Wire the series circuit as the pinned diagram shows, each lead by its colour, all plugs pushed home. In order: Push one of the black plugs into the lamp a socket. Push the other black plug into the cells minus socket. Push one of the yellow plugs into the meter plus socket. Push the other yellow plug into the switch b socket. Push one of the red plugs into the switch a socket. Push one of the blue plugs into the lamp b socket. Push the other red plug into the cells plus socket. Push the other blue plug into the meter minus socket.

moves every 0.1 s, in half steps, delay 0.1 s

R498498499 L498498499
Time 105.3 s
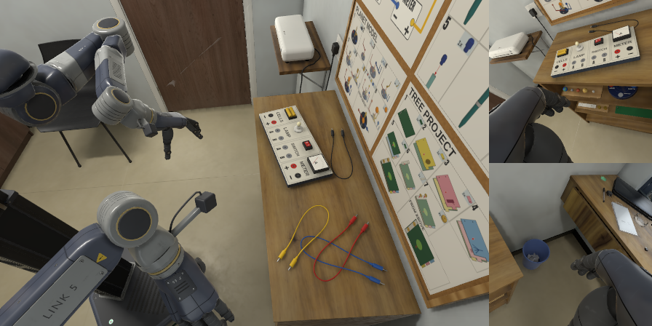C553 R473634275504599516553511416096t515488623i521606624m504606625r487607622l472604602e412583225 L441647378504599491427497432096t515512623i521394624m504394625r487393622l472396602e395592439

hold
L495500496499500502500
R496500498 L492504494497500503500
L489506491494500504500e497502503
L485506485491500507500e500496500
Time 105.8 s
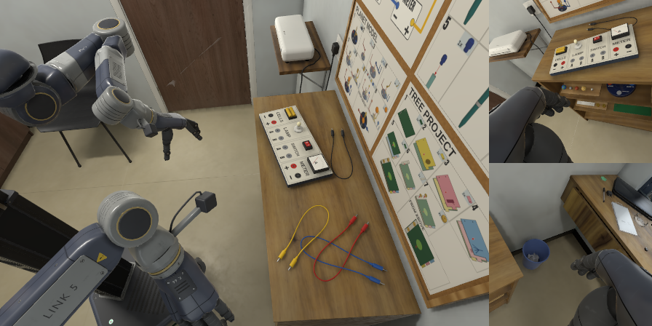C553 R473634275504599516553511416096t515488623i521606624m504606625r487607622l472604602e412583225 L440648377502599488427493432096t515512623i521394624m504394625r487393622l472396602e395593439

L480508481487500510500e498498499
L477508477484498513500e495500502
L474508474483498515500e497502503
L469510470480498517500e498498499
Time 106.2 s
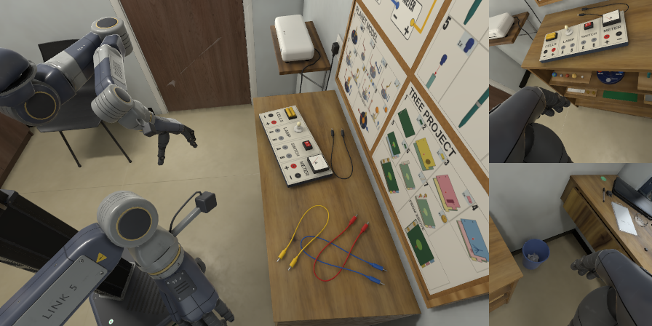C553 R473634275504599516553511416096t515488623i521606624m504606625r487607622l472604602e412583225 L435650372493597477429479433096t515512623i521394624m504394625r487393622l472396602e394592439

L465508464477498518500e494498504
L463504460474496520500e491502505
L459500454471496522500e491500505
L456496451468494524500e493498501
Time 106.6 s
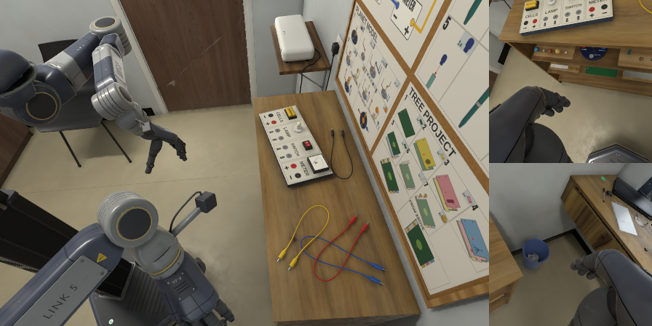C553 R473634275504599516553511416096t515488623i521606624m504606625r487607622l472604602e412583225 L426651362479588458436455438096t515512623i521394624m504394625r487393622l472396602e392592440

L454488446466492525500e490502504
L452480443463492526500e488502502
L454472439462490529500e489500506
L455464437459486530500e487500505
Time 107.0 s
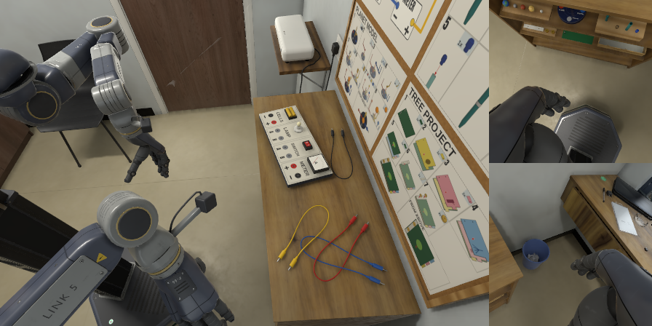C553 R473634275504599516553511416096t515488623i521606624m504606625r487607622l472604602e412583225 L416646349467568434452428450096t515512623i521394624m504394625r487393622l472396602e389592441

L457454436456484531500e485498505
L462442436456484533500e487498505
L468432437456482533500e490500504
Re500500500 L476422440455480535500e487504505
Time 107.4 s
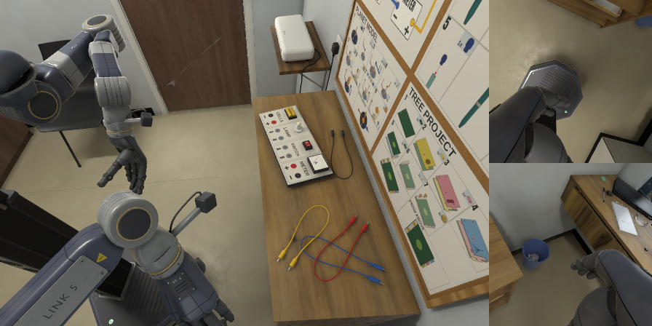C553 R473634275504599516553511416096t515488623i521606624m504606625r487607622l472604602e412583225 L407633334465533412479406473096t515512623i521394624m504394625r487393622l472396602e387591442

L482412445451478538500e485504505
L492404451451474540500e483502504
L502400460452474541500e485502505
L511396468452472541500e483504504
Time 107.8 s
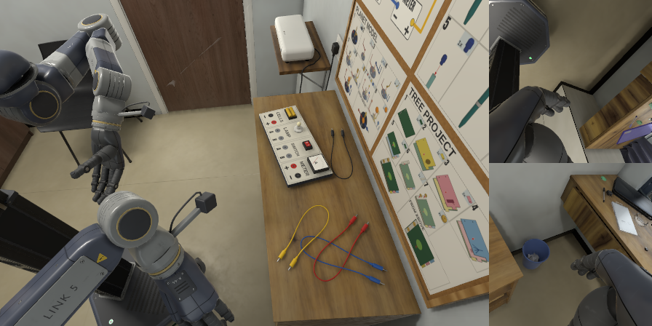C553 R473634275504599516553511416096t515488623i521606624m504606625r487607622l472604602e412583225 L406610322479490403511401508096t515512623i521394624m504394625r487393622l472396602e383591443

L523394477453470543500e486504503
L531396487455470546500e486504503
L542400498454470548500e486504503
L551406508456470549500e485504505
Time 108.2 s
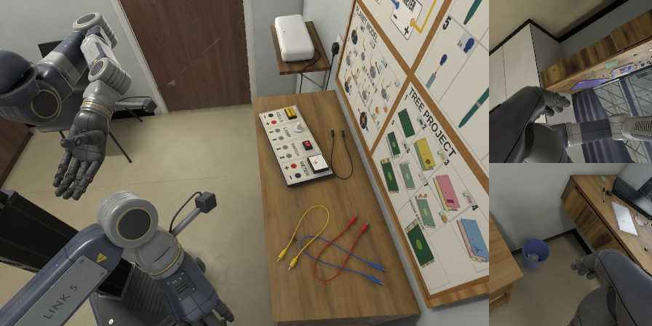C553 R473634275504599516553511416096t515488623i521606624m504606625r487607622l472604602e412583225 L415586319511456411537419545096t515512623i521394624m504394625r487393622l472396602e379590444

L558414518457470549500e488506502
L561424526458470552500e488506503
L564438534462472553500e486504503
Re500498500 L566450539464472554500e486504503
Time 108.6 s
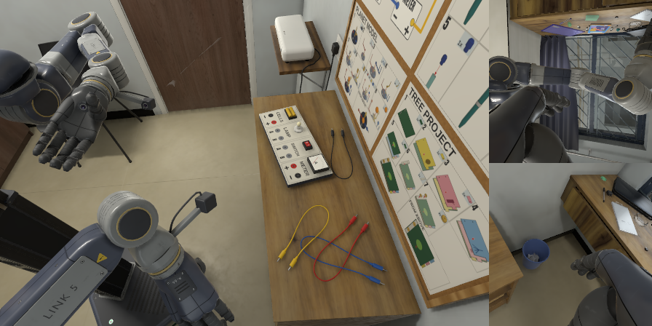C553 R473634275504599516553511416096t515488623i521606624m504606625r487607622l472604602e412583225 L431569326550445434549455575096t515512623i521394624m504394625r487393622l472396602e376590445

L565464543465474557500e488506503
L559478545468476556500e486506503
L555488545468478554500e488504502
L547500542470482555500e488504502
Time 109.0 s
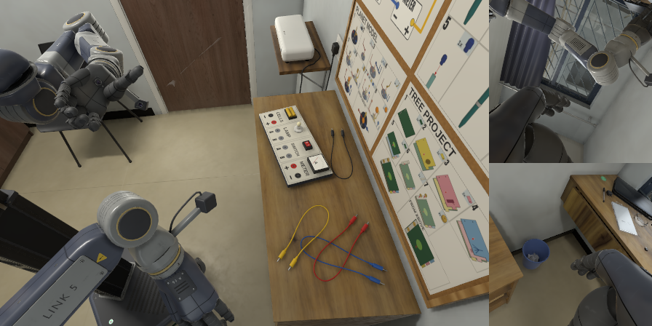C553 R473634275504599516553511416096t515488623i521606624m504606625r487607622l472604602e412583225 L446564336582461458544497590096t515512623i521394624m504394625r487393622l472396602e372590445

L542510539472484556500e488504502
Re500500500 L535516535474486556500e489502500
L526522531477490555500e491504501
L518526525478492552500e491502501
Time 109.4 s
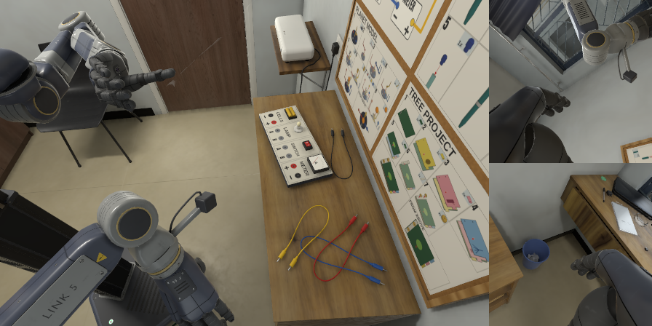C553 R473634275504599516553511416096t515488623i521606624m504606625r487607622l472604602e412583225 L455569345596494472528531591096t515512623i521394624m504394625r487393622l472396602e369589446

Re500500500 L510530522477492549500e489502500
Re497500501 L502532516480496548500e491502501
L496530509481498546500e494502500
Re501496503 L490532504482502549500e491500501
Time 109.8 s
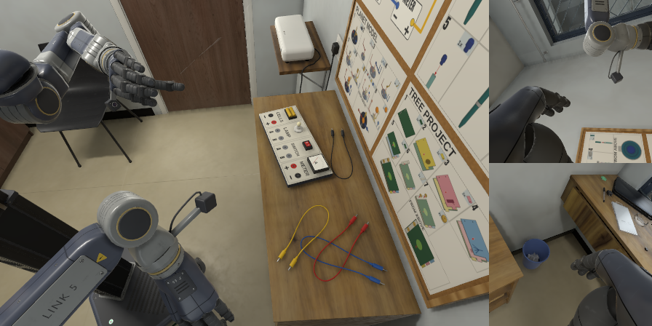C553 R473634275504599516553511416096t515488623i521606624m504606625r487607622l472604602e412582225 L457577349593525474509553585096t515512623i521394624m504394625r487393622l472396602e366589446

Re502508501 L486528503484502543500e489500500
L483524499484502539500e492496499
Re500504500 L480520496484504537500e494496500
L478518495488504534500e496496498
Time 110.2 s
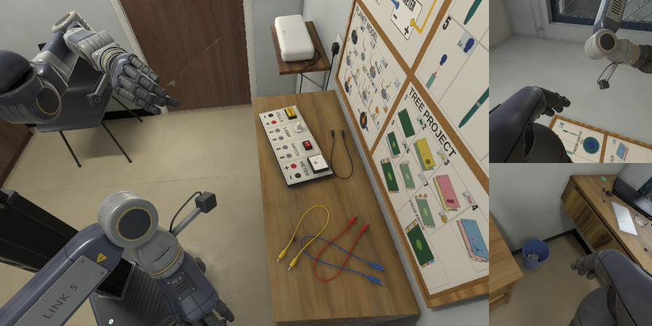C553 R473634275504599516553511416096t515488623i521606624m504606625r487607622l472604602e412583225 L453584349581549467493563577096t515512623i521394624m504394625r487393622l472396602e363589446

L476514494490504528500e496498498
L477512492489506526500e496500500
Re501498503 L477510492490506524500e497498501
L480508491491504520500e500500500
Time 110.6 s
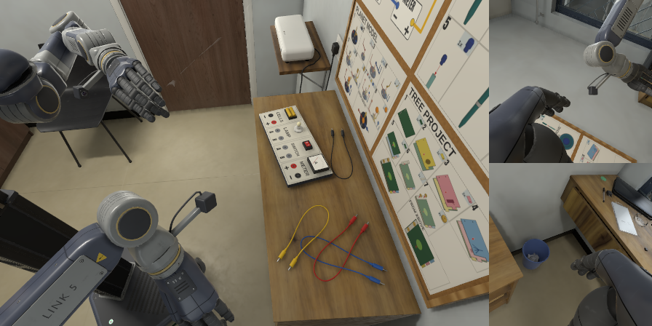C553 R473634275504599516553511416096t515488623i521606624m504606625r487607622l472604602e412583225 L448588347567562460482566573096t515512623i521394624m504394625r487393622l472396602e362589446

L482504492493504517500e500500500
L485502494495504513500e500496500
L487502495496504509500e499500502
L489502495497502507500
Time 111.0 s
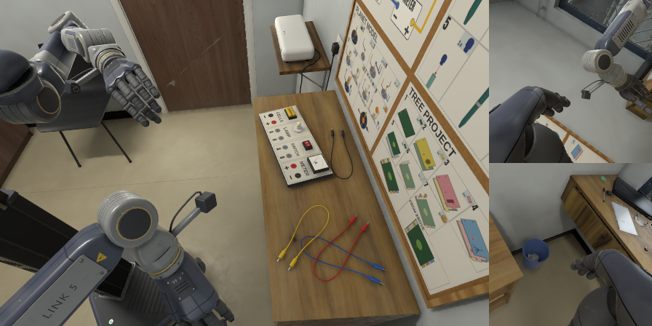C553 R473634275504599516553511416096t515488623i521606624m504606625r487607622l472604602e412583225 L445589346560567456477567570096t515512623i521394624m504394625r487393622l472396602e361589446

hold
L496498498499500502500
hold
hold
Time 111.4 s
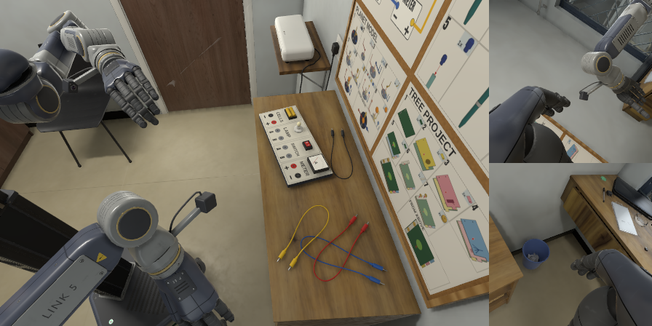C553 R473634275504599516553511416096t515488623i521606624m504606625r487607622l472604602e412582225 L444589346558568454475568569096t515512623i521394624m504394625r487393622l472396602e361589446

hold
hold
L496498498
L494498498
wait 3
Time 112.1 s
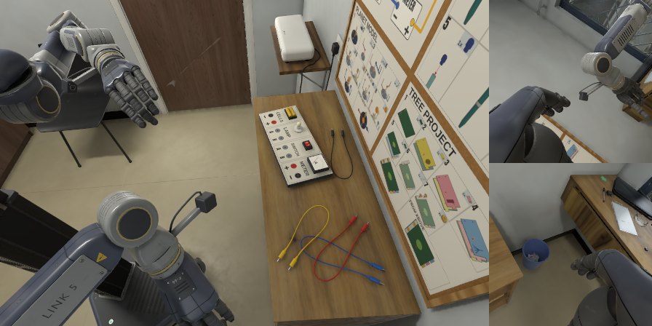C553 R473634275504599516553511416096t515488623i521606624m504606625r487607622l472604602e412582225 L444589346558568454475568569096t515512623i521394624m504394625r487393622l472396602e361589446

Lm500501500
Li498500500m500512501r500507501l500501501
Li496500500m500543488r500533498l502518507
Li495500500m501558464r502562474l505549500
Lm502545454r502556453l507563474
Li498500500m502521465r503532451l505545454
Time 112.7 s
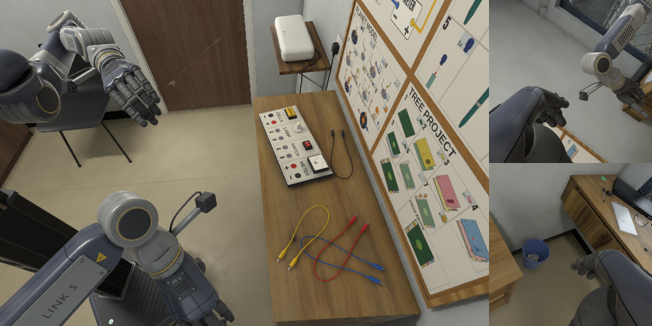C553 R473634275504599516553511416096t515488623i521606624m504606625r487607622l472604602e412582225 L444589346558568454475568569077t515512623i517395624m505446603r487443610l474430608e361589446

Ll503517458
Lm501502493r500501490
Lm500500495l501500496
Rm500499500 Lm500500496r500500498l501500498
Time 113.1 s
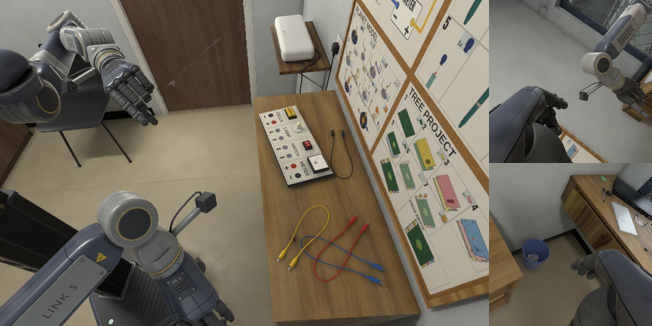C553 R473634275504599516553511416096t515488623i521606624m504606625r487607622l472604602e412582225 L444589346558568454475568569072t515512623i516395624m506456577r490460570l478461561e361589446

Ri498500500m500488501r500494501l500499500
Ri496500500m500457488r500467498l502482507 Lr500500498
Ri495500500m502442464r502438474l505451500 Lr500500498
Rm502455454r502444453l507437475
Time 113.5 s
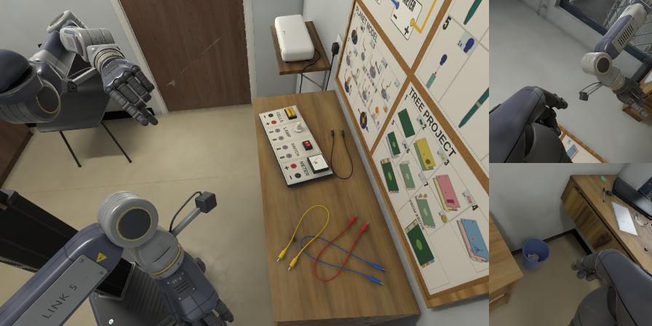C553 R473634275504599516553511416088t515488623i518605624m504577621r487586622l473594607e412582225 L444589346558568454475568569072t515512623i516394624m506456574r490460568l479461560e361589446

Ri498500500m502479464r503468451l505455455
Rm501495484r502492471l503483458 Lr500499499
Rm500498493r500499490l500499479
Rm500500496l501500496
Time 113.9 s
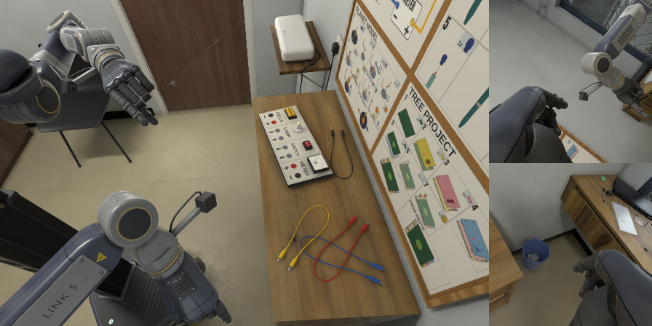C553 R473634275504599516553511416072t515488623i516605624m506544578r490540571l478539564e412582225 L444589346558568454475568569072t515512623i516394624m506456574r490460567l479461560e361589446

Rm500500497r500501496l501500497 B501502500
Rr500500498l501500498 B504507502
Rr500500498l500501498 B510514504
Rr500500499 B515523507
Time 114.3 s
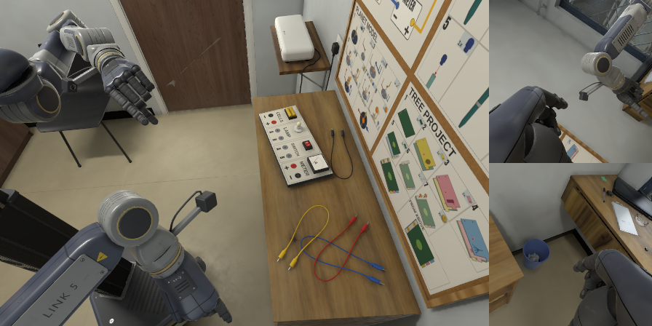C553 R474634277504599516553512416072t515488623i516605624m506544575r490540567l479539560e415582229 L445589347558568455475567570072t515512623i516394624m506456574r490460566l479461560e363588449

B520531509
B524538510
B528543512
B531548514
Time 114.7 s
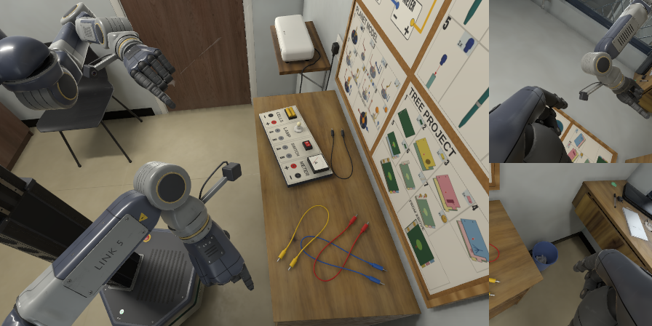C553 R485634292503599516555512417072t515488623i516605624m506544575r490540567l479539560e426583241 L454589361559568456473567569072t515512623i516394624m506456574r490460566l479461560e369589459

B533551515
B534554515
B535556516
B535556516
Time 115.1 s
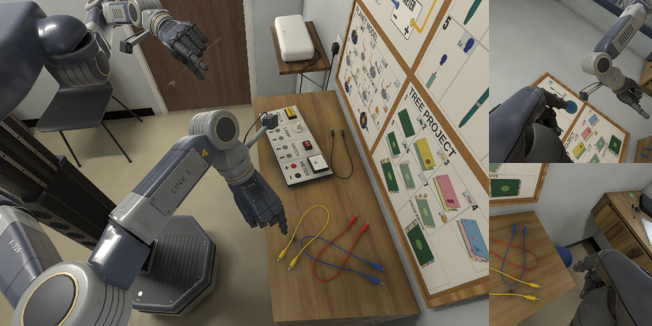C553 R506634323502599516559512420072t515488623i516605624m506544575r490540567l479539560e452582272 L472589391561568459470568567072t515512623i516394624m506456574r490460566l479461560e382589487

B535555515
B534552515
B531549514
B528544512
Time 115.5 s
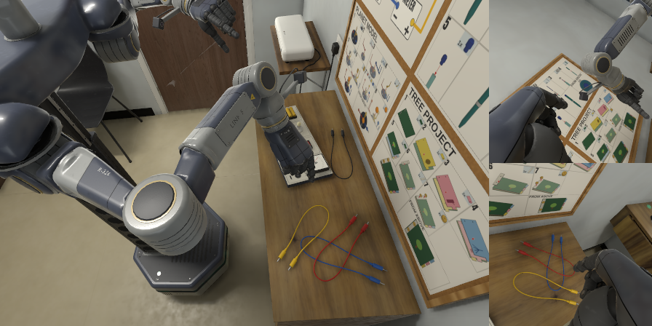C553 R524634354502599516563511423072t515488623i516605624m506544575r490540567l479539560e472582299 L487589420563568462467568566072t515512623i516394624m506456574r490460566l479461560e392589511

B525538511
B521532509
B516525507
B511517505
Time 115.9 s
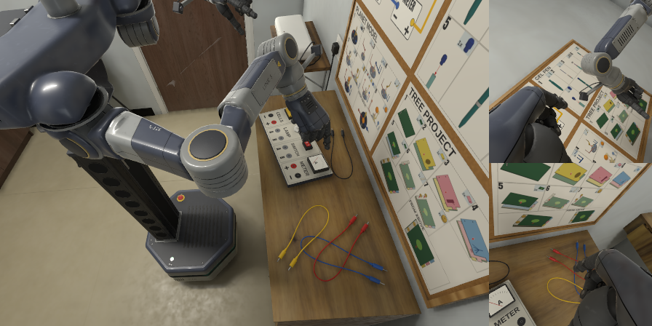C553 R536634374501599516565511425072t515488623i516605624m506544575r490540567l479539560e484582316 L496589440564568464465568565072t515512623i516394624m506456574r490460566l479461560e398588526

B505509503
hold
hold
hold
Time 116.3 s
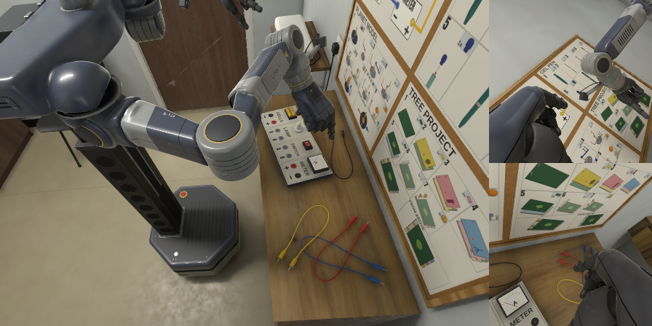C553 R537634379501599516566511426072t515488623i516605624m506544575r490540567l479539560e485582319 L497589443564568464464568564072t515512623i516394624m506456574r490460566l479461560e399588528

hold
hold
hold
hold
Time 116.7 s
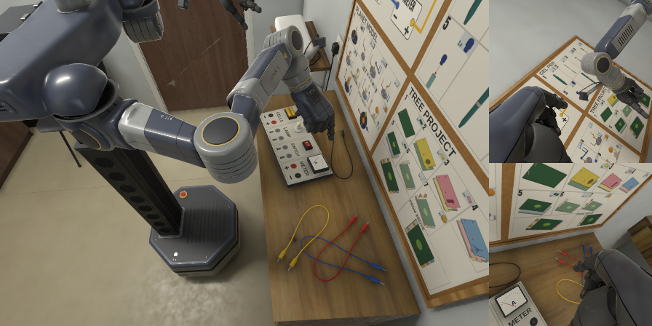C553 R538634379501599516566511426072t515488623i516605624m506544575r490540567l479539560e486582319 L498589443564568464464568564072t515512623i516394624m506456574r490460566l479461560e399589528

hold
hold
hold
R498502499 L498502499
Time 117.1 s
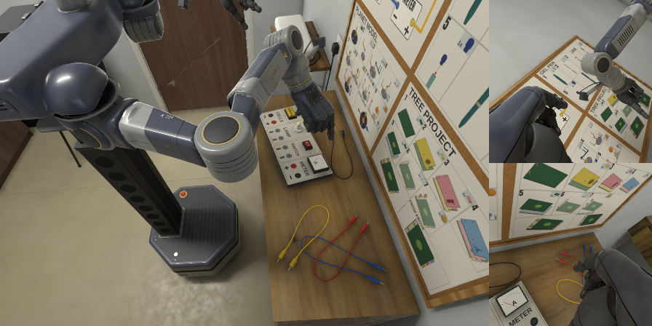C553 R537634378501599516566511426072t515488623i516605624m506544575r490540567l479539560e486582319 L497589443564568464464568564072t515512623i516394624m506456574r490460566l479461560e399589528

R498510499e500510500 L498508499e503508499
R498518499e500520500 L498518499e503520499
R498526499e502532501 L498528499e503530499
R498536499e502538501 L497536498e502536501
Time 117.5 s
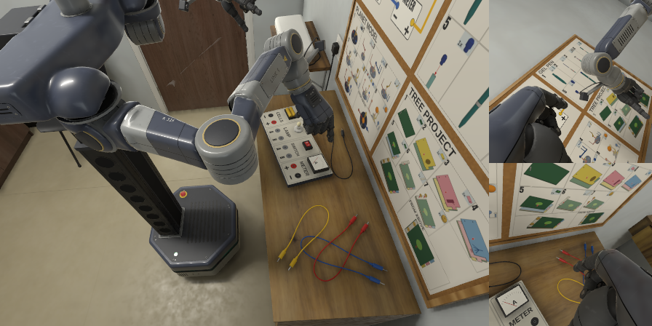C553 R538637379501599516566511426072t515488623i516605624m506544575r490540567l479539560e486587319 L498592443564568465464568564072t515512623i516394624m506456574r490460566l479461560e399593528

R497546498e502542501 L497546498e502542501
R497540498e500538500 L498538499e502538501
R498536499e500538500 L497536498e504534500
R498536499e500538500 L497536498e503536502
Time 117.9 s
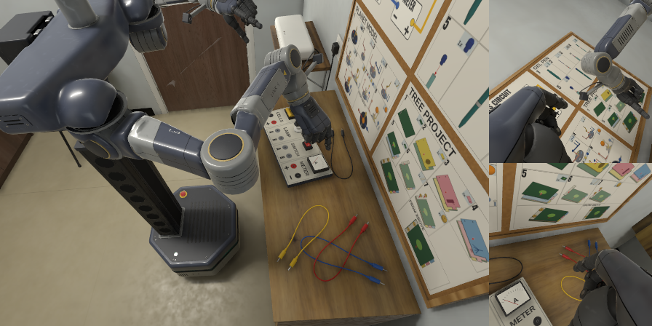C553 R538647379501599516566511426072t515488623i516605624m506544575r490540567l479539560e486596319 L498601443564568464464568564072t515512623i516394624m506456574r490460566l479461560e399602528

R498534499e500538500 L497534498e503536502
R498536499e500538500 L498536499e503536499
R497540498e500540500 L498540499e503538499
R497538498e500540500 L498538499e503538499
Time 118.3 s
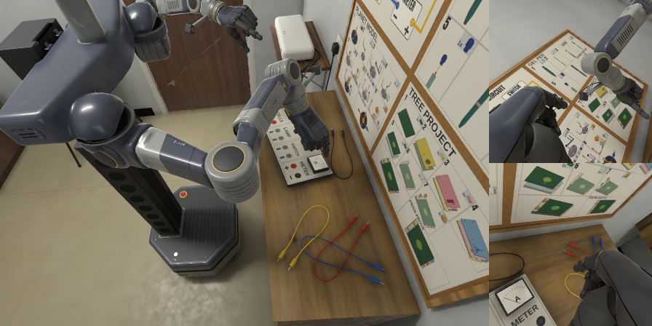C553 R538655379501599516566511426072t515488623i516605624m506544575r490540567l479539560e486604319 L497610443564568464464568564072t515512623i516394624m506456574r490460566l479461560e399611528

R498538499e500542500 L497538498e503540502
R498540499e500542500 L497540498e503540502
R498542499e500542500 L497540498e503540502
R498538499e500540500 L498538499e503538499
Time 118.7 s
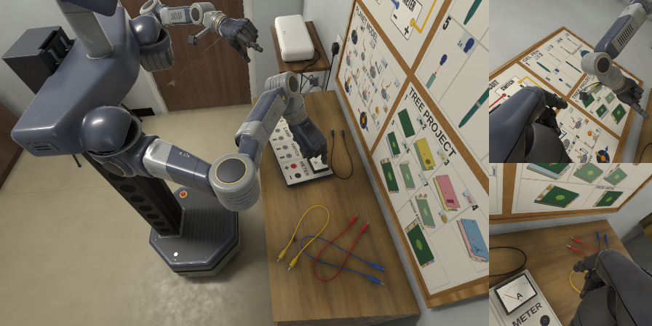C553 R537665379501599516566511426072t515488623i516605624m506544575r490540567l479539560e486613319 L497619443564568464464568564072t515512623i516394624m506456574r490460566l479461560e399620528

R498536499e500542500 L498538499e503538502
R498536499e500540500 L498538499e503538499
R497542498e500542500 L497540498e502540501
R497542498e500542500 L497540498e502542501
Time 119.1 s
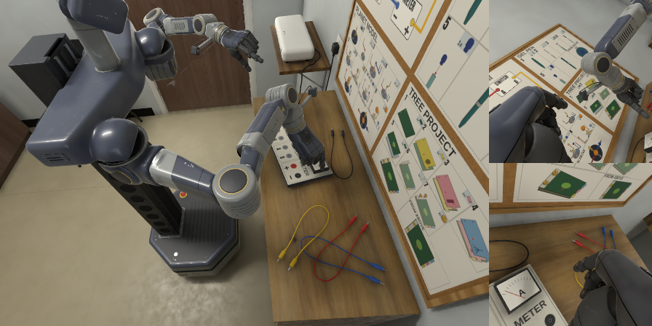C553 R538672379501599516566511426072t515488623i516605624m506544575r490540567l479539560e486620319 L497627443564568464464568564072t515512623i516394624m506456574r490460566l479461560e399627528

R498540499e500542500 L498540499e503542502
R498538499e500542500 L498540499e503540502
R498538499e500542500 L498538499e503538502
R498536499e500540500 L497536498e502536501
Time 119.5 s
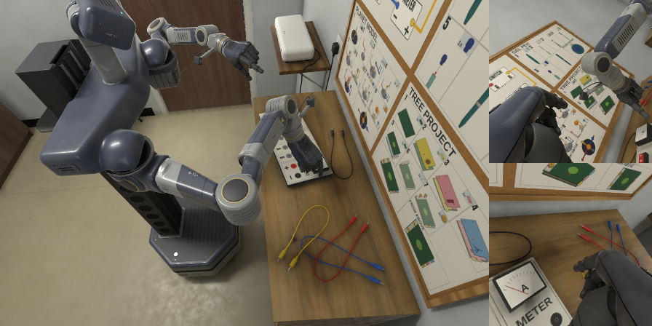C553 R537683379501599516566511426072t515488623i516605624m506544575r490540567l479539560e486632319 L497638443564568464464568564072t515512623i516394624m506456574r490460566l479461560e399638528

R498530499e499534502 L497530498e503532499
R498522499e499526502 L498520499e503522502
R498510499e500516500 L498510499e504512500
hold
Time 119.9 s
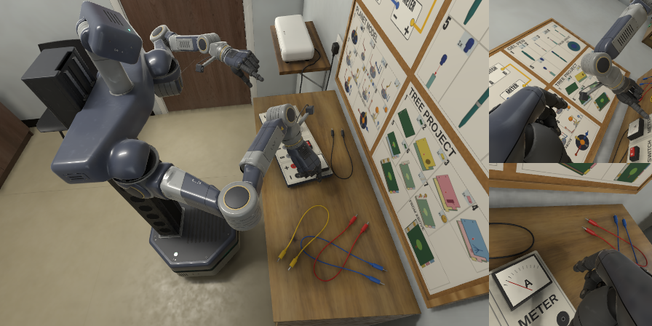C553 R537689379501599516566511426072t515488623i516605624m506544575r490540567l479539560e486638319 L498644443564568465464568564072t515512623i516394624m506456574r490460566l479461560e399644528

hold
R497502498
hold
hold
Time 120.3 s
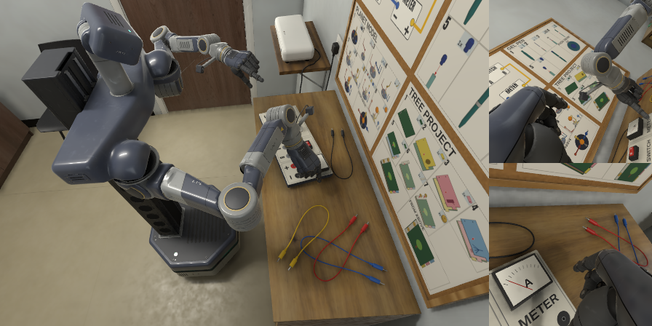C553 R537689379501599516566511426072t515488623i516605624m506544575r490540567l479539560e486638319 L497644443564568464464568564072t515512623i516394624m506456574r490460566l479461560e399644528

E492501
E468503
E435505
E404508
E385509
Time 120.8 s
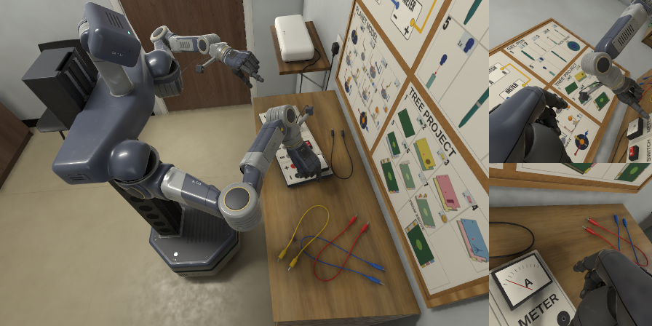C553 R537689379501599516566511426072t515488623i516605624m506544575r490540567l479539560e486638319 L497644443564568464464568564072t515512623i516394624m506456574r490460566l479461560e399644528

E383509
E399508
E430506
hold
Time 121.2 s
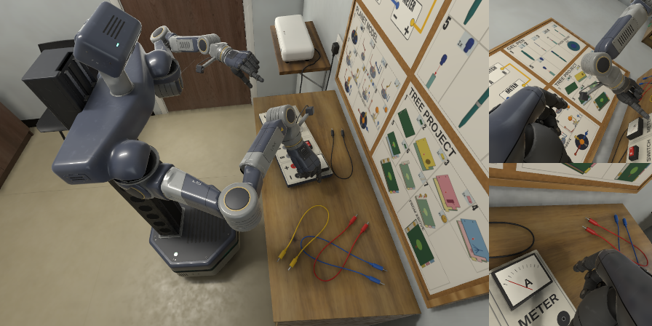C553 R537689378501599516566511426072t515488623i516605624m506544575r490540567l479539560e486638319 L497644443564568464464568564072t515512623i516394624m506456574r490460566l479461560e399644528

hold
hold
hold
hold
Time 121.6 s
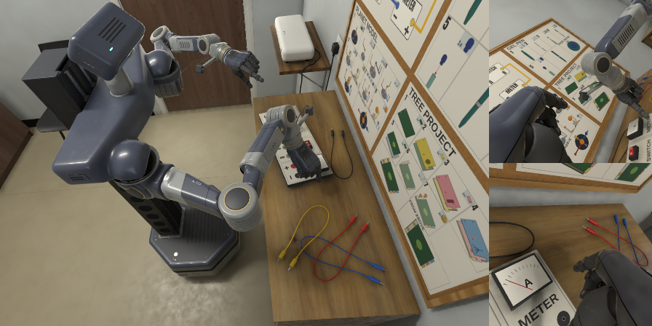C553 R537689379501599516566511426072t515488623i516605624m506544575r490540567l479539560e486638319 L497644443564568464464568564072t515512623i516394624m506456574r490460566l479461560e399644528

hold
R500496498t500501500i500499500 L496502501502502498500t500499500i500501500
R500480502502498500500t500509501i499491501 L487516508512516486500t500491502i500509502e508576497
R503462508504494497500t500511501i500489501 L477532520522530474500t500489501i500511501e511640484
R517454527508484490500t500514500i500485497 L465550533527538467500t500486500i499516497e503662461
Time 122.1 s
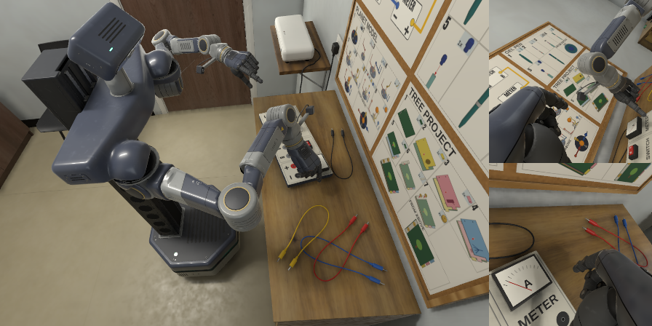C553 R538686379501599517567512427064t515493624i515600625m506544575r490540567l479539560e485636319 L496646445566565463475566571065t515508624i516400625m506456574r490460566l479461560e399661527

R529454552516472485500t500512494i500486490 L456564540532544464500t500488496i500512493e496654444
R535466573519464482500t500513487i501485483 L451570543534546462500t499489490i500514484e508640430
R538484587521462482500t501512484i501489486 L451572543533546460500t500488483i501511485e521618425
R541496594523462482500t501511487i501490492 L457566542534548462500t501491486i501510490e534582441
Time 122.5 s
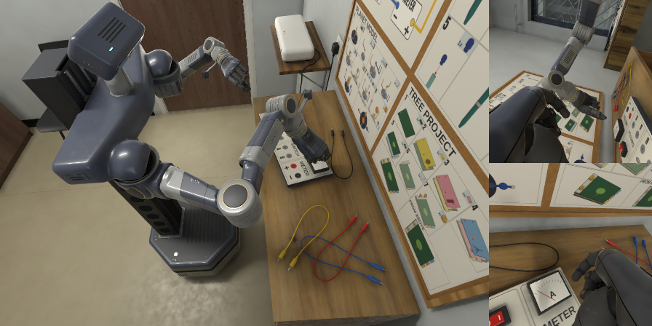C553 R545678393507595529583511445037t515510616i516579612m506544575r490540567l479539560e487637322 L487660454571554454519549585038t515491618i515420614m506456574r490460566l479461560e400693511

R545502594523462482500t501513493i501490498 L466556535534546463500t501489491i501510497e532536474
R554512586521464482500i501489500 L479534520522528478500t501489497i501511500e516506497
R562524576519468482500t501510499i501495500 L491510506509510494500t501489499i501505500
R568544561518472485500t500504500i500500499 Li500502500
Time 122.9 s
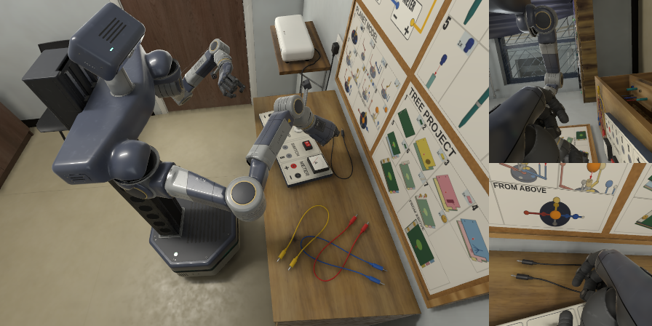C553 R557679413507589546596506472017t517524606i517567608m506544574r490540567l479539560e490645330 L481670460569547445550525583018t516478607i517432608m506456574r490460566l479461560e404698507

R567562545516474487500t500501499i501496498m500500499r500500498l500500499e506554535 Lt500499499i501505498m500500499r500500499l500500499
R556572527512484490500t500496500i500498500m500500499r500500499 Lt499505500i500503500m500500501r500500499
R541570511507494495500t501501500m500499500 L498498498502500500500t501500500m500500501r501500500
R521544502504498497500t500504499i500497499m501500500 L498498498t501497501i500499501m500500501r500500501
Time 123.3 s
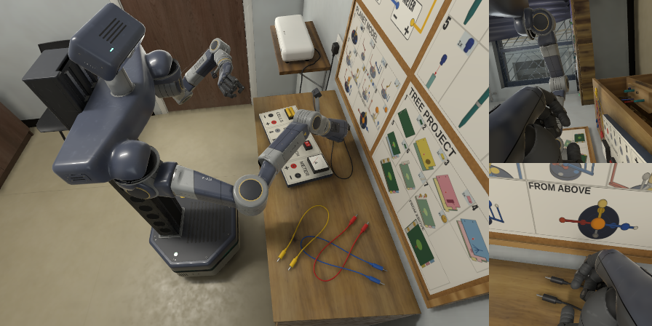C553 R570693423506583555599501488014t517525606i518565607m506544574r490540566l479539559e491656337 L481670460568548445550525583015t516476606i518436607m506457574r490460566l479461559e404698507

R506516497t501513496i502489495m500500497r500501498l500500498 Lt501496500l500500501
R499502496500500498500t500501500i500499500m500501500r500500501l500500501 Lt500496498i501505498m500500499r500500499l500499500
Rt500499501i499504502r500500501 Lt500499500i500500499r500500499
Lt500499500i500499500
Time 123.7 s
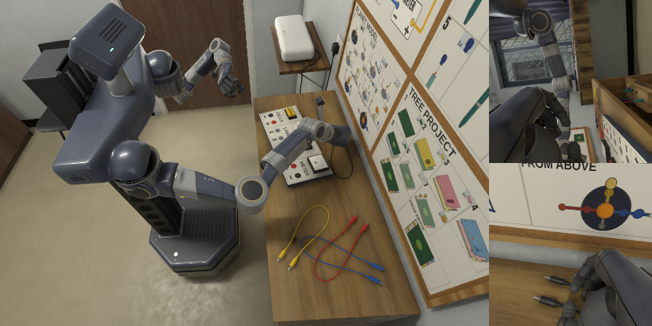C553 R572696423506583556599500489003t518533604i519558604m506543572r490540565l478539558e490657337 L480670460568548445550524583011t518472606i518436608m506457574r490460566l479461560e404698507

Rt500498501m500500501 Ll500500501
Lm500500501r500500501
R498498498
R496496499
hold
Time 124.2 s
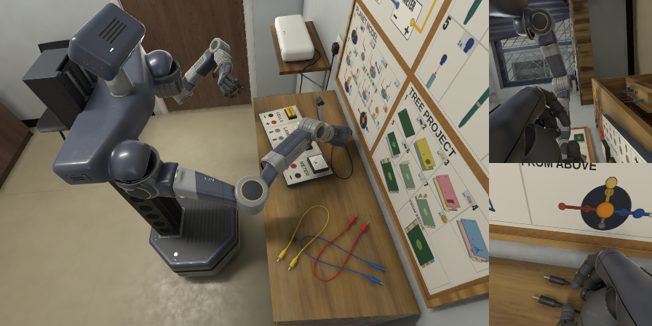C553 R572697423506583556599500489011t517529606i517565608m506544574r490540566l478539560e490657337 L481670460568548445550524583010t518471606i518435608m506457574r490460566l478461560e404698507

hold
hold
R500512514
R503524530
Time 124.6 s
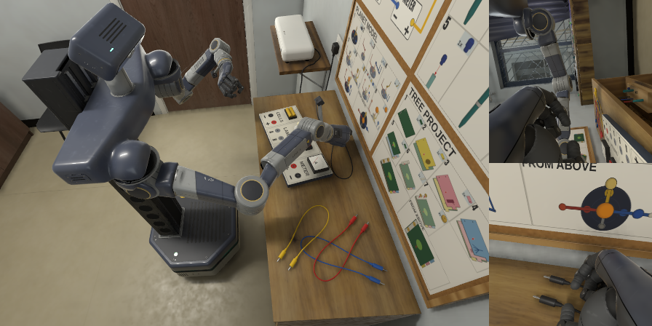C553 R572697424506583556599500489011t517529606i517565608m506544574r490540566l478539560e491658339 L481670460568548445550524583010t518471606i518435608m506457575r490460566l478461560e404698507

R503526530
R502522520
R500518510
R499516504
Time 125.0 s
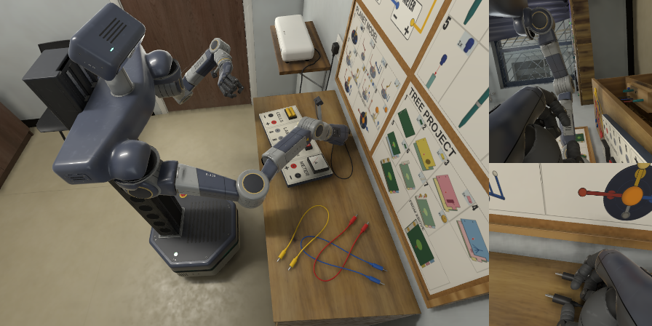C553 R573703429506583555599500489011t517529606i517565608m506544574r490540566l478539560e491660345 L481670460568548445550524583010t518471606i518435608m506457575r490460566l478461560e404698507

R498514502
R498512500
hold
Ri500500501
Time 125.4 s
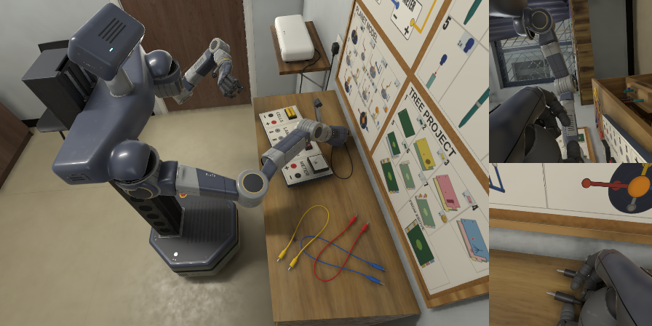C553 R573705430507583556599499489010t517529606i518565607m506544574r490540566l478539560e491661345 L480670460568548445550524583010t518471606i518435608m506457575r490460566l478461560e404698507

hold
Rt500504500i500497501
Ri500496501
Rt500504500i500496500
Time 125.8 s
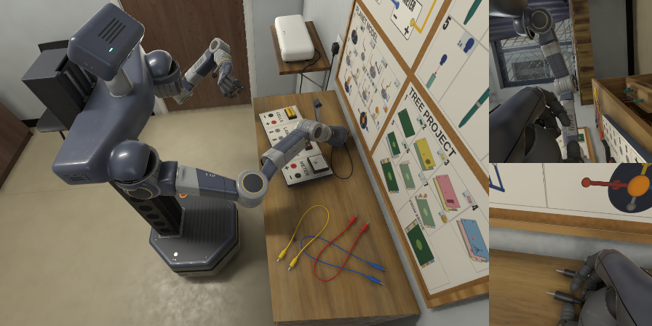C553 R573705430507583556599499489006t517531606i518561607m506544574r490540566l478539560e490662345 L480670460568548445550524583010t518471606i518435608m506457575r490460566l478461560e404698507

Rt500503500i500496500
Ri501495500
R498496498t500502500i501495500
Rt500499500i500499500
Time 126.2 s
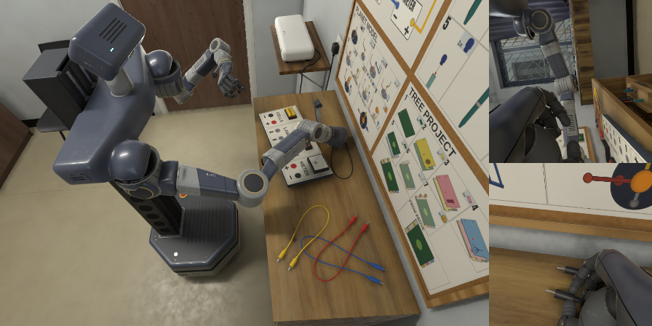C553 R573706430506583555599500489002t517534606i519557608m506544574r490540566l478539560e491662346 L481670460568548445550524583010t518471606i518435608m506457575r490460566l478461560e404698507

Rt500502499i500497498m500500499r500500499l501500499
Rt501505497i501495497m500500497r500500497l501500497
Rt501507497i501494497
Ri501494497m500500497r500500497
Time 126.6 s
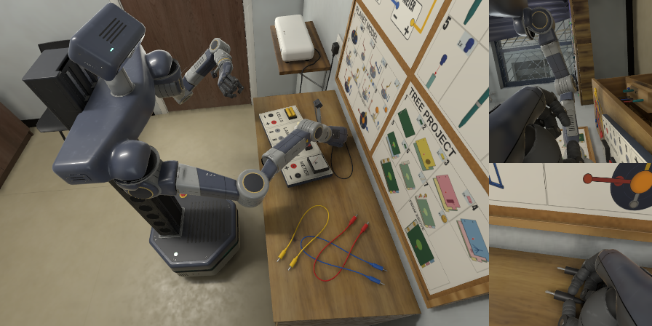C553 R573706430506583555599500489001t518534606i519556608m506544572r490540564l479539558e491662346 L481670460568548445550524583010t518471606i518435608m506457575r490460566l478461560e404698507

Rm500500497r500500497l501500497
Rm500500497
Rt500503499i501497499m500500497r500500497
Rm500500497r500500497l500500498
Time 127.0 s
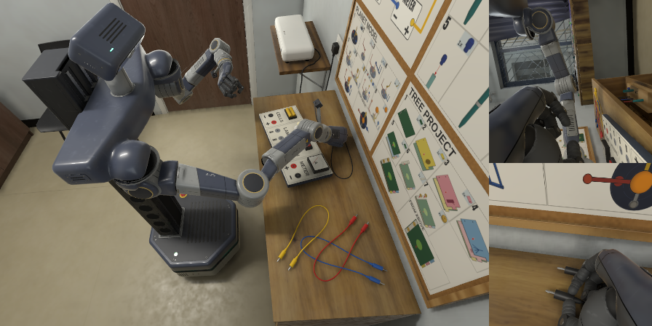C553 R573706430506583556599500489001t518535606i519556608m507544568r490540561l479539555e491662346 L481670460568548445550524583010t518471606i518435608m506457575r490460566l478461560e404698507

R498496498i501496498m500500497r500501498l500501498
R496488499e502490500
R493476497t500504498i500495497r500501499l500501499e506480497
R493466497t500505498m500501499r499501499l500501499e503484495
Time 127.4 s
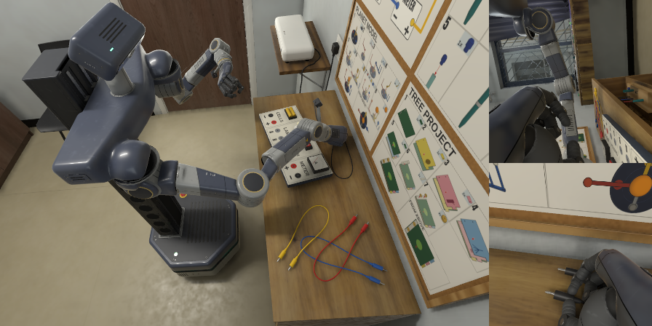C553 R573703430507583556599500489001t518534606i519556608m507544565r491541559l479540553e491659345 L481670460568548445550524583010t518471606i518435608m506457575r490460566l478461560e404698507

R491460497498498500500e501484494
R478440502489486498500r499501499e505468495
R462426503478474492500e506456491
R446424506467462486500r500501499e504448489
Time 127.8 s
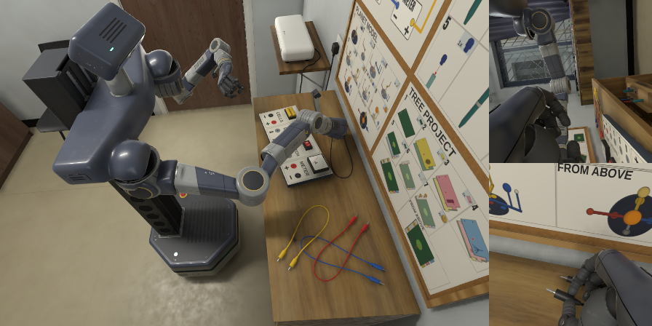C553 R568691430504587549600496499001t517534607i518556608m507545565r490542558l478541552e492652343 L481670460568548445550524583010t518471606i518435608m506457575r490460566l478461560e404698507

R436436507462454482500t501506497i501494497m500500499r500501499l500500499e502450489
R431454510462452478500t501507497i501493497e501456492
R430474508461452474500t501508496i501493496r500501499
R430488508463454472500t501509496i502492496m500500499
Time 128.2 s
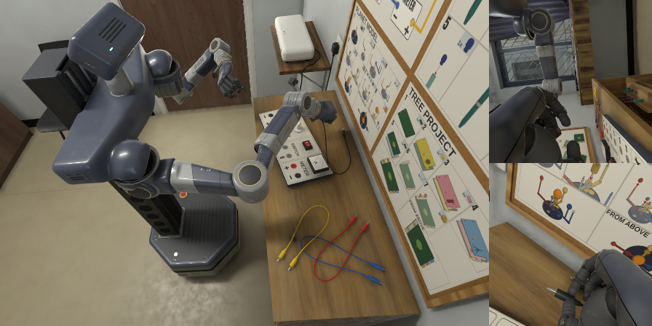C553 R554681432507597522592485537001t518534607i518556608m507545564r490542557l478541551e492643339 L480670460568548445550524583010t518471606i518435608m506457575r490460566l478461560e404698507

R433496510464454470500t501510495i502491495r500501499
R435498510466454467500t500507496i501494496e496472489
R436500507467454465500t500506497i500494497
R438500507469454463500t500505498i500496498
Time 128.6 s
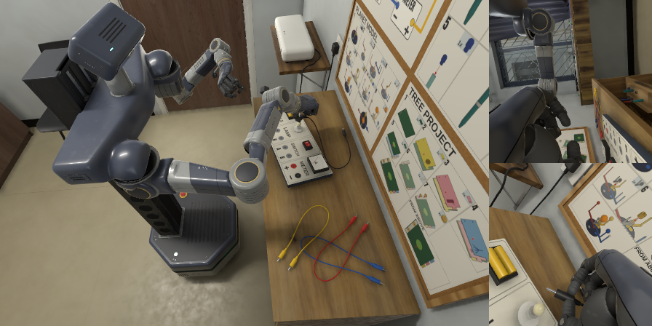C553 R540681433528596501568480571001t518534607i518556608m507545563r490543556l478541551e491637337 L481670460568548445550524583010t518471606i518435608m506457575r490460566l478461560e404698507

R440502507471454462500m500500501
R444504506473456462500r500499501e495476493
R448506503475456462500
R450510503475454460500
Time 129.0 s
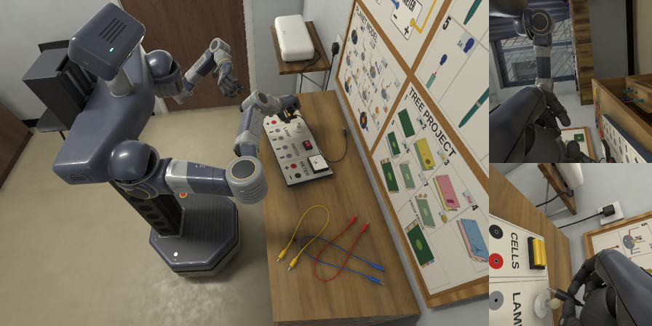C553 R529681435556583496532483593001t518534607i518556609m507545564r490542557l478541551e490632334 L481670460568548445550524583010t518471606i518435608m506457575r490460566l478461560e404698507

R451512501476454458500
R457516497478456457500
R463520498480456459500
R473526499484464466500e499508484
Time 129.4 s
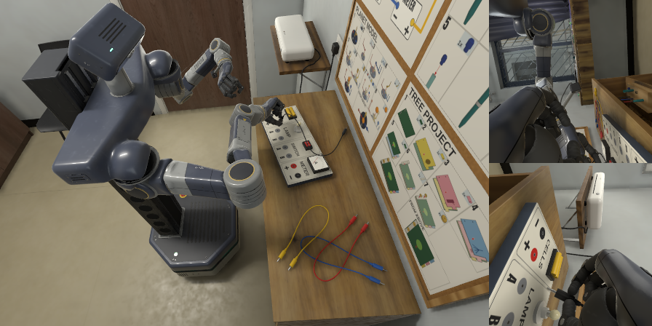C553 R521684436580560507494496600001t518534607i518556609m507545564r490542557l478541551e489633331 L481670460568548445550524583010t518471606i518435608m506457575r490460566l478461560e404698507

R481530497488474478500
R489520498494486489500
hold
hold
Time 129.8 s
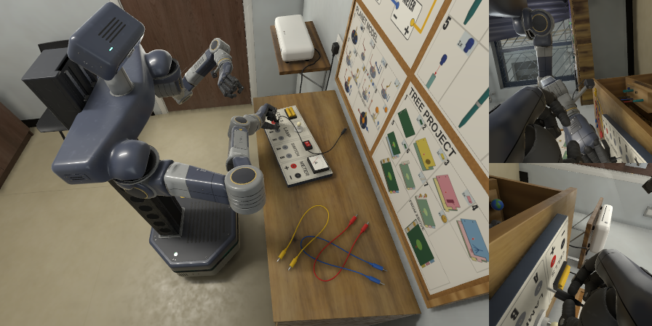C553 R519688436585551514482503598001t518534607i518556609m507545564r490542557l478541551e489635329 L481670460568548445550524583010t518471606i518435608m506457575r490460566l478461560e404698507

hold
hold
hold
R500504498502500477500
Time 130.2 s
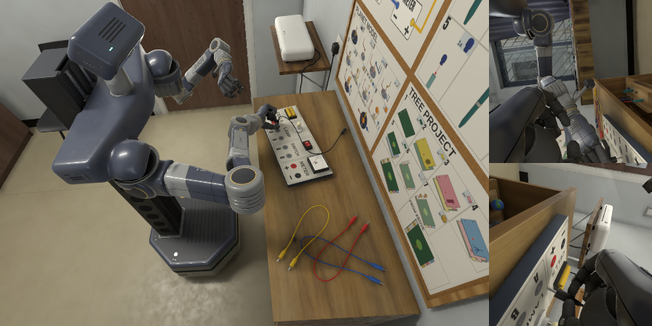C553 R519688436584552514482503598001t518534607i518556609m507545564r490542557l478541551e489635329 L481670460568548445550524583010t518471606i518435608m506457575r490460566l478461560e404698507

R500510498503500459500
R497510496503500471500t501505497i501495497l501500501
R496508499502500489500
R498508498
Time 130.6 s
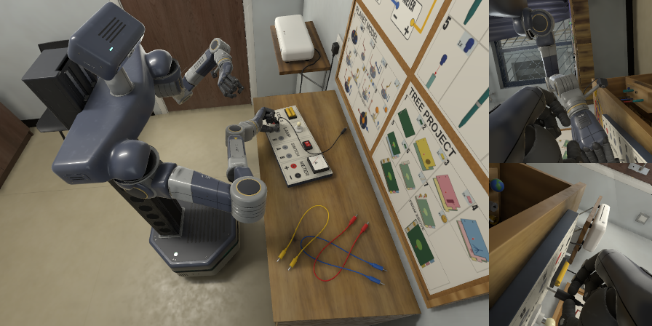C553 R519689436593534515482505598001t518534607i518556608m507545564r490542557l479541552e489647329 L481670460568548445550524583010t518471606i518435608m506457575r490460566l478461560e404698507

R498508498
R498506498
R498506498
hold
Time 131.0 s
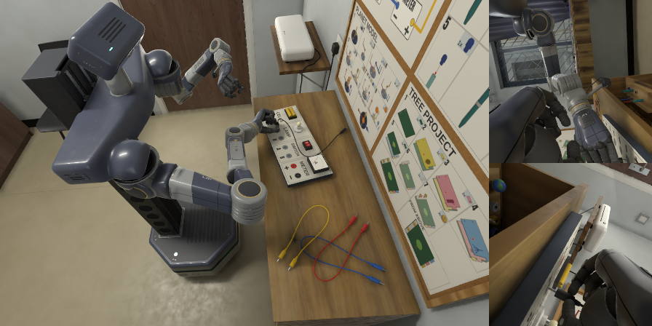C553 R519691436593533515482505598001t518534607i518556608m507545564r490542557l479541552e489649329 L481670460568548445550524583010t518471606i518435608m506457575r490460566l478461560e404698507

hold
hold
hold
hold
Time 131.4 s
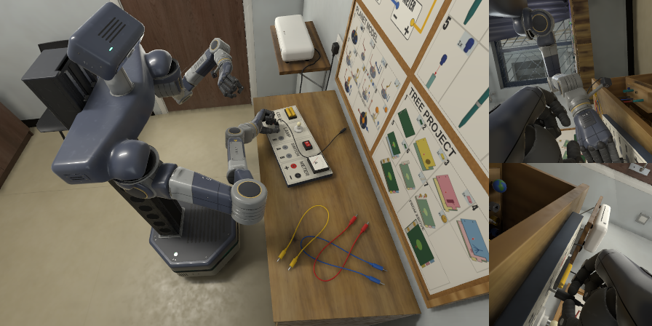C553 R519691436593534515482505598001t518534607i518556608m507545564r490542557l479541552e489649329 L481670460568548445550524583010t518471606i518435608m506457575r490460566l478461560e404698507

R500504498t501508496i502493496
R499508496t501513493i502488492m500500501
R497514494t503519489i504483488e500502500
R499520494t503522486i503480485m500500499l500500499e500506500
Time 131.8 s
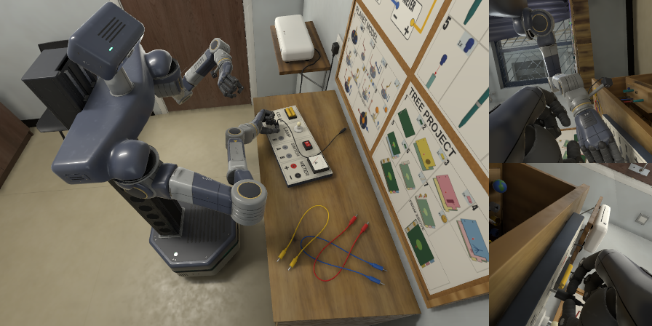C553 R518693436593534516482504598001t517535606i522557609m507545565r490542557l479541552e489650329 L480670460568548445550524583010t518471606i518435608m506457575r490460566l478461560e404698507

R503522493i501479484r500501499e498518500
R503524493
R501522494t506521486i505479485
Rr500500499l500501500
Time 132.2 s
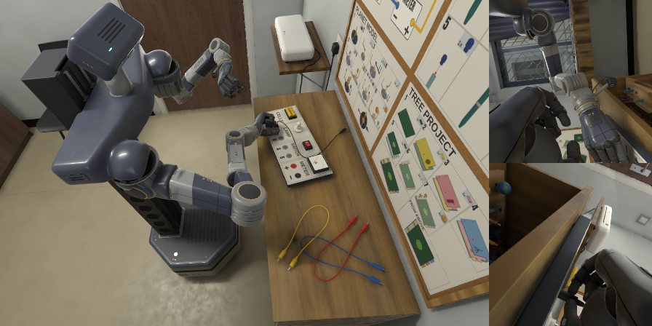C553 R519695436593533516482504598000t516535607i519557608m507545563r490543557l478541551e489652329 L480670460568548445550524583010t518471606i518435608m506457575r490460566l478461560e404698507

hold
hold
R499508496t503512494i502488494 L494498511500502500500
R499504496t500499500i500499500l500499500 L486498527498504498500
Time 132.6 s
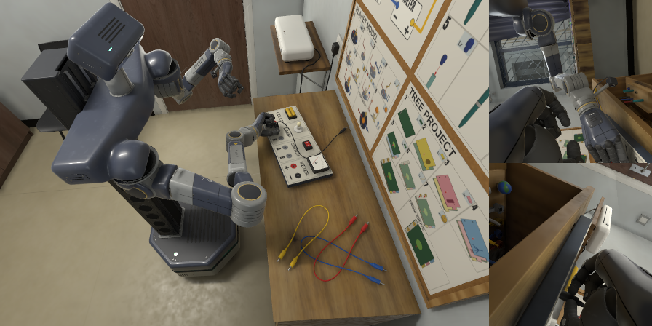C553 R519695436593533515482504598000t515535607i518557609m507545563r490543556l478542551e489652329 L480670461568548445550524583010t518471606i518435608m506457575r490460566l478461560e404698507

R499502496t500498500i500501500 L481496540498504498500
R497498494t500497500i500503499 L478496547500504498500
R482484493t500496500i499504499 L477494551500506498500e488486512
R466468492t500495500i499507499m500499503r500499502l501500501 L478494547498506500500e490482514
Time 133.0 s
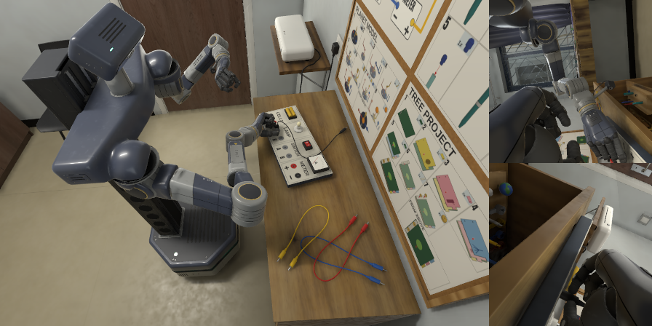C553 R517694435593534515482505598005t515533607i518559608m507545563r490543556l478541551e489651328 L476669471567546441554525581010t518471606i518435608m506457575r490460566l478461560e402696508

R462442493t501497500i499505500m500499506r500499504l501498503 L485496527498504500500
R475422494502504502500t502498500i500504500r500497505l501498505
R501436496520518511500m500500506r500499506l500499503e502486500
R526460497540530521500t501499500m500500505l500500502e498544502
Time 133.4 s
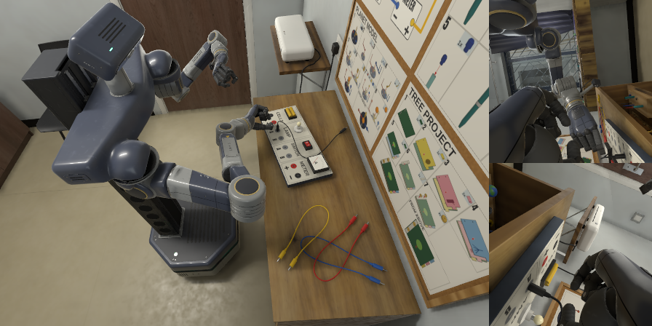C553 R513681434592536512488498599010t517529606i518565608m507544569r490540561l478539555e489644328 L474669475566545440555526579010t518471606i518435608m506457575r490460566l478461560e401695509

R544478498550538528500m500500505r500501504l500500502e498572502 L500500498
R552486497550540528500r500500502e496576513
R554490496550540528500r500500502e495572515
R556490494551540525500l501500502e492566522
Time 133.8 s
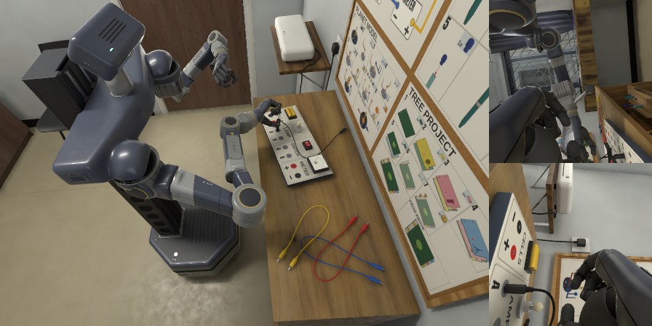C553 R524678433585553502522462590011t517529606i518565608m507544574r490541565l478539557e488660330 L474669475566546440555526579010t518471606i518435608m506457575r490460566l478461560e401695509

R552494493551540525500r500499501e490560526
R547496492550538528500e491552528
R545496490550538528500l500500501e491544532
R547494490549540526500l500500501
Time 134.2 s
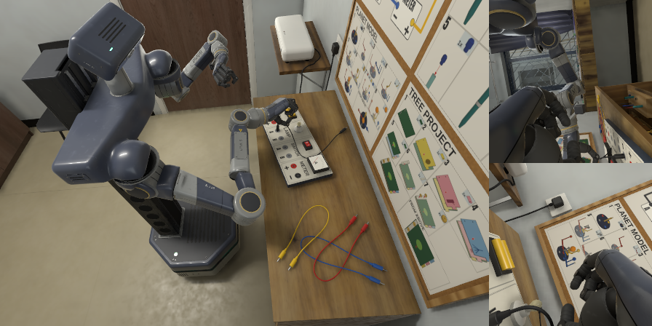C553 R535678431572570503556441558011t517529606i518565608m507544574r490540566l479539559e486671337 L474669475566546440555526579010t518471606i518435608m506457575r490460566l478461560e401695509

R549494489549540526500
R551498489549540526500
R555500490549540526500e497514539
R559500490550538528500e499506539
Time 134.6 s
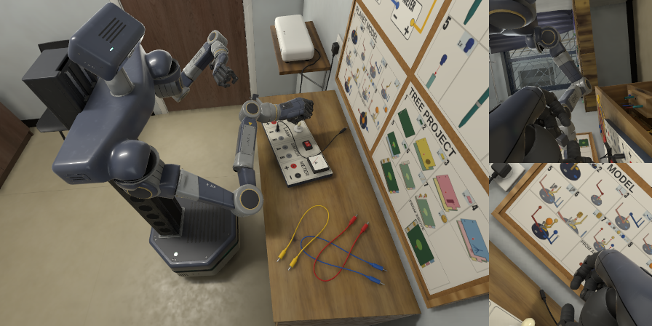C553 R547678430558581512580441513011t517529607i518565608m507544574r490540566l479539559e485677346 L474669475566546440555526579010t518471606i518435608m506457575r490460566l478461560e401695509

R561504489552538527500e499504541
R563512489549540526500e499500541
R569518490549540526500e499494543
R572524491550538528500
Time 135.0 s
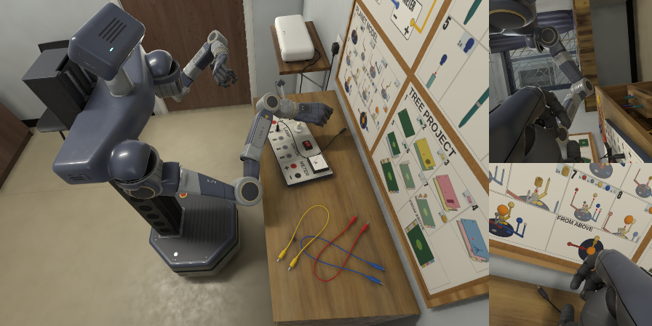C553 R561681428546584529587464467011t517529607i518565608m507544574r490540566l479539559e485677355 L474669475566546440555526579010t518471606i518435608m506457575r490460566l478461560e401695509

R572534491550538528500
R570544492547538524500
R558556494535528516500
R542560497520516509500
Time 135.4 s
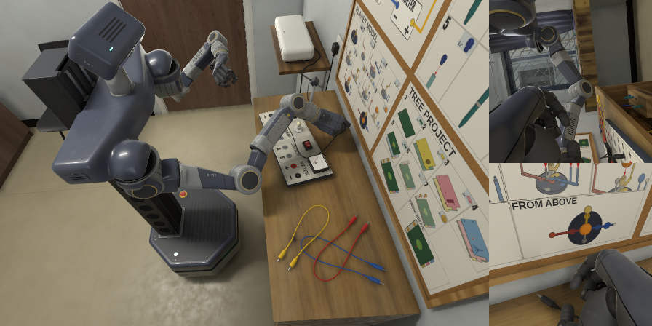C553 R576691428540580545578496438011t517529607i518565608m507544574r490540566l479539559e485675364 L474669475566546440555526579010t518471606i518435608m506457575r490460566l478461560e401695509

R522538498509506505500
R506508499
R500496498500500498500
hold
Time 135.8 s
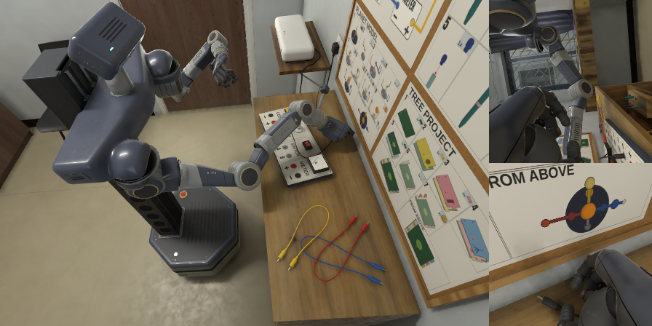C553 R579696428540579547576500435011t517529607i518565608m507544574r490540566l479539559e484675366 L474669475566546440555526579010t518471606i518435608m506457575r490460566l478461560e401695509

hold
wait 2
R508512511
R516526522
R514526524500502500500
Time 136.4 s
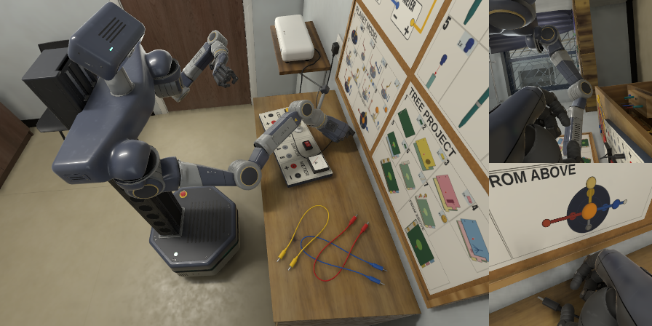C553 R581698430540579547576500436011t517529607i518565608m507544574r490540566l479539559e484673370 L474669475566546440555526579010t518471606i518435608m506457575r490460566l478461560e401695509

R511520516
R505518507
R500516502
R498512500
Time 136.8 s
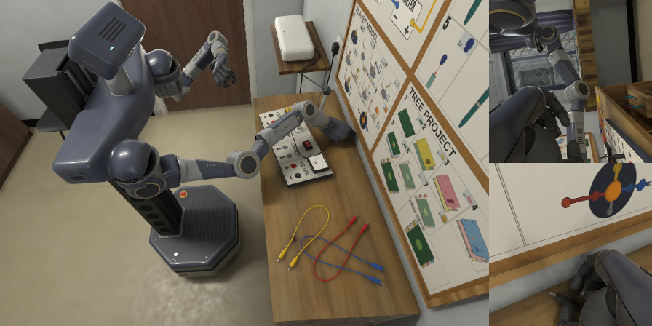C553 R584704433540579547576500435011t517529607i518565608m507544574r490540566l479539559e483670374 L474669475566546440555526579010t518471606i518435608m506457575r490460566l478461560e401695509

R500510500
R500506500
R498504498
hold
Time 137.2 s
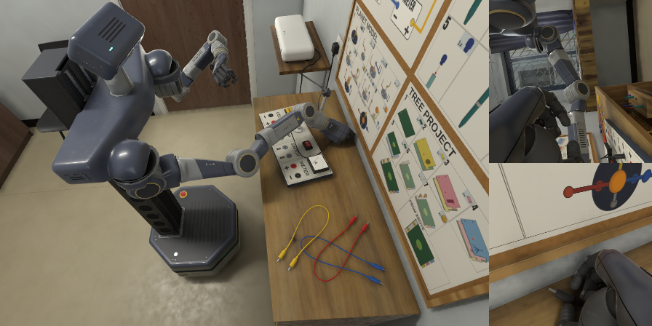C553 R584705434540579546576500435011t517529607i518565608m507544574r490540566l479539559e483670375 L474669475566546440555526579010t518471606i518435608m506457575r490460566l478461560e401695509

Rt500504500i500496500
Rt500505500i500495500
Ri500495500
Ri500495500
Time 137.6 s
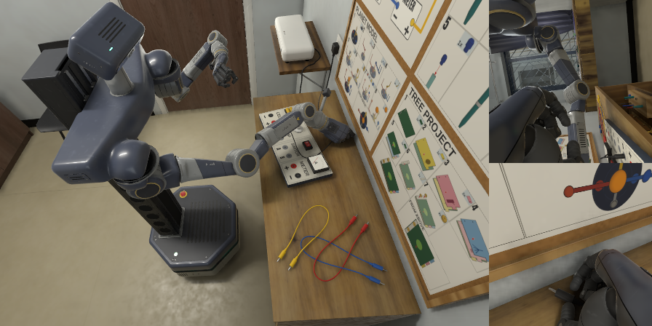C553 R584705433540579546576500435005t517532607i518562608m507544574r490540566l479539559e483670375 L474669475566546440555526579010t518471606i518435608m506457575r490460566l478461560e401695509

Ri501495500
Rt501501500i501495500
Rt501502500i501495500
Rt500500499i500498499
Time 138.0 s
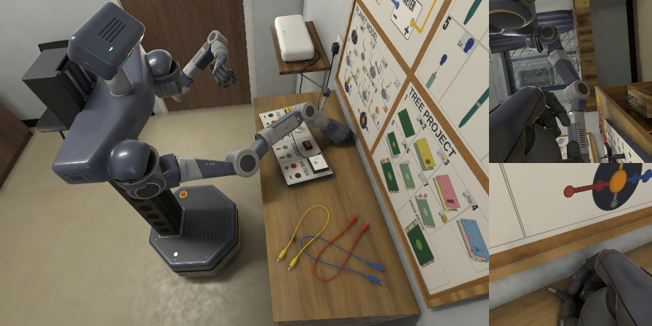C553 R584705433540579546576500435001t518534607i519557609m507544574r490540566l479539559e483670375 L474669475566546440555526579010t518471606i518435608m506457575r490460566l478461560e401695509

Rt500504498i500495497m500500498r500501498l500500499
Rt500507496i501492495m500500497r500500497l500500497
Rt501508496m500500497
Rm500500497r500500497
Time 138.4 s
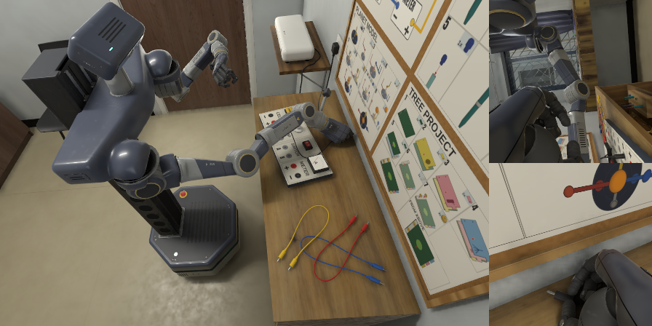C553 R584705433540579546576500435001t517534607i519556608m507544572r490540564l479539558e483670375 L474669475566546440555526579010t518471606i518435608m506457575r490460566l478461560e401695509

Rm500500497r500500497l501501498
Rm500500497l501501498
Rm500500497r500500497l501501498
Rm500500497l500500498
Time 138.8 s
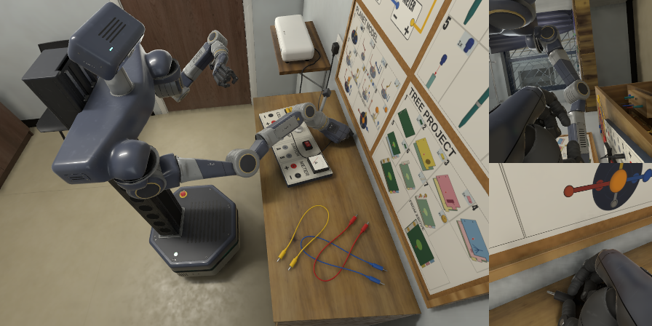C553 R584705433540579546576500435001t518534606i518556608m507544568r491540560l480540555e483670375 L474669475566546440555526579010t518471606i518435608m506457575r490460566l478461560e401695509

R496500499m500500497r500500497l500500498
R489492498
R481480495t501507497m500500497r499501498l500501498
R473470495t500505498i501495497
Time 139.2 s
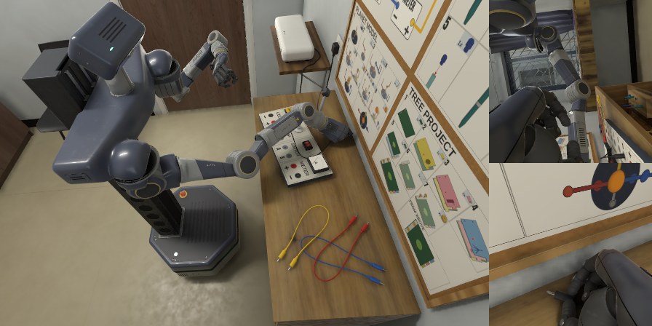C553 R582703433540579547576500435001t518534607i518556608m507544565r491540558l479540553e483672373 L474669475566546440555526579010t518471606i518435608m506457575r490460566l478461560e401695509

R467466498500498498500t500504498m500501499r499502499
R457452499491490494500t500505498e507512470
R444438504478478490500t500506497i501494497
R439434511467468486500t501507497i502493496m500500499r500501499
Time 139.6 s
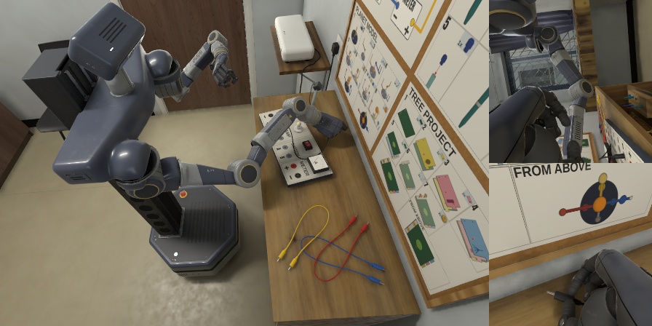C553 R572693434540581544581491442001t517534607i518556608m507545564r490542557l479541552e484676366 L474669475566546440555526579010t518471606i518435608m506457575r490460566l478461560e401695509

R442438516458460481500l500501499
R447452522453456478500t501508496i502492495r500501499
R451464523453454478500
R454476524456454479500e508490476
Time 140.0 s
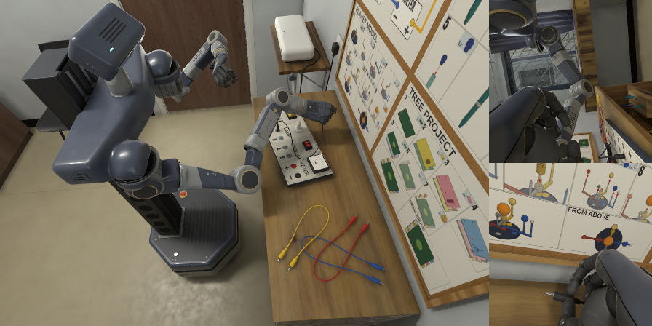C553 R561683438542586528590463478001t518534607i520556609m507545563r490543556l478542551e485675361 L474669475566546440555526579010t518471606i518435608m506457575r490460566l478461560e401695509

R452484527456456479500t501506498i500494497e508488476
R448492528455456477500t500504499i499496498e507490481
R444496528455456477500m500500502r500500501l500499501e505492483
R440498529455456477500t501504498r500500502l500499502e507486482
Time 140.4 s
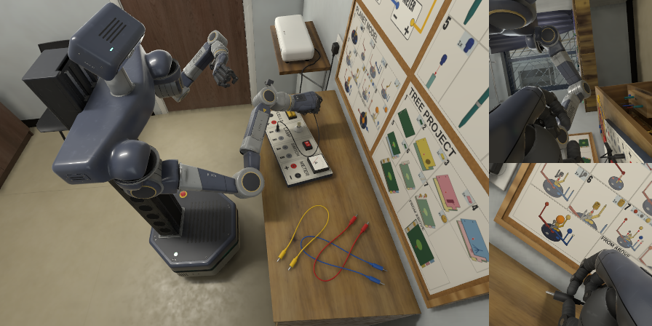C553 R550681444550586513582449524001t517534607i519556609m507545563r490543556l478542551e487673356 L474669475566546440555526579010t518471606i518435608m506457575r490460566l478461560e401695509

R436500528456456479500
R432500526456456479500
R431500524456456479500
R431502524456456479500
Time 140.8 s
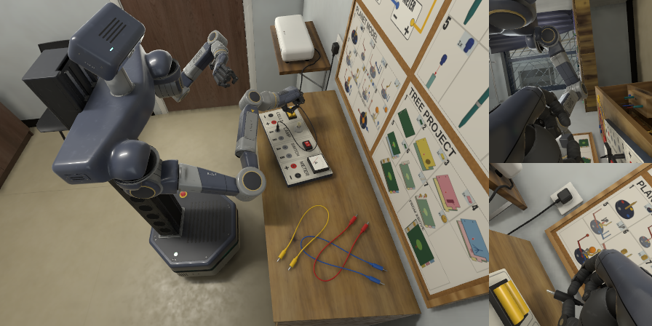C553 R536681450561579502558453566001t518534607i518556609m507545565r490543558l478541553e488669354 L474669475566546440555526579010t518471606i518435608m506457575r490460566l478461560e401695509

R431504524456456479500i501495497m500500501e512462498
R433506522456456479500e512456500
R434510520455456477500t500505497e509460505
R440514517455456477500t500506497i501494497m500500499r500500499l501500499e507458507
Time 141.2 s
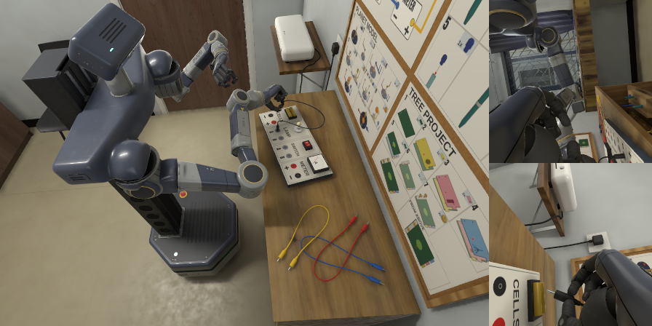C553 R521682455574568499524475594001t518534607i518556609m507545565r490543558l478541553e491660354 L474669475566546440555526579010t518471606i518435608m506457575r490460566l478461560e401695509

R448518513456458479500t500505497i501495497e507454507
R461524511465464484500t500506497i501494496m500500498
R477528506476474490500t500505498i501495497r500501499
R488518500487486494500t500504498
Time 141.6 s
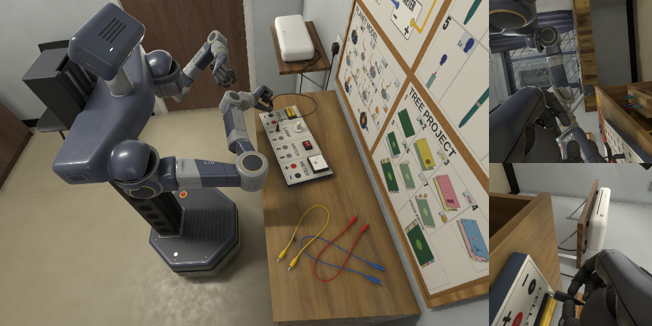C553 R513687458581558503496501600001t517534607i518556609m507545564r490543557l479541552e492654355 L474669475566546440555526579010t518471606i518435608m506457575r490460566l478461560e401695509

Ri501496498m500500501r499500500
R498498498r500499501l500500501
Rm500500502
hold
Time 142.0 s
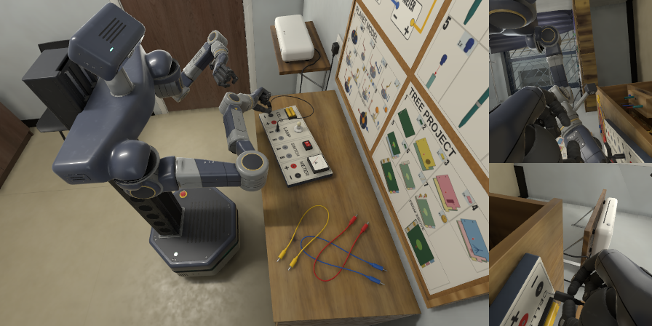C553 R513688458582557504494503600001t517534607i519556609m507545565r490542558l478541552e492653355 L474669475566546440555526579010t518471606i518435608m506457575r490460566l478461560e401695509

R500500498502500498500
R500506498502500489500
R498508498502500489500
R496508499503500493500
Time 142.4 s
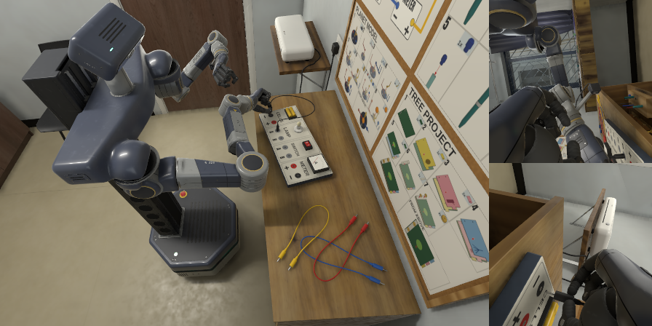C553 R513689458585553504494502600001t517534607i519556609m507545565r490542558l478541553e492655355 L474669475566546440555526579010t518471606i518435608m506457575r490460566l478461560e401695509

R498508498502500498500
R498508498
R500506498
R498506498
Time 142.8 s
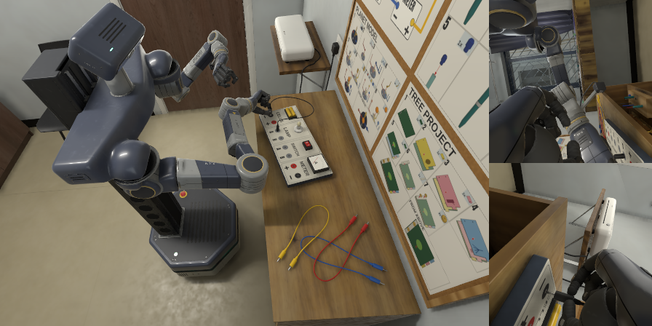C553 R513691459585552505494502600001t517534607i519556609m507545565r490542558l478541553e491657355 L474669475566546440555526579010t518471606i518435608m506457575r490460566l478461560e401695509

R498506498
hold
hold
Rt501505498i501495497
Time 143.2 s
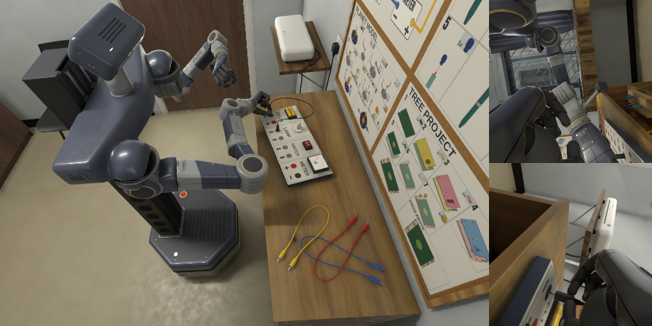C553 R513692459585552505494501600001t517534607i519556609m507545565r490542558l478541553e491657355 L474669475566546440555526579010t518471606i518435608m506457575r490460566l478461560e401695509

Rt501504498
Rt501508496i501492495r500500501
R499504496t502513493i502487492
R499510494t503519489i504482487m500500499r500500499
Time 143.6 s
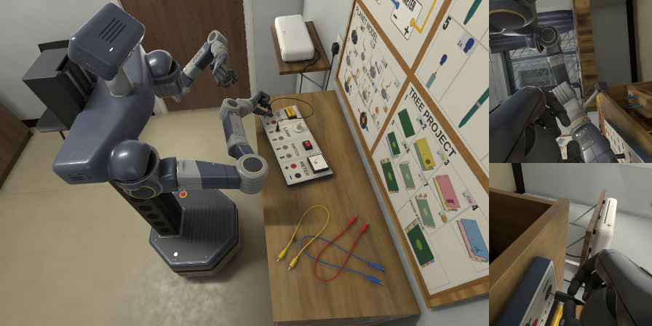C553 R513692458585552505494501600001t517534607i519556609m507545565r490542558l478541553e491658355 L474669475566546440555526579010t518471606i518435608m506457575r490460566l478461560e401695509

R497516494t503517490i504484489m500500498r500501498l500500499
R499520496t503519489i503482487
R499524496t504521487i505480486
R499524496t505522486i505479485l500501499
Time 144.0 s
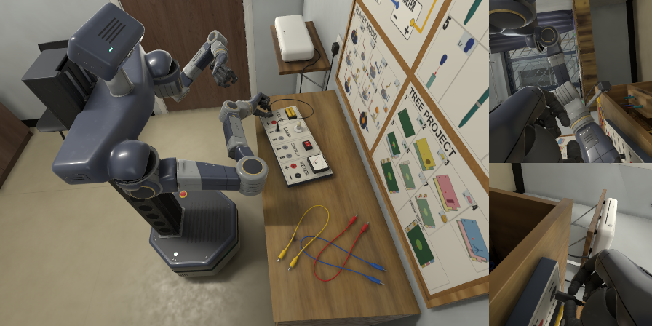C553 R513694458586551505494501600001t515534607i519556609m507545564r490543557l478541552e491660355 L474669475566546440555526579010t518471606i518435608m506457575r490460566l478461560e401695509

R499520494m500501499r499500499
Ri505479484
hold
hold
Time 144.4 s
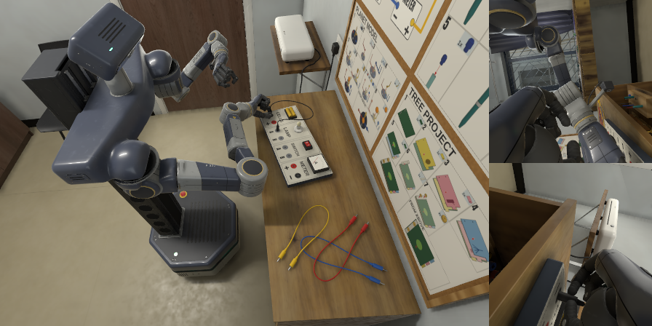C553 R513695458586552505493501600001t515535606i518556609m507545563r489543556l478542551e491660354 L474669475566545440555526579010t518471606i518435608m506457575r490460566l478461560e401695509

hold
R499506496t505517490i504483488
R499502496t501506497i501494497
Rt500499500i500501500
R497498494t500498500i500502500
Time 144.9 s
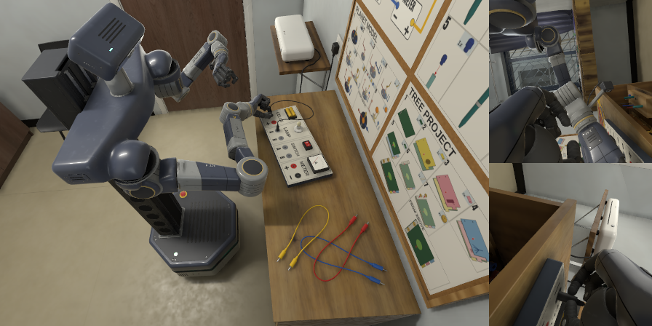C553 R513695458585552505494501600001t515535606i518556609m507545563r489543556l478542551e491660354 L474669475566546440555526579010t518471606i518435608m506457575r490460566l478461560e401695509

R481486493t500496500i500504500e501488506
R464470492t500495501i500504500e503480506
R460452481506502511500t501497500i499506499m500499505r500499502l501498503
R465442464512506524500t502498500m500498507r500498506l501497504 L499498494500498502500
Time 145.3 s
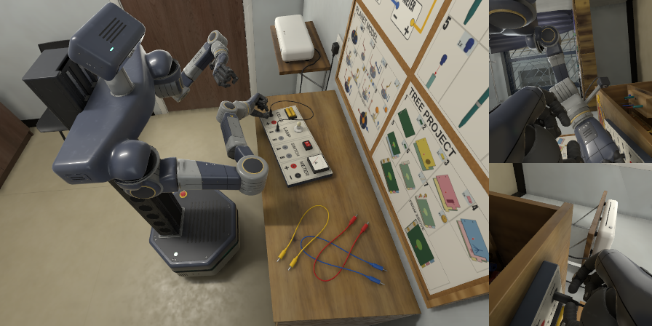C553 R508691457584553505494501600008t515530607i518561609m507545563r489543556l478542551e491657354 L474669475566546440555526579010t518471606i518435608m506457575r490460566l478461560e401695509

R473448430519508539500t502499500i499504499m499498507r500499505l500499504 L506502475500492512500
R478462400524510553500m499500506l500499502e490512386 L512506451498486523500
R478474386526510554500t501499500m499500505r500500502l500500502e474524366 L517508424495482531500
R475484385523510549500e458532367 L524510404494478538500e518520485
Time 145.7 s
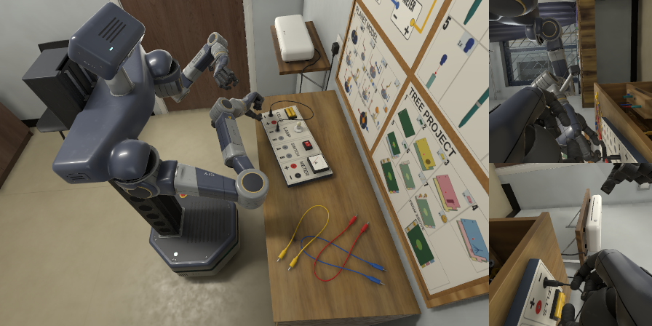C553 R501682440564576510503485599010t517529607i517566608m506544571r490541561l478540555e489659331 L476670468564553444545533583010t518471606i518435608m506457575r490460566l478461560e401696508

R475490385520510545500m500500502r500500502l501500502e440536368 L528512393495476540500e530520485
R477494384520510545500r500500502e420538372 L529514389494476538500e532508498
R477498384520508543500l501500502e401540377 L529516387494478536500e538496509
R475498383520508541500r500500502 L529516387496480533500e554488519
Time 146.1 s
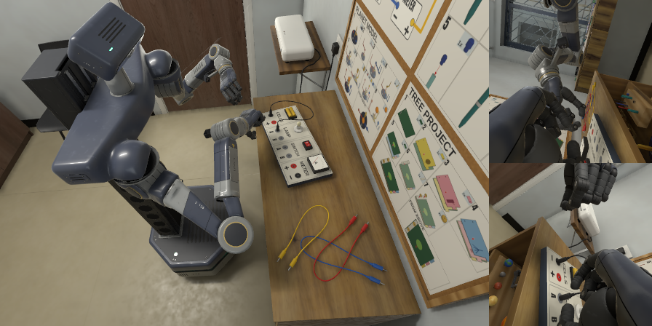C553 R495681415535591521517472594011t517529606i517566608m506543574r490541564l478540557e471668302 L482674444554569452518546587010t518471606i518435608m506457575r490460566l478461560e408698508

R475498383520508541500l500500502 L529516387495480529500e573480520
R477500384520508541500 L529516387495480529500
R477500384520508541500r500499501 L529516387495482529500
R475500385520508543500 L531514387495482527500
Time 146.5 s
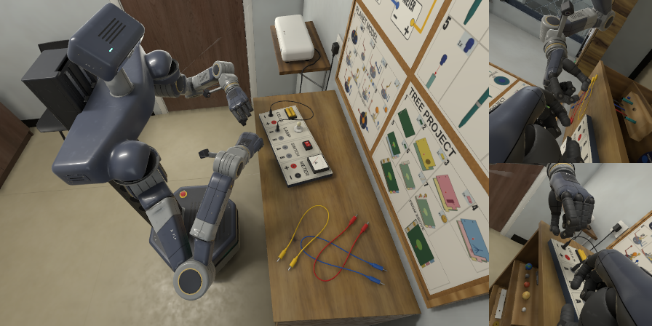C553 R488681390509594534533465588011t517528606i517566608m506543574r490541565l478539559e442679287 L488678419542580458493549587010t518471606i518435608m506457575r490460566l478461560e429692511

R475504385520508543500 L533510389495482527500
R477508382520508545500e404528499 L531506387495482527500
R477516384521508547500e417518503 L531502387495480527500
R478528386521508549500e430514506 L533498387497480527500
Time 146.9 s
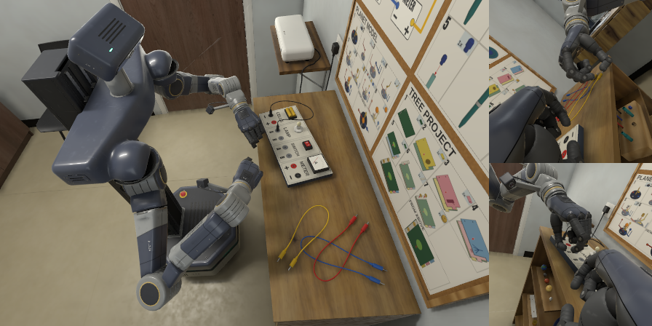C553 R482682365482585549550465579011t517528606i517566608m506543574r490540566l478539560e419687287 L495681394529587460471548583010t518471606i518435608m506457575r490460566l478461560e458688499

R478544390524508553500e443516512 L533498387497482527500
R481558402526508554500e458516514 L533498387495482529500
R484572434520506541500e473518517 L535500388495480529500
R492576465508504525500e485520517 L533500389495480529500
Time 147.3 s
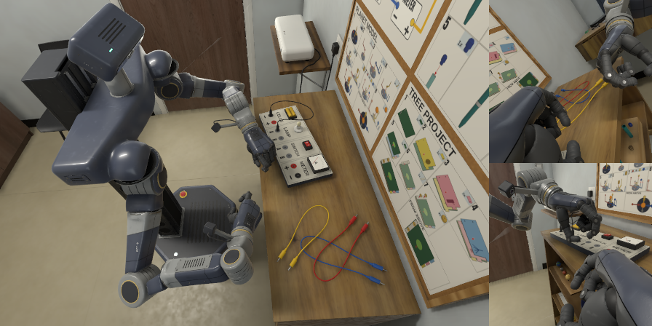C553 R476692343457562566567473569011t517528606i517566608m506543574r490540566l478539560e409691291 L502681369513591460450541576010t518471606i518435608m506457575r490460566l478461560e476682475

R496548487502502512500 L533502389495478531500
R498514498 L533506390493478532500
L533512390494478534500e516472394
L533516390494476536500e507468393
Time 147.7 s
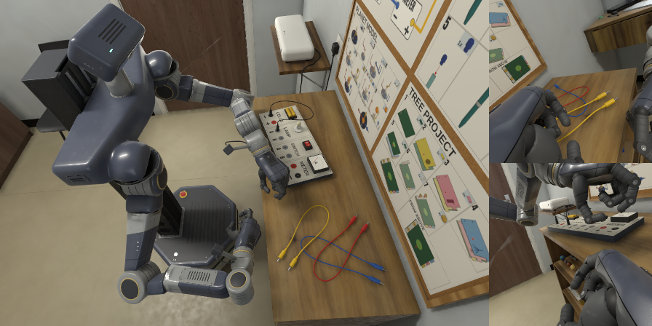C553 R476700340453557568570477568011t517528606i517566608m506543574r490540566l478539560e408693292 L508682344497591458430528566010t518471606i518435608m506457575r490460566l478461560e483676451

L532526393493474540500e495474391
L529538401493474542500e484480397
L524552429496478533500e480490422
L515560457496484523500
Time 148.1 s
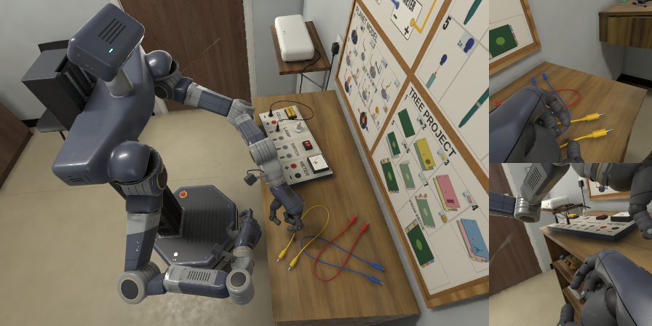C553 R476700340453557568570477568011t517528606i517566608m506543574r490540566l478539560e408693292 L514689321478585453414506551010t518471606i518435608m506457575r490460566l478461560e480671430

L505538483496490511500
L500512498498496502500
hold
hold
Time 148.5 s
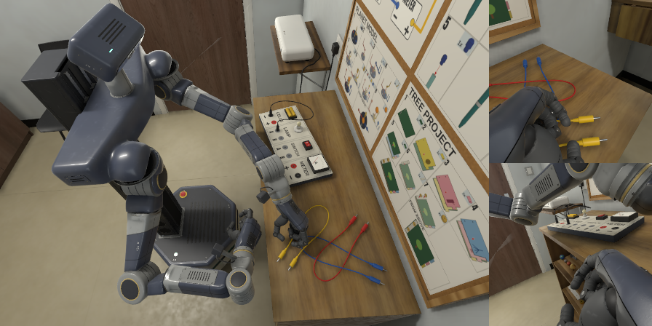C553 R476700340453557568570477568011t517528606i517566608m506543574r490540566l478539560e408693292 L516696317474583450411500546010t518471606i518435608m506457575r490460566l478461560e478673427

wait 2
R498500502 L498498502
L501498504
hold
R500498502
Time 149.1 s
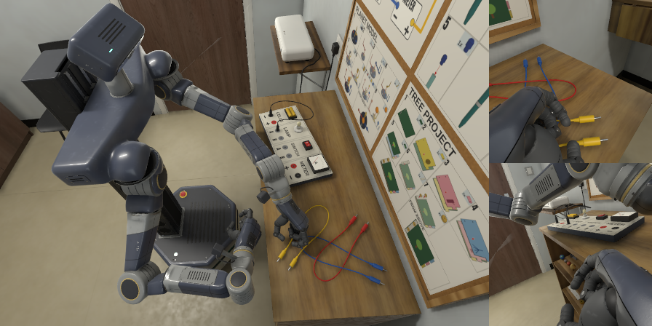C553 R476700340453557568570477568011t517528606i517566608m506543574r490540566l478539560e408693292 L516696317474583450411500546010t518471606i518435608m506457575r490460566l478461560e478673427

hold
R498498502
L491506495
L483518483
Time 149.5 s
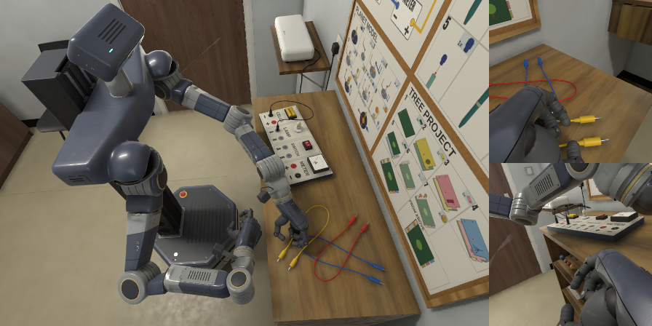C553 R476700340453557568570477568011t517528606i517566608m506543574r490540566l478539560e408693292 L515697316474583450411500546010t518471606i518435608m506457575r490460566l478461560e478673427

L480526477
L483526483
L488522490
L493518495
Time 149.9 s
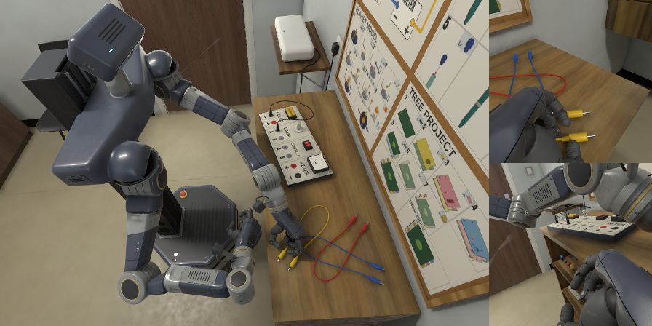C553 R476700340453557568570477568011t517528606i517566608m506543574r490540566l478539560e408693292 L512703312474583450411500546010t518471606i518435608m506457575r490460566l478461560e476675424

L496514499
L496512499
L498508498
L498502500
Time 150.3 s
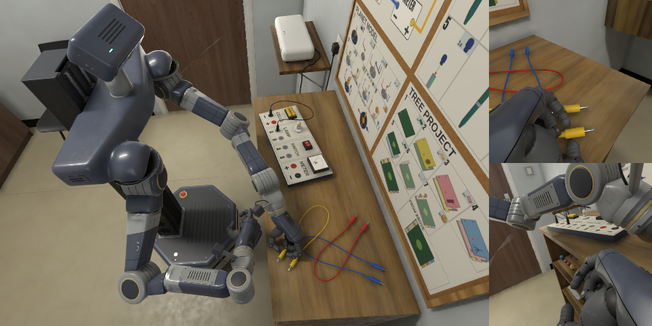C553 R476700340453557568570477568011t517528606i517566608m506543574r490540566l478539560e408693292 L512706311474583450411500546010t518471606i518435608m506457575r490460566l478461560e475676423

hold
L498500502500502500500
Lt500495500i500505500
L498498502500500500500
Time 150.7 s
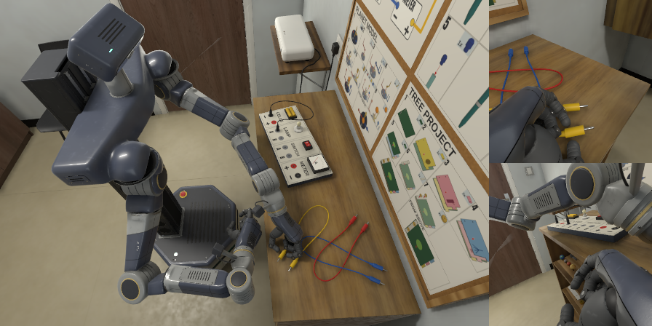C553 R476700340453557568570477568011t517528606i517566608m506543574r490540566l478539560e408693292 L512706311474583451412500547009t518470606i518435608m506457575r490460566l479461560e475676423

Li500505500
Li501505500
Lt500499500i501505500
Lt500499500i501505500
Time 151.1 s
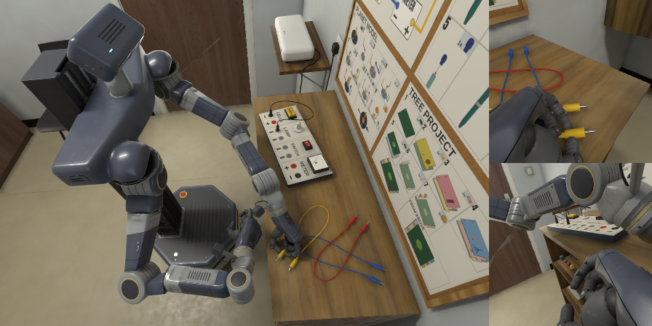C553 R476700340453557568570477568011t517528606i517566608m506543574r490540566l478539560e408693292 L512706311474583451412500547002t517466607i519441608m506457575r490460566l479461560e475676423

Lt500501499i500502499
Lt500497498i500504498m500500498r500500498l500500498
Lt501493496i501507496m500500497r500500497
Lt501492497m500500497l501500497
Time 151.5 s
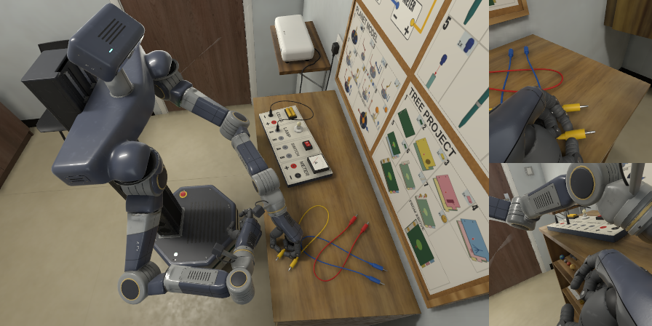C553 R476700340453557568570477568011t517528606i517566608m506543574r490540566l478539560e408693292 L512706311474583451412500547001t517466606i519444607m506457573r490460565l478461559e475676423

Lm500500497r500500497
Li501507497m500500497r500500497l501499497
Lm500500497r500500497
Lm500500497r500500497l500500498
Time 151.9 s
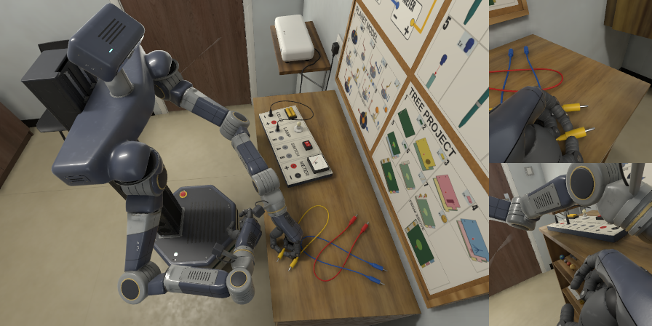C553 R476700340453557568570477568011t517528606i517566608m506543574r490540566l478539560e408693292 L512706311474583451412500547000t518466606i519444608m507457569r490460561l479460555e475676423

Lm500500497r500500497l500500498
L498492500t501492496i502508496m500500497l500500498
L496482501m500500497r500499497l500499498
L496468503t501491495i502509495m500500497l500499498
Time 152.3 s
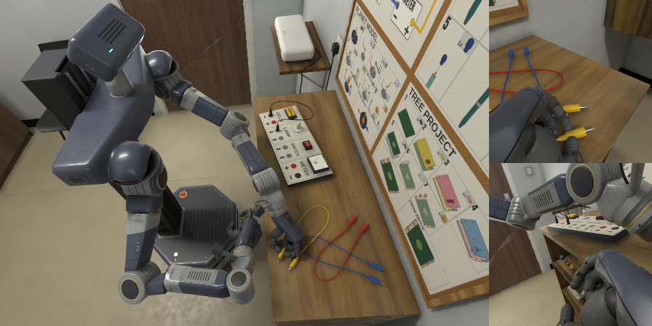C553 R476700340453557568570477568011t517528606i517566608m506543574r490540566l478539560e408693292 L511704311474583451412500547000t518466607i520444608m507456566r491460558l479460553e475675423

L499458504500500498500t500490495m500499498
L500442514506506489500m500499498r499499499
L503424530518514474500e524452510
L507420552526522463500e530446523
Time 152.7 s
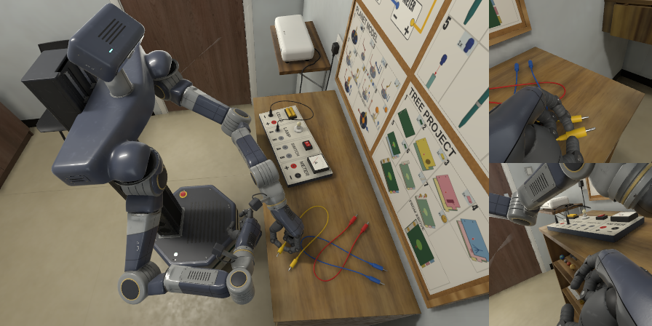C553 R476700340453557568570477568011t517528606i517566608m506543574r490540566l478539560e408693292 L512692315480588457414505551001t518466607i520444608m507455563r490459557l478459552e479669424

L511430575532528454500r500498499l500499499e532452541
L514450593536530449500
L516474603536530449500
L517490609534528451500
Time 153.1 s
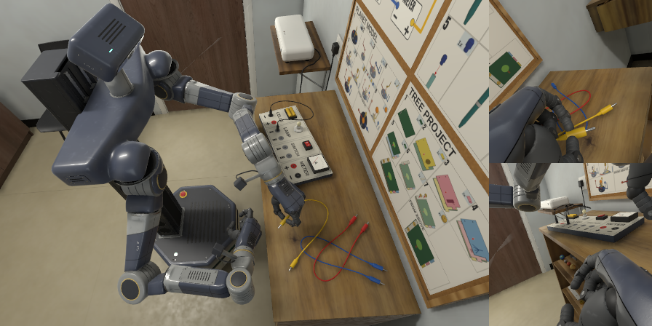C553 R476700340453557568570477568011t517528606i517566608m506543574r490540566l478539560e408693292 L517681335509598482433519572001t518465607i520444608m507455563r490457556l478458551e485662437

L520498612534528451500e516492591
L518502613534528453500e511488596
L518502613534528453500e502494603
L518506611534530451500e494496601
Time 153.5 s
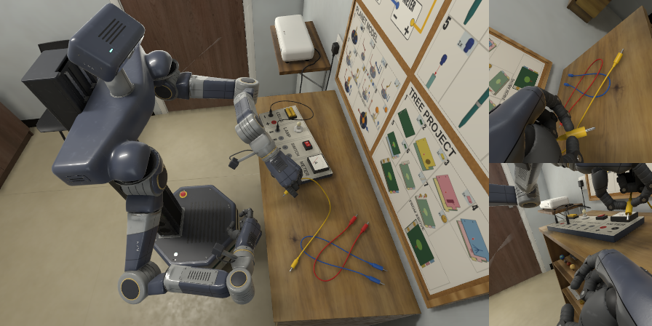C553 R476700340453557568570477568011t517528606i517566608m506543574r490540566l478539560e408693292 L523681360544590501458520588001t518466607i520444608m507455563r490457556l478458551e488660459

L517510609536530449500e485494608
L516516603536528449500e477496600
L514522589534528451500e470500595
L510528567529524458500e471504574
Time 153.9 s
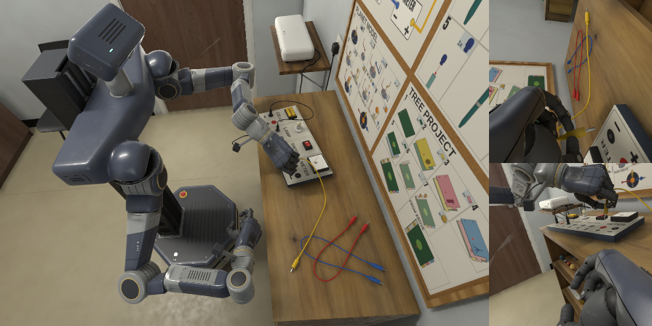C553 R476700340453557568570477568011t517528606i517566608m506543574r490540566l478539560e408693292 L529683383576564508484506599001t518466607i520444608m507455563r490457556l478458551e483660481

L504532544521518470500
L500526522511510484500
L499512508
L498502502502500500500
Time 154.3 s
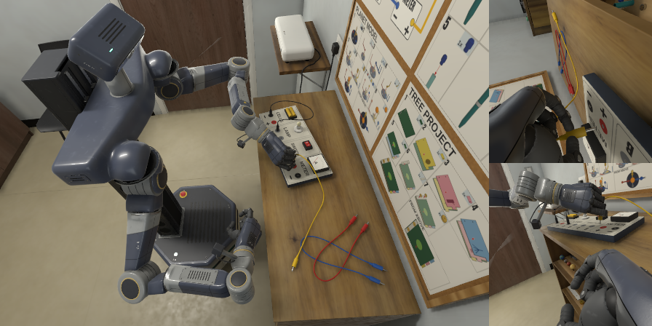C553 R476700340453557568570477568011t517528606i517566608m506543574r490540566l478539560e408693292 L530688389586551507494497600001t518465607i520444608m507455563r490457556l478458551e479662488

hold
hold
L503504504486500490500t501491495
L507508507474500480500
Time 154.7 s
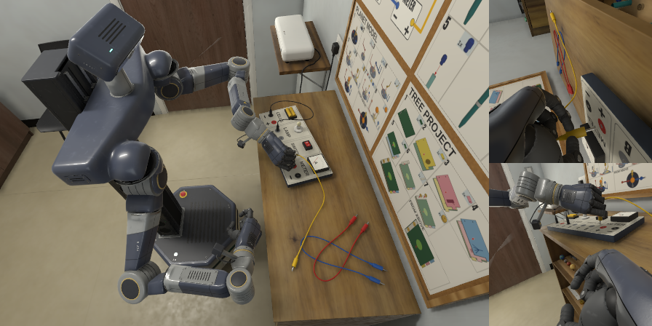C553 R476700340453557568570477568011t517528606i517566608m506543574r490540566l478539560e408693292 L530688389587549505493501600001t518466607i520444608m507455563r490457556l478458551e478665489

L503508506483500485500
L498506502495500495500
L498508500
L498508500
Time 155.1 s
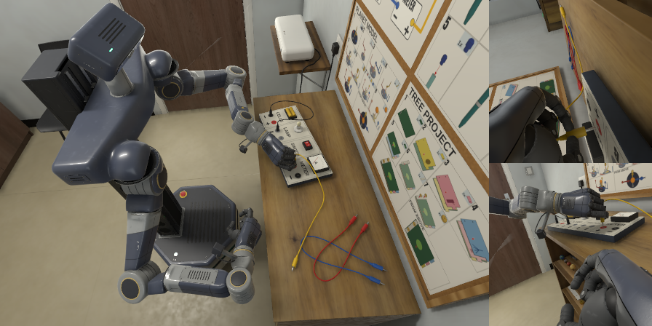C553 R476700340453557568570477568011t517528606i517566608m506543574r490540566l478539560e408693292 L531690389590543502494509599001t519465607i520444608m507455563r490457556l478458551e473674491

L498506502
L498506502
hold
hold
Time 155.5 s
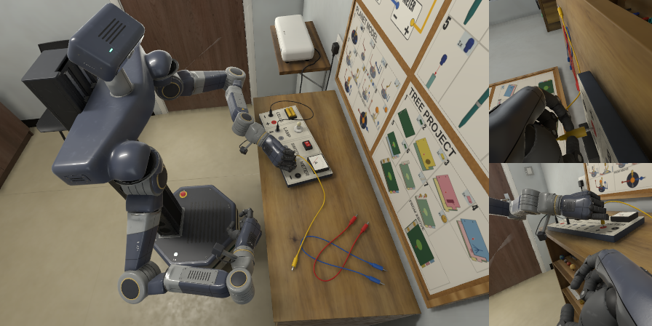C553 R476700340453557568570477568011t517528606i517566608m506543574r490540566l478539560e408693292 L531691389590543502494509599001t518465607i520444608m507455563r490457556l478458551e473675491

hold
L496504503t502485492i502513491m500500501r500500501l500501501
L497508505t503479487i503519486
L497514505
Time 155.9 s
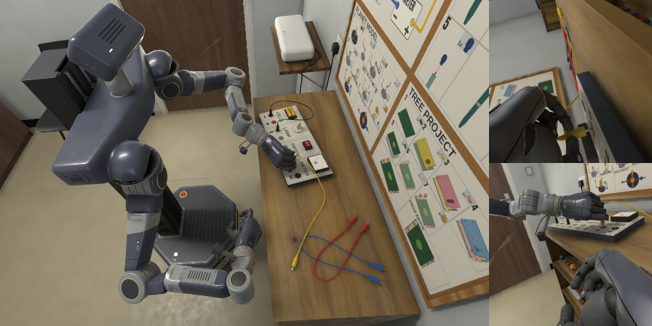C553 R476700340453557568570477568011t517528606i517566608m506543574r490540566l478539560e408693292 L531692389590543502494509599000t518465606i519444608m507455563r490457556l478459551e472675491

L498520502t503478486i505520486r500500499l501500500
L498522502m500499499
L498526502i505520485
L500524502
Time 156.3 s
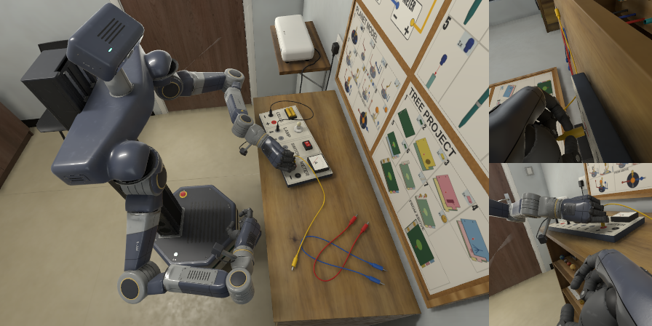C553 R476700340453557568570477568011t517528606i517566608m506543574r490540566l478539560e408693292 L531694390590543501494509599000t516464606i518444609m507455563r490457556l478459551e471677491

hold
hold
L498508502t504484491i504517489
L498504502t501494498i501506497
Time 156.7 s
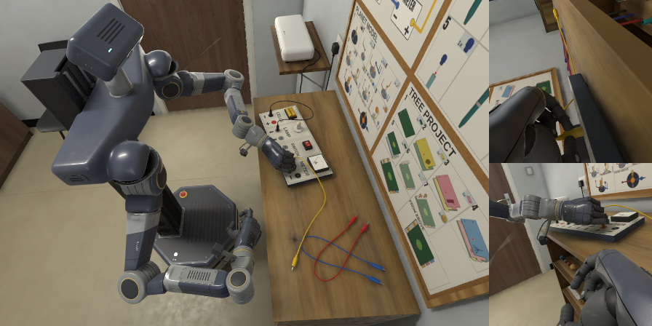C553 R476700340453557568570477568011t517528606i517566608m506543574r490540566l478539560e408693292 L531695389590543502494509599000t516464606i518444609m507455563r490457556l478459551e471678491

Lt500501500i500499500
L496500503t500502500i500498500
L482488503t500504501i499497500
L466472502t500505501i499496499
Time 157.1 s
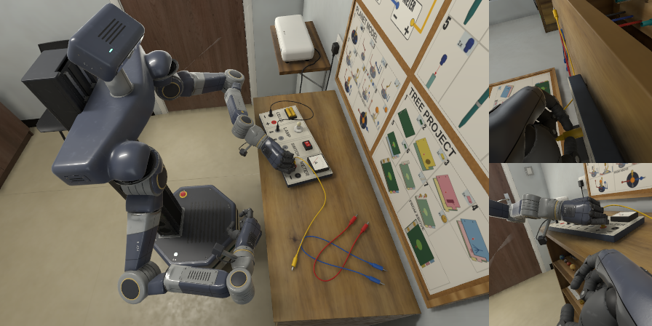C553 R476700340453557568570477568011t517528606i517566608m506543574r490540566l478539560e408693292 L529694390590544502494509599003t516466606i518441609m507455563r490457556l478459551e471678492

L463448498496498503500t501504500i499494499m500501505r500500503l500501502e514474500
L472434491491494508500m500502507r500501504l500502505e526466485
L486446466480484524500t501502500m500502507r500502507l500501504e536484451
L498468441469474540500m500501507r500501504e540506418
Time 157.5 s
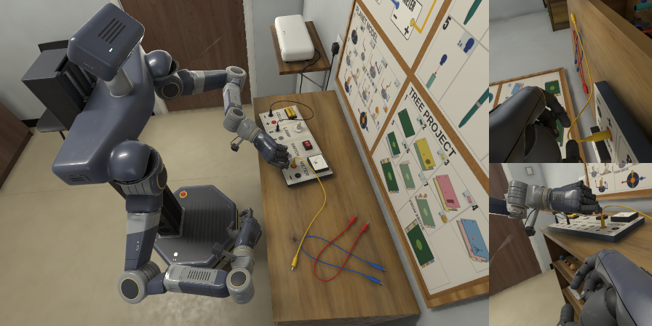C553 R476700340453557568570477568011t517528606i517566608m506543574r490540566l478539560e408693292 L523683386585552503486516598009t517470606i517436608m507457569r490458560l478460555e476673487

L503482424461470545500r499499503l500500502e536512396
L503488412461470545500r500500502
L501490404461470545500r500500502
L501492400459470546500l501500502
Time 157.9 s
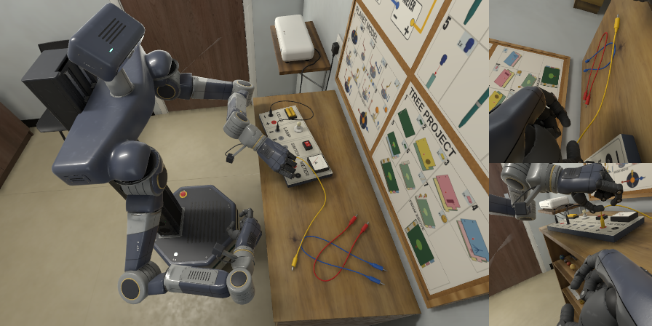C553 R476700340453557568570477568011t517528606i517566608m506543574r490540566l478539560e408693292 L523681370564577502460531586010t517471607i517435608m507457573r490458563l478460557e482675469

L502496396459470546500m500500501r500500502e505494389
L504496396461470545500r500501501e498486395
L504496396461470545500r500501501l500501501e490484398
L502500398459470544500r500501501e483486405
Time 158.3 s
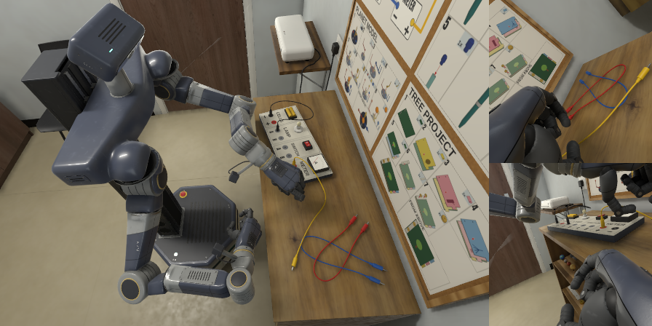C553 R476700340453557568570477568011t517528606i517566608m506543574r490540566l478539560e408693292 L523681342528595485426531560010t517471607i517435608m507457574r490459565l479460559e482673438

L503506404459468544500
L505514412459468544500
L506526422459470544500
L505540434461472543500
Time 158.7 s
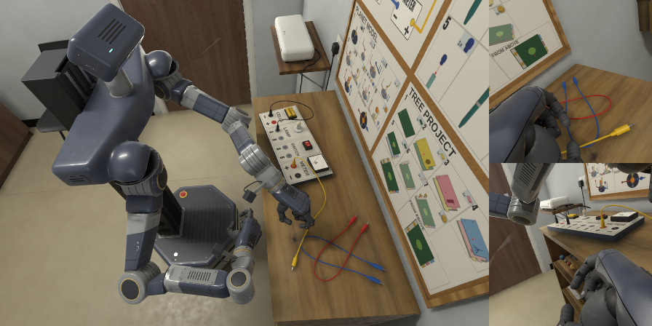C553 R476700340453557568570477568011t517528606i517566608m506543574r490540566l478539560e408693292 L522685321500592460406514532010t517471607i517435608m507457574r490460566l478461559e476671421

L504554455469476534500
L504562475480482522500
L503540493487492508500
L502512502496498501500
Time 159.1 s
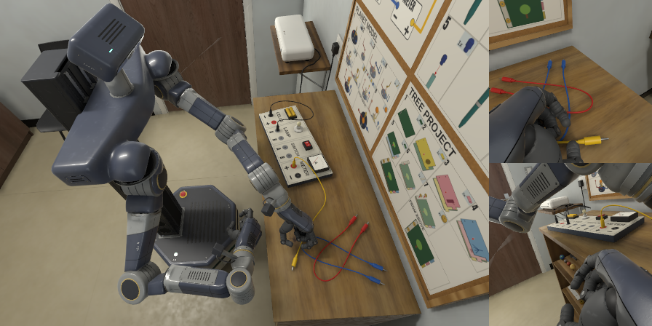C553 R476700340453557568570477568011t517528606i517566608m506543574r490540566l478539560e408693292 L522696313489583445402499518010t517471607i517435608m507457574r490460566l478461559e471676417

hold
L498496502
L498500500
L496512487500502498500
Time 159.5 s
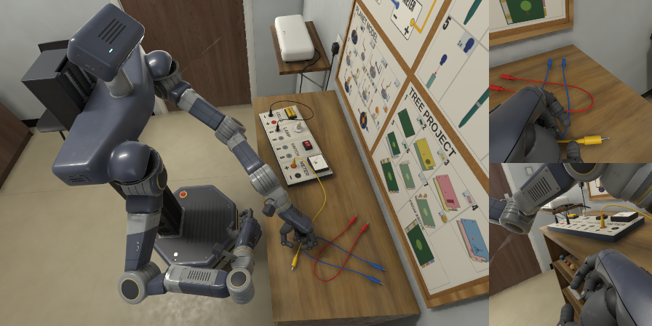C553 R476700340453557568570477568011t517528606i517566608m506543574r490540566l478539560e408693292 L522697313489583445402499518010t517471607i517435608m507457574r490460566l478461559e471675416

L493522471
L493524471500502498500
L495520481500502498500
L496518491
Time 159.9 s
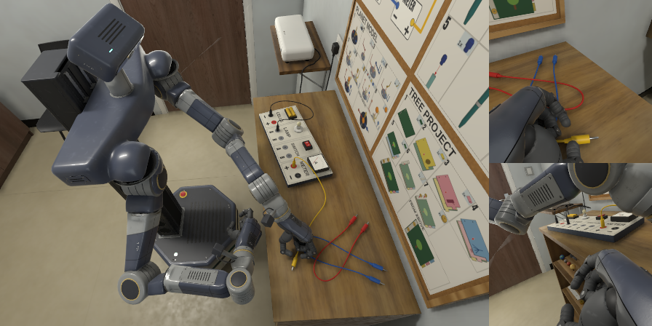C553 R476700340453557568570477568011t517528606i517566608m506543574r490540566l478539560e408693292 L521702307489583445402500520010t517471607i517435608m507457574r490460566l478461559e469674412

L497516496
L496514499
L496510499
L498506500
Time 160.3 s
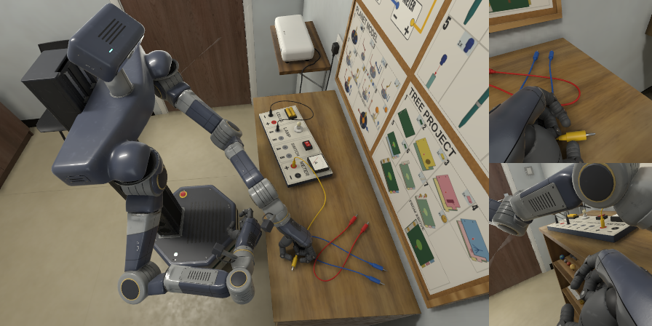C553 R476700340453557568570477568011t517528606i517566608m506543574r490540566l478539560e408693292 L521705306489583445402501520010t517471607i517435608m507457574r490460566l478461559e468674411

hold
hold
Lt501496500i501505500
Lt501495500
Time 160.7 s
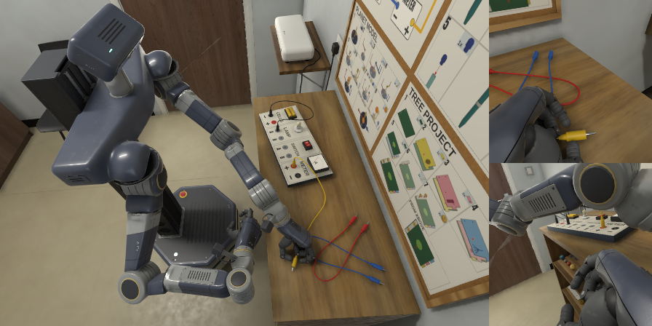C553 R476700340453557568570477568011t517528606i517566608m506543574r490540566l478539560e408693292 L521705306490583445402501520010t517471607i517435608m507457574r490460566l478461559e468674411

Li501505500
Li500505500
Lt500499500i501505500
Lt500498500i501505500
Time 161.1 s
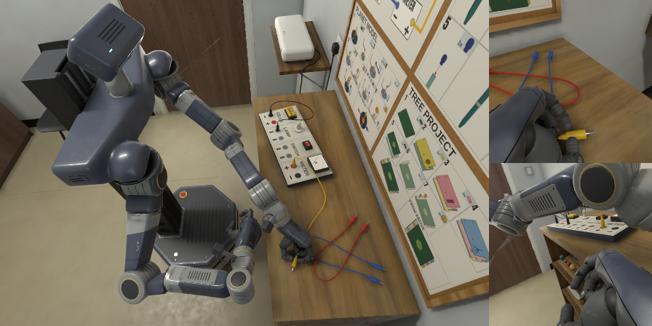C553 R476700340453557568570477568011t517528606i517566608m506543574r490540566l478539560e408693292 L521705306490583445402501520001t518466607i518443608m507457574r490460566l479461559e468674411

Lt500502500
Lt500498498i500504498m500500499r500500499
Lt500495497i500506496m500500497r500500497l501499498
Lt501491496i501508495
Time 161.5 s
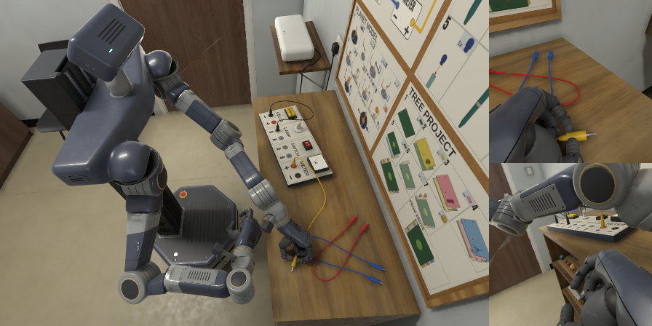C553 R476700340453557568570477568011t517528606i517566608m506543574r490540566l478539560e408693292 L521705306490583445402501520001t518467607i518444609m507457573r490460565l479461559e468674411

Lm500500497r500500497l501499497
L496502503m500500497r500500497
Lm500500497r500500497l500500498
Lm500500497r500500497l500500498
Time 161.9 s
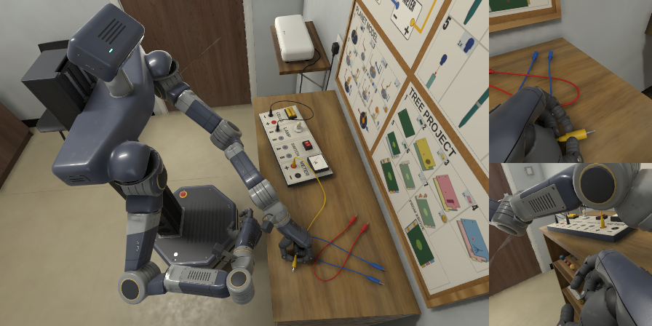C553 R476700340453557568570477568011t517528606i517566608m506543574r490540566l478539560e408693292 L521705305490583445402501520001t518466607i519445608m507457570r490460562l479460556e468674411

hold
Lm500500497r500500497l500500498
hold
Lm500500497r500499497l500499498
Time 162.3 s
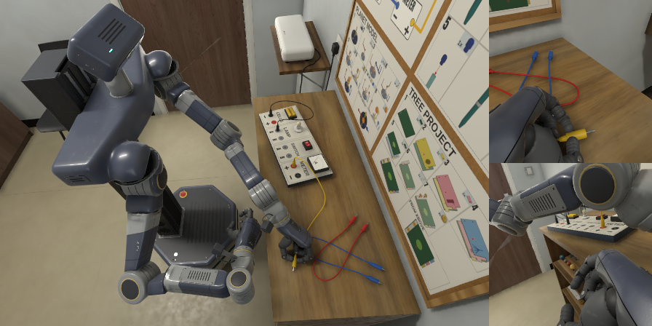C553 R476700340453557568570477568011t517528606i517566608m506543574r490540566l478539560e408693292 L521705305489583445402501520001t518466607i519445608m507457567r490460559l479460554e468674411

hold
hold
L498488502m500499498r499499499l500499498
L498472502
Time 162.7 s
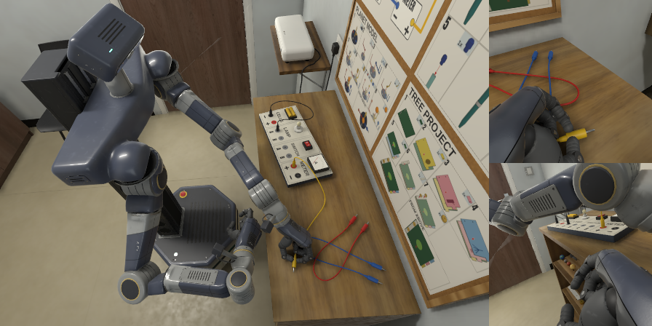C553 R476700340453557568570477568011t517528606i517566608m506543574r490540566l478539560e408693292 L521705306489583445402500520001t519466607i519445608m507456564r490459557l479459552e468674411

L498458502500502498500t500493496i502507496r499499499e511480502
L497448509503504495500t499495498i501505498m500499500r500498499
L499432529513514483500i501504498m500500501r500499501l500500501
L497422549523526470500t499496498m500500502
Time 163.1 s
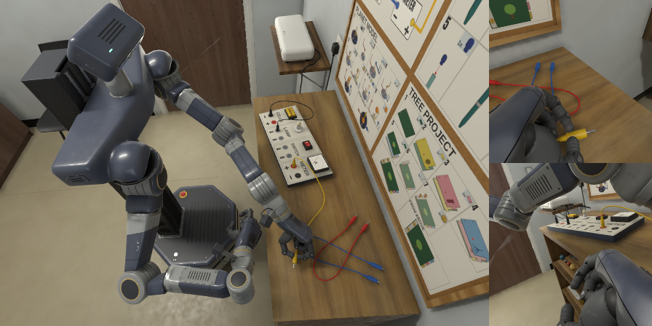C553 R476700340453557568570477568011t517528606i517566608m506543574r490540566l478539560e408693292 L521693308492586450403505525001t518466607i519445609m507455563r490457556l478458551e471671413

L499428573530534460500t500495498i500505497l501501502
L496444594535536455500i501506496l501500501
L495464609536538453500t500494497i501507496m500500499l501500500e538510587
L494480615537538455500t501493497r500500499e531514596
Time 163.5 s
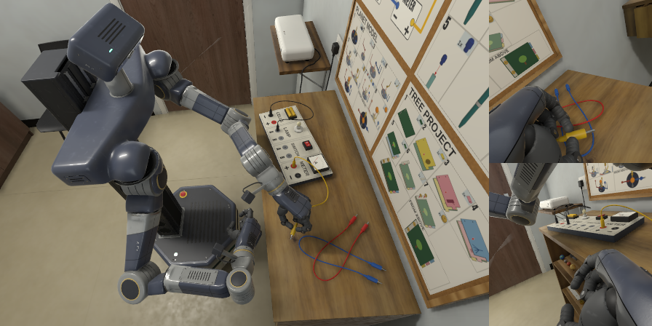C553 R476700340453557568570477568011t517528606i517566608m506543574r490540566l478539560e408693292 L522681328512595472419526553001t518466607i519445609m507456564r490457557l479458552e479672428

L490494617535536457500t501492496i502508496l500500499e522520600
L488500616533534460500i502508495m500499499e514518603
L488502618532534462500r500499499
L489502620532534462500
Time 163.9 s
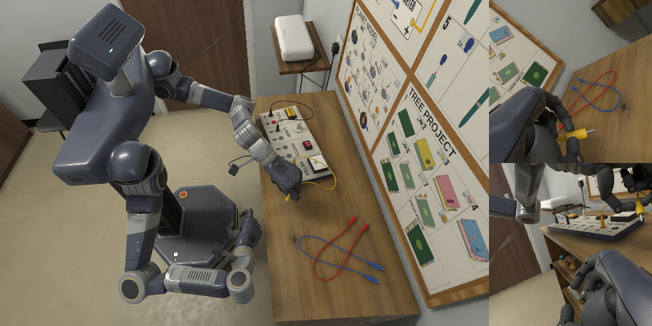C553 R476700340453557568570477568011t517528606i517566608m506543574r490540566l478539560e408693292 L521680355538592489447532578001t518466607i520445609m507455563r490457556l478458551e482676452

L489502620533534460500e486512616
L491504619535534457500e477504622
L496508616535536455500e463502624
L502514613537538455500e451500624
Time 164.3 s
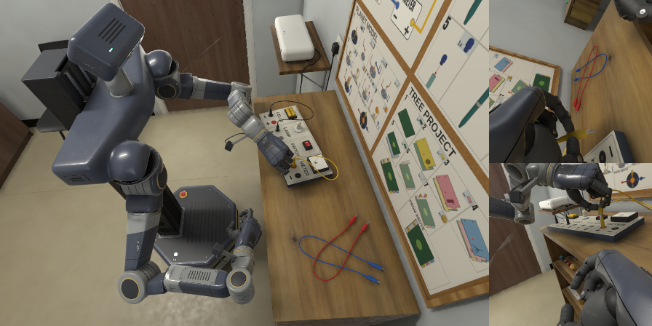C553 R476700340453557568570477568011t517528606i517566608m506543574r490540566l478539560e408693292 L521681381565576497479522595002t518466607i520445609m507455563r490457556l478458551e477679478

L508520602535538457500e443492616
L515524585531534460500e442486598
L520528557525524469500i500507496
L520528531515516481500t500493496i500506496
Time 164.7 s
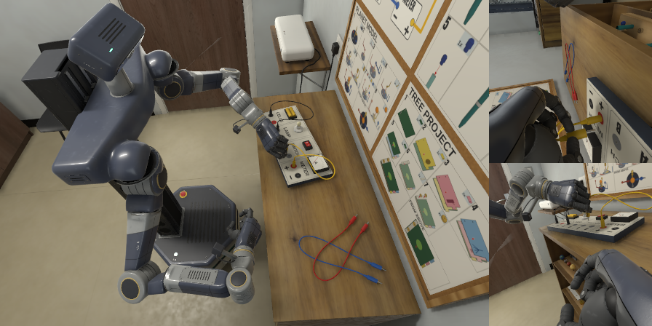C553 R476700340453557568570477568011t517528606i517566608m506543574r490540566l478539560e408693292 L525685399584554494507500600002t518466607i519445609m507455563r490457556l478458551e465677500

L513518514507508493500t500496498i500504498
Lm500501501r500501501l500500501
Lm500501502r500501502
Ll501501502
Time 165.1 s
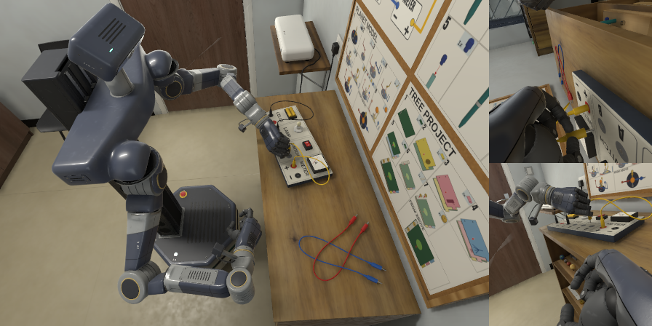C553 R476700340453557568570477568011t517528606i517566608m506543574r490540566l478539560e408693292 L527688401585552492511497599001t518466607i519445609m507455564r490458557l478458552e464676502

hold
L498500500496500501500
L500504502492500501500
L502508502492500499500
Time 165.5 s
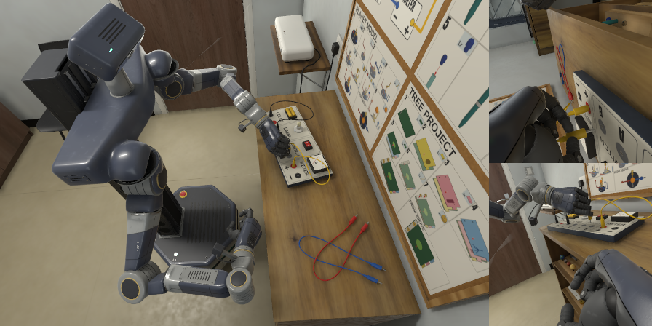C553 R476700340453557568570477568011t517528606i517566608m506543574r490540566l478539560e408693292 L527688401585552491511500599001t518466607i519445609m507456565r490458558l479459553e463677502

L500508500494500499500
L498508500498500500500
L498508502
L498508502i501505497m500500501
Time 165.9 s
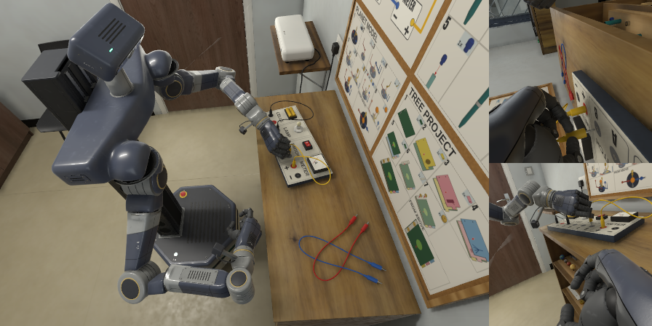C553 R476700340453557568570477568011t517528606i517566608m506543574r490540566l478539560e408693292 L527690401585552490511502599001t518466607i519445609m507456565r490458558l479459553e461680502

L498508502
L498504500
hold
hold
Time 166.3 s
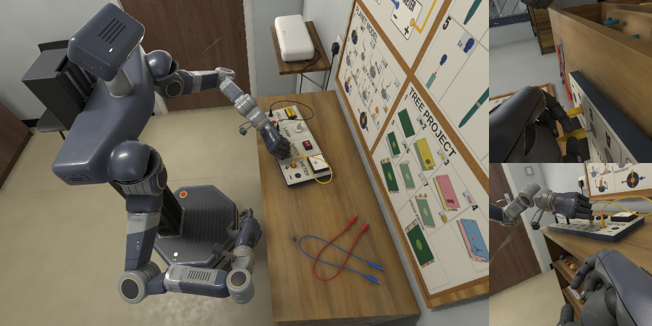C553 R476700340453557568570477568011t517528606i517566608m506543574r490540566l478539560e408693292 L527691401585552490511502599001t518466607i519445609m507456566r490458558l479459553e461680502

L498500502
hold
L498502502t500494497i502507496r500500501
L498504502t500490495i502510494r499500500
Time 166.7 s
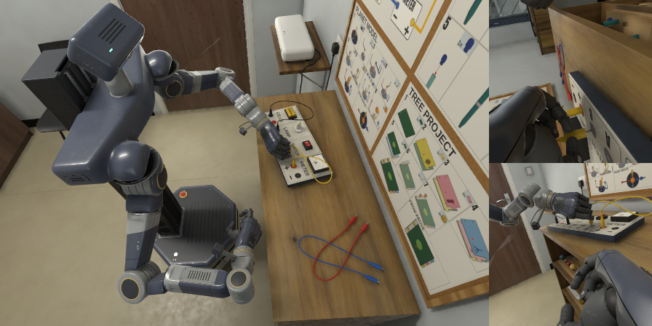C553 R476700340453557568570477568011t517528606i517566608m506543574r490540566l478539560e408693292 L527692401585552490511502599001t518466607i519445609m507456566r490458558l479459553e461680502

L499510504t500488494i502512493m500500499r500500499l500499499
L499516504t501486492i502514491m500500498r500499498
L499522504t502484491i503516489r500499498l500499498
L501524504t503482489i503518487m500499498
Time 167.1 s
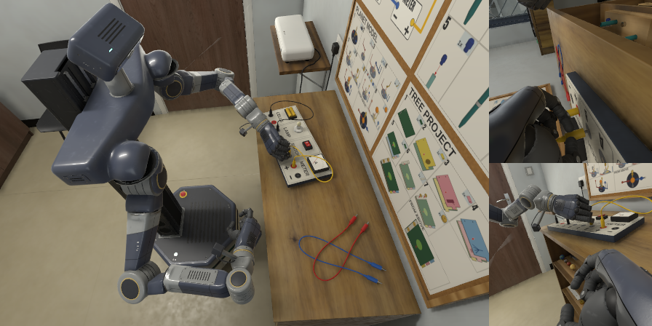C553 R476700340453557568570477568011t517528606i517566608m506543574r490540566l478539560e408693292 L527694401585551489511503599001t516466606i519444609m507456564r490457557l478459552e459682502

L501524504t504480488i504520485r500500499
Lt506479487i505521483
Lr500500499
hold
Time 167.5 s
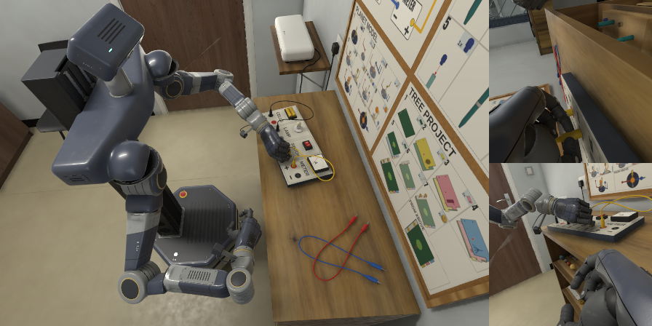C553 R476700340453557568570477568011t517528606i517566608m506543574r490540566l478539560e408693292 L527696401585551489511503599001t515465606i518444609m507455563r490457556l478458551e458683502

hold
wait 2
R500476502 L499506504t505482490i504519486
R506450501498504500500 L499504504t502492496i502509495
R530432497494522503500e504470477 L499502504t500501500i500499500
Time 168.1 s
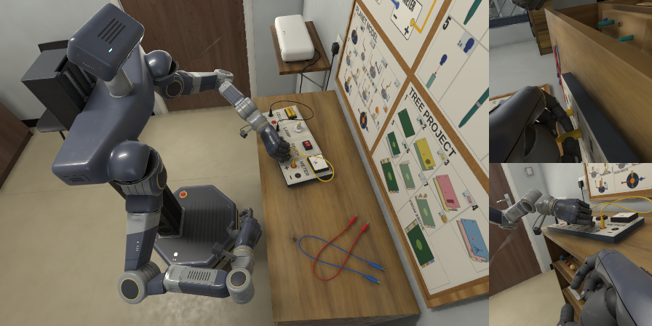C553 R476697340453557568570477568011t517528606i517566608m506543574r490540566l478539560e409691291 L527696401585552489511502599001t515465606i519444609m507455563r490457556l478458551e459683502

R557428492489538506500e507460470 L497500505t500502500i500498500
R581440490485546507500e519458470 L483490505t500504500i499497500
R600458490485550507500e530458472 L469476508t500505501i499496500
R610476489487548506500e540458475 L463456511500502500500t501504500i499493499m500501504r500501504l500501503
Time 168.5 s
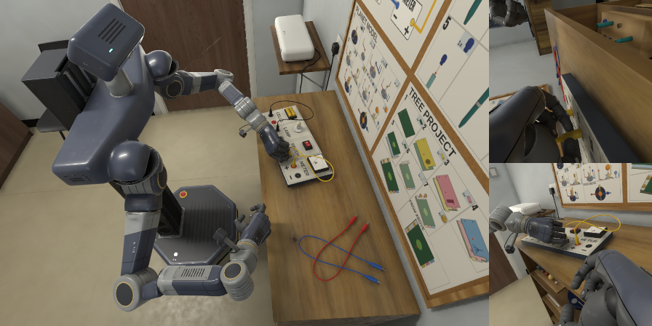C553 R492683338471562573587486546011t517528606i517566608m506543574r490540566l478539560e413682284 L525694402585552490510502599005t515468606i518442609m507455563r490457556l478458551e457683503

R611488486489546506500e547460479 L463440519500506500500t502501500i500495499m500502507
R605496487489542506500e550462485 L465446541500514500500t502501500i500496499m500502507r500502507l501502506
R600498490489538504500e549462487 L467462565500522500500i500498499m499501507
R598498491489538504500e553458491 L466478581500524500500r500499503l500500503e416436576
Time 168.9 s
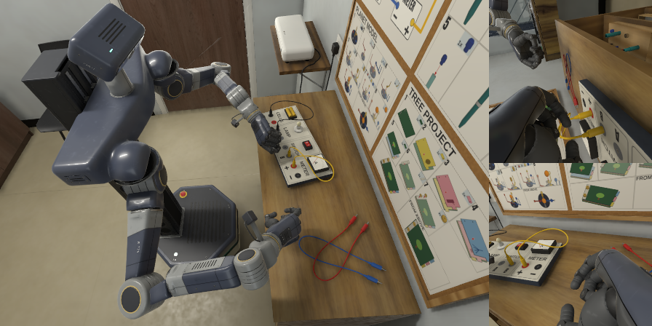C553 R517681335492568573598494517011t517528606i517566608m506543574r490540566l478539560e424672280 L517683408584552483518502598009t517470606i518436608m507457570r490459562l479460556e452669515

R600500490489538504500e558452494 L465490589500522500500m500499503r500500502l500500502e395504549
R606502489487540504500 L463494592498522500500m500499502r500500502l500500502e390554520
R610508489487546506500 L460496594498526500500r500501502
R612518488485550507500 L461492590500528500500
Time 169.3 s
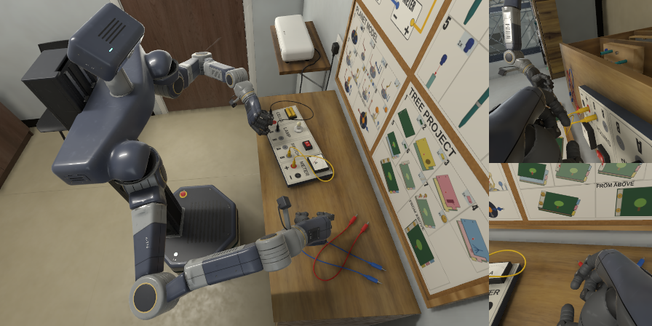C553 R541681332509574566599498488011t517528606i517566608m506543574r490540566l478539560e439660279 L509681427580552469535502594011t517471606i518434608m506456574r490459565l478460559e427676522

R608534491483552507500 L467484579500528500500r500501501
R592550492485550507500e579456531 L476484559500522500500e474504501
R560566493489538504500e558484528 L489492528
R530562495492524501500
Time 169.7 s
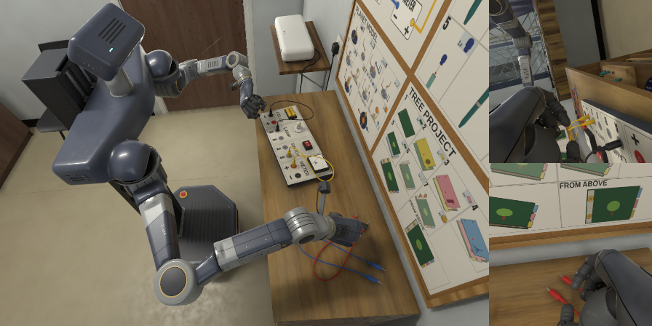C553 R563690330526581552589501454011t517528606i517566608m506543574r490540566l478539560e455652285 L502678442573551455551502586011t517471606i518434608m506456574r490460566l478460559e419678522

R509534494
R500510498
R498502498498502500500
R498500500
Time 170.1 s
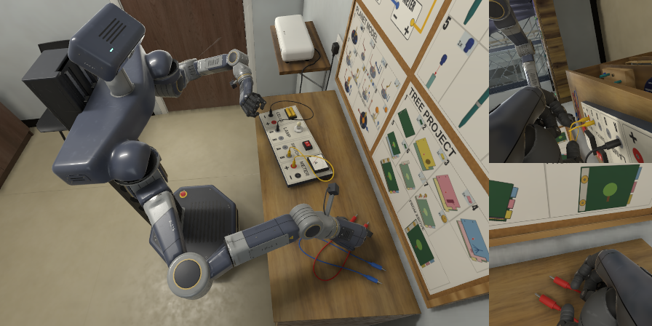C553 R566696329530583548585500447011t517528606i517566608m506543574r490540566l478539560e456654286 L502678442573552455551502586011t517471606i518434608m506456574r490460566l478460559e420678522

hold
hold
hold
R496500499
hold
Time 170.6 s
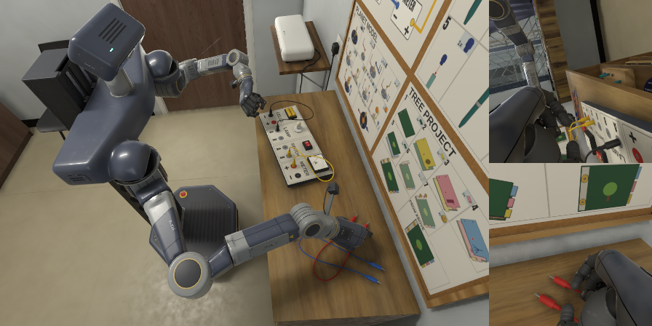C553 R566696329530583547585500447011t517528606i517566608m506543574r490540566l478539560e456653286 L502678442573552455551502586011t517471606i518434608m506456574r490460566l478460559e420678522

hold
hold
R509512517
R518524531
R515526530
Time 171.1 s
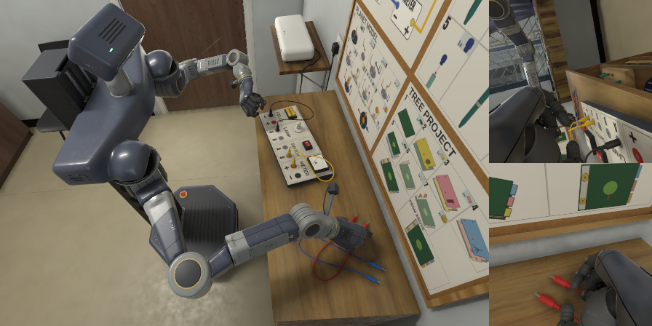C553 R567698332529583547585500447011t517528606i517566608m506543574r490540566l478539560e459655288 L502678442573552455551502586011t517471606i518434608m506456574r490460566l478460559e420678522

R510522521 L498500500
R504518511
R501516508e507504507
R501514504
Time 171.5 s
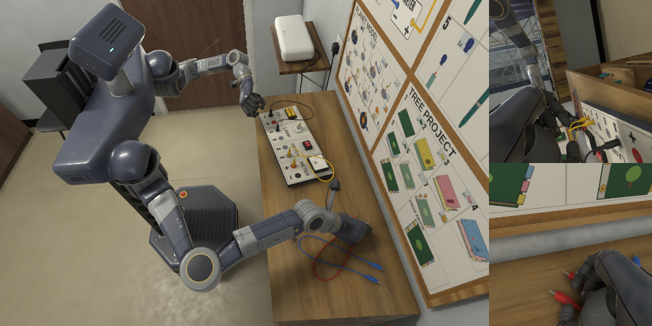C553 R570704336529583547585500447011t517528606i517566608m506543574r490540566l478539560e461657290 L502679442573552455551502586011t517471606i518434608m506456574r490460566l478460559e420678522

R500512502
hold
hold
hold
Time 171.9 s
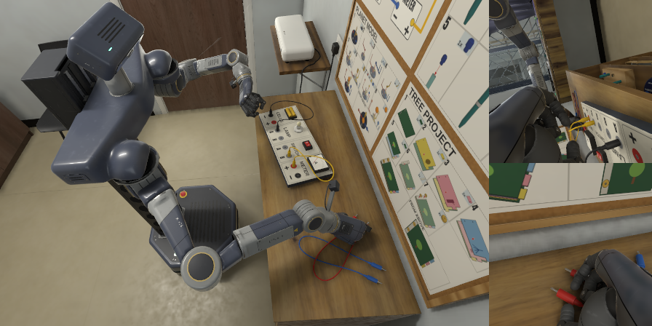C553 R570705336530583547585499447011t517528606i518564607m506543574r490540566l478539560e462658290 L502678442573552455551502586011t517471606i518434608m506456574r490460566l478460559e420678522

Rt500504500i500497500
Rt500505500i500496501
Ri500496501
Rt500503500i500496501
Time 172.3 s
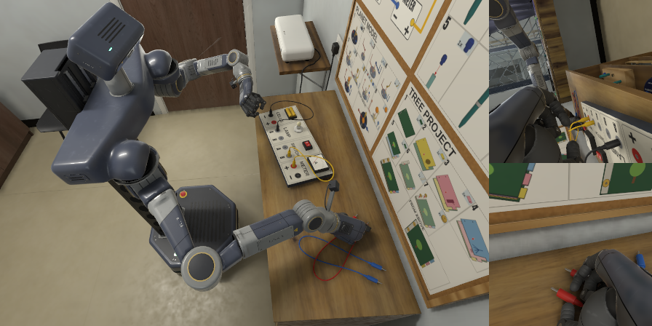C553 R570705336530583547585499447005t517532607i518561608m506543574r490540566l478539560e462658290 L502679442573552455551502586011t517471606i518434608m506456574r490460566l478460559e420678522

Rt500502500i501495500
Rt500502500i501494500
Rt500500499i500497499
Rt501504498i501495497m500500498r500500498l501500498
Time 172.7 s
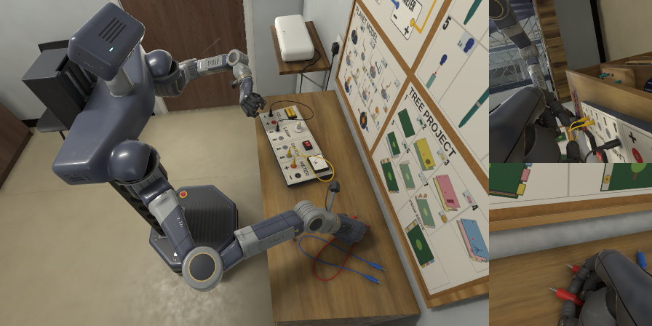C553 R570706336530583547585500447002t517534607i519557609m506543574r490540566l478539560e462658290 L502678442573552455551502586011t517471606i518434608m506456574r490460566l478460559e419678522

Rt501507496i501492495m500500497r500500497
Rt501508496m500500497l501500497
Rm500500497r500500497
Rt501507497m500500497r500500497l501500498
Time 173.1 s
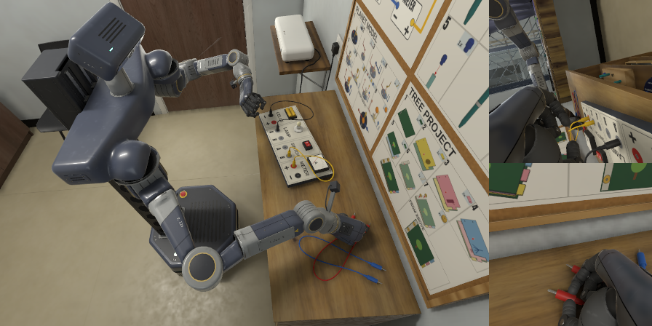C553 R570706336530583547585500447000t517535606i519556608m506544571r490540564l479540558e462658290 L502679442573552455551502586011t517471606i518434608m506456574r490460566l478460559e419678522

Rm500500497l501500498
Rm500500497r500500497l500500498
hold
R498496500t501508497i502492496m500500497r500501497l500500498
R498486500t501508496i502491495m500500497l500501498
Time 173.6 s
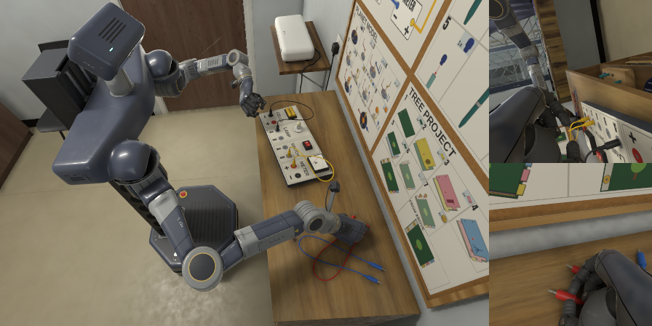C553 R570706336529583547585500447000t517535606i518556608m506544567r490540559l479540554e462658290 L502679442573552455551502586011t517471606i518434608m506456574r490460566l478460559e419678522

R498472500r500501498
R498460500m500501498r500501498l500501498
R496450503498496500500e504470497
R492428512492486499500e508454499
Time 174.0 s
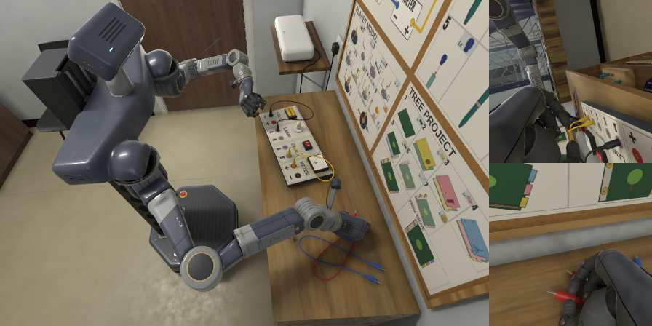C553 R570699336529583547585500447000t517535606i519556608m506544564r490541557l478541552e462654290 L502679442573552455551502586011t517471606i518434608m506456574r490460566l478460559e419678522

R486410525482472499500m500501499r500502499l500501499e508442501
R475406545471458499500e509440506
R465412565463450496500e510440510
R457434579460446493500e510448512
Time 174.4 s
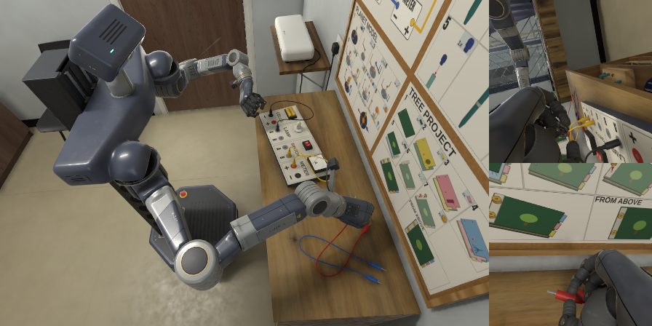C553 R567683342521589541594494466001t517535606i519556608m506545563r490543556l478542551e463644290 L502678442573552455551502586011t517471606i518434608m506456574r490460566l478460559e420678522

R450456586459444489500e513458516
R447474589459446485500e513468516
R443488593460446483500e516472520
R442496596460446481500e518482519
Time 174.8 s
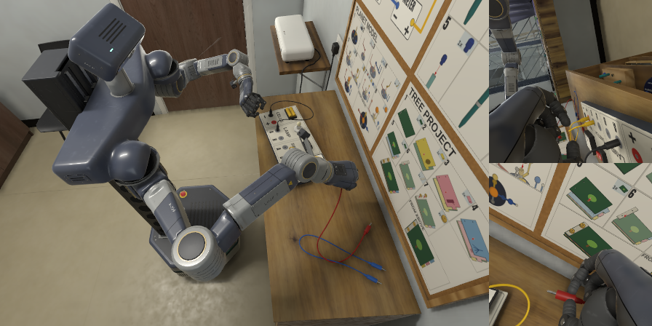C553 R555672362517597515597481517001t517535606i519556608m506545563r490543556l478542551e466632294 L502678442573552455551502586011t517471606i518434608m506456574r490460566l478460559e420678522

R440500596462448478500e524500522
R439500592463450474500e527502528
R440500588463450472500e526490530
R444502583464450470500e524482532
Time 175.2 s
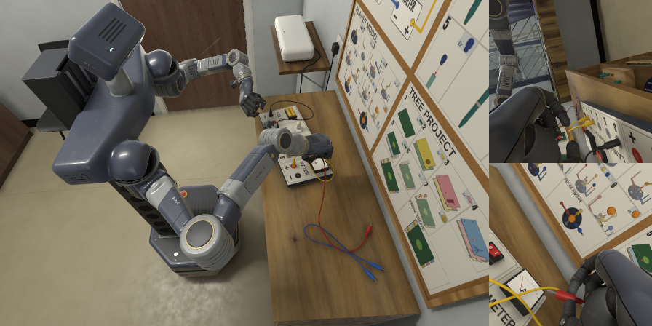C553 R543672382533594494577476559001t517535606i519556608m506545563r490543556l478542551e471630300 L502679442573552455551502586011t517471606i518434608m506456574r490460566l478460559e420678522

R445506581466450469500e522480531
R448512574466450467500
R453518565467450465500
R456524559469450463500
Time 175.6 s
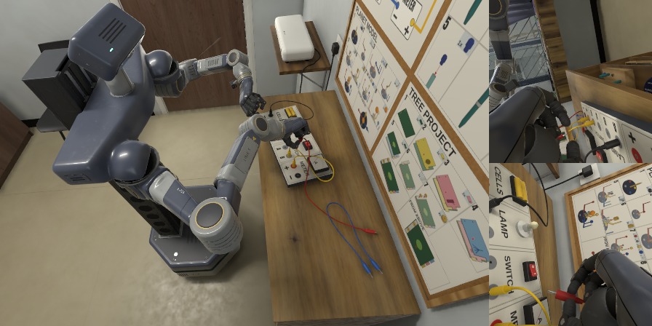C553 R532673400559580488542482589001t517535606i519556608m506545563r490543556l478542551e476627307 L502679442573552455551502586011t517471606i518434608m506456574r490460566l478460559e420678522

R460532550471450462500
R467540540473450462500e513516514
R473546531475456464500e512526510
R481548520486472478500t502508496e511540506
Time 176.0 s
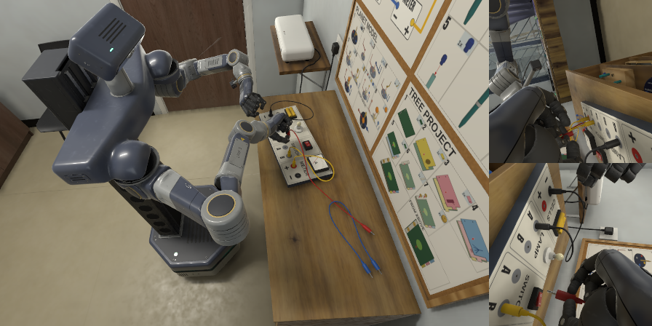C553 R525681411582557499502498600001t517535606i519556608m506545563r490543556l478542551e480631310 L502679442573552455551502586011t517471606i518434608m506456574r490460566l478460559e420678522

R491544506494488491500e508546499
R498526498e504530497
Re500510500
hold
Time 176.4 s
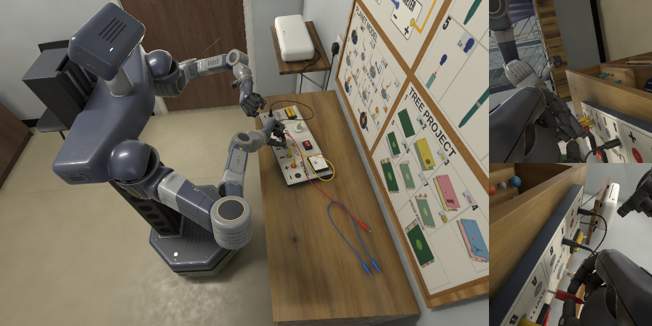C553 R524688413586551504493503600001t517535606i519556608m506545563r490543556l478542551e481638310 L502679442573552455551502586011t517471606i518434608m506456574r490460566l478460559e420678522

hold
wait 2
R500498498
hold
R500498498
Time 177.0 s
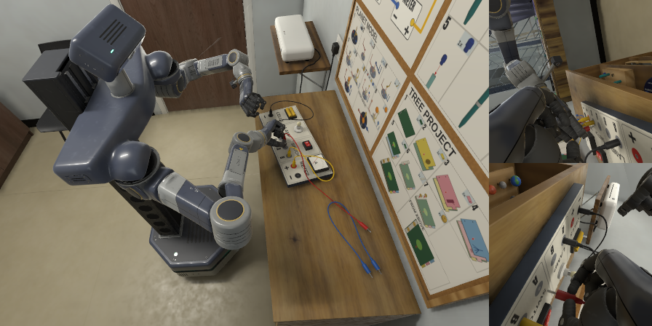C553 R524688413586551504494503600001t517535606i519556608m506545563r490543556l478542551e481638310 L502679442573552455551502586011t517471606i518434608m506456574r490460566l478460559e420678522

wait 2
R502504498504500499500
R506508497508500499500
R504510497508500499500
R500510500
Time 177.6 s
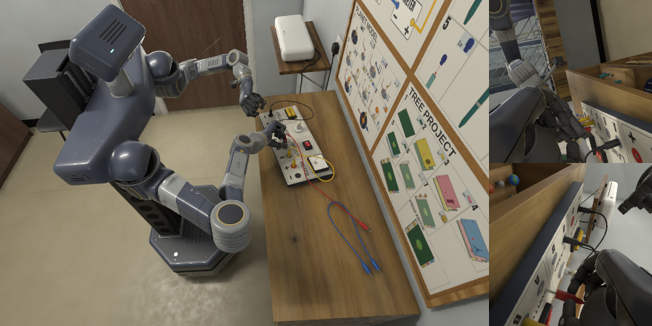C553 R525689413586551506494500600001t517535606i519556608m506545563r490543556l478542551e480643308 L502679442573552455551502586011t517471606i518434608m506456574r490460566l478460559e420678522

R498510500
R498508498
R498506498
R498506498
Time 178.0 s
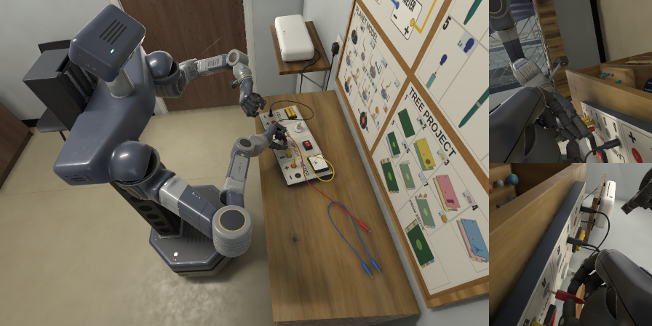C553 R525691413586550506494499600001t517535606i519556608m506545563r490543556l478542551e480646308 L502679442573552455551502586011t517471606i518434608m506456574r490460566l478460559e420678522

R498504498
hold
hold
R500504498t503514493i502486491m500499501r500500501l501500501
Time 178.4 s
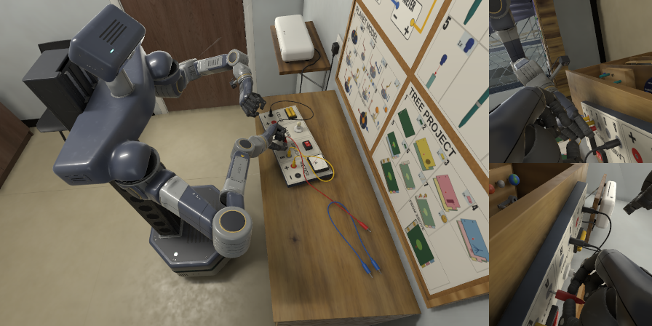C553 R525692413586550506494499600001t517535606i519556608m506545563r490543556l478542551e480646308 L502679442573552455551502586011t517471606i518434608m506456574r490460566l478460559e420678522

R497508496t504520488i504481486
R497514496t504521487i504480485
R499520496r499500500
R499524496m500501499l500500499
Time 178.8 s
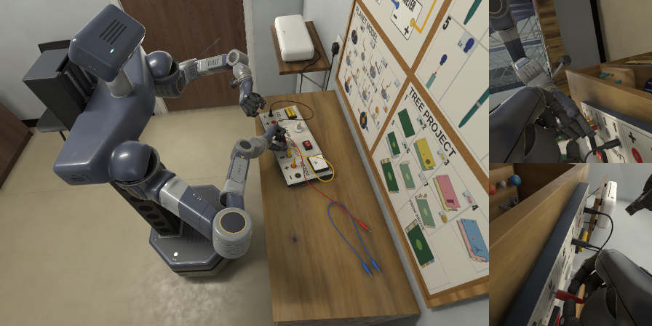C553 R525694413586550506493499600000t517535606i518556608m506544563r490543557l478542552e480649308 L502679442573552455551502586011t517471606i518434608m506456574r490460566l478460559e420678522

R499526496r500500499
R501520496
R499516496498500502500
R499516496
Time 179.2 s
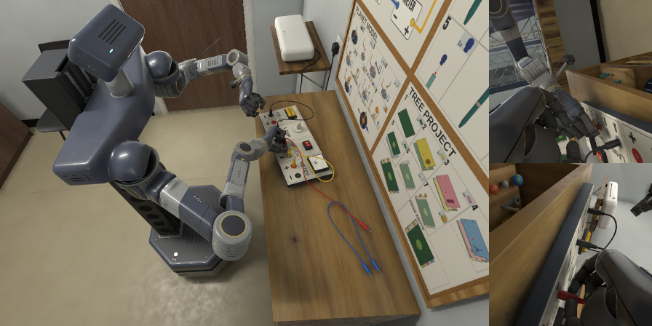C553 R525695413587550507493498600000t516536605i518556609m506545562r490543556l478542551e479651307 L502678442573552455551502586011t517471606i518434608m506456574r490460566l478460559e420678522

hold
Rt503516491i503483489
R499510496t501506498i501494497
R499504496t500499500i500501500
R499502496t501497500i500502500
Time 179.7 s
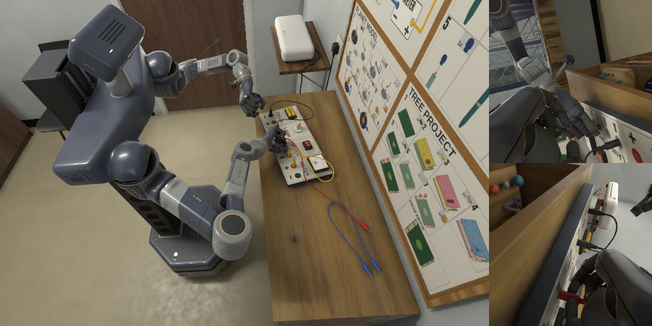C553 R525696412586551507493499600000t515536605i519557609m506545562r490543556l478542551e479650308 L502679442573552455551502586011t517471606i518434608m506456574r490460566l478460559e420679522

R497498496t501496501i500503500
R481484495t500495501i499504500
R462470494502502500500t501497501i499506499m500499505r500498504l500498504
R459454495506508509500i499504499m500499506r500499504l500499503
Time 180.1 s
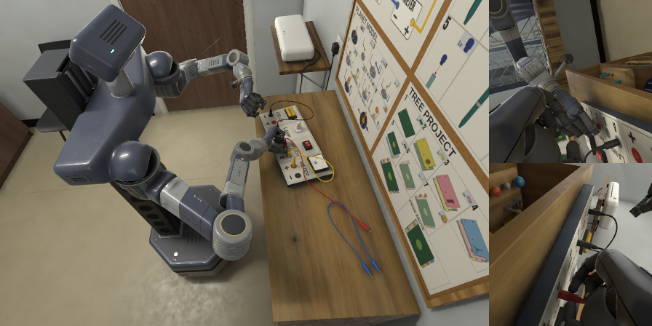C553 R522694412586551506494499600007t516531606i518561609m506545563r490543556l478542551e479648306 L503679442573552455551502586011t517471606i518434608m506456574r490460566l478460559e420678522

R465446496512516522500t502498500i500503499m500500506r500498507l501498506e502446502
R469452495521526537500m500500506l501499503e501458508
R468466491524534546500m500499505r500500504l500500502
R463476486528536552500m500499504r500500502l500500502
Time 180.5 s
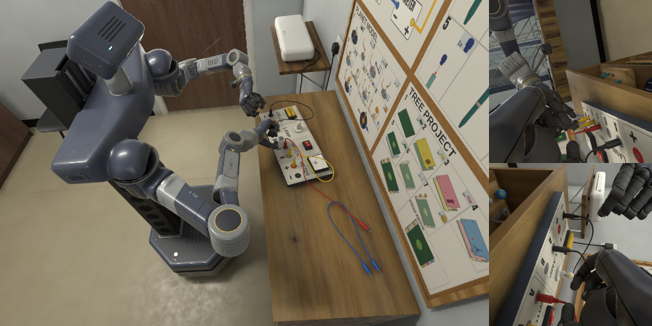C553 R515685411577564502507489599010t517529606i518565608m506545569r490541562l479539556e479641307 L502678442573552455551502586011t517471606i518434608m506456574r490460566l478460559e419678522

R458478483530534554500m500500502r500500502
R451486478532532555500m500500502
R447492475534530555500m500500501r500500502l500500502e473524464 Le502498500
R443496474534526555500
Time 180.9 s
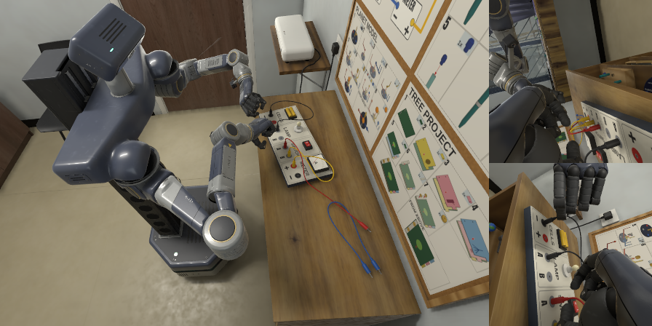C553 R503681407540591505543476587011t518529606i518565608m506544574r490541565l478539558e475644301 L502679442573552455551502586011t517471606i518434608m506456574r490460566l478460559e420678522

R438498470536522557500
R434500469540518556500
R433504467542514553500l501500500
R433512467544508553500e386588443
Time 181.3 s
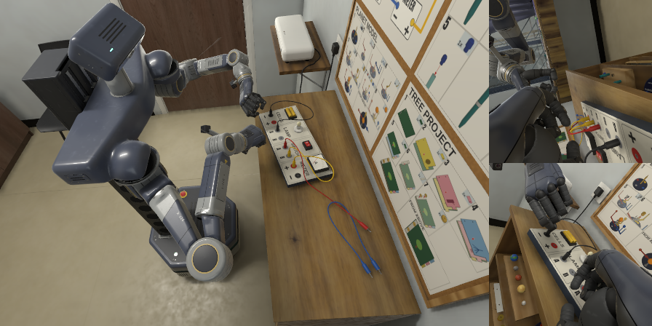C553 R488681401502595530567476570011t518529606i518565608m506544574r490541566l478539559e459659289 L502679442573552455551502586011t517471606i518434608m506456574r490460566l478460559e420678522

R433522467548502550500
R440544470551498548500
R449564475552496542500
R467576484539494528500
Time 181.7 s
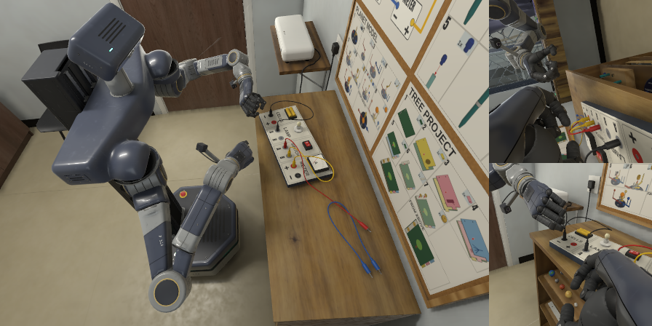C553 R473688396470571563577479561011t518529606i518565608m506544574r490541566l479539559e423685286 L502678442573552455551502586011t517471606i518434608m506456574r490460566l478460559e420678522

R482576493523494514500
R491550497509496506500
R496518499
hold
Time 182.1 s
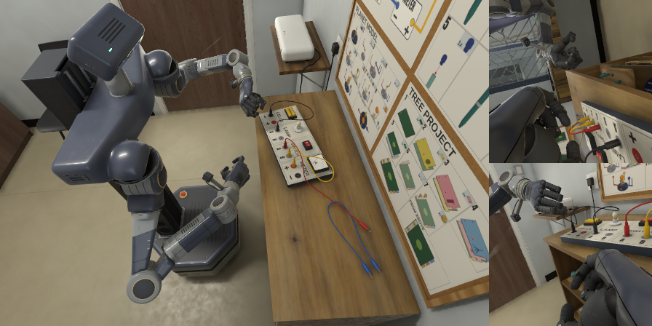C553 R469700395461556573577476559011t518529606i518565608m506544574r490541566l479539559e411694292 L502679442573552455551502586011t517471606i518434608m506456574r490460566l478460559e420678522

hold
hold
B501493502
B501481505
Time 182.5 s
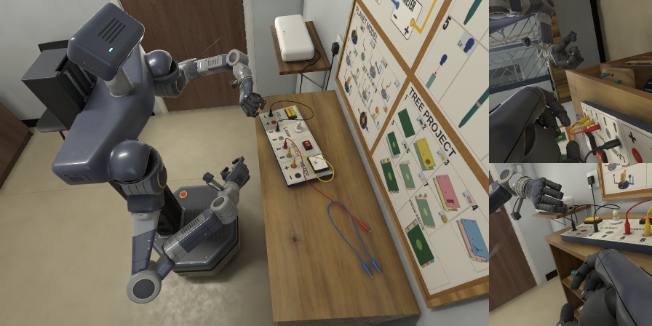C553 R469700395461557573577477559011t518529606i518565608m506544574r490541566l479539559e412693292 L502679442573552455551502586011t517471606i518434608m506456574r490460566l478460559e420678522

B502469508
B503458511
B505448513
B505442515
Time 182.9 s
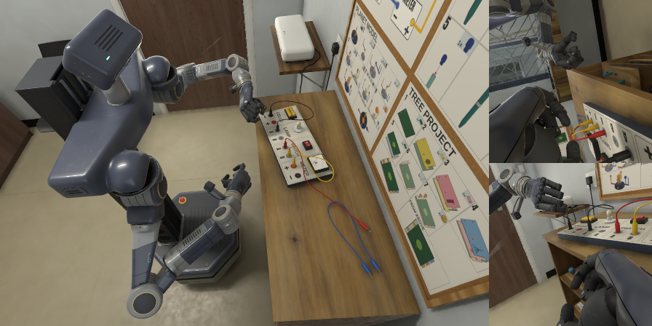C553 R471700381459557571575477562011t518529606i518565608m506544574r490541566l479539559e417693274 L503678430574552457549502587011t517471606i518434608m506456574r490460566l478460559e418678504

B505440515
B505440515
B505442515
B504448514
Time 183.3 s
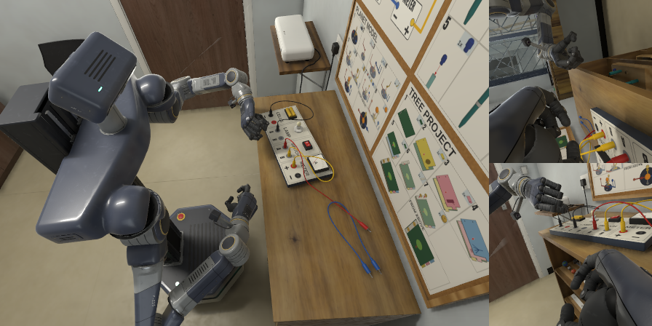C553 R475700358456557569572477565011t518529606i518565608m506544574r490541566l479539559e427693248 L505678408576552461544502590011t517471606i518434608m506456574r490460566l478460559e416678478

B504456511
B503466509
B502478506
B500491502
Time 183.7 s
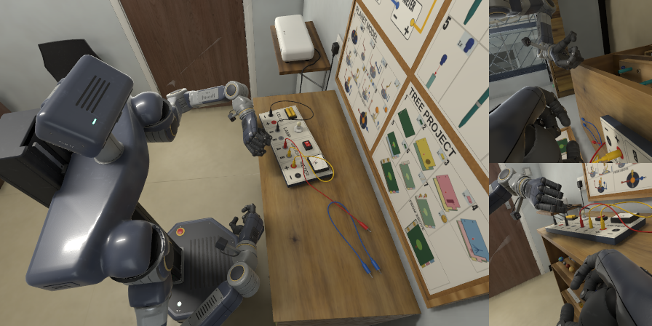C553 R479700342453557568570477567011t518529606i518565608m506544574r490541566l479539559e433693234 L507678393577552464541502591011t517471606i518434608m506456574r490460566l478460559e416678463

hold
hold
hold
hold
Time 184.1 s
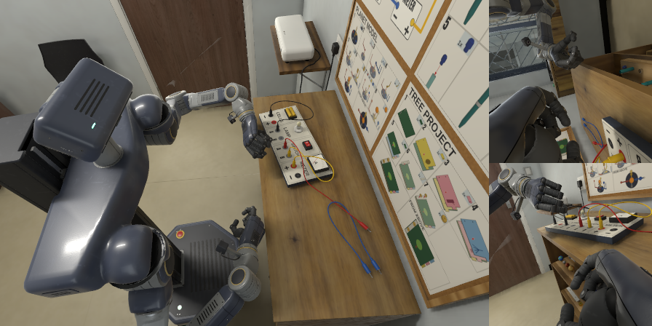C553 R478700342453557568570477568011t518529606i518565608m506544574r490541566l479539559e433693233 L507679393578552464541502591011t517471606i518434608m506456574r490460566l478460559e416678463

hold
hold
hold
L507500484491476515500
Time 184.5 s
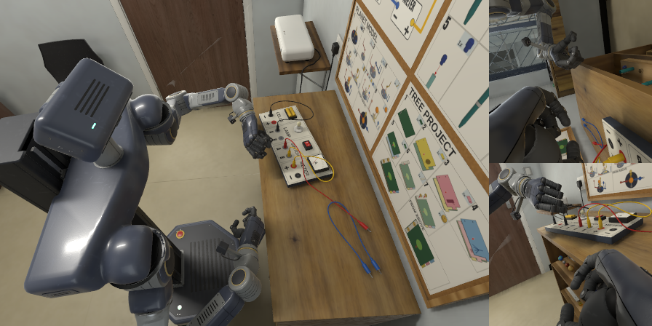C553 R479700342453557568570477568011t518529606i518565608m506544574r490541566l479539559e433693233 L507679392577552464541502591011t517471606i518434608m506456574r490460566l478460559e416678463

L520502467484450531500
L523502460482446533500e520446523
L523502460482452529500e530416530
L522502463482456525500e540400527
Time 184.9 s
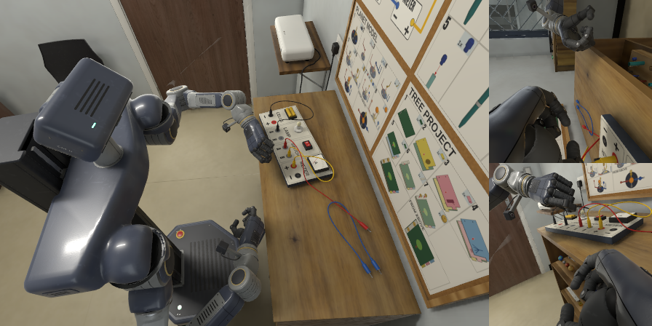C553 R479700342453557568570477568011t518529606i518565608m506544574r490541566l479539559e433693233 L511680387574565483507518598011t517471606i518434608m506456574r490460566l478460559e420666467

L522502463483460521500e553432513
L521500461483466521500e566484496
L525498456483464521500e583538477
L537496447480456525500e607578453
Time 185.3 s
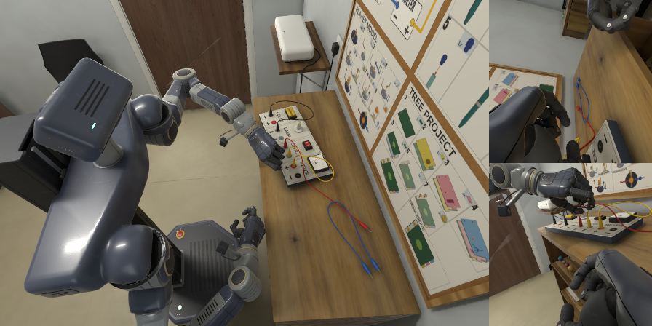C553 R479700342453557568570477568011t518529606i518565608m506544574r490541566l479539559e433693233 L516681379564577494475528593011t517471606i518434608m506456574r490460566l478460559e435661467

L546496439474448530500e628568430
L551496428472442532500e637536417
L557496422472442530500e634512405
L561496418470442530500e623502392
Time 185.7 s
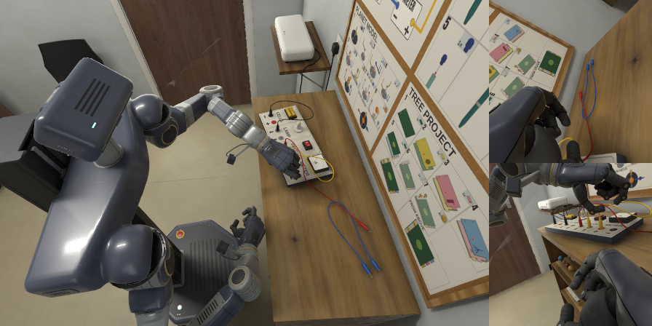C553 R479700342453557568570477568011t518529606i518565608m506544574r490541566l479539559e433693233 L526681364545589500435533568011t517471606i518434608m506456574r490460566l478460559e464670449

L564496414468442528500e607494383
L566496407468444526500e588490380
L566498405466446524500e572488373
L568498405463446522500e554490376
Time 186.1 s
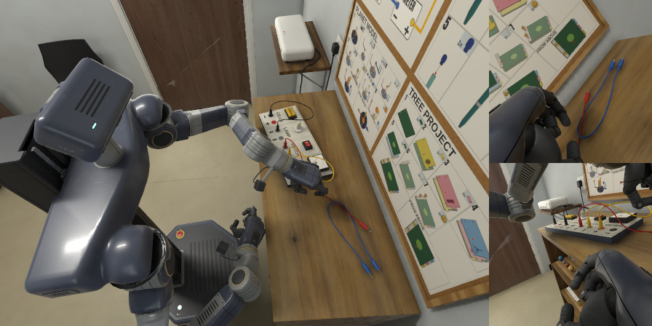C553 R479700342453557568570477568011t518529606i518565608m506544574r490541566l479539559e433693233 L540681344526596492407527526011t517471606i518434608m506456574r490460566l478460559e484669422

L568500407463446518500e540488377
L566506407461446515500e526490380
L564514410459446511500e515490385
L561528414456446507500
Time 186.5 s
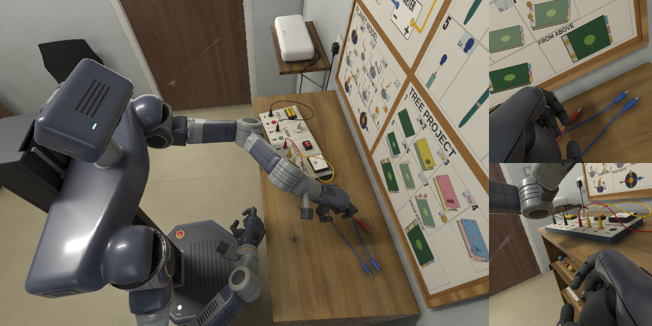C553 R479700342453557568570477568011t518529606i518565608m506544574r490541566l479539559e433693233 L555682323519594472403513479011t517471606i518434608m506456574r490460566l478460559e490666396

L553544422458448503500
L537562446468460498500
L518564469478474495500
L507538489
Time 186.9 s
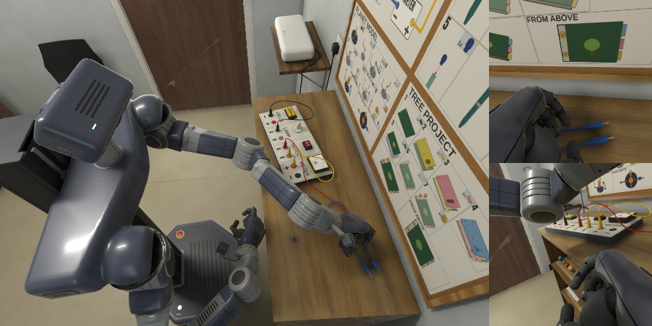C553 R479700341453557568570477568011t518529606i518565608m506544574r490541566l479539559e433693233 L566693307529585456416501446011t517471606i518434608m506456574r490460566l478460559e487670380

L500512500496496498500
L498500502
hold
L500502498
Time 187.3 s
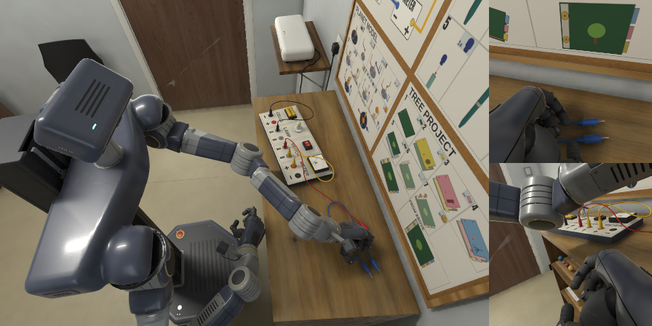C553 R479700342453557568570477568011t518529606i518565608m506544574r490541566l479539559e433693233 L567696306531583454418500443011t517471606i518434608m506456574r490460566l478460559e487670380

L509514487
L519524477
L517526477502500498500
L511522485
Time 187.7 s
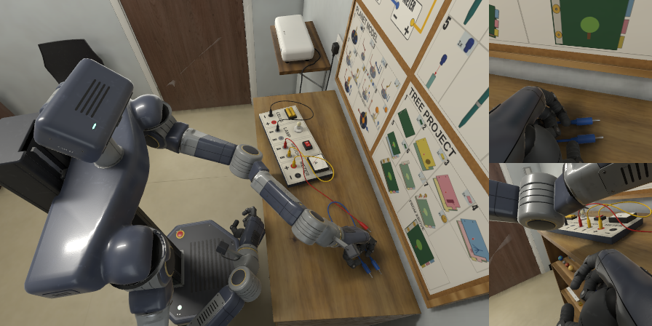C553 R479700342453557568570477568011t518529606i518565608m506544574r490541566l479539559e433693233 L570700302531583454418500443011t517471606i518434608m506456574r490460566l478460559e486669373

L505518492
L502516498
L498514498
L498510500
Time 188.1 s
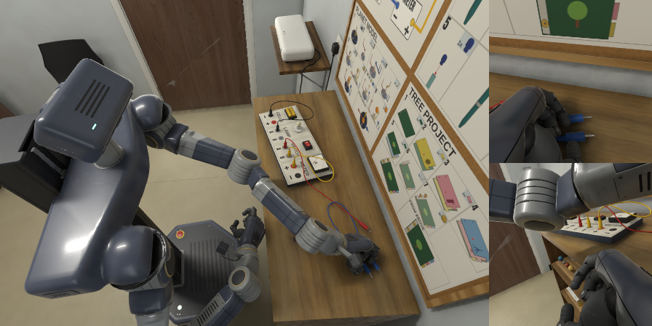C553 R479700342453557568570477568011t518529606i518565608m506544574r490541566l479539559e433693233 L571705300532583454418501443011t517471606i518434608m506456574r490460566l478460559e485669371

hold
hold
Lt501495500i500504500
hold
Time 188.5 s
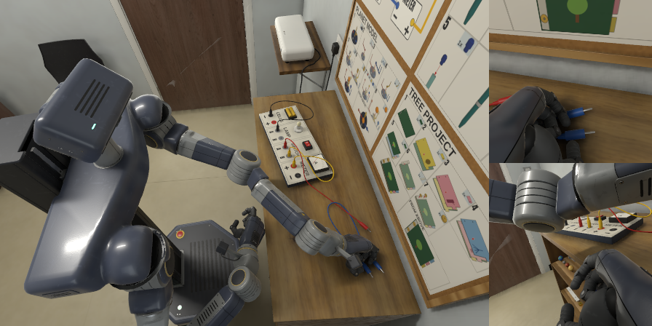C553 R479700342453557568570477568011t518529606i518565608m506544574r490541566l479539559e433693233 L571705300532583455418501443011t517471606i518435607m506456574r490460566l478460559e485670371

L498502500i500504500
Lt500498500i500504500
L498502500i501504501
Lt500499500i501504501
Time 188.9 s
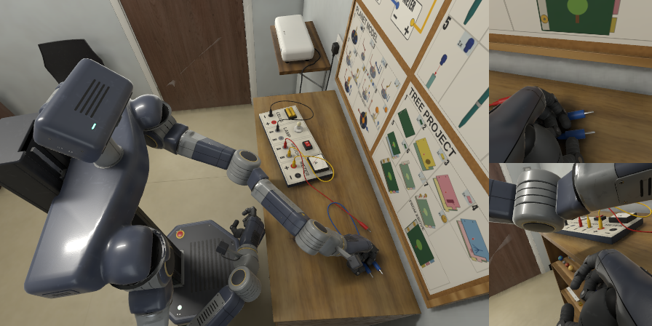C553 R479700342453557568570477568011t518529606i518565608m506544574r490541566l479539559e433693233 L571705300532583455418501443003t518466606i518439607m506456574r490460566l478460559e485669371

Lt500498500i501505500
Lt500497500i500505500
Lt500501499i500502499
Lt500497498i500504498m500500498r500500499l500500499
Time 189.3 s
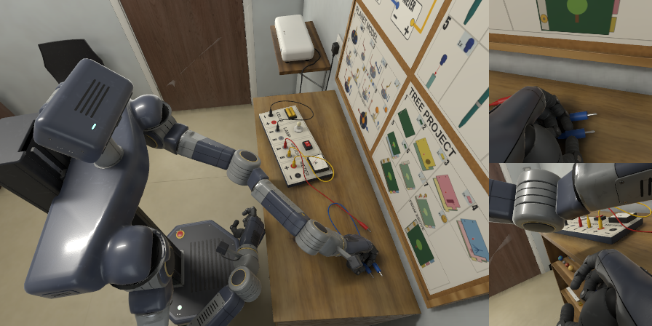C553 R479700342453557568570477568011t518529606i518565608m506544574r490541566l479539559e433693233 L571705300532583455418501443001t518465607i519443609m506456574r490460566l478460559e484669371

Lt501494496i501507496m500500497r500500497l501500497
Lt501492496m500500497
Lm500500497r500500497
Lt500493497m500500497r500500497l500500498
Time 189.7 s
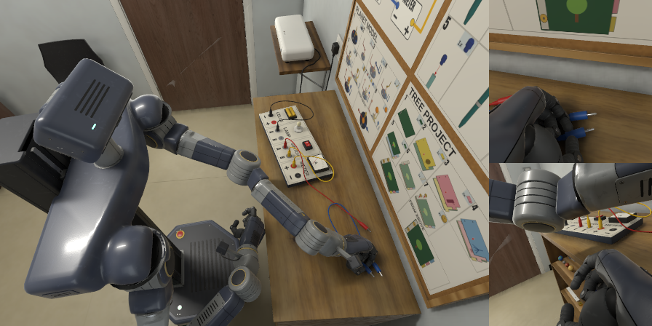C553 R479700342453557568570477568011t518529606i518565608m506544574r490541566l479539559e433693233 L571706300532583455418501443000t518465606i518443608m506456571r490460563l479460557e484670371

Lt500494497m500500497l500500498
Lt500493497m500500497r500500497l500500498
Li501507496m500500497r500500497l500499498
L498496502t500492496i502508496m500500497l500499498
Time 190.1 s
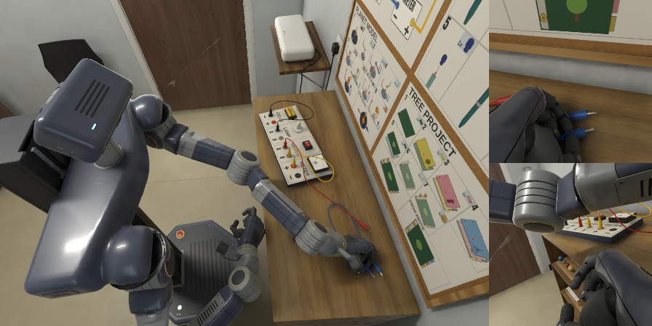C553 R479700342453557568570477568011t518529606i518565608m506544574r490541566l479539559e433693233 L571706300532583455418501443000t518465606i518443608m506456567r490460560l479460554e484669371

L498482502t500491496m500500497r500499498l500499498
L498466502t500493496m500500497r500499498l500499498
L498452500t500495498i500505498e508476501
L496442504500502500500t500496498i500504498m500499499r499499499e512470507
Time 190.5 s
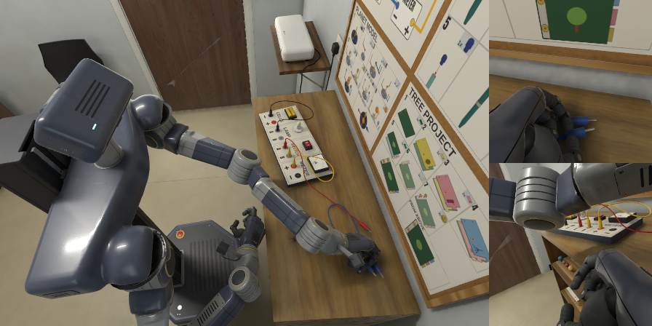C553 R479700342453557568570477568011t518529606i518565608m506544574r490541566l479539559e433693233 L571701300532583454418501443000t518465606i520443608m506456564r490459557l478459552e485668371

L493420518506508502500r499498500
L488404533514516503500m500500501
L479402551522524505500i501505497
L470410568528532504500t500495497r500499499
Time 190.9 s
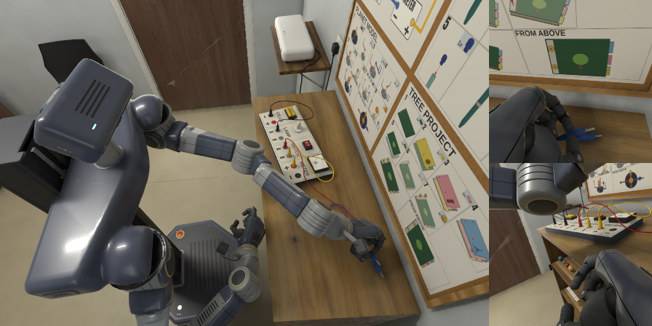C553 R479700342453557568570477568011t518529606i518565608m506544574r490541566l479539559e433693233 L569680307525588460412504453000t518465606i519443608m506456564r490458557l478459551e489660378

L465426582530534502500t500494497i501506496m500499499
L462442595532534502500t500493497i501507496e511482583
L458458601534534500500t500492496i501508495e506486590
L455474605534534498500t500491496i501509495e496500596
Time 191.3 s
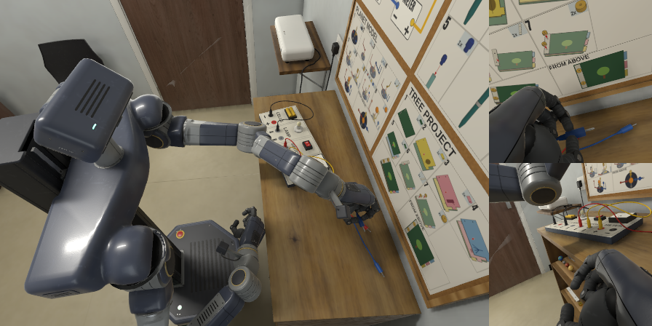C553 R479700342453557568570477568011t518529606i518565608m506544574r490541566l479539559e433693233 L560667328517596478403513480001t518465606i519443608m506455563r490457556l478459551e492656397

L453488607532534498500e488508597
L453496607534534496500e480508597
L451500609534532494500e470512600
L451500609534532494500e462512599
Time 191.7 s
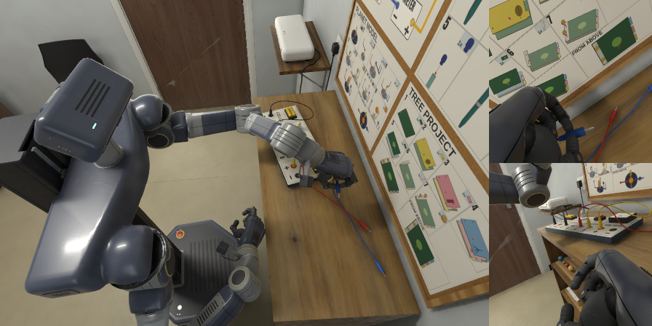C553 R479700342453557568570477568011t518529606i518565608m506544574r490541566l479539559e433693233 L550666352519598498402519509001t518465607i519443608m506455563r490457556l478459551e488659419

L451500607534532492500e454514595
L451502607533534490500e442512598
L451504609533534490500
L451504609535534488500
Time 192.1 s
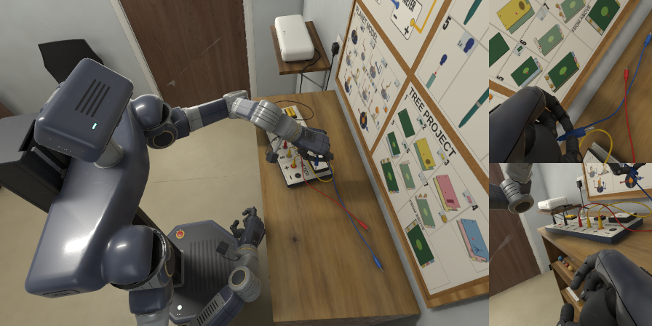C553 R479700342453557568570477568011t518529606i518565608m506544574r490541566l479539559e433693233 L540666377529594517410520538001t518465607i519443608m506455563r490457556l478459551e475662441

L449506608537536486500
L449510608539540481500e387532580
L451518607541542479500t499494497i501507496e366542571
L451528605541544477500t500496498i501504497e349554550
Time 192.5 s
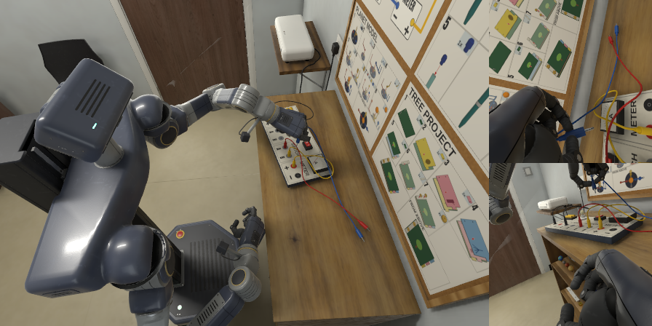C553 R479700342453557568570477568011t518529606i518565608m506544574r490541566l479539559e433693233 L530668402549581532429516569001t518465607i518443608m506455563r490457556l478459551e450669459

L454538595542546475500
L459548585542546475500t500495497i501505497e344554506
L466558568538542475500i501506497e361548487
L475564552531536478500t500494496i501507496
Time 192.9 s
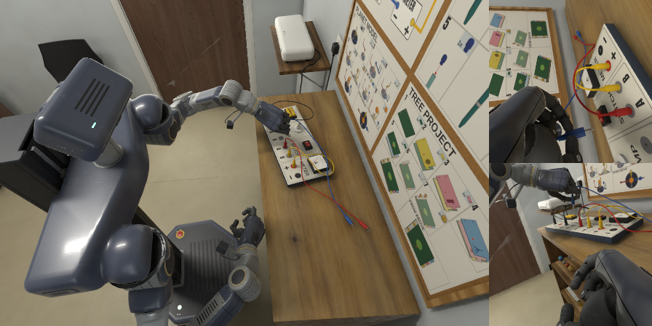C553 R479700342453557568570477568011t518529606i518565608m506544574r490541566l479539559e433693233 L522678421575558532459502591001t518465606i519443608m506455563r490457556l478459551e416682461

L488558529519520487500t500496498i501505498
L497548508
L498528500
Lm500501501
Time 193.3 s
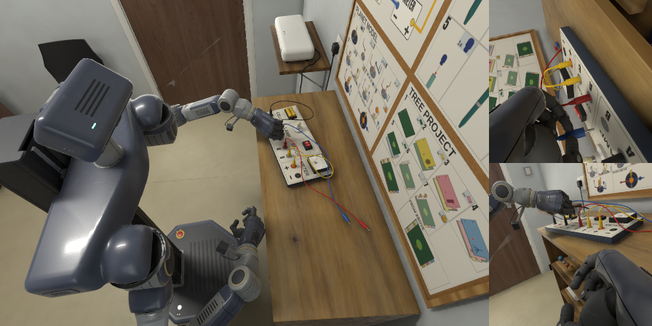C553 R479700342453557568570477568011t518529606i518565608m506544574r490541566l479539559e433693233 L521688424581551530467497594001t518465606i519443608m506455563r490457556l478459551e407690455

Lr500500501l500500501
hold
hold
L500502502494502494500
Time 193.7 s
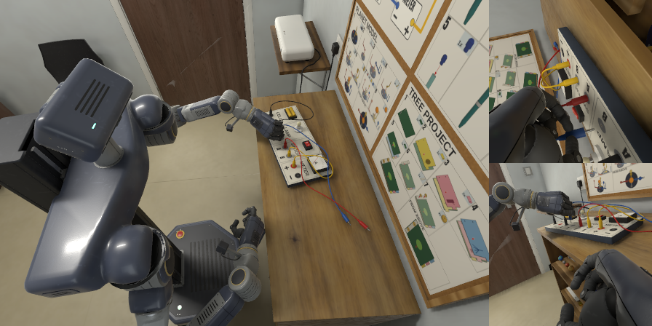C553 R479700342453557568570477568011t518529606i518565608m506544574r490541566l479539559e433693233 L521688424580551530467497594001t518465606i519444608m506456564r490457557l478459552e407690455

L500508504483502483500
L500510504483500483500
L498508502
L498508500498500498500
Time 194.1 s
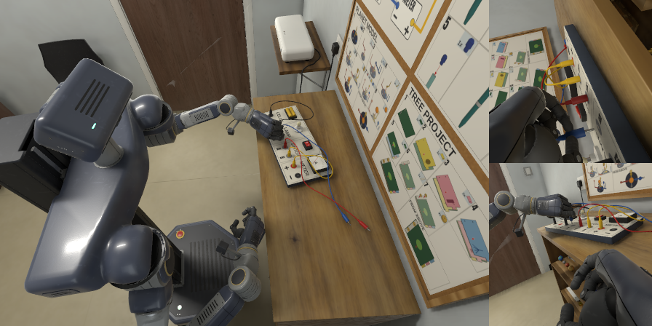C553 R479700342453557568570477568011t518529606i518565608m506544574r490541566l479539559e433693233 L522690425585546525468509594001t518465606i519444609m506456564r490457557l478459552e402696448

L500508500
L500508498
L498506498
L498504500
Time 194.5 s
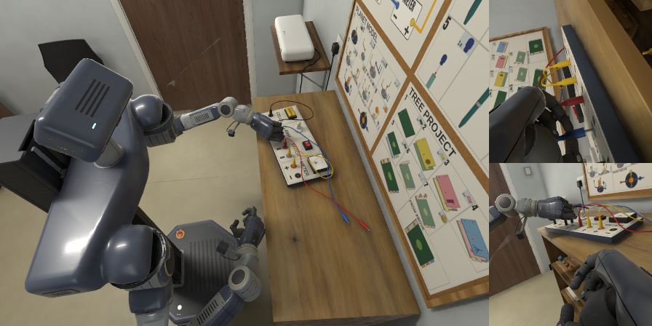C553 R479700342453557568570477568011t518529606i518565608m506544574r490541566l479539559e433693233 L522692425585546525468509594001t518465606i519444609m506456564r490457557l478459552e402697447

L498502500
hold
hold
L498504500t500495498i501505497m500500501
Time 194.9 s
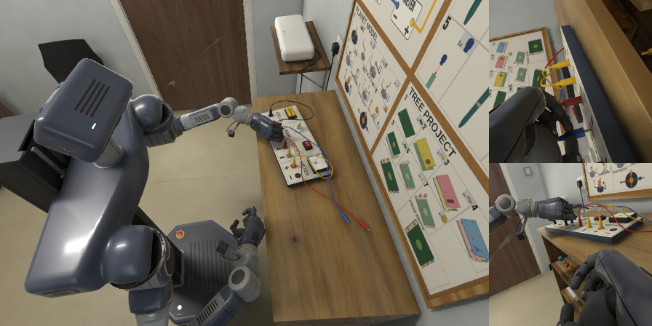C553 R479700342453557568570477568011t518529606i518565608m506544574r490541566l479539559e433693233 L522692425585546525468509594000t517465606i519444609m506456564r490457557l478459552e401698447

L498508500t501492496i502508495
L498512500t501489495i502511493m500499500r500500499
L498518502t502487493i502513491l501500499e494502494
L500522502t503485492i502515490m500500498
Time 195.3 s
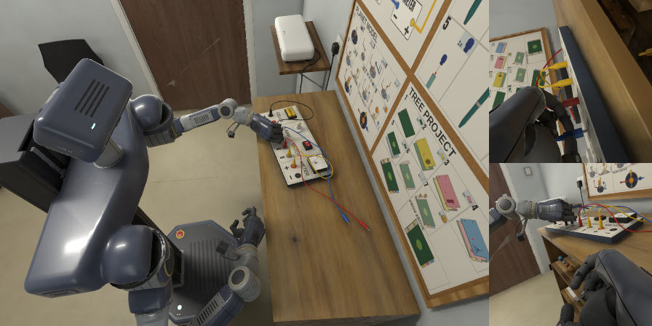C553 R479700342453557568570477568011t518529606i518565608m506544574r490541566l479539559e433693233 L522694425585546525468509594001t515465606i519443608m506455564r490457557l478459552e400698446

L500524502t504483490i503517488
Lt505482489i503519486m500500499
Lt506480488i504520485r500499499
hold
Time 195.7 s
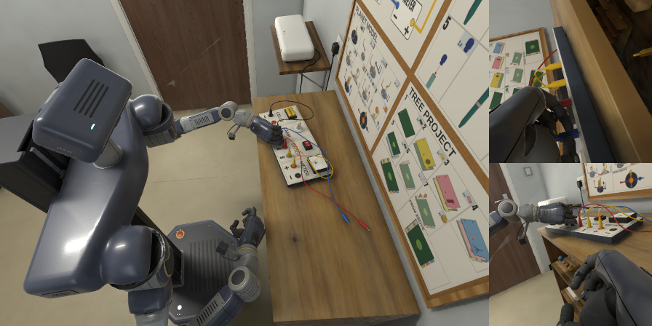C553 R479700342453557568570477568011t518529606i518565608m506544574r490541566l479539559e433693233 L522696425585546525468509594000t515464605i519443609m506455563r490457557l479459551e400699445

hold
L498498500
hold
hold
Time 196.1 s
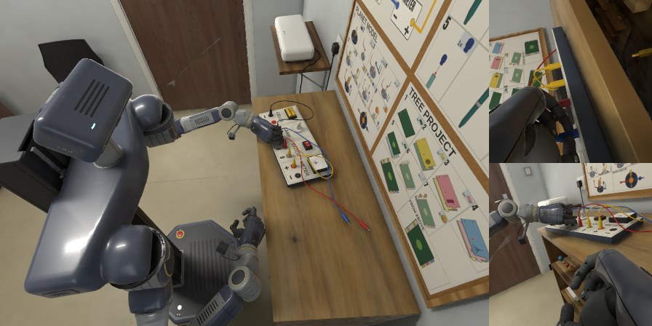C553 R479700342453557568570477568011t518529606i518565608m506544574r490541566l479539559e433693233 L522696425585546525468509594000t515464606i518443609m506455563r490457556l479459551e400699445

L498500500
L498498500
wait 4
L498500500t503489495i502511493
L498502500t499500500i500501500
L498504502t500502500i500499500
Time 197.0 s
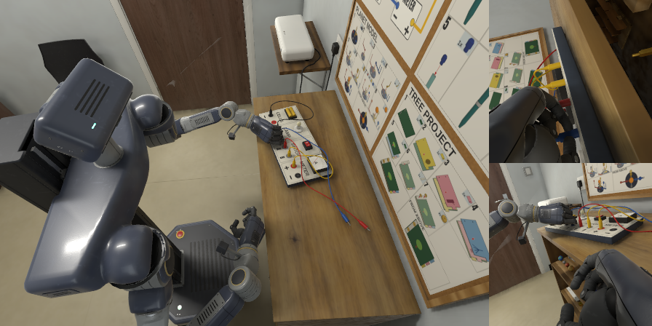C553 R479700342453557568570477568011t518529606i518565608m506544574r490541566l479539559e433693233 L522696425585546525468509594000t515464606i518443609m506455563r490457556l479459551e400699444

Lt500503501i500497500
Lt501505501i500496500
Lt501506501i499494499m500501503r500501502l500501501
Lt502507502m500501507r500502506l501503503
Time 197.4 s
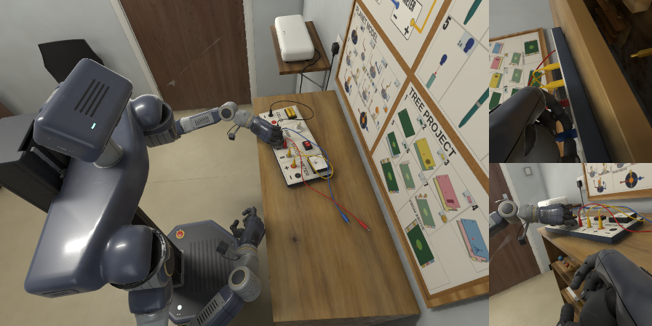C553 R479700342453557568570477568011t518529606i518565608m506544574r490541566l479539559e433693233 L522697425585546525468509594005t515467606i518438609m506455563r490457556l478459551e400699444

Lt503507501m500502508r500501504l500502505
Li500500499m500501507r500503504
L500498504t502505500m500500505r500502504l500500502
L492490501i500501500r500501505l500499503
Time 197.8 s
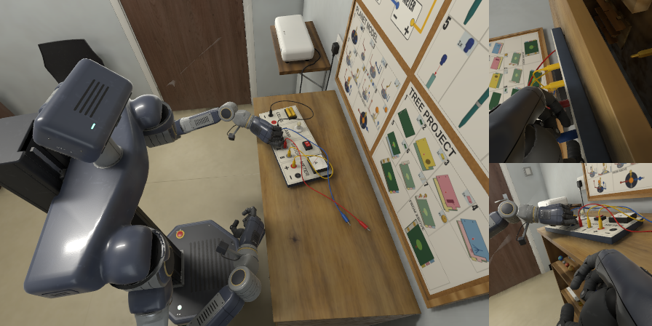C553 R479700342453557568570477568011t518529606i518565608m506544574r490541566l479539559e433693233 L521697425585546525467509594010t519471606i518436608m506457572r490460562l478461556e400699444

L474480496
L465458490t499499500l500500503
L469432488t499496500
L487426481490492503500t499497500i500499500
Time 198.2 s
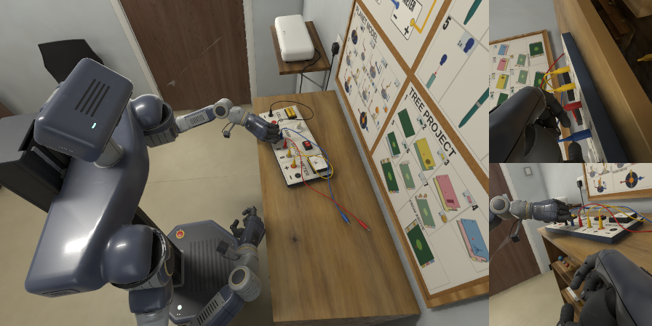C553 R479700342453557568570477568011t518529606i518565608m506544574r490541566l479539559e433693233 L516688424585546525467509594011t518473606i518436608m506457574r490460566l478461559e397697446

L514440465473480510500
L537456447459470515500e593508516
L548472433451464517500e621532488
L555484422447460517500
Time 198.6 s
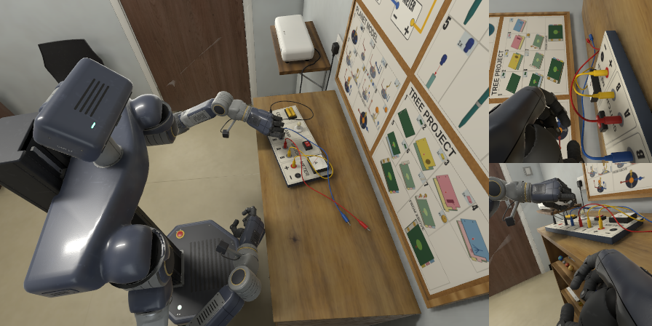C553 R479700342453557568570477568011t518529606i518565608m506544574r490541566l479539559e433693233 L522678413574562526447529580010t518471606i518435608m506456574r490460566l478461559e416697449

L560490414447460517500l501500500
L564492410449462515500
L564496408451464515500
L564498408453464515500
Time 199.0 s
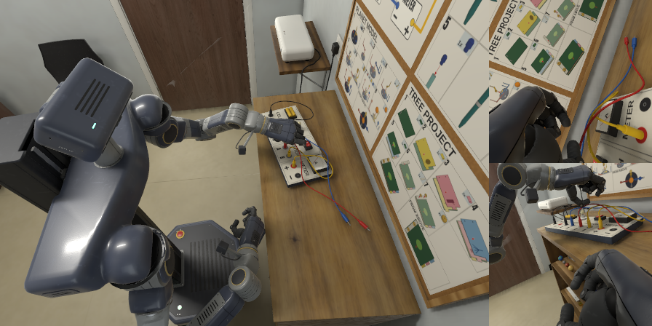C553 R479700342453557568570477568011t518529606i518565608m506544574r490541566l479539559e433693233 L536677393557580517423545546010t518471606i518435608m506456574r490460566l479461559e447699440

L566498409455466515500e610476437
L566498409455466515500e598470431
L564500410455466515500e585470422
L564502410455466515500e571472417
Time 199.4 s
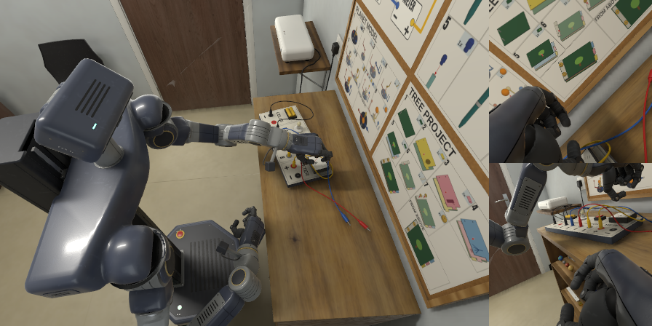C553 R479700342453557568570477568011t518529606i518565608m506544574r490541566l479539559e433693233 L550677372544590500410544507010t518471606i518435608m506456574r490460566l479461559e469692424

L564508412453464515500e561472414
L563516416451464517500e549474415
L561524418449462517500e537476415
L555534426447462517500
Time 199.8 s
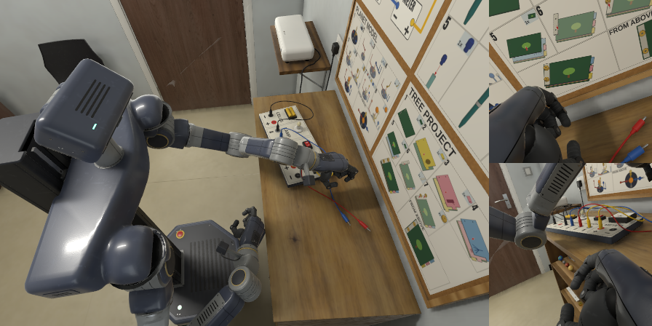C553 R479700342453557568570477568011t518529606i518565608m506544574r490541566l479539559e433693233 L564680351535591477409527468010t518471606i518435608m506456574r490460566l479461559e480686404

L548546435447462517500
L537560451457466515500
L522572472471478510500
L509562491484488505500
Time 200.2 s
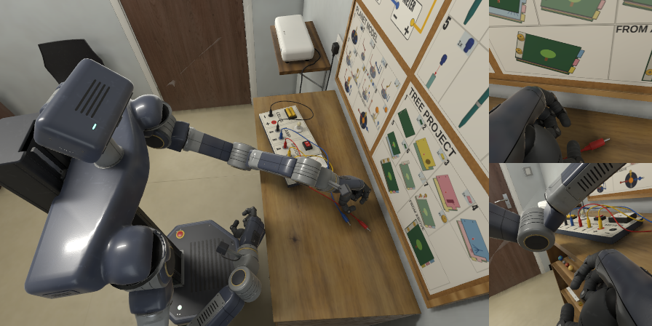C553 R479700341453557568570477568011t518529606i518565608m506544574r490541566l479539559e433693233 L572692339532584457418502442010t518471606i518435608m506456574r490460566l479461559e481686392

L502528500
L498506502
hold
hold
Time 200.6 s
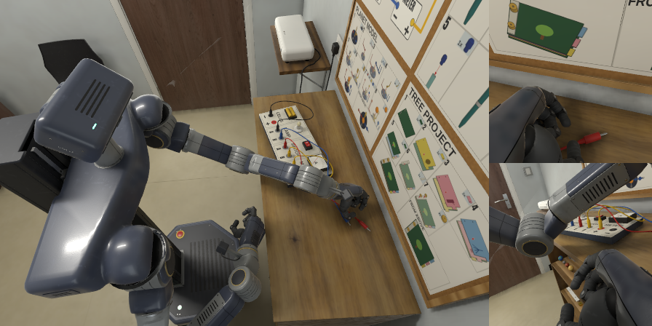C553 R479700342453557568570477568011t518529606i518565608m506544574r490541566l479539559e433693233 L573696339533583455420500441010t518471606i518435608m506456574r490460566l479461559e479688392

hold
hold
L498498504
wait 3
L509512487
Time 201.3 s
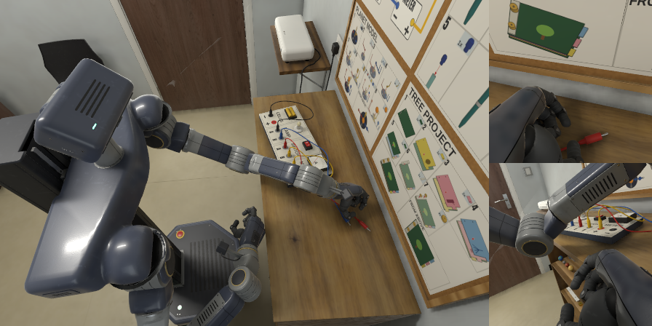C553 R479700342453557568570477568011t518529606i518565608m506544574r490541566l479539559e433693233 L573696339533583455420500441010t518471606i518435608m506456574r490460566l479461559e479688392

L520524475498500498500
L518526475
L513522483
L505520490
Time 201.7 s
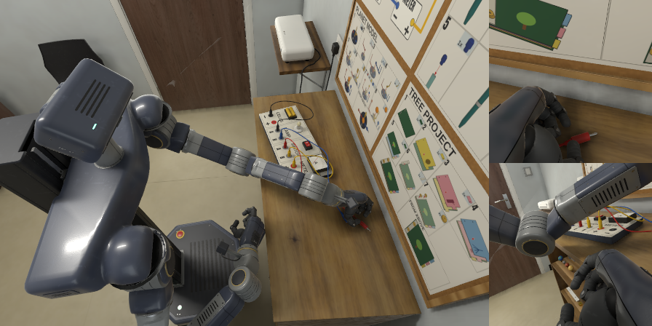C553 R479700342453557568570477568011t518529606i518565608m506544574r490541566l479539559e433693233 L577702334533583455419500441010t518471606i518435608m506456574r490460566l479461559e480686388

L502518498
L500514500
L500510498
L498506498
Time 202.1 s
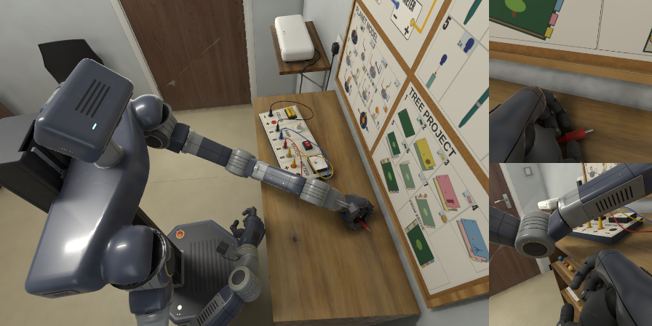C553 R479700342453557568570477568011t518529606i518565608m506544574r490541566l479539559e433693233 L578705333533583455420500441010t518471606i518435608m506456574r490460566l479461559e480687388

hold
hold
Lt500496500i501505500
Lt500495500
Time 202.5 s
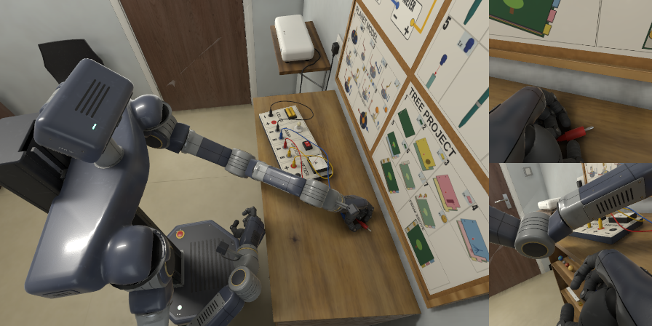C553 R479700342453557568570477568011t518529606i518565608m506544574r490541566l479539559e433693233 L578706333533583455420500441009t518470606i518436608m506456574r490460566l479461559e480687388

Li501505500
Li500505500
Li500505500
Lt500498500i500505500
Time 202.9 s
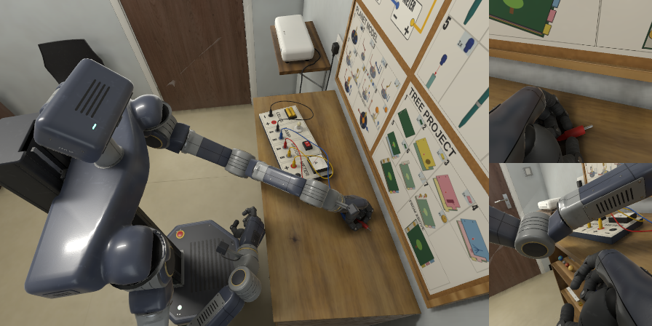C553 R479700342453557568570477568011t518529606i518565608m506544574r490541566l479539559e433693233 L578706333533583455420500441002t518466607i518442608m506456574r490460566l479461559e480687388

Lt500500499i500502498
Lt500496498i501505497m500500498r500500498l500500499
Lt501493496i502508495m500500497r500500497l500500497
Lm500500497
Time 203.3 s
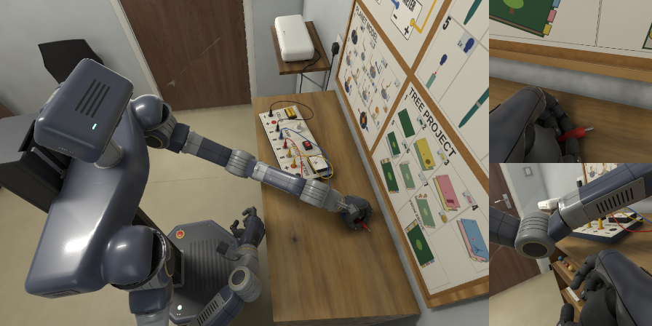C553 R479700342453557568570477568011t518529606i518565608m506544574r490541566l479539559e433693233 L578706333533583455420500441001t517466606i519444608m506456572r490460564l479461558e480687388

Li501507497m500500497r500500497
Lt500495498i500505498m500500497r500500497l501499498
Lm500500497l501499498
Lt500497499i501504498m500500497r500500497l501499498
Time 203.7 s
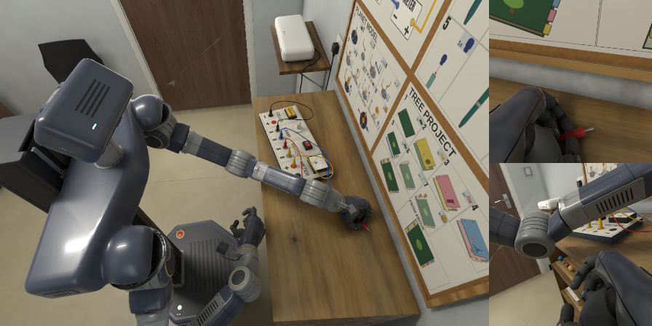C553 R479700342453557568570477568011t518529606i518565608m506544574r490541566l479539559e433693233 L578706333533583455420500441000t517466606i519444608m507456569r490460561l479460555e480687388

Lm500500497l500500498
L498496502r500499498l500499498
L498484502t501496498i501505498m500499498
L498468502l500499499
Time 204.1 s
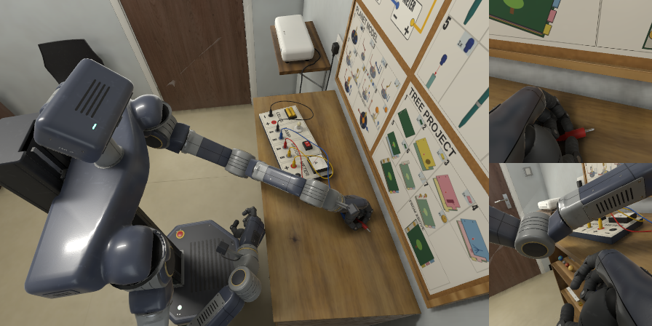C553 R479700342453557568570477568011t518529606i518565608m506544574r490541566l479539559e433693233 L578704333533583455420500441001t517466606i519444608m507456566r490459559l479459553e480687388

L498456502r499499499e514480503
L498446502
L493426512508506497500
L485408523518516495500
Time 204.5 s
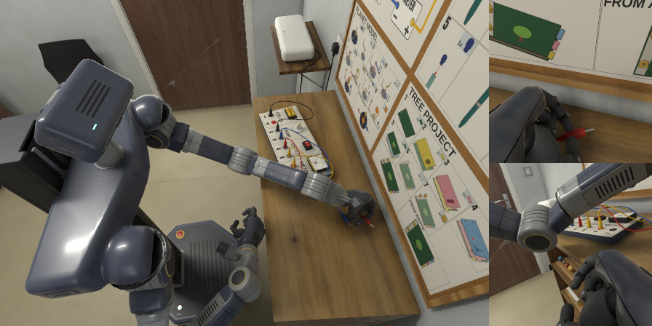C553 R479700342453557568570477568011t518529606i518565608m506544574r490541566l479539559e433693233 L577692334533583456418502442001t518466606i519444608m507455565r490458558l479459552e483682388

L475404542528524492500
L466410556535528490500
L459422573541532489500t500495498r500499499e506486564
L451438583543534489500i500506497m500500499l500500499e499492576
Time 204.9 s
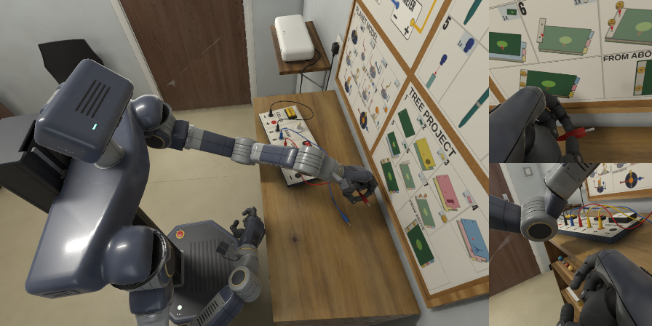C553 R479700342453557568570477568011t518529606i518565608m506544574r490541566l479539559e433693233 L570673346533590472409521463001t518466606i519444608m507455565r490458558l478459552e485678398

L448456590541534489500t501493497i501507496r500499498e485506583
L444470594541534489500m500500498e475514584
L442484598541532489500t501492496i502508495e464522587
L440494600539532489500t501491496i502509495e454526587
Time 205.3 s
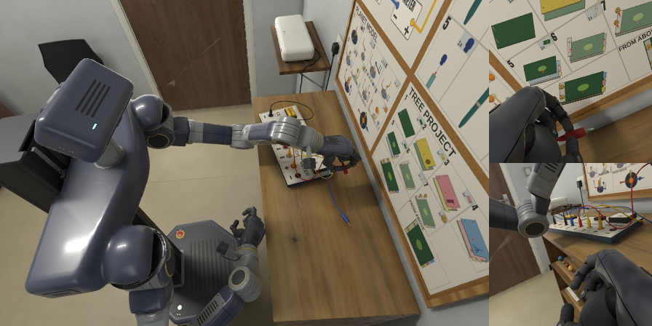C553 R479700342453557568570477568011t518529606i518565608m506544574r490541566l479539559e433693233 L560666365536593490407535492001t518466606i519445608m507455563r490457556l478459551e482679412

L440500600537530490500e443528584
L440502600537530490500e435526578
L440502600538530492500t501491495e429526573
L441502602536530492500e422524567
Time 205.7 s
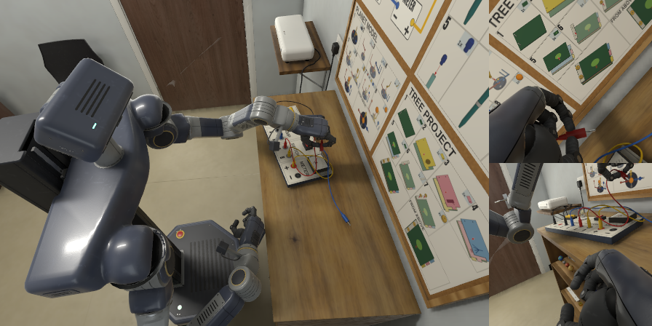C553 R479700342453557568570477568011t518529606i518565608m506544574r490541566l479539559e433693233 L546666391545589510413541529001t518466607i521445609m507455563r490457556l478459551e466687435

L441502602535530490500e414524562
L440502600537530490500
L440504600539530489500
L440508600539532489500
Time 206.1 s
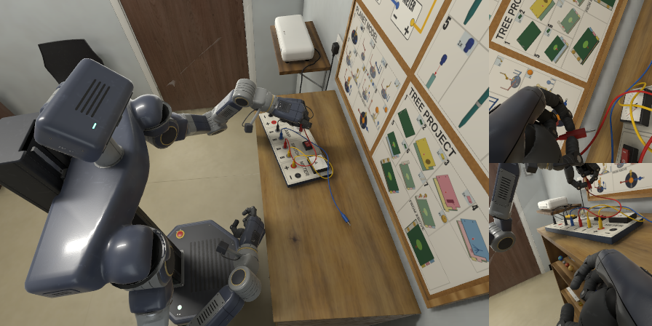C553 R479700342453557568570477568011t518529606i518565608m506544574r490541566l479539559e433693233 L534666414556579523427535559001t518466607i521445609m507455563r490457556l478459551e446692446

L442516600541534489500
L442524598543534489500
L444538596547536489500
L448550588547538487500
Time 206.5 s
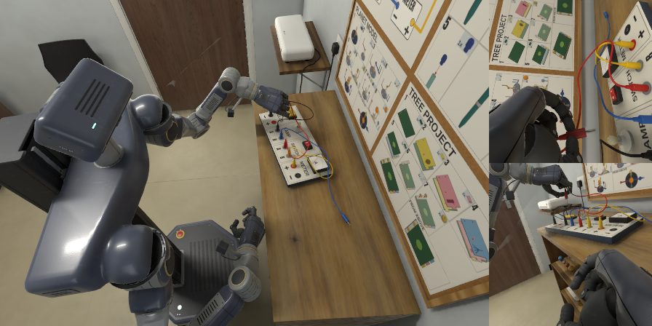C553 R479700342453557568570477568011t518529606i518565608m506544574r490541566l479539559e433693233 L522671436571564530449516584001t518466607i521445609m507455563r490457556l478459551e426699447

L460560569541534489500
L473566546534526492500
L485560523520514495500
L494548506t501493497i499507496
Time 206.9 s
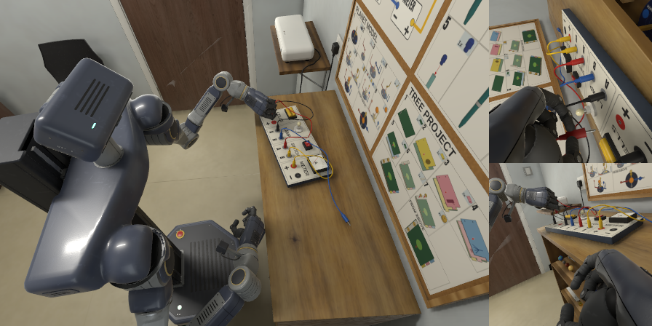C553 R479700342453557568570477568011t518529606i518565608m506544574r490541566l479539559e433693233 L516684447581551529467498594001t518466607i521445609m507455563r490457556l478459551e416707439

L498526500502500502500t502494497i499506496
Lt501496498i499504497
Lm500500501
Lr500500501
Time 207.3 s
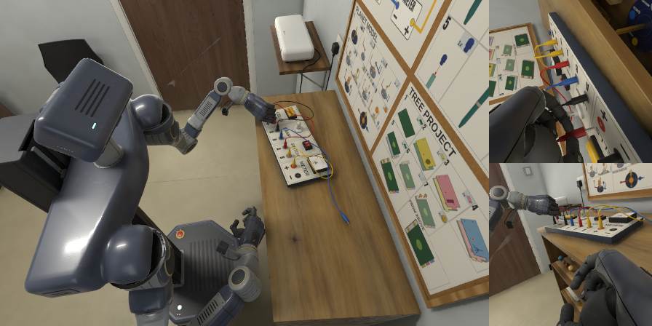C553 R479700342453557568570477568011t518529606i518565608m506544574r490541566l479539559e433693233 L516688447581551530467497594001t518466606i519445608m507455563r490457556l478459551e416708436

hold
hold
L500500498
L500500496
hold
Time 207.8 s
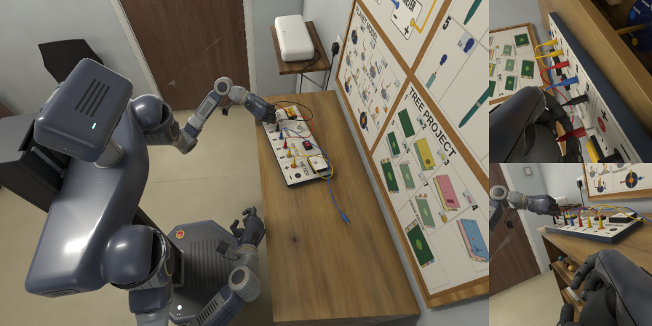C553 R479700342453557568570477568011t518529606i518565608m506544574r490541566l479539559e433693233 L516688447581551530467497594001t518466606i519445608m507455564r490457557l478459551e416708436

L498498498
hold
hold
L500504502497502492500
L502508502495500486500e490514477
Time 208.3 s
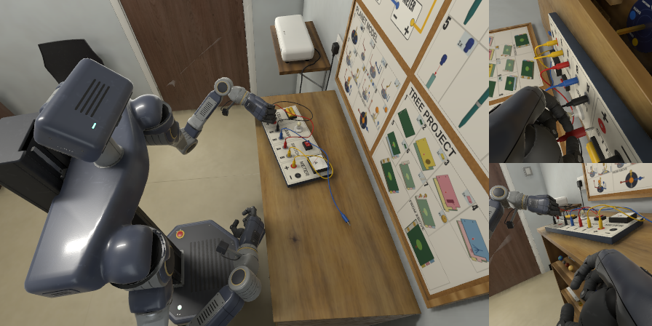C553 R479700342453557568570477568011t518529606i518565608m506544574r490541566l479539559e433693233 L516688447582550529468498595001t518466606i519445608m507455564r490457557l478459551e416709435

L500508502
L498508500
L498508500
L498508500
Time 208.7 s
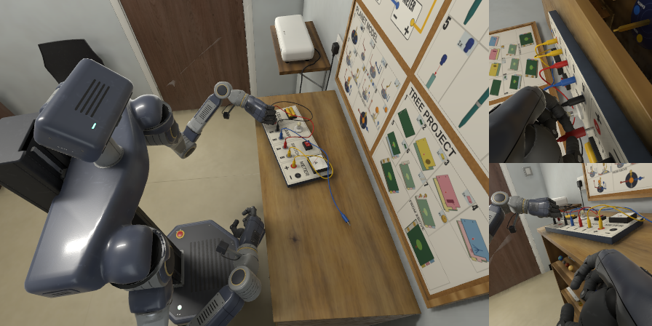C553 R479700342453557568570477568011t518529606i518565608m506544574r490541566l479539559e433693233 L516690447583547529467501594001t518466606i519445608m507455564r490457557l478459551e414711432

L498506500
L498506500
hold
hold
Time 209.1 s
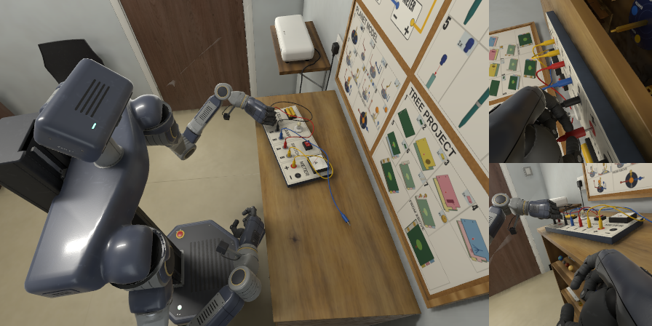C553 R479700342453557568570477568011t518529606i518565608m506544574r490541566l479539559e433693233 L516692447584547529467501594001t518466606i519444608m507455564r490457557l478459551e414711431

hold
L500504500t500493497i501507497m500500501l501500501
L500508502t501490495i502510495
L498514502t501487493i502512493m500499500
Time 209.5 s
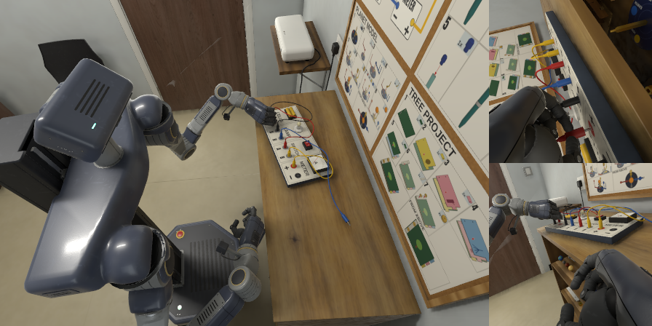C553 R479700342453557568570477568011t518529606i518565608m506544574r490541566l479539559e433693233 L516692447584547529467501594001t517465606i519444608m507455564r490457557l479459552e414711431

L498520502t502485492i503514491m500500499r500500499l500500499
L498522504t503484491i502517489
L498526504t505482490i502518487
L500520504t506480488i505520485
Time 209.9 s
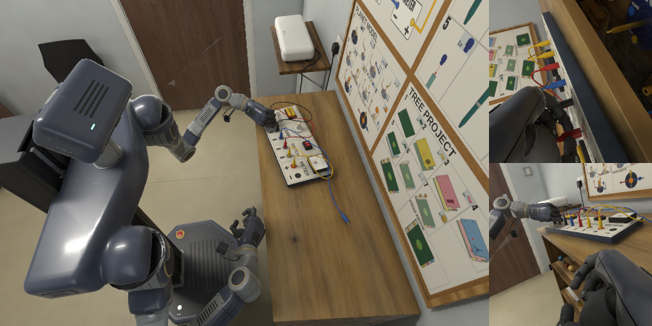C553 R479700342453557568570477568011t518529606i518565608m506544574r490541566l479539559e433693233 L516695447584547529467501594000t515465606i518444609m507455563r490457557l478459551e414713428

hold
L500510502r500499499
Lm500500499
Lt505484491i504516489
L500506502t501494498i501506497m500499500r500501500
L500504502t500501500i500499500m500500501
L500502502t500502500i500498500
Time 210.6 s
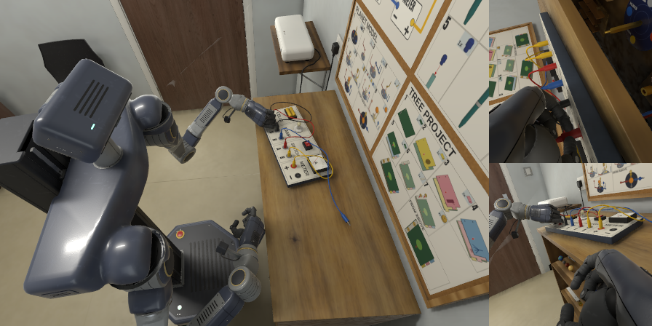C553 R479700342453557568570477568011t518529606i518565608m506544574r490541566l479539559e433694233 L516696447584547529467501594000t515465606i518444609m507455563r490457556l478459551e414713428

L496498502t500504501i499497500
L482486495t500505501i499496500
L465468488t501507501i499493499m500501505r500502503l500501504
L465442488t502502500i500495499m500500506r500502506l500501503
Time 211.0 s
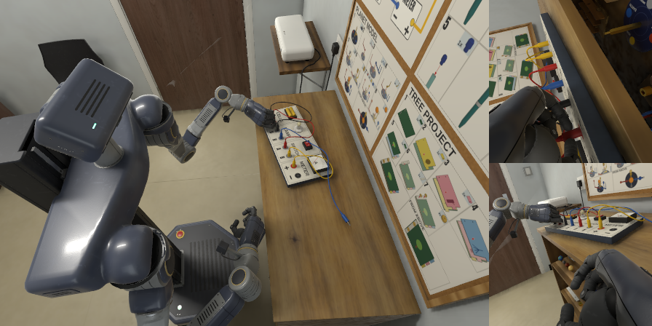C553 R479700342453557568570477568011t518529606i518565608m506544574r490541566l479539559e433694233 L514694447583547529467501594007t515469606i518440609m507455564r490458556l478459551e413713427

L477422487496498500500t502501500i500496499m500500506r500501505l501502506
L506432464479486509500m500500506r500500503l500500503e513472549
L530454440459472519500r500500502l500500503e529474542
L545472419451464521500m500501503r500500502l500500502e546480529
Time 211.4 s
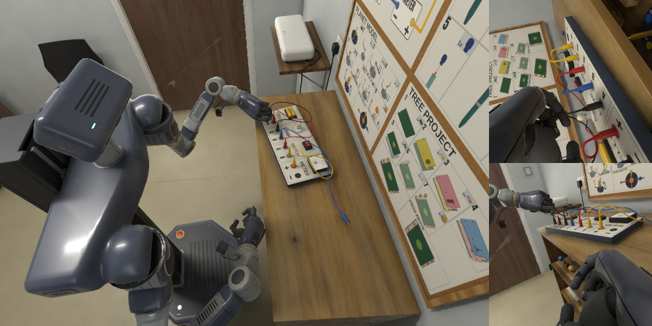C553 R479700342453557568570477568011t518529606i518565608m506544574r490541566l479539559e433693233 L512680441578555529459509591011t517471606i518435608m507456572r490459562l478460557e416707437

L552482404449462521500m500500502r500500502e562484522
L555488398449464519500r500500502
L555492398453466517500r500500502l501500501
L555494398455468517500r500500502
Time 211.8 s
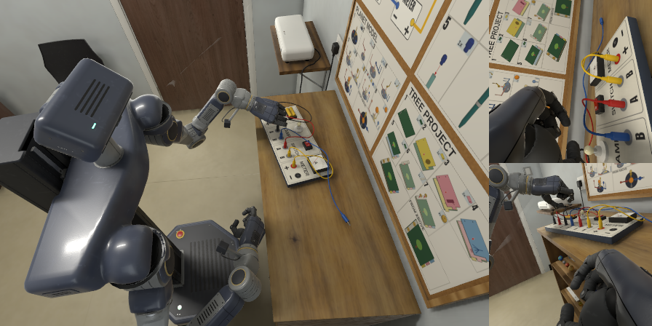C553 R479700342453557568570477568011t518529606i518565608m506544574r490541566l479539559e433693233 L523677420560577524433531568011t517471606i518435608m507456574r490460564l478460558e433703441

L555496398457470517500
L555498398457470517500
L556498400459470517500
L556498400459472517500e585472458
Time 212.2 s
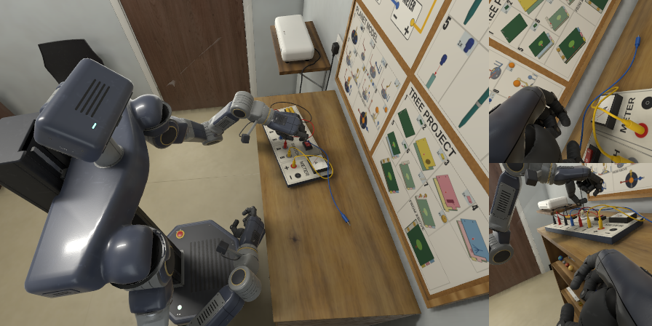C553 R479700342453557568570477568011t518529606i518565608m506544574r490541566l479539559e433693233 L535677397544590508416538538011t517471606i518435608m507456574r490460566l479460559e454698435

L556498400459472517500
L554502402457470517500
L554508402455468517500
L554516404453466519500
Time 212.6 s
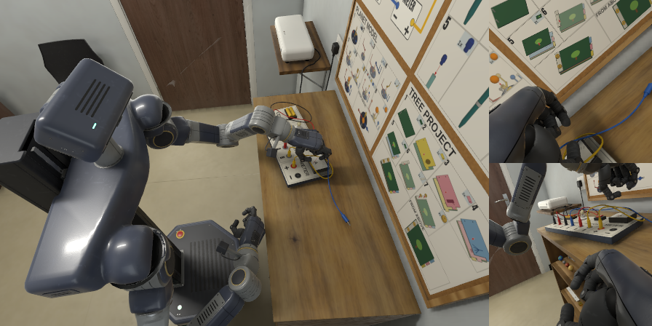C553 R479700342453557568570477568011t518529606i518565608m506544574r490541566l479539559e433693233 L548678373531594487405532506011t517471606i518435608m507456574r490460566l479460559e470693421

L552524406451466521500
L549538415449464521500e524498434
L543552425451464519500e508506443
L529566450463472514500e489522461
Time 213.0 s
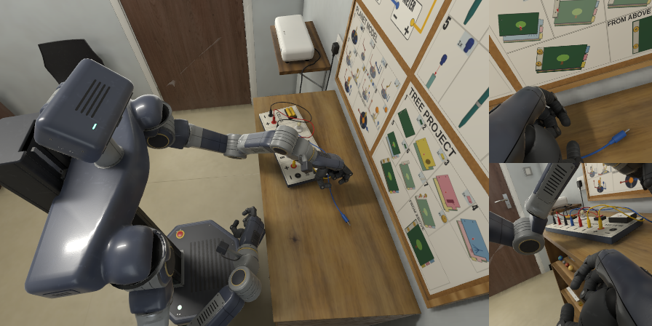C553 R479700342453557568570477568011t518529606i518565608m506544574r490541566l479539559e433693233 L559685352523589459405511472011t517471606i518435608m507456574r490460566l479460559e476692406

L513572477477482510500e477530481
L504548494488492505500
L500514500496498500500
hold
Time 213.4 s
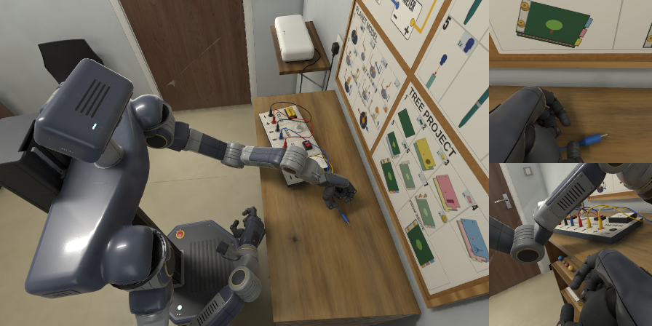C553 R479700342453557568570477568011t518529606i518565608m506544574r490541566l479539559e433693233 L562696346522583449408500461011t517471606i518435608m507456574r490460566l479460559e473695403

hold
hold
L498500504
hold
L498498504
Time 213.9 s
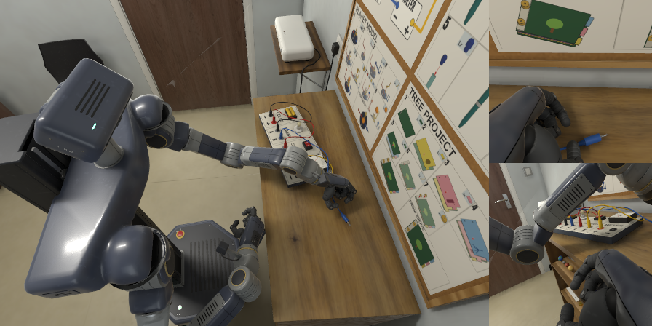C553 R479700342453557568570477568011t518529606i518565608m506544574r490541566l479539559e433693233 L562696346522583449408500460011t517471606i518435608m507456574r490460566l479460559e473696403

hold
hold
hold
L505514484
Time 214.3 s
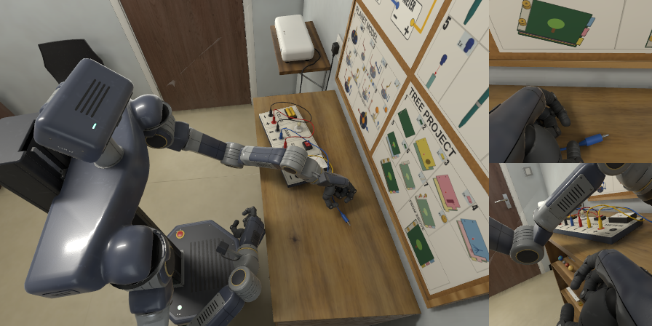C553 R479700342453557568570477568011t518529606i518565608m506544574r490541566l479539559e433693233 L562696346522583449408500460011t517471606i518435608m507456574r490460566l479460559e473696403

L510528469
L510528469
L507522478498498500500
L503518486
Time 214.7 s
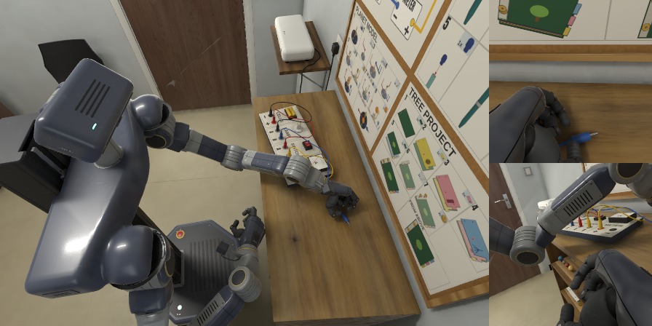C553 R479700342453557568570477568011t518529606i518565608m506544574r490541566l479539559e433693233 L564702340522583449408500460011t517471606i518435608m507456574r490460566l479460559e473696400

L500518496
L500516498
L500512498
hold
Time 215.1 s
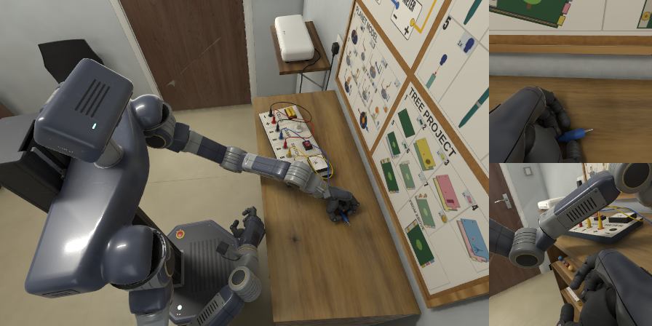C553 R479700342453557568570477568011t518529606i518565608m506544574r490541566l479539559e433693233 L565706339522583448408500460011t517471606i518435608m507456574r490460566l479460559e472697399

L498500500l500501501
Lt500496500i500504500
Lt500495500i500505500
hold
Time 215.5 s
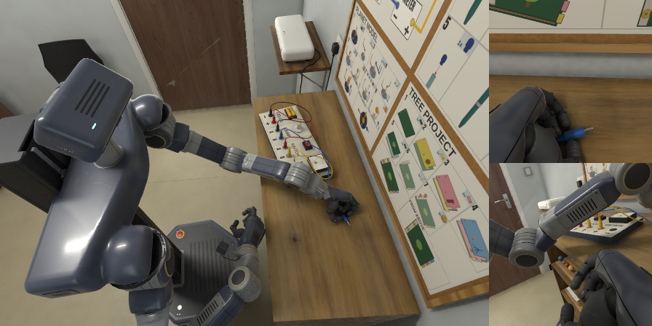C553 R479700342453557568570477568011t518529606i518565608m506544574r490541566l479539559e433693233 L565706339522583449408500460007t517468606i518437608m507456574r490460566l479461560e472697399

Li501505500
Li500505500
Lt500499500i500505500
Lt500502500i500501500
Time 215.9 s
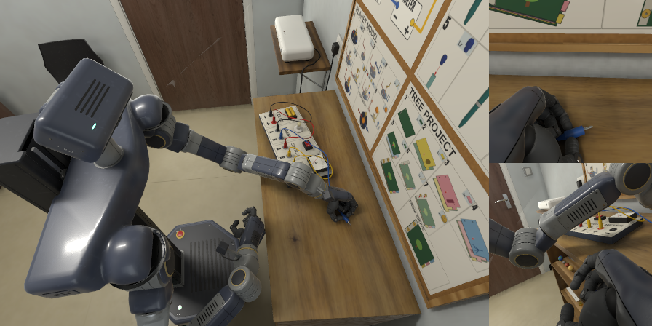C553 R479700342453557568570477568011t518529606i518565608m506544574r490541566l479539559e433693233 L565706339522583449408500460002t517466607i518442608m507456574r490460566l479461560e472697399

Lt501498498i501503498m500500499r500500499l500499499
Lt501495497i501506497m500500497r500500497l500500498
Lt501492496i501507496l501500497
Lt501493497m500500497r500500497l501500497
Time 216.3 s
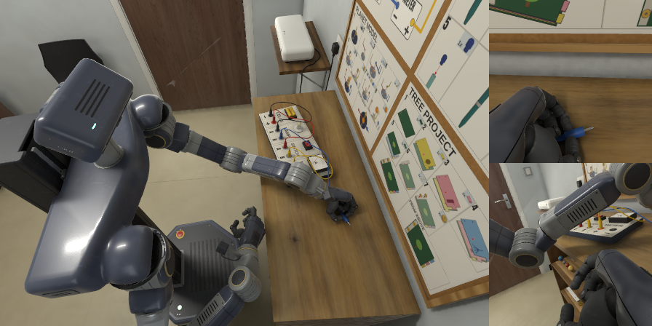C553 R479700342453557568570477568011t518529606i518565608m506544574r490541566l479539559e433693233 L565706339522583449408500460001t518466605i519444607m507456572r490460564l479461558e472697399

Lt501496498i501504498m500500497r500500497
Lm500500497r500500497l501500497
Li501505498m500500497r500500497l500500498
Lt500496499m500500497r500500497l500500498
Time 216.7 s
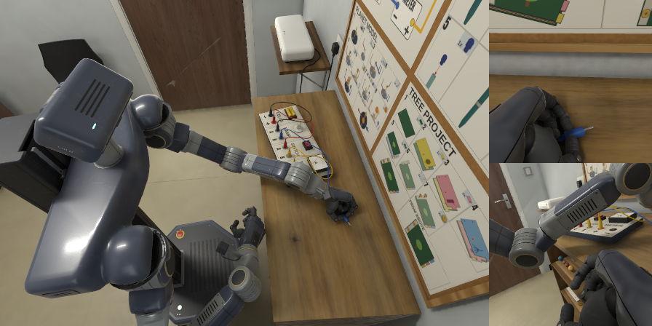C553 R479700342453557568570477568011t518529606i518565608m506544574r490541566l479539559e433693233 L565706339522583449408500460000t518465606i519444608m507456568r490460560l479461555e472697399

L498496502t500495498m500500497l500500498
L498486502t500496499m500500497r500499497l500499498
L498474502i501504498m500500497
L498464500m500499498r499499499l500499499
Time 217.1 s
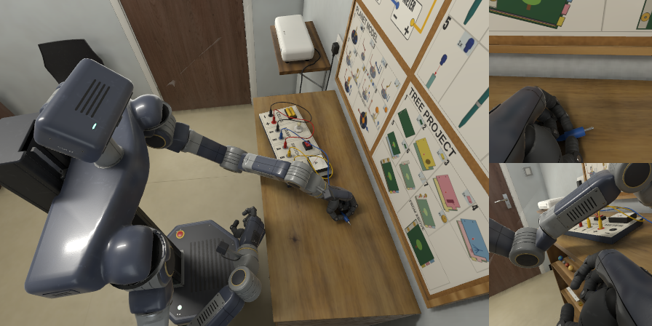C553 R479700342453557568570477568011t518529606i518565608m506544574r490541566l479539559e433693233 L565703339523583448408500460001t518466606i519444608m507456565r491459557l479460552e473696399

L496454500504502498500r499498500l500499499
L490430507518512493500
L483412515531524488500e533456520
L476414526543532485500i500505498
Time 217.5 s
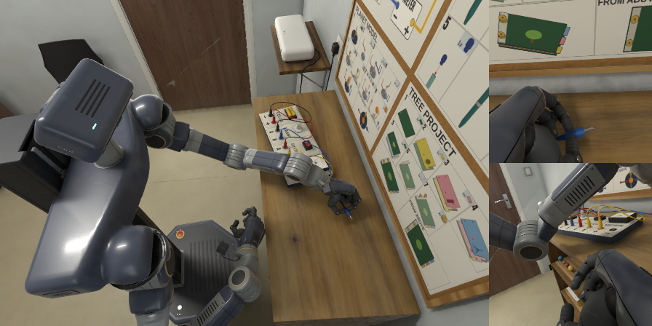C553 R479700342453557568570477568011t518529606i518565608m506544574r490541566l479539559e433693233 L563689341523588457405509469001t518465606i519444608m507455564r490457557l478459552e478689401

L468428534551536483500
L462450539553540481500i500504498r500500499
L459470543555540480500i501505497
L455486547555540480500t500495498l500499500
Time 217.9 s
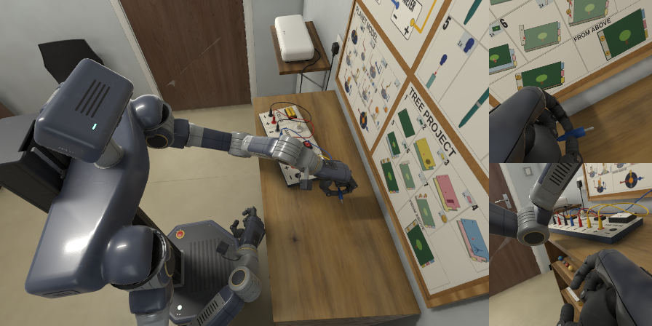C553 R479700342453557568570477568011t518529606i518565608m506544574r490541566l479539559e433693233 L556678350529595488405529506001t518466606i519444608m507455564r490457557l478459551e480684410

L451496549553538481500t500496498i501504498e480502563
L451502549553538481500t500495498i501505498
L451502551553540483500t501494498i501506497
L451502551553540483500t501493497i501507496m500500499
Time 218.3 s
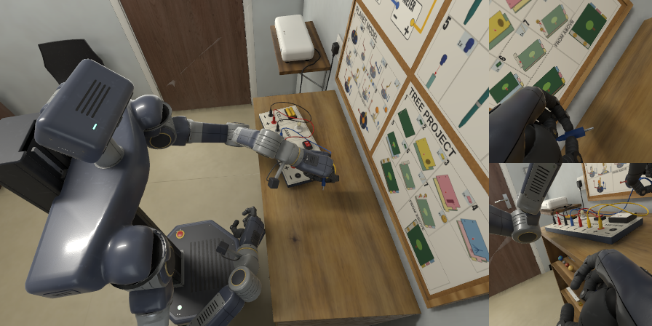C553 R479700342453557568570477568011t518529606i518565608m506544574r490541566l479539559e433694233 L546677362544588516418532546001t517465606i519444608m507455564r490457557l478458551e475685424

L451504549553538481500t501492496
L455510547555538480500t501493497r500499499l500500499
L459518543555540482500t501493496e446498566
L462528539553540483500t501494497e438496566
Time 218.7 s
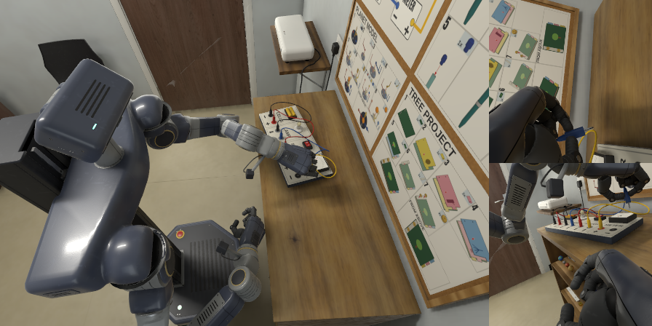C553 R479700342453557568570477568011t518529606i518565608m506544574r490541566l479539559e433693233 L537679373564569533441517579001t518465606i519444608m507455563r490457556l478458551e464686438

L468536534551536481500i501506497e434500558
L477540522537526488500t500495498i501505497e444510536
L489540511520514495500t500496498i501504497l501500501e459514517
L494526502508506497500m500500501r500501501
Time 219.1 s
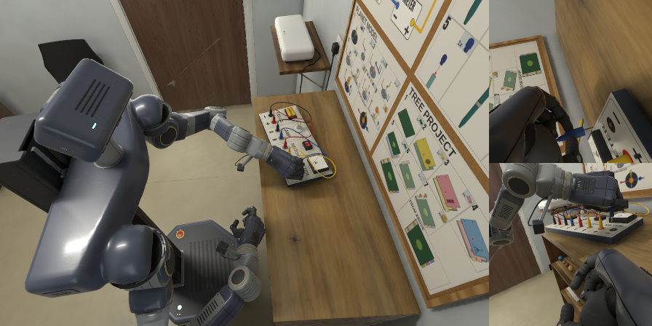C553 R479700342453557568570477568011t518529606i518565608m506544574r490541566l479539559e433693233 L533687379578552536460497591001t517465606i519444608m507455563r490457556l478458551e451688447

hold
hold
hold
L504504504495500490500
L507508508491500483500
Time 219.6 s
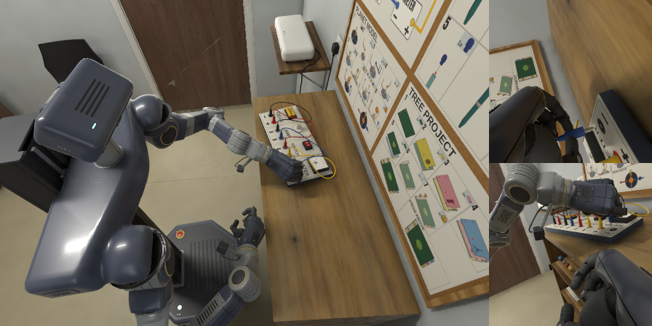C553 R479700342453557568570477568011t518529606i518565608m506544574r490541566l479539559e433693233 L533688378579550535460498592001t517465606i519444608m507455564r490458557l478458551e448690447

L502510506493500488500
L500508500
L500508500
L498508500
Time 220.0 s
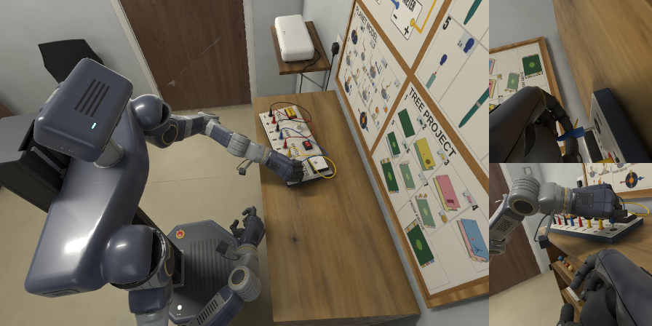C553 R479700342453557568570477568011t518529606i518565608m506544574r490541566l479539559e433693233 L534690379582546534460504592001t517465606i519444608m507455564r490458557l478458551e443694446

L498508500
L498506500
L498504500
hold
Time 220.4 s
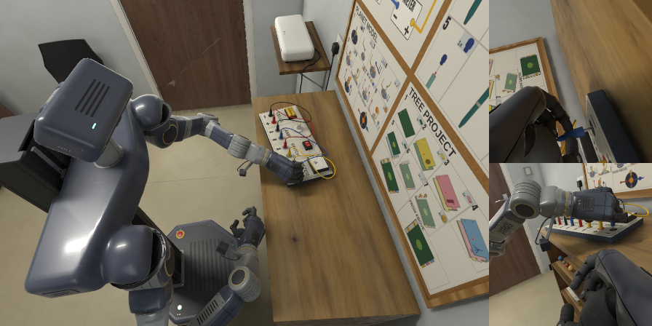C553 R479700342453557568570477568011t518529606i518565608m506544574r490541566l479539559e433693233 L534692379582546534460504592001t517465606i519444608m507455564r490458557l478458551e442695446

hold
L498500500i501505497
Lt501493497i501507496
L496502500t502488494i503512493m500500501l500501501
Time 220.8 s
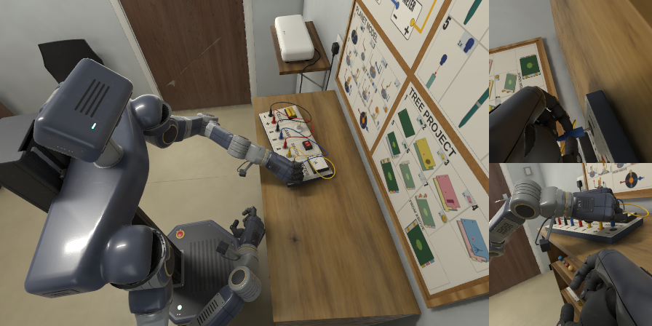C553 R479700342453557568570477568011t518529606i518565608m506544574r490541566l479539559e433693233 L534692379582546534460504592001t517465606i519444608m507455564r490458557l478458551e442695446

L496506500t502485492i503514491
L496514502t503483491i504516490m499500500l501500500
L498520502t503481489i504518488m500500499r500499499l500499499
L498522502t503480488i504520486
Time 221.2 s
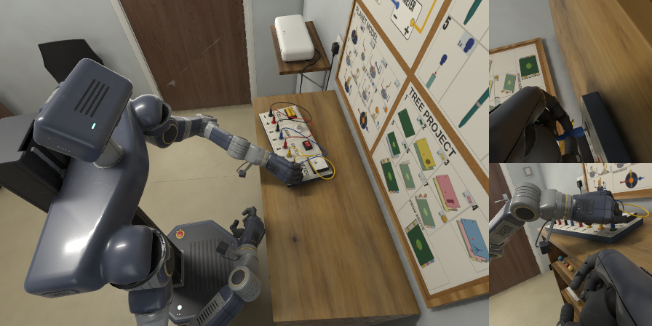C553 R479700342453557568570477568011t518529606i518565608m506544574r490541566l479539559e433693233 L533694379582546534460504592000t516464606i518444608m506455564r490457557l478459552e440696445

L498526502i505520485m500500499
L500524502
L498516502500500502500
L500516502
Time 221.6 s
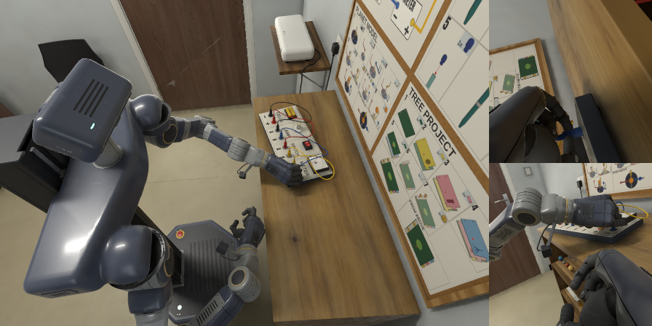C553 R478700342453557568570477568011t518529606i518565608m506544574r490541566l479539559e433693233 L533695379583545533460505592000t515464605i518443608m506455563r490457556l478458551e439697445

hold
Lt504485492i504516490
L500510502t501495497i501506497
L500504502t500501500i500499500
L500500502t500502500i500498500
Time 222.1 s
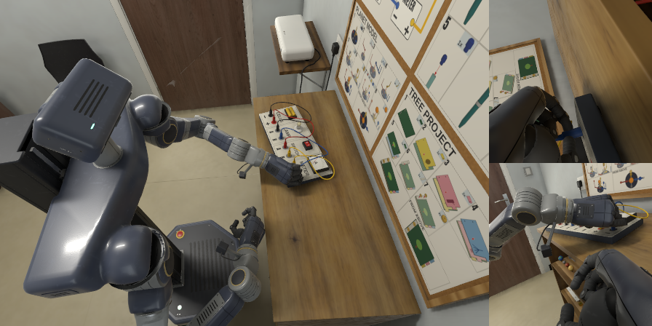C553 R479700342453557568570477568011t518529606i518565608m506544574r490541566l479539559e433693233 L533695379582546533460505592000t514464605i518443608m506455563r490457556l478458551e439697445

L498496502t500504500i499496500
L486488497t500505500i499496500
L471478490t501505501i499494499m500501505r500502503l501502502
L458466477t503502501i500496500m500502507r500501503l500501503
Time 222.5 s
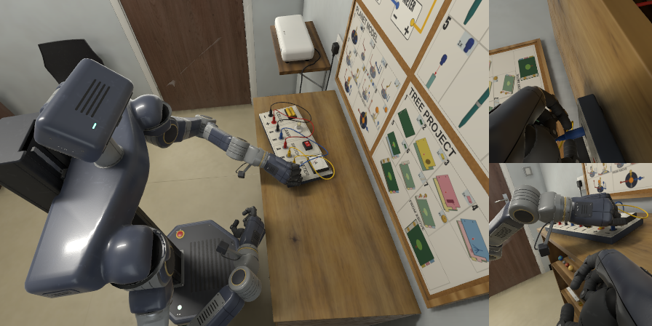C553 R479700342453557568570477568011t518529606i518565608m506544574r490541566l479539559e433693233 L530693378582546533460504592008t514470605i518438608m506455564r490457557l478458551e439697445

L452454467t502503501i499495500m500502508r500502506l501502506
L451444455t501505501i499494500m500500506r500501503l500501503
L454440447m500499504r500500502l501502503
L461444448r500500502l501501503
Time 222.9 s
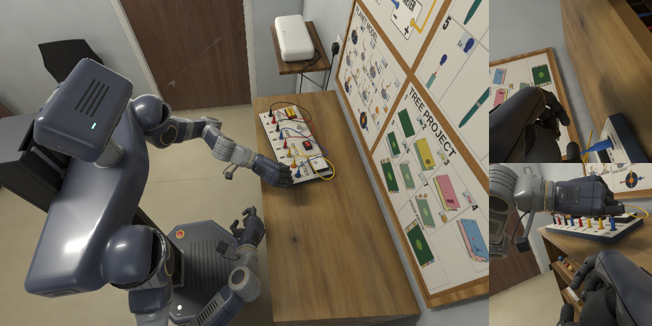C553 R479700342453557568570477568011t518529606i518565608m506544574r490541566l479539559e433693233 L520682369582546533461504592016t516474607i517431608m506457573r490459562l478461556e451696440

L465454458t500501500
L478474475m500500501r500500502
Lr500500502
L498498502
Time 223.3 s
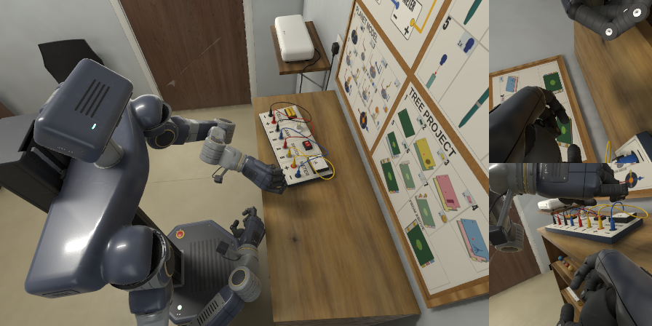C553 R479700342453557568570477568011t518529606i518565608m506544574r490541566l479539559e433693233 L516675363582546533460504592017t516475607i517430608m506456574r490459564l479461559e461693434

hold
Lr500501501
Ll500500501
hold
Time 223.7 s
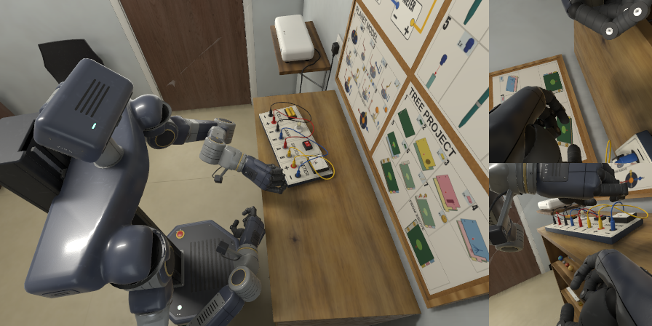C553 R479700342453557568570477568011t518529606i518565608m506544574r490541566l479539559e433693233 L516675363582546533460504592017t516475607i517430608m506456574r490460566l479461559e461693434

hold
hold
hold
hold
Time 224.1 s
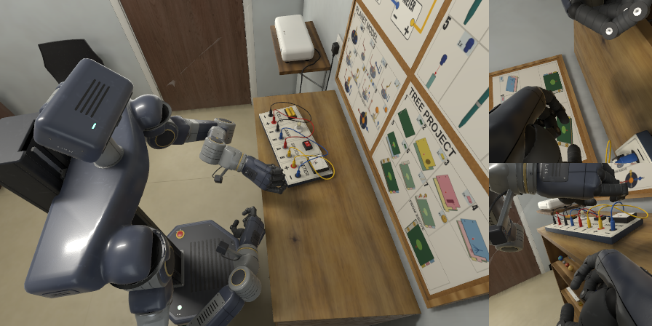C553 R479700342453557568570477568011t518529606i518565608m506544574r490541566l479539559e433693233 L516675363582546533460504592017t516475607i517430608m506456574r490460566l479461560e461693434

done
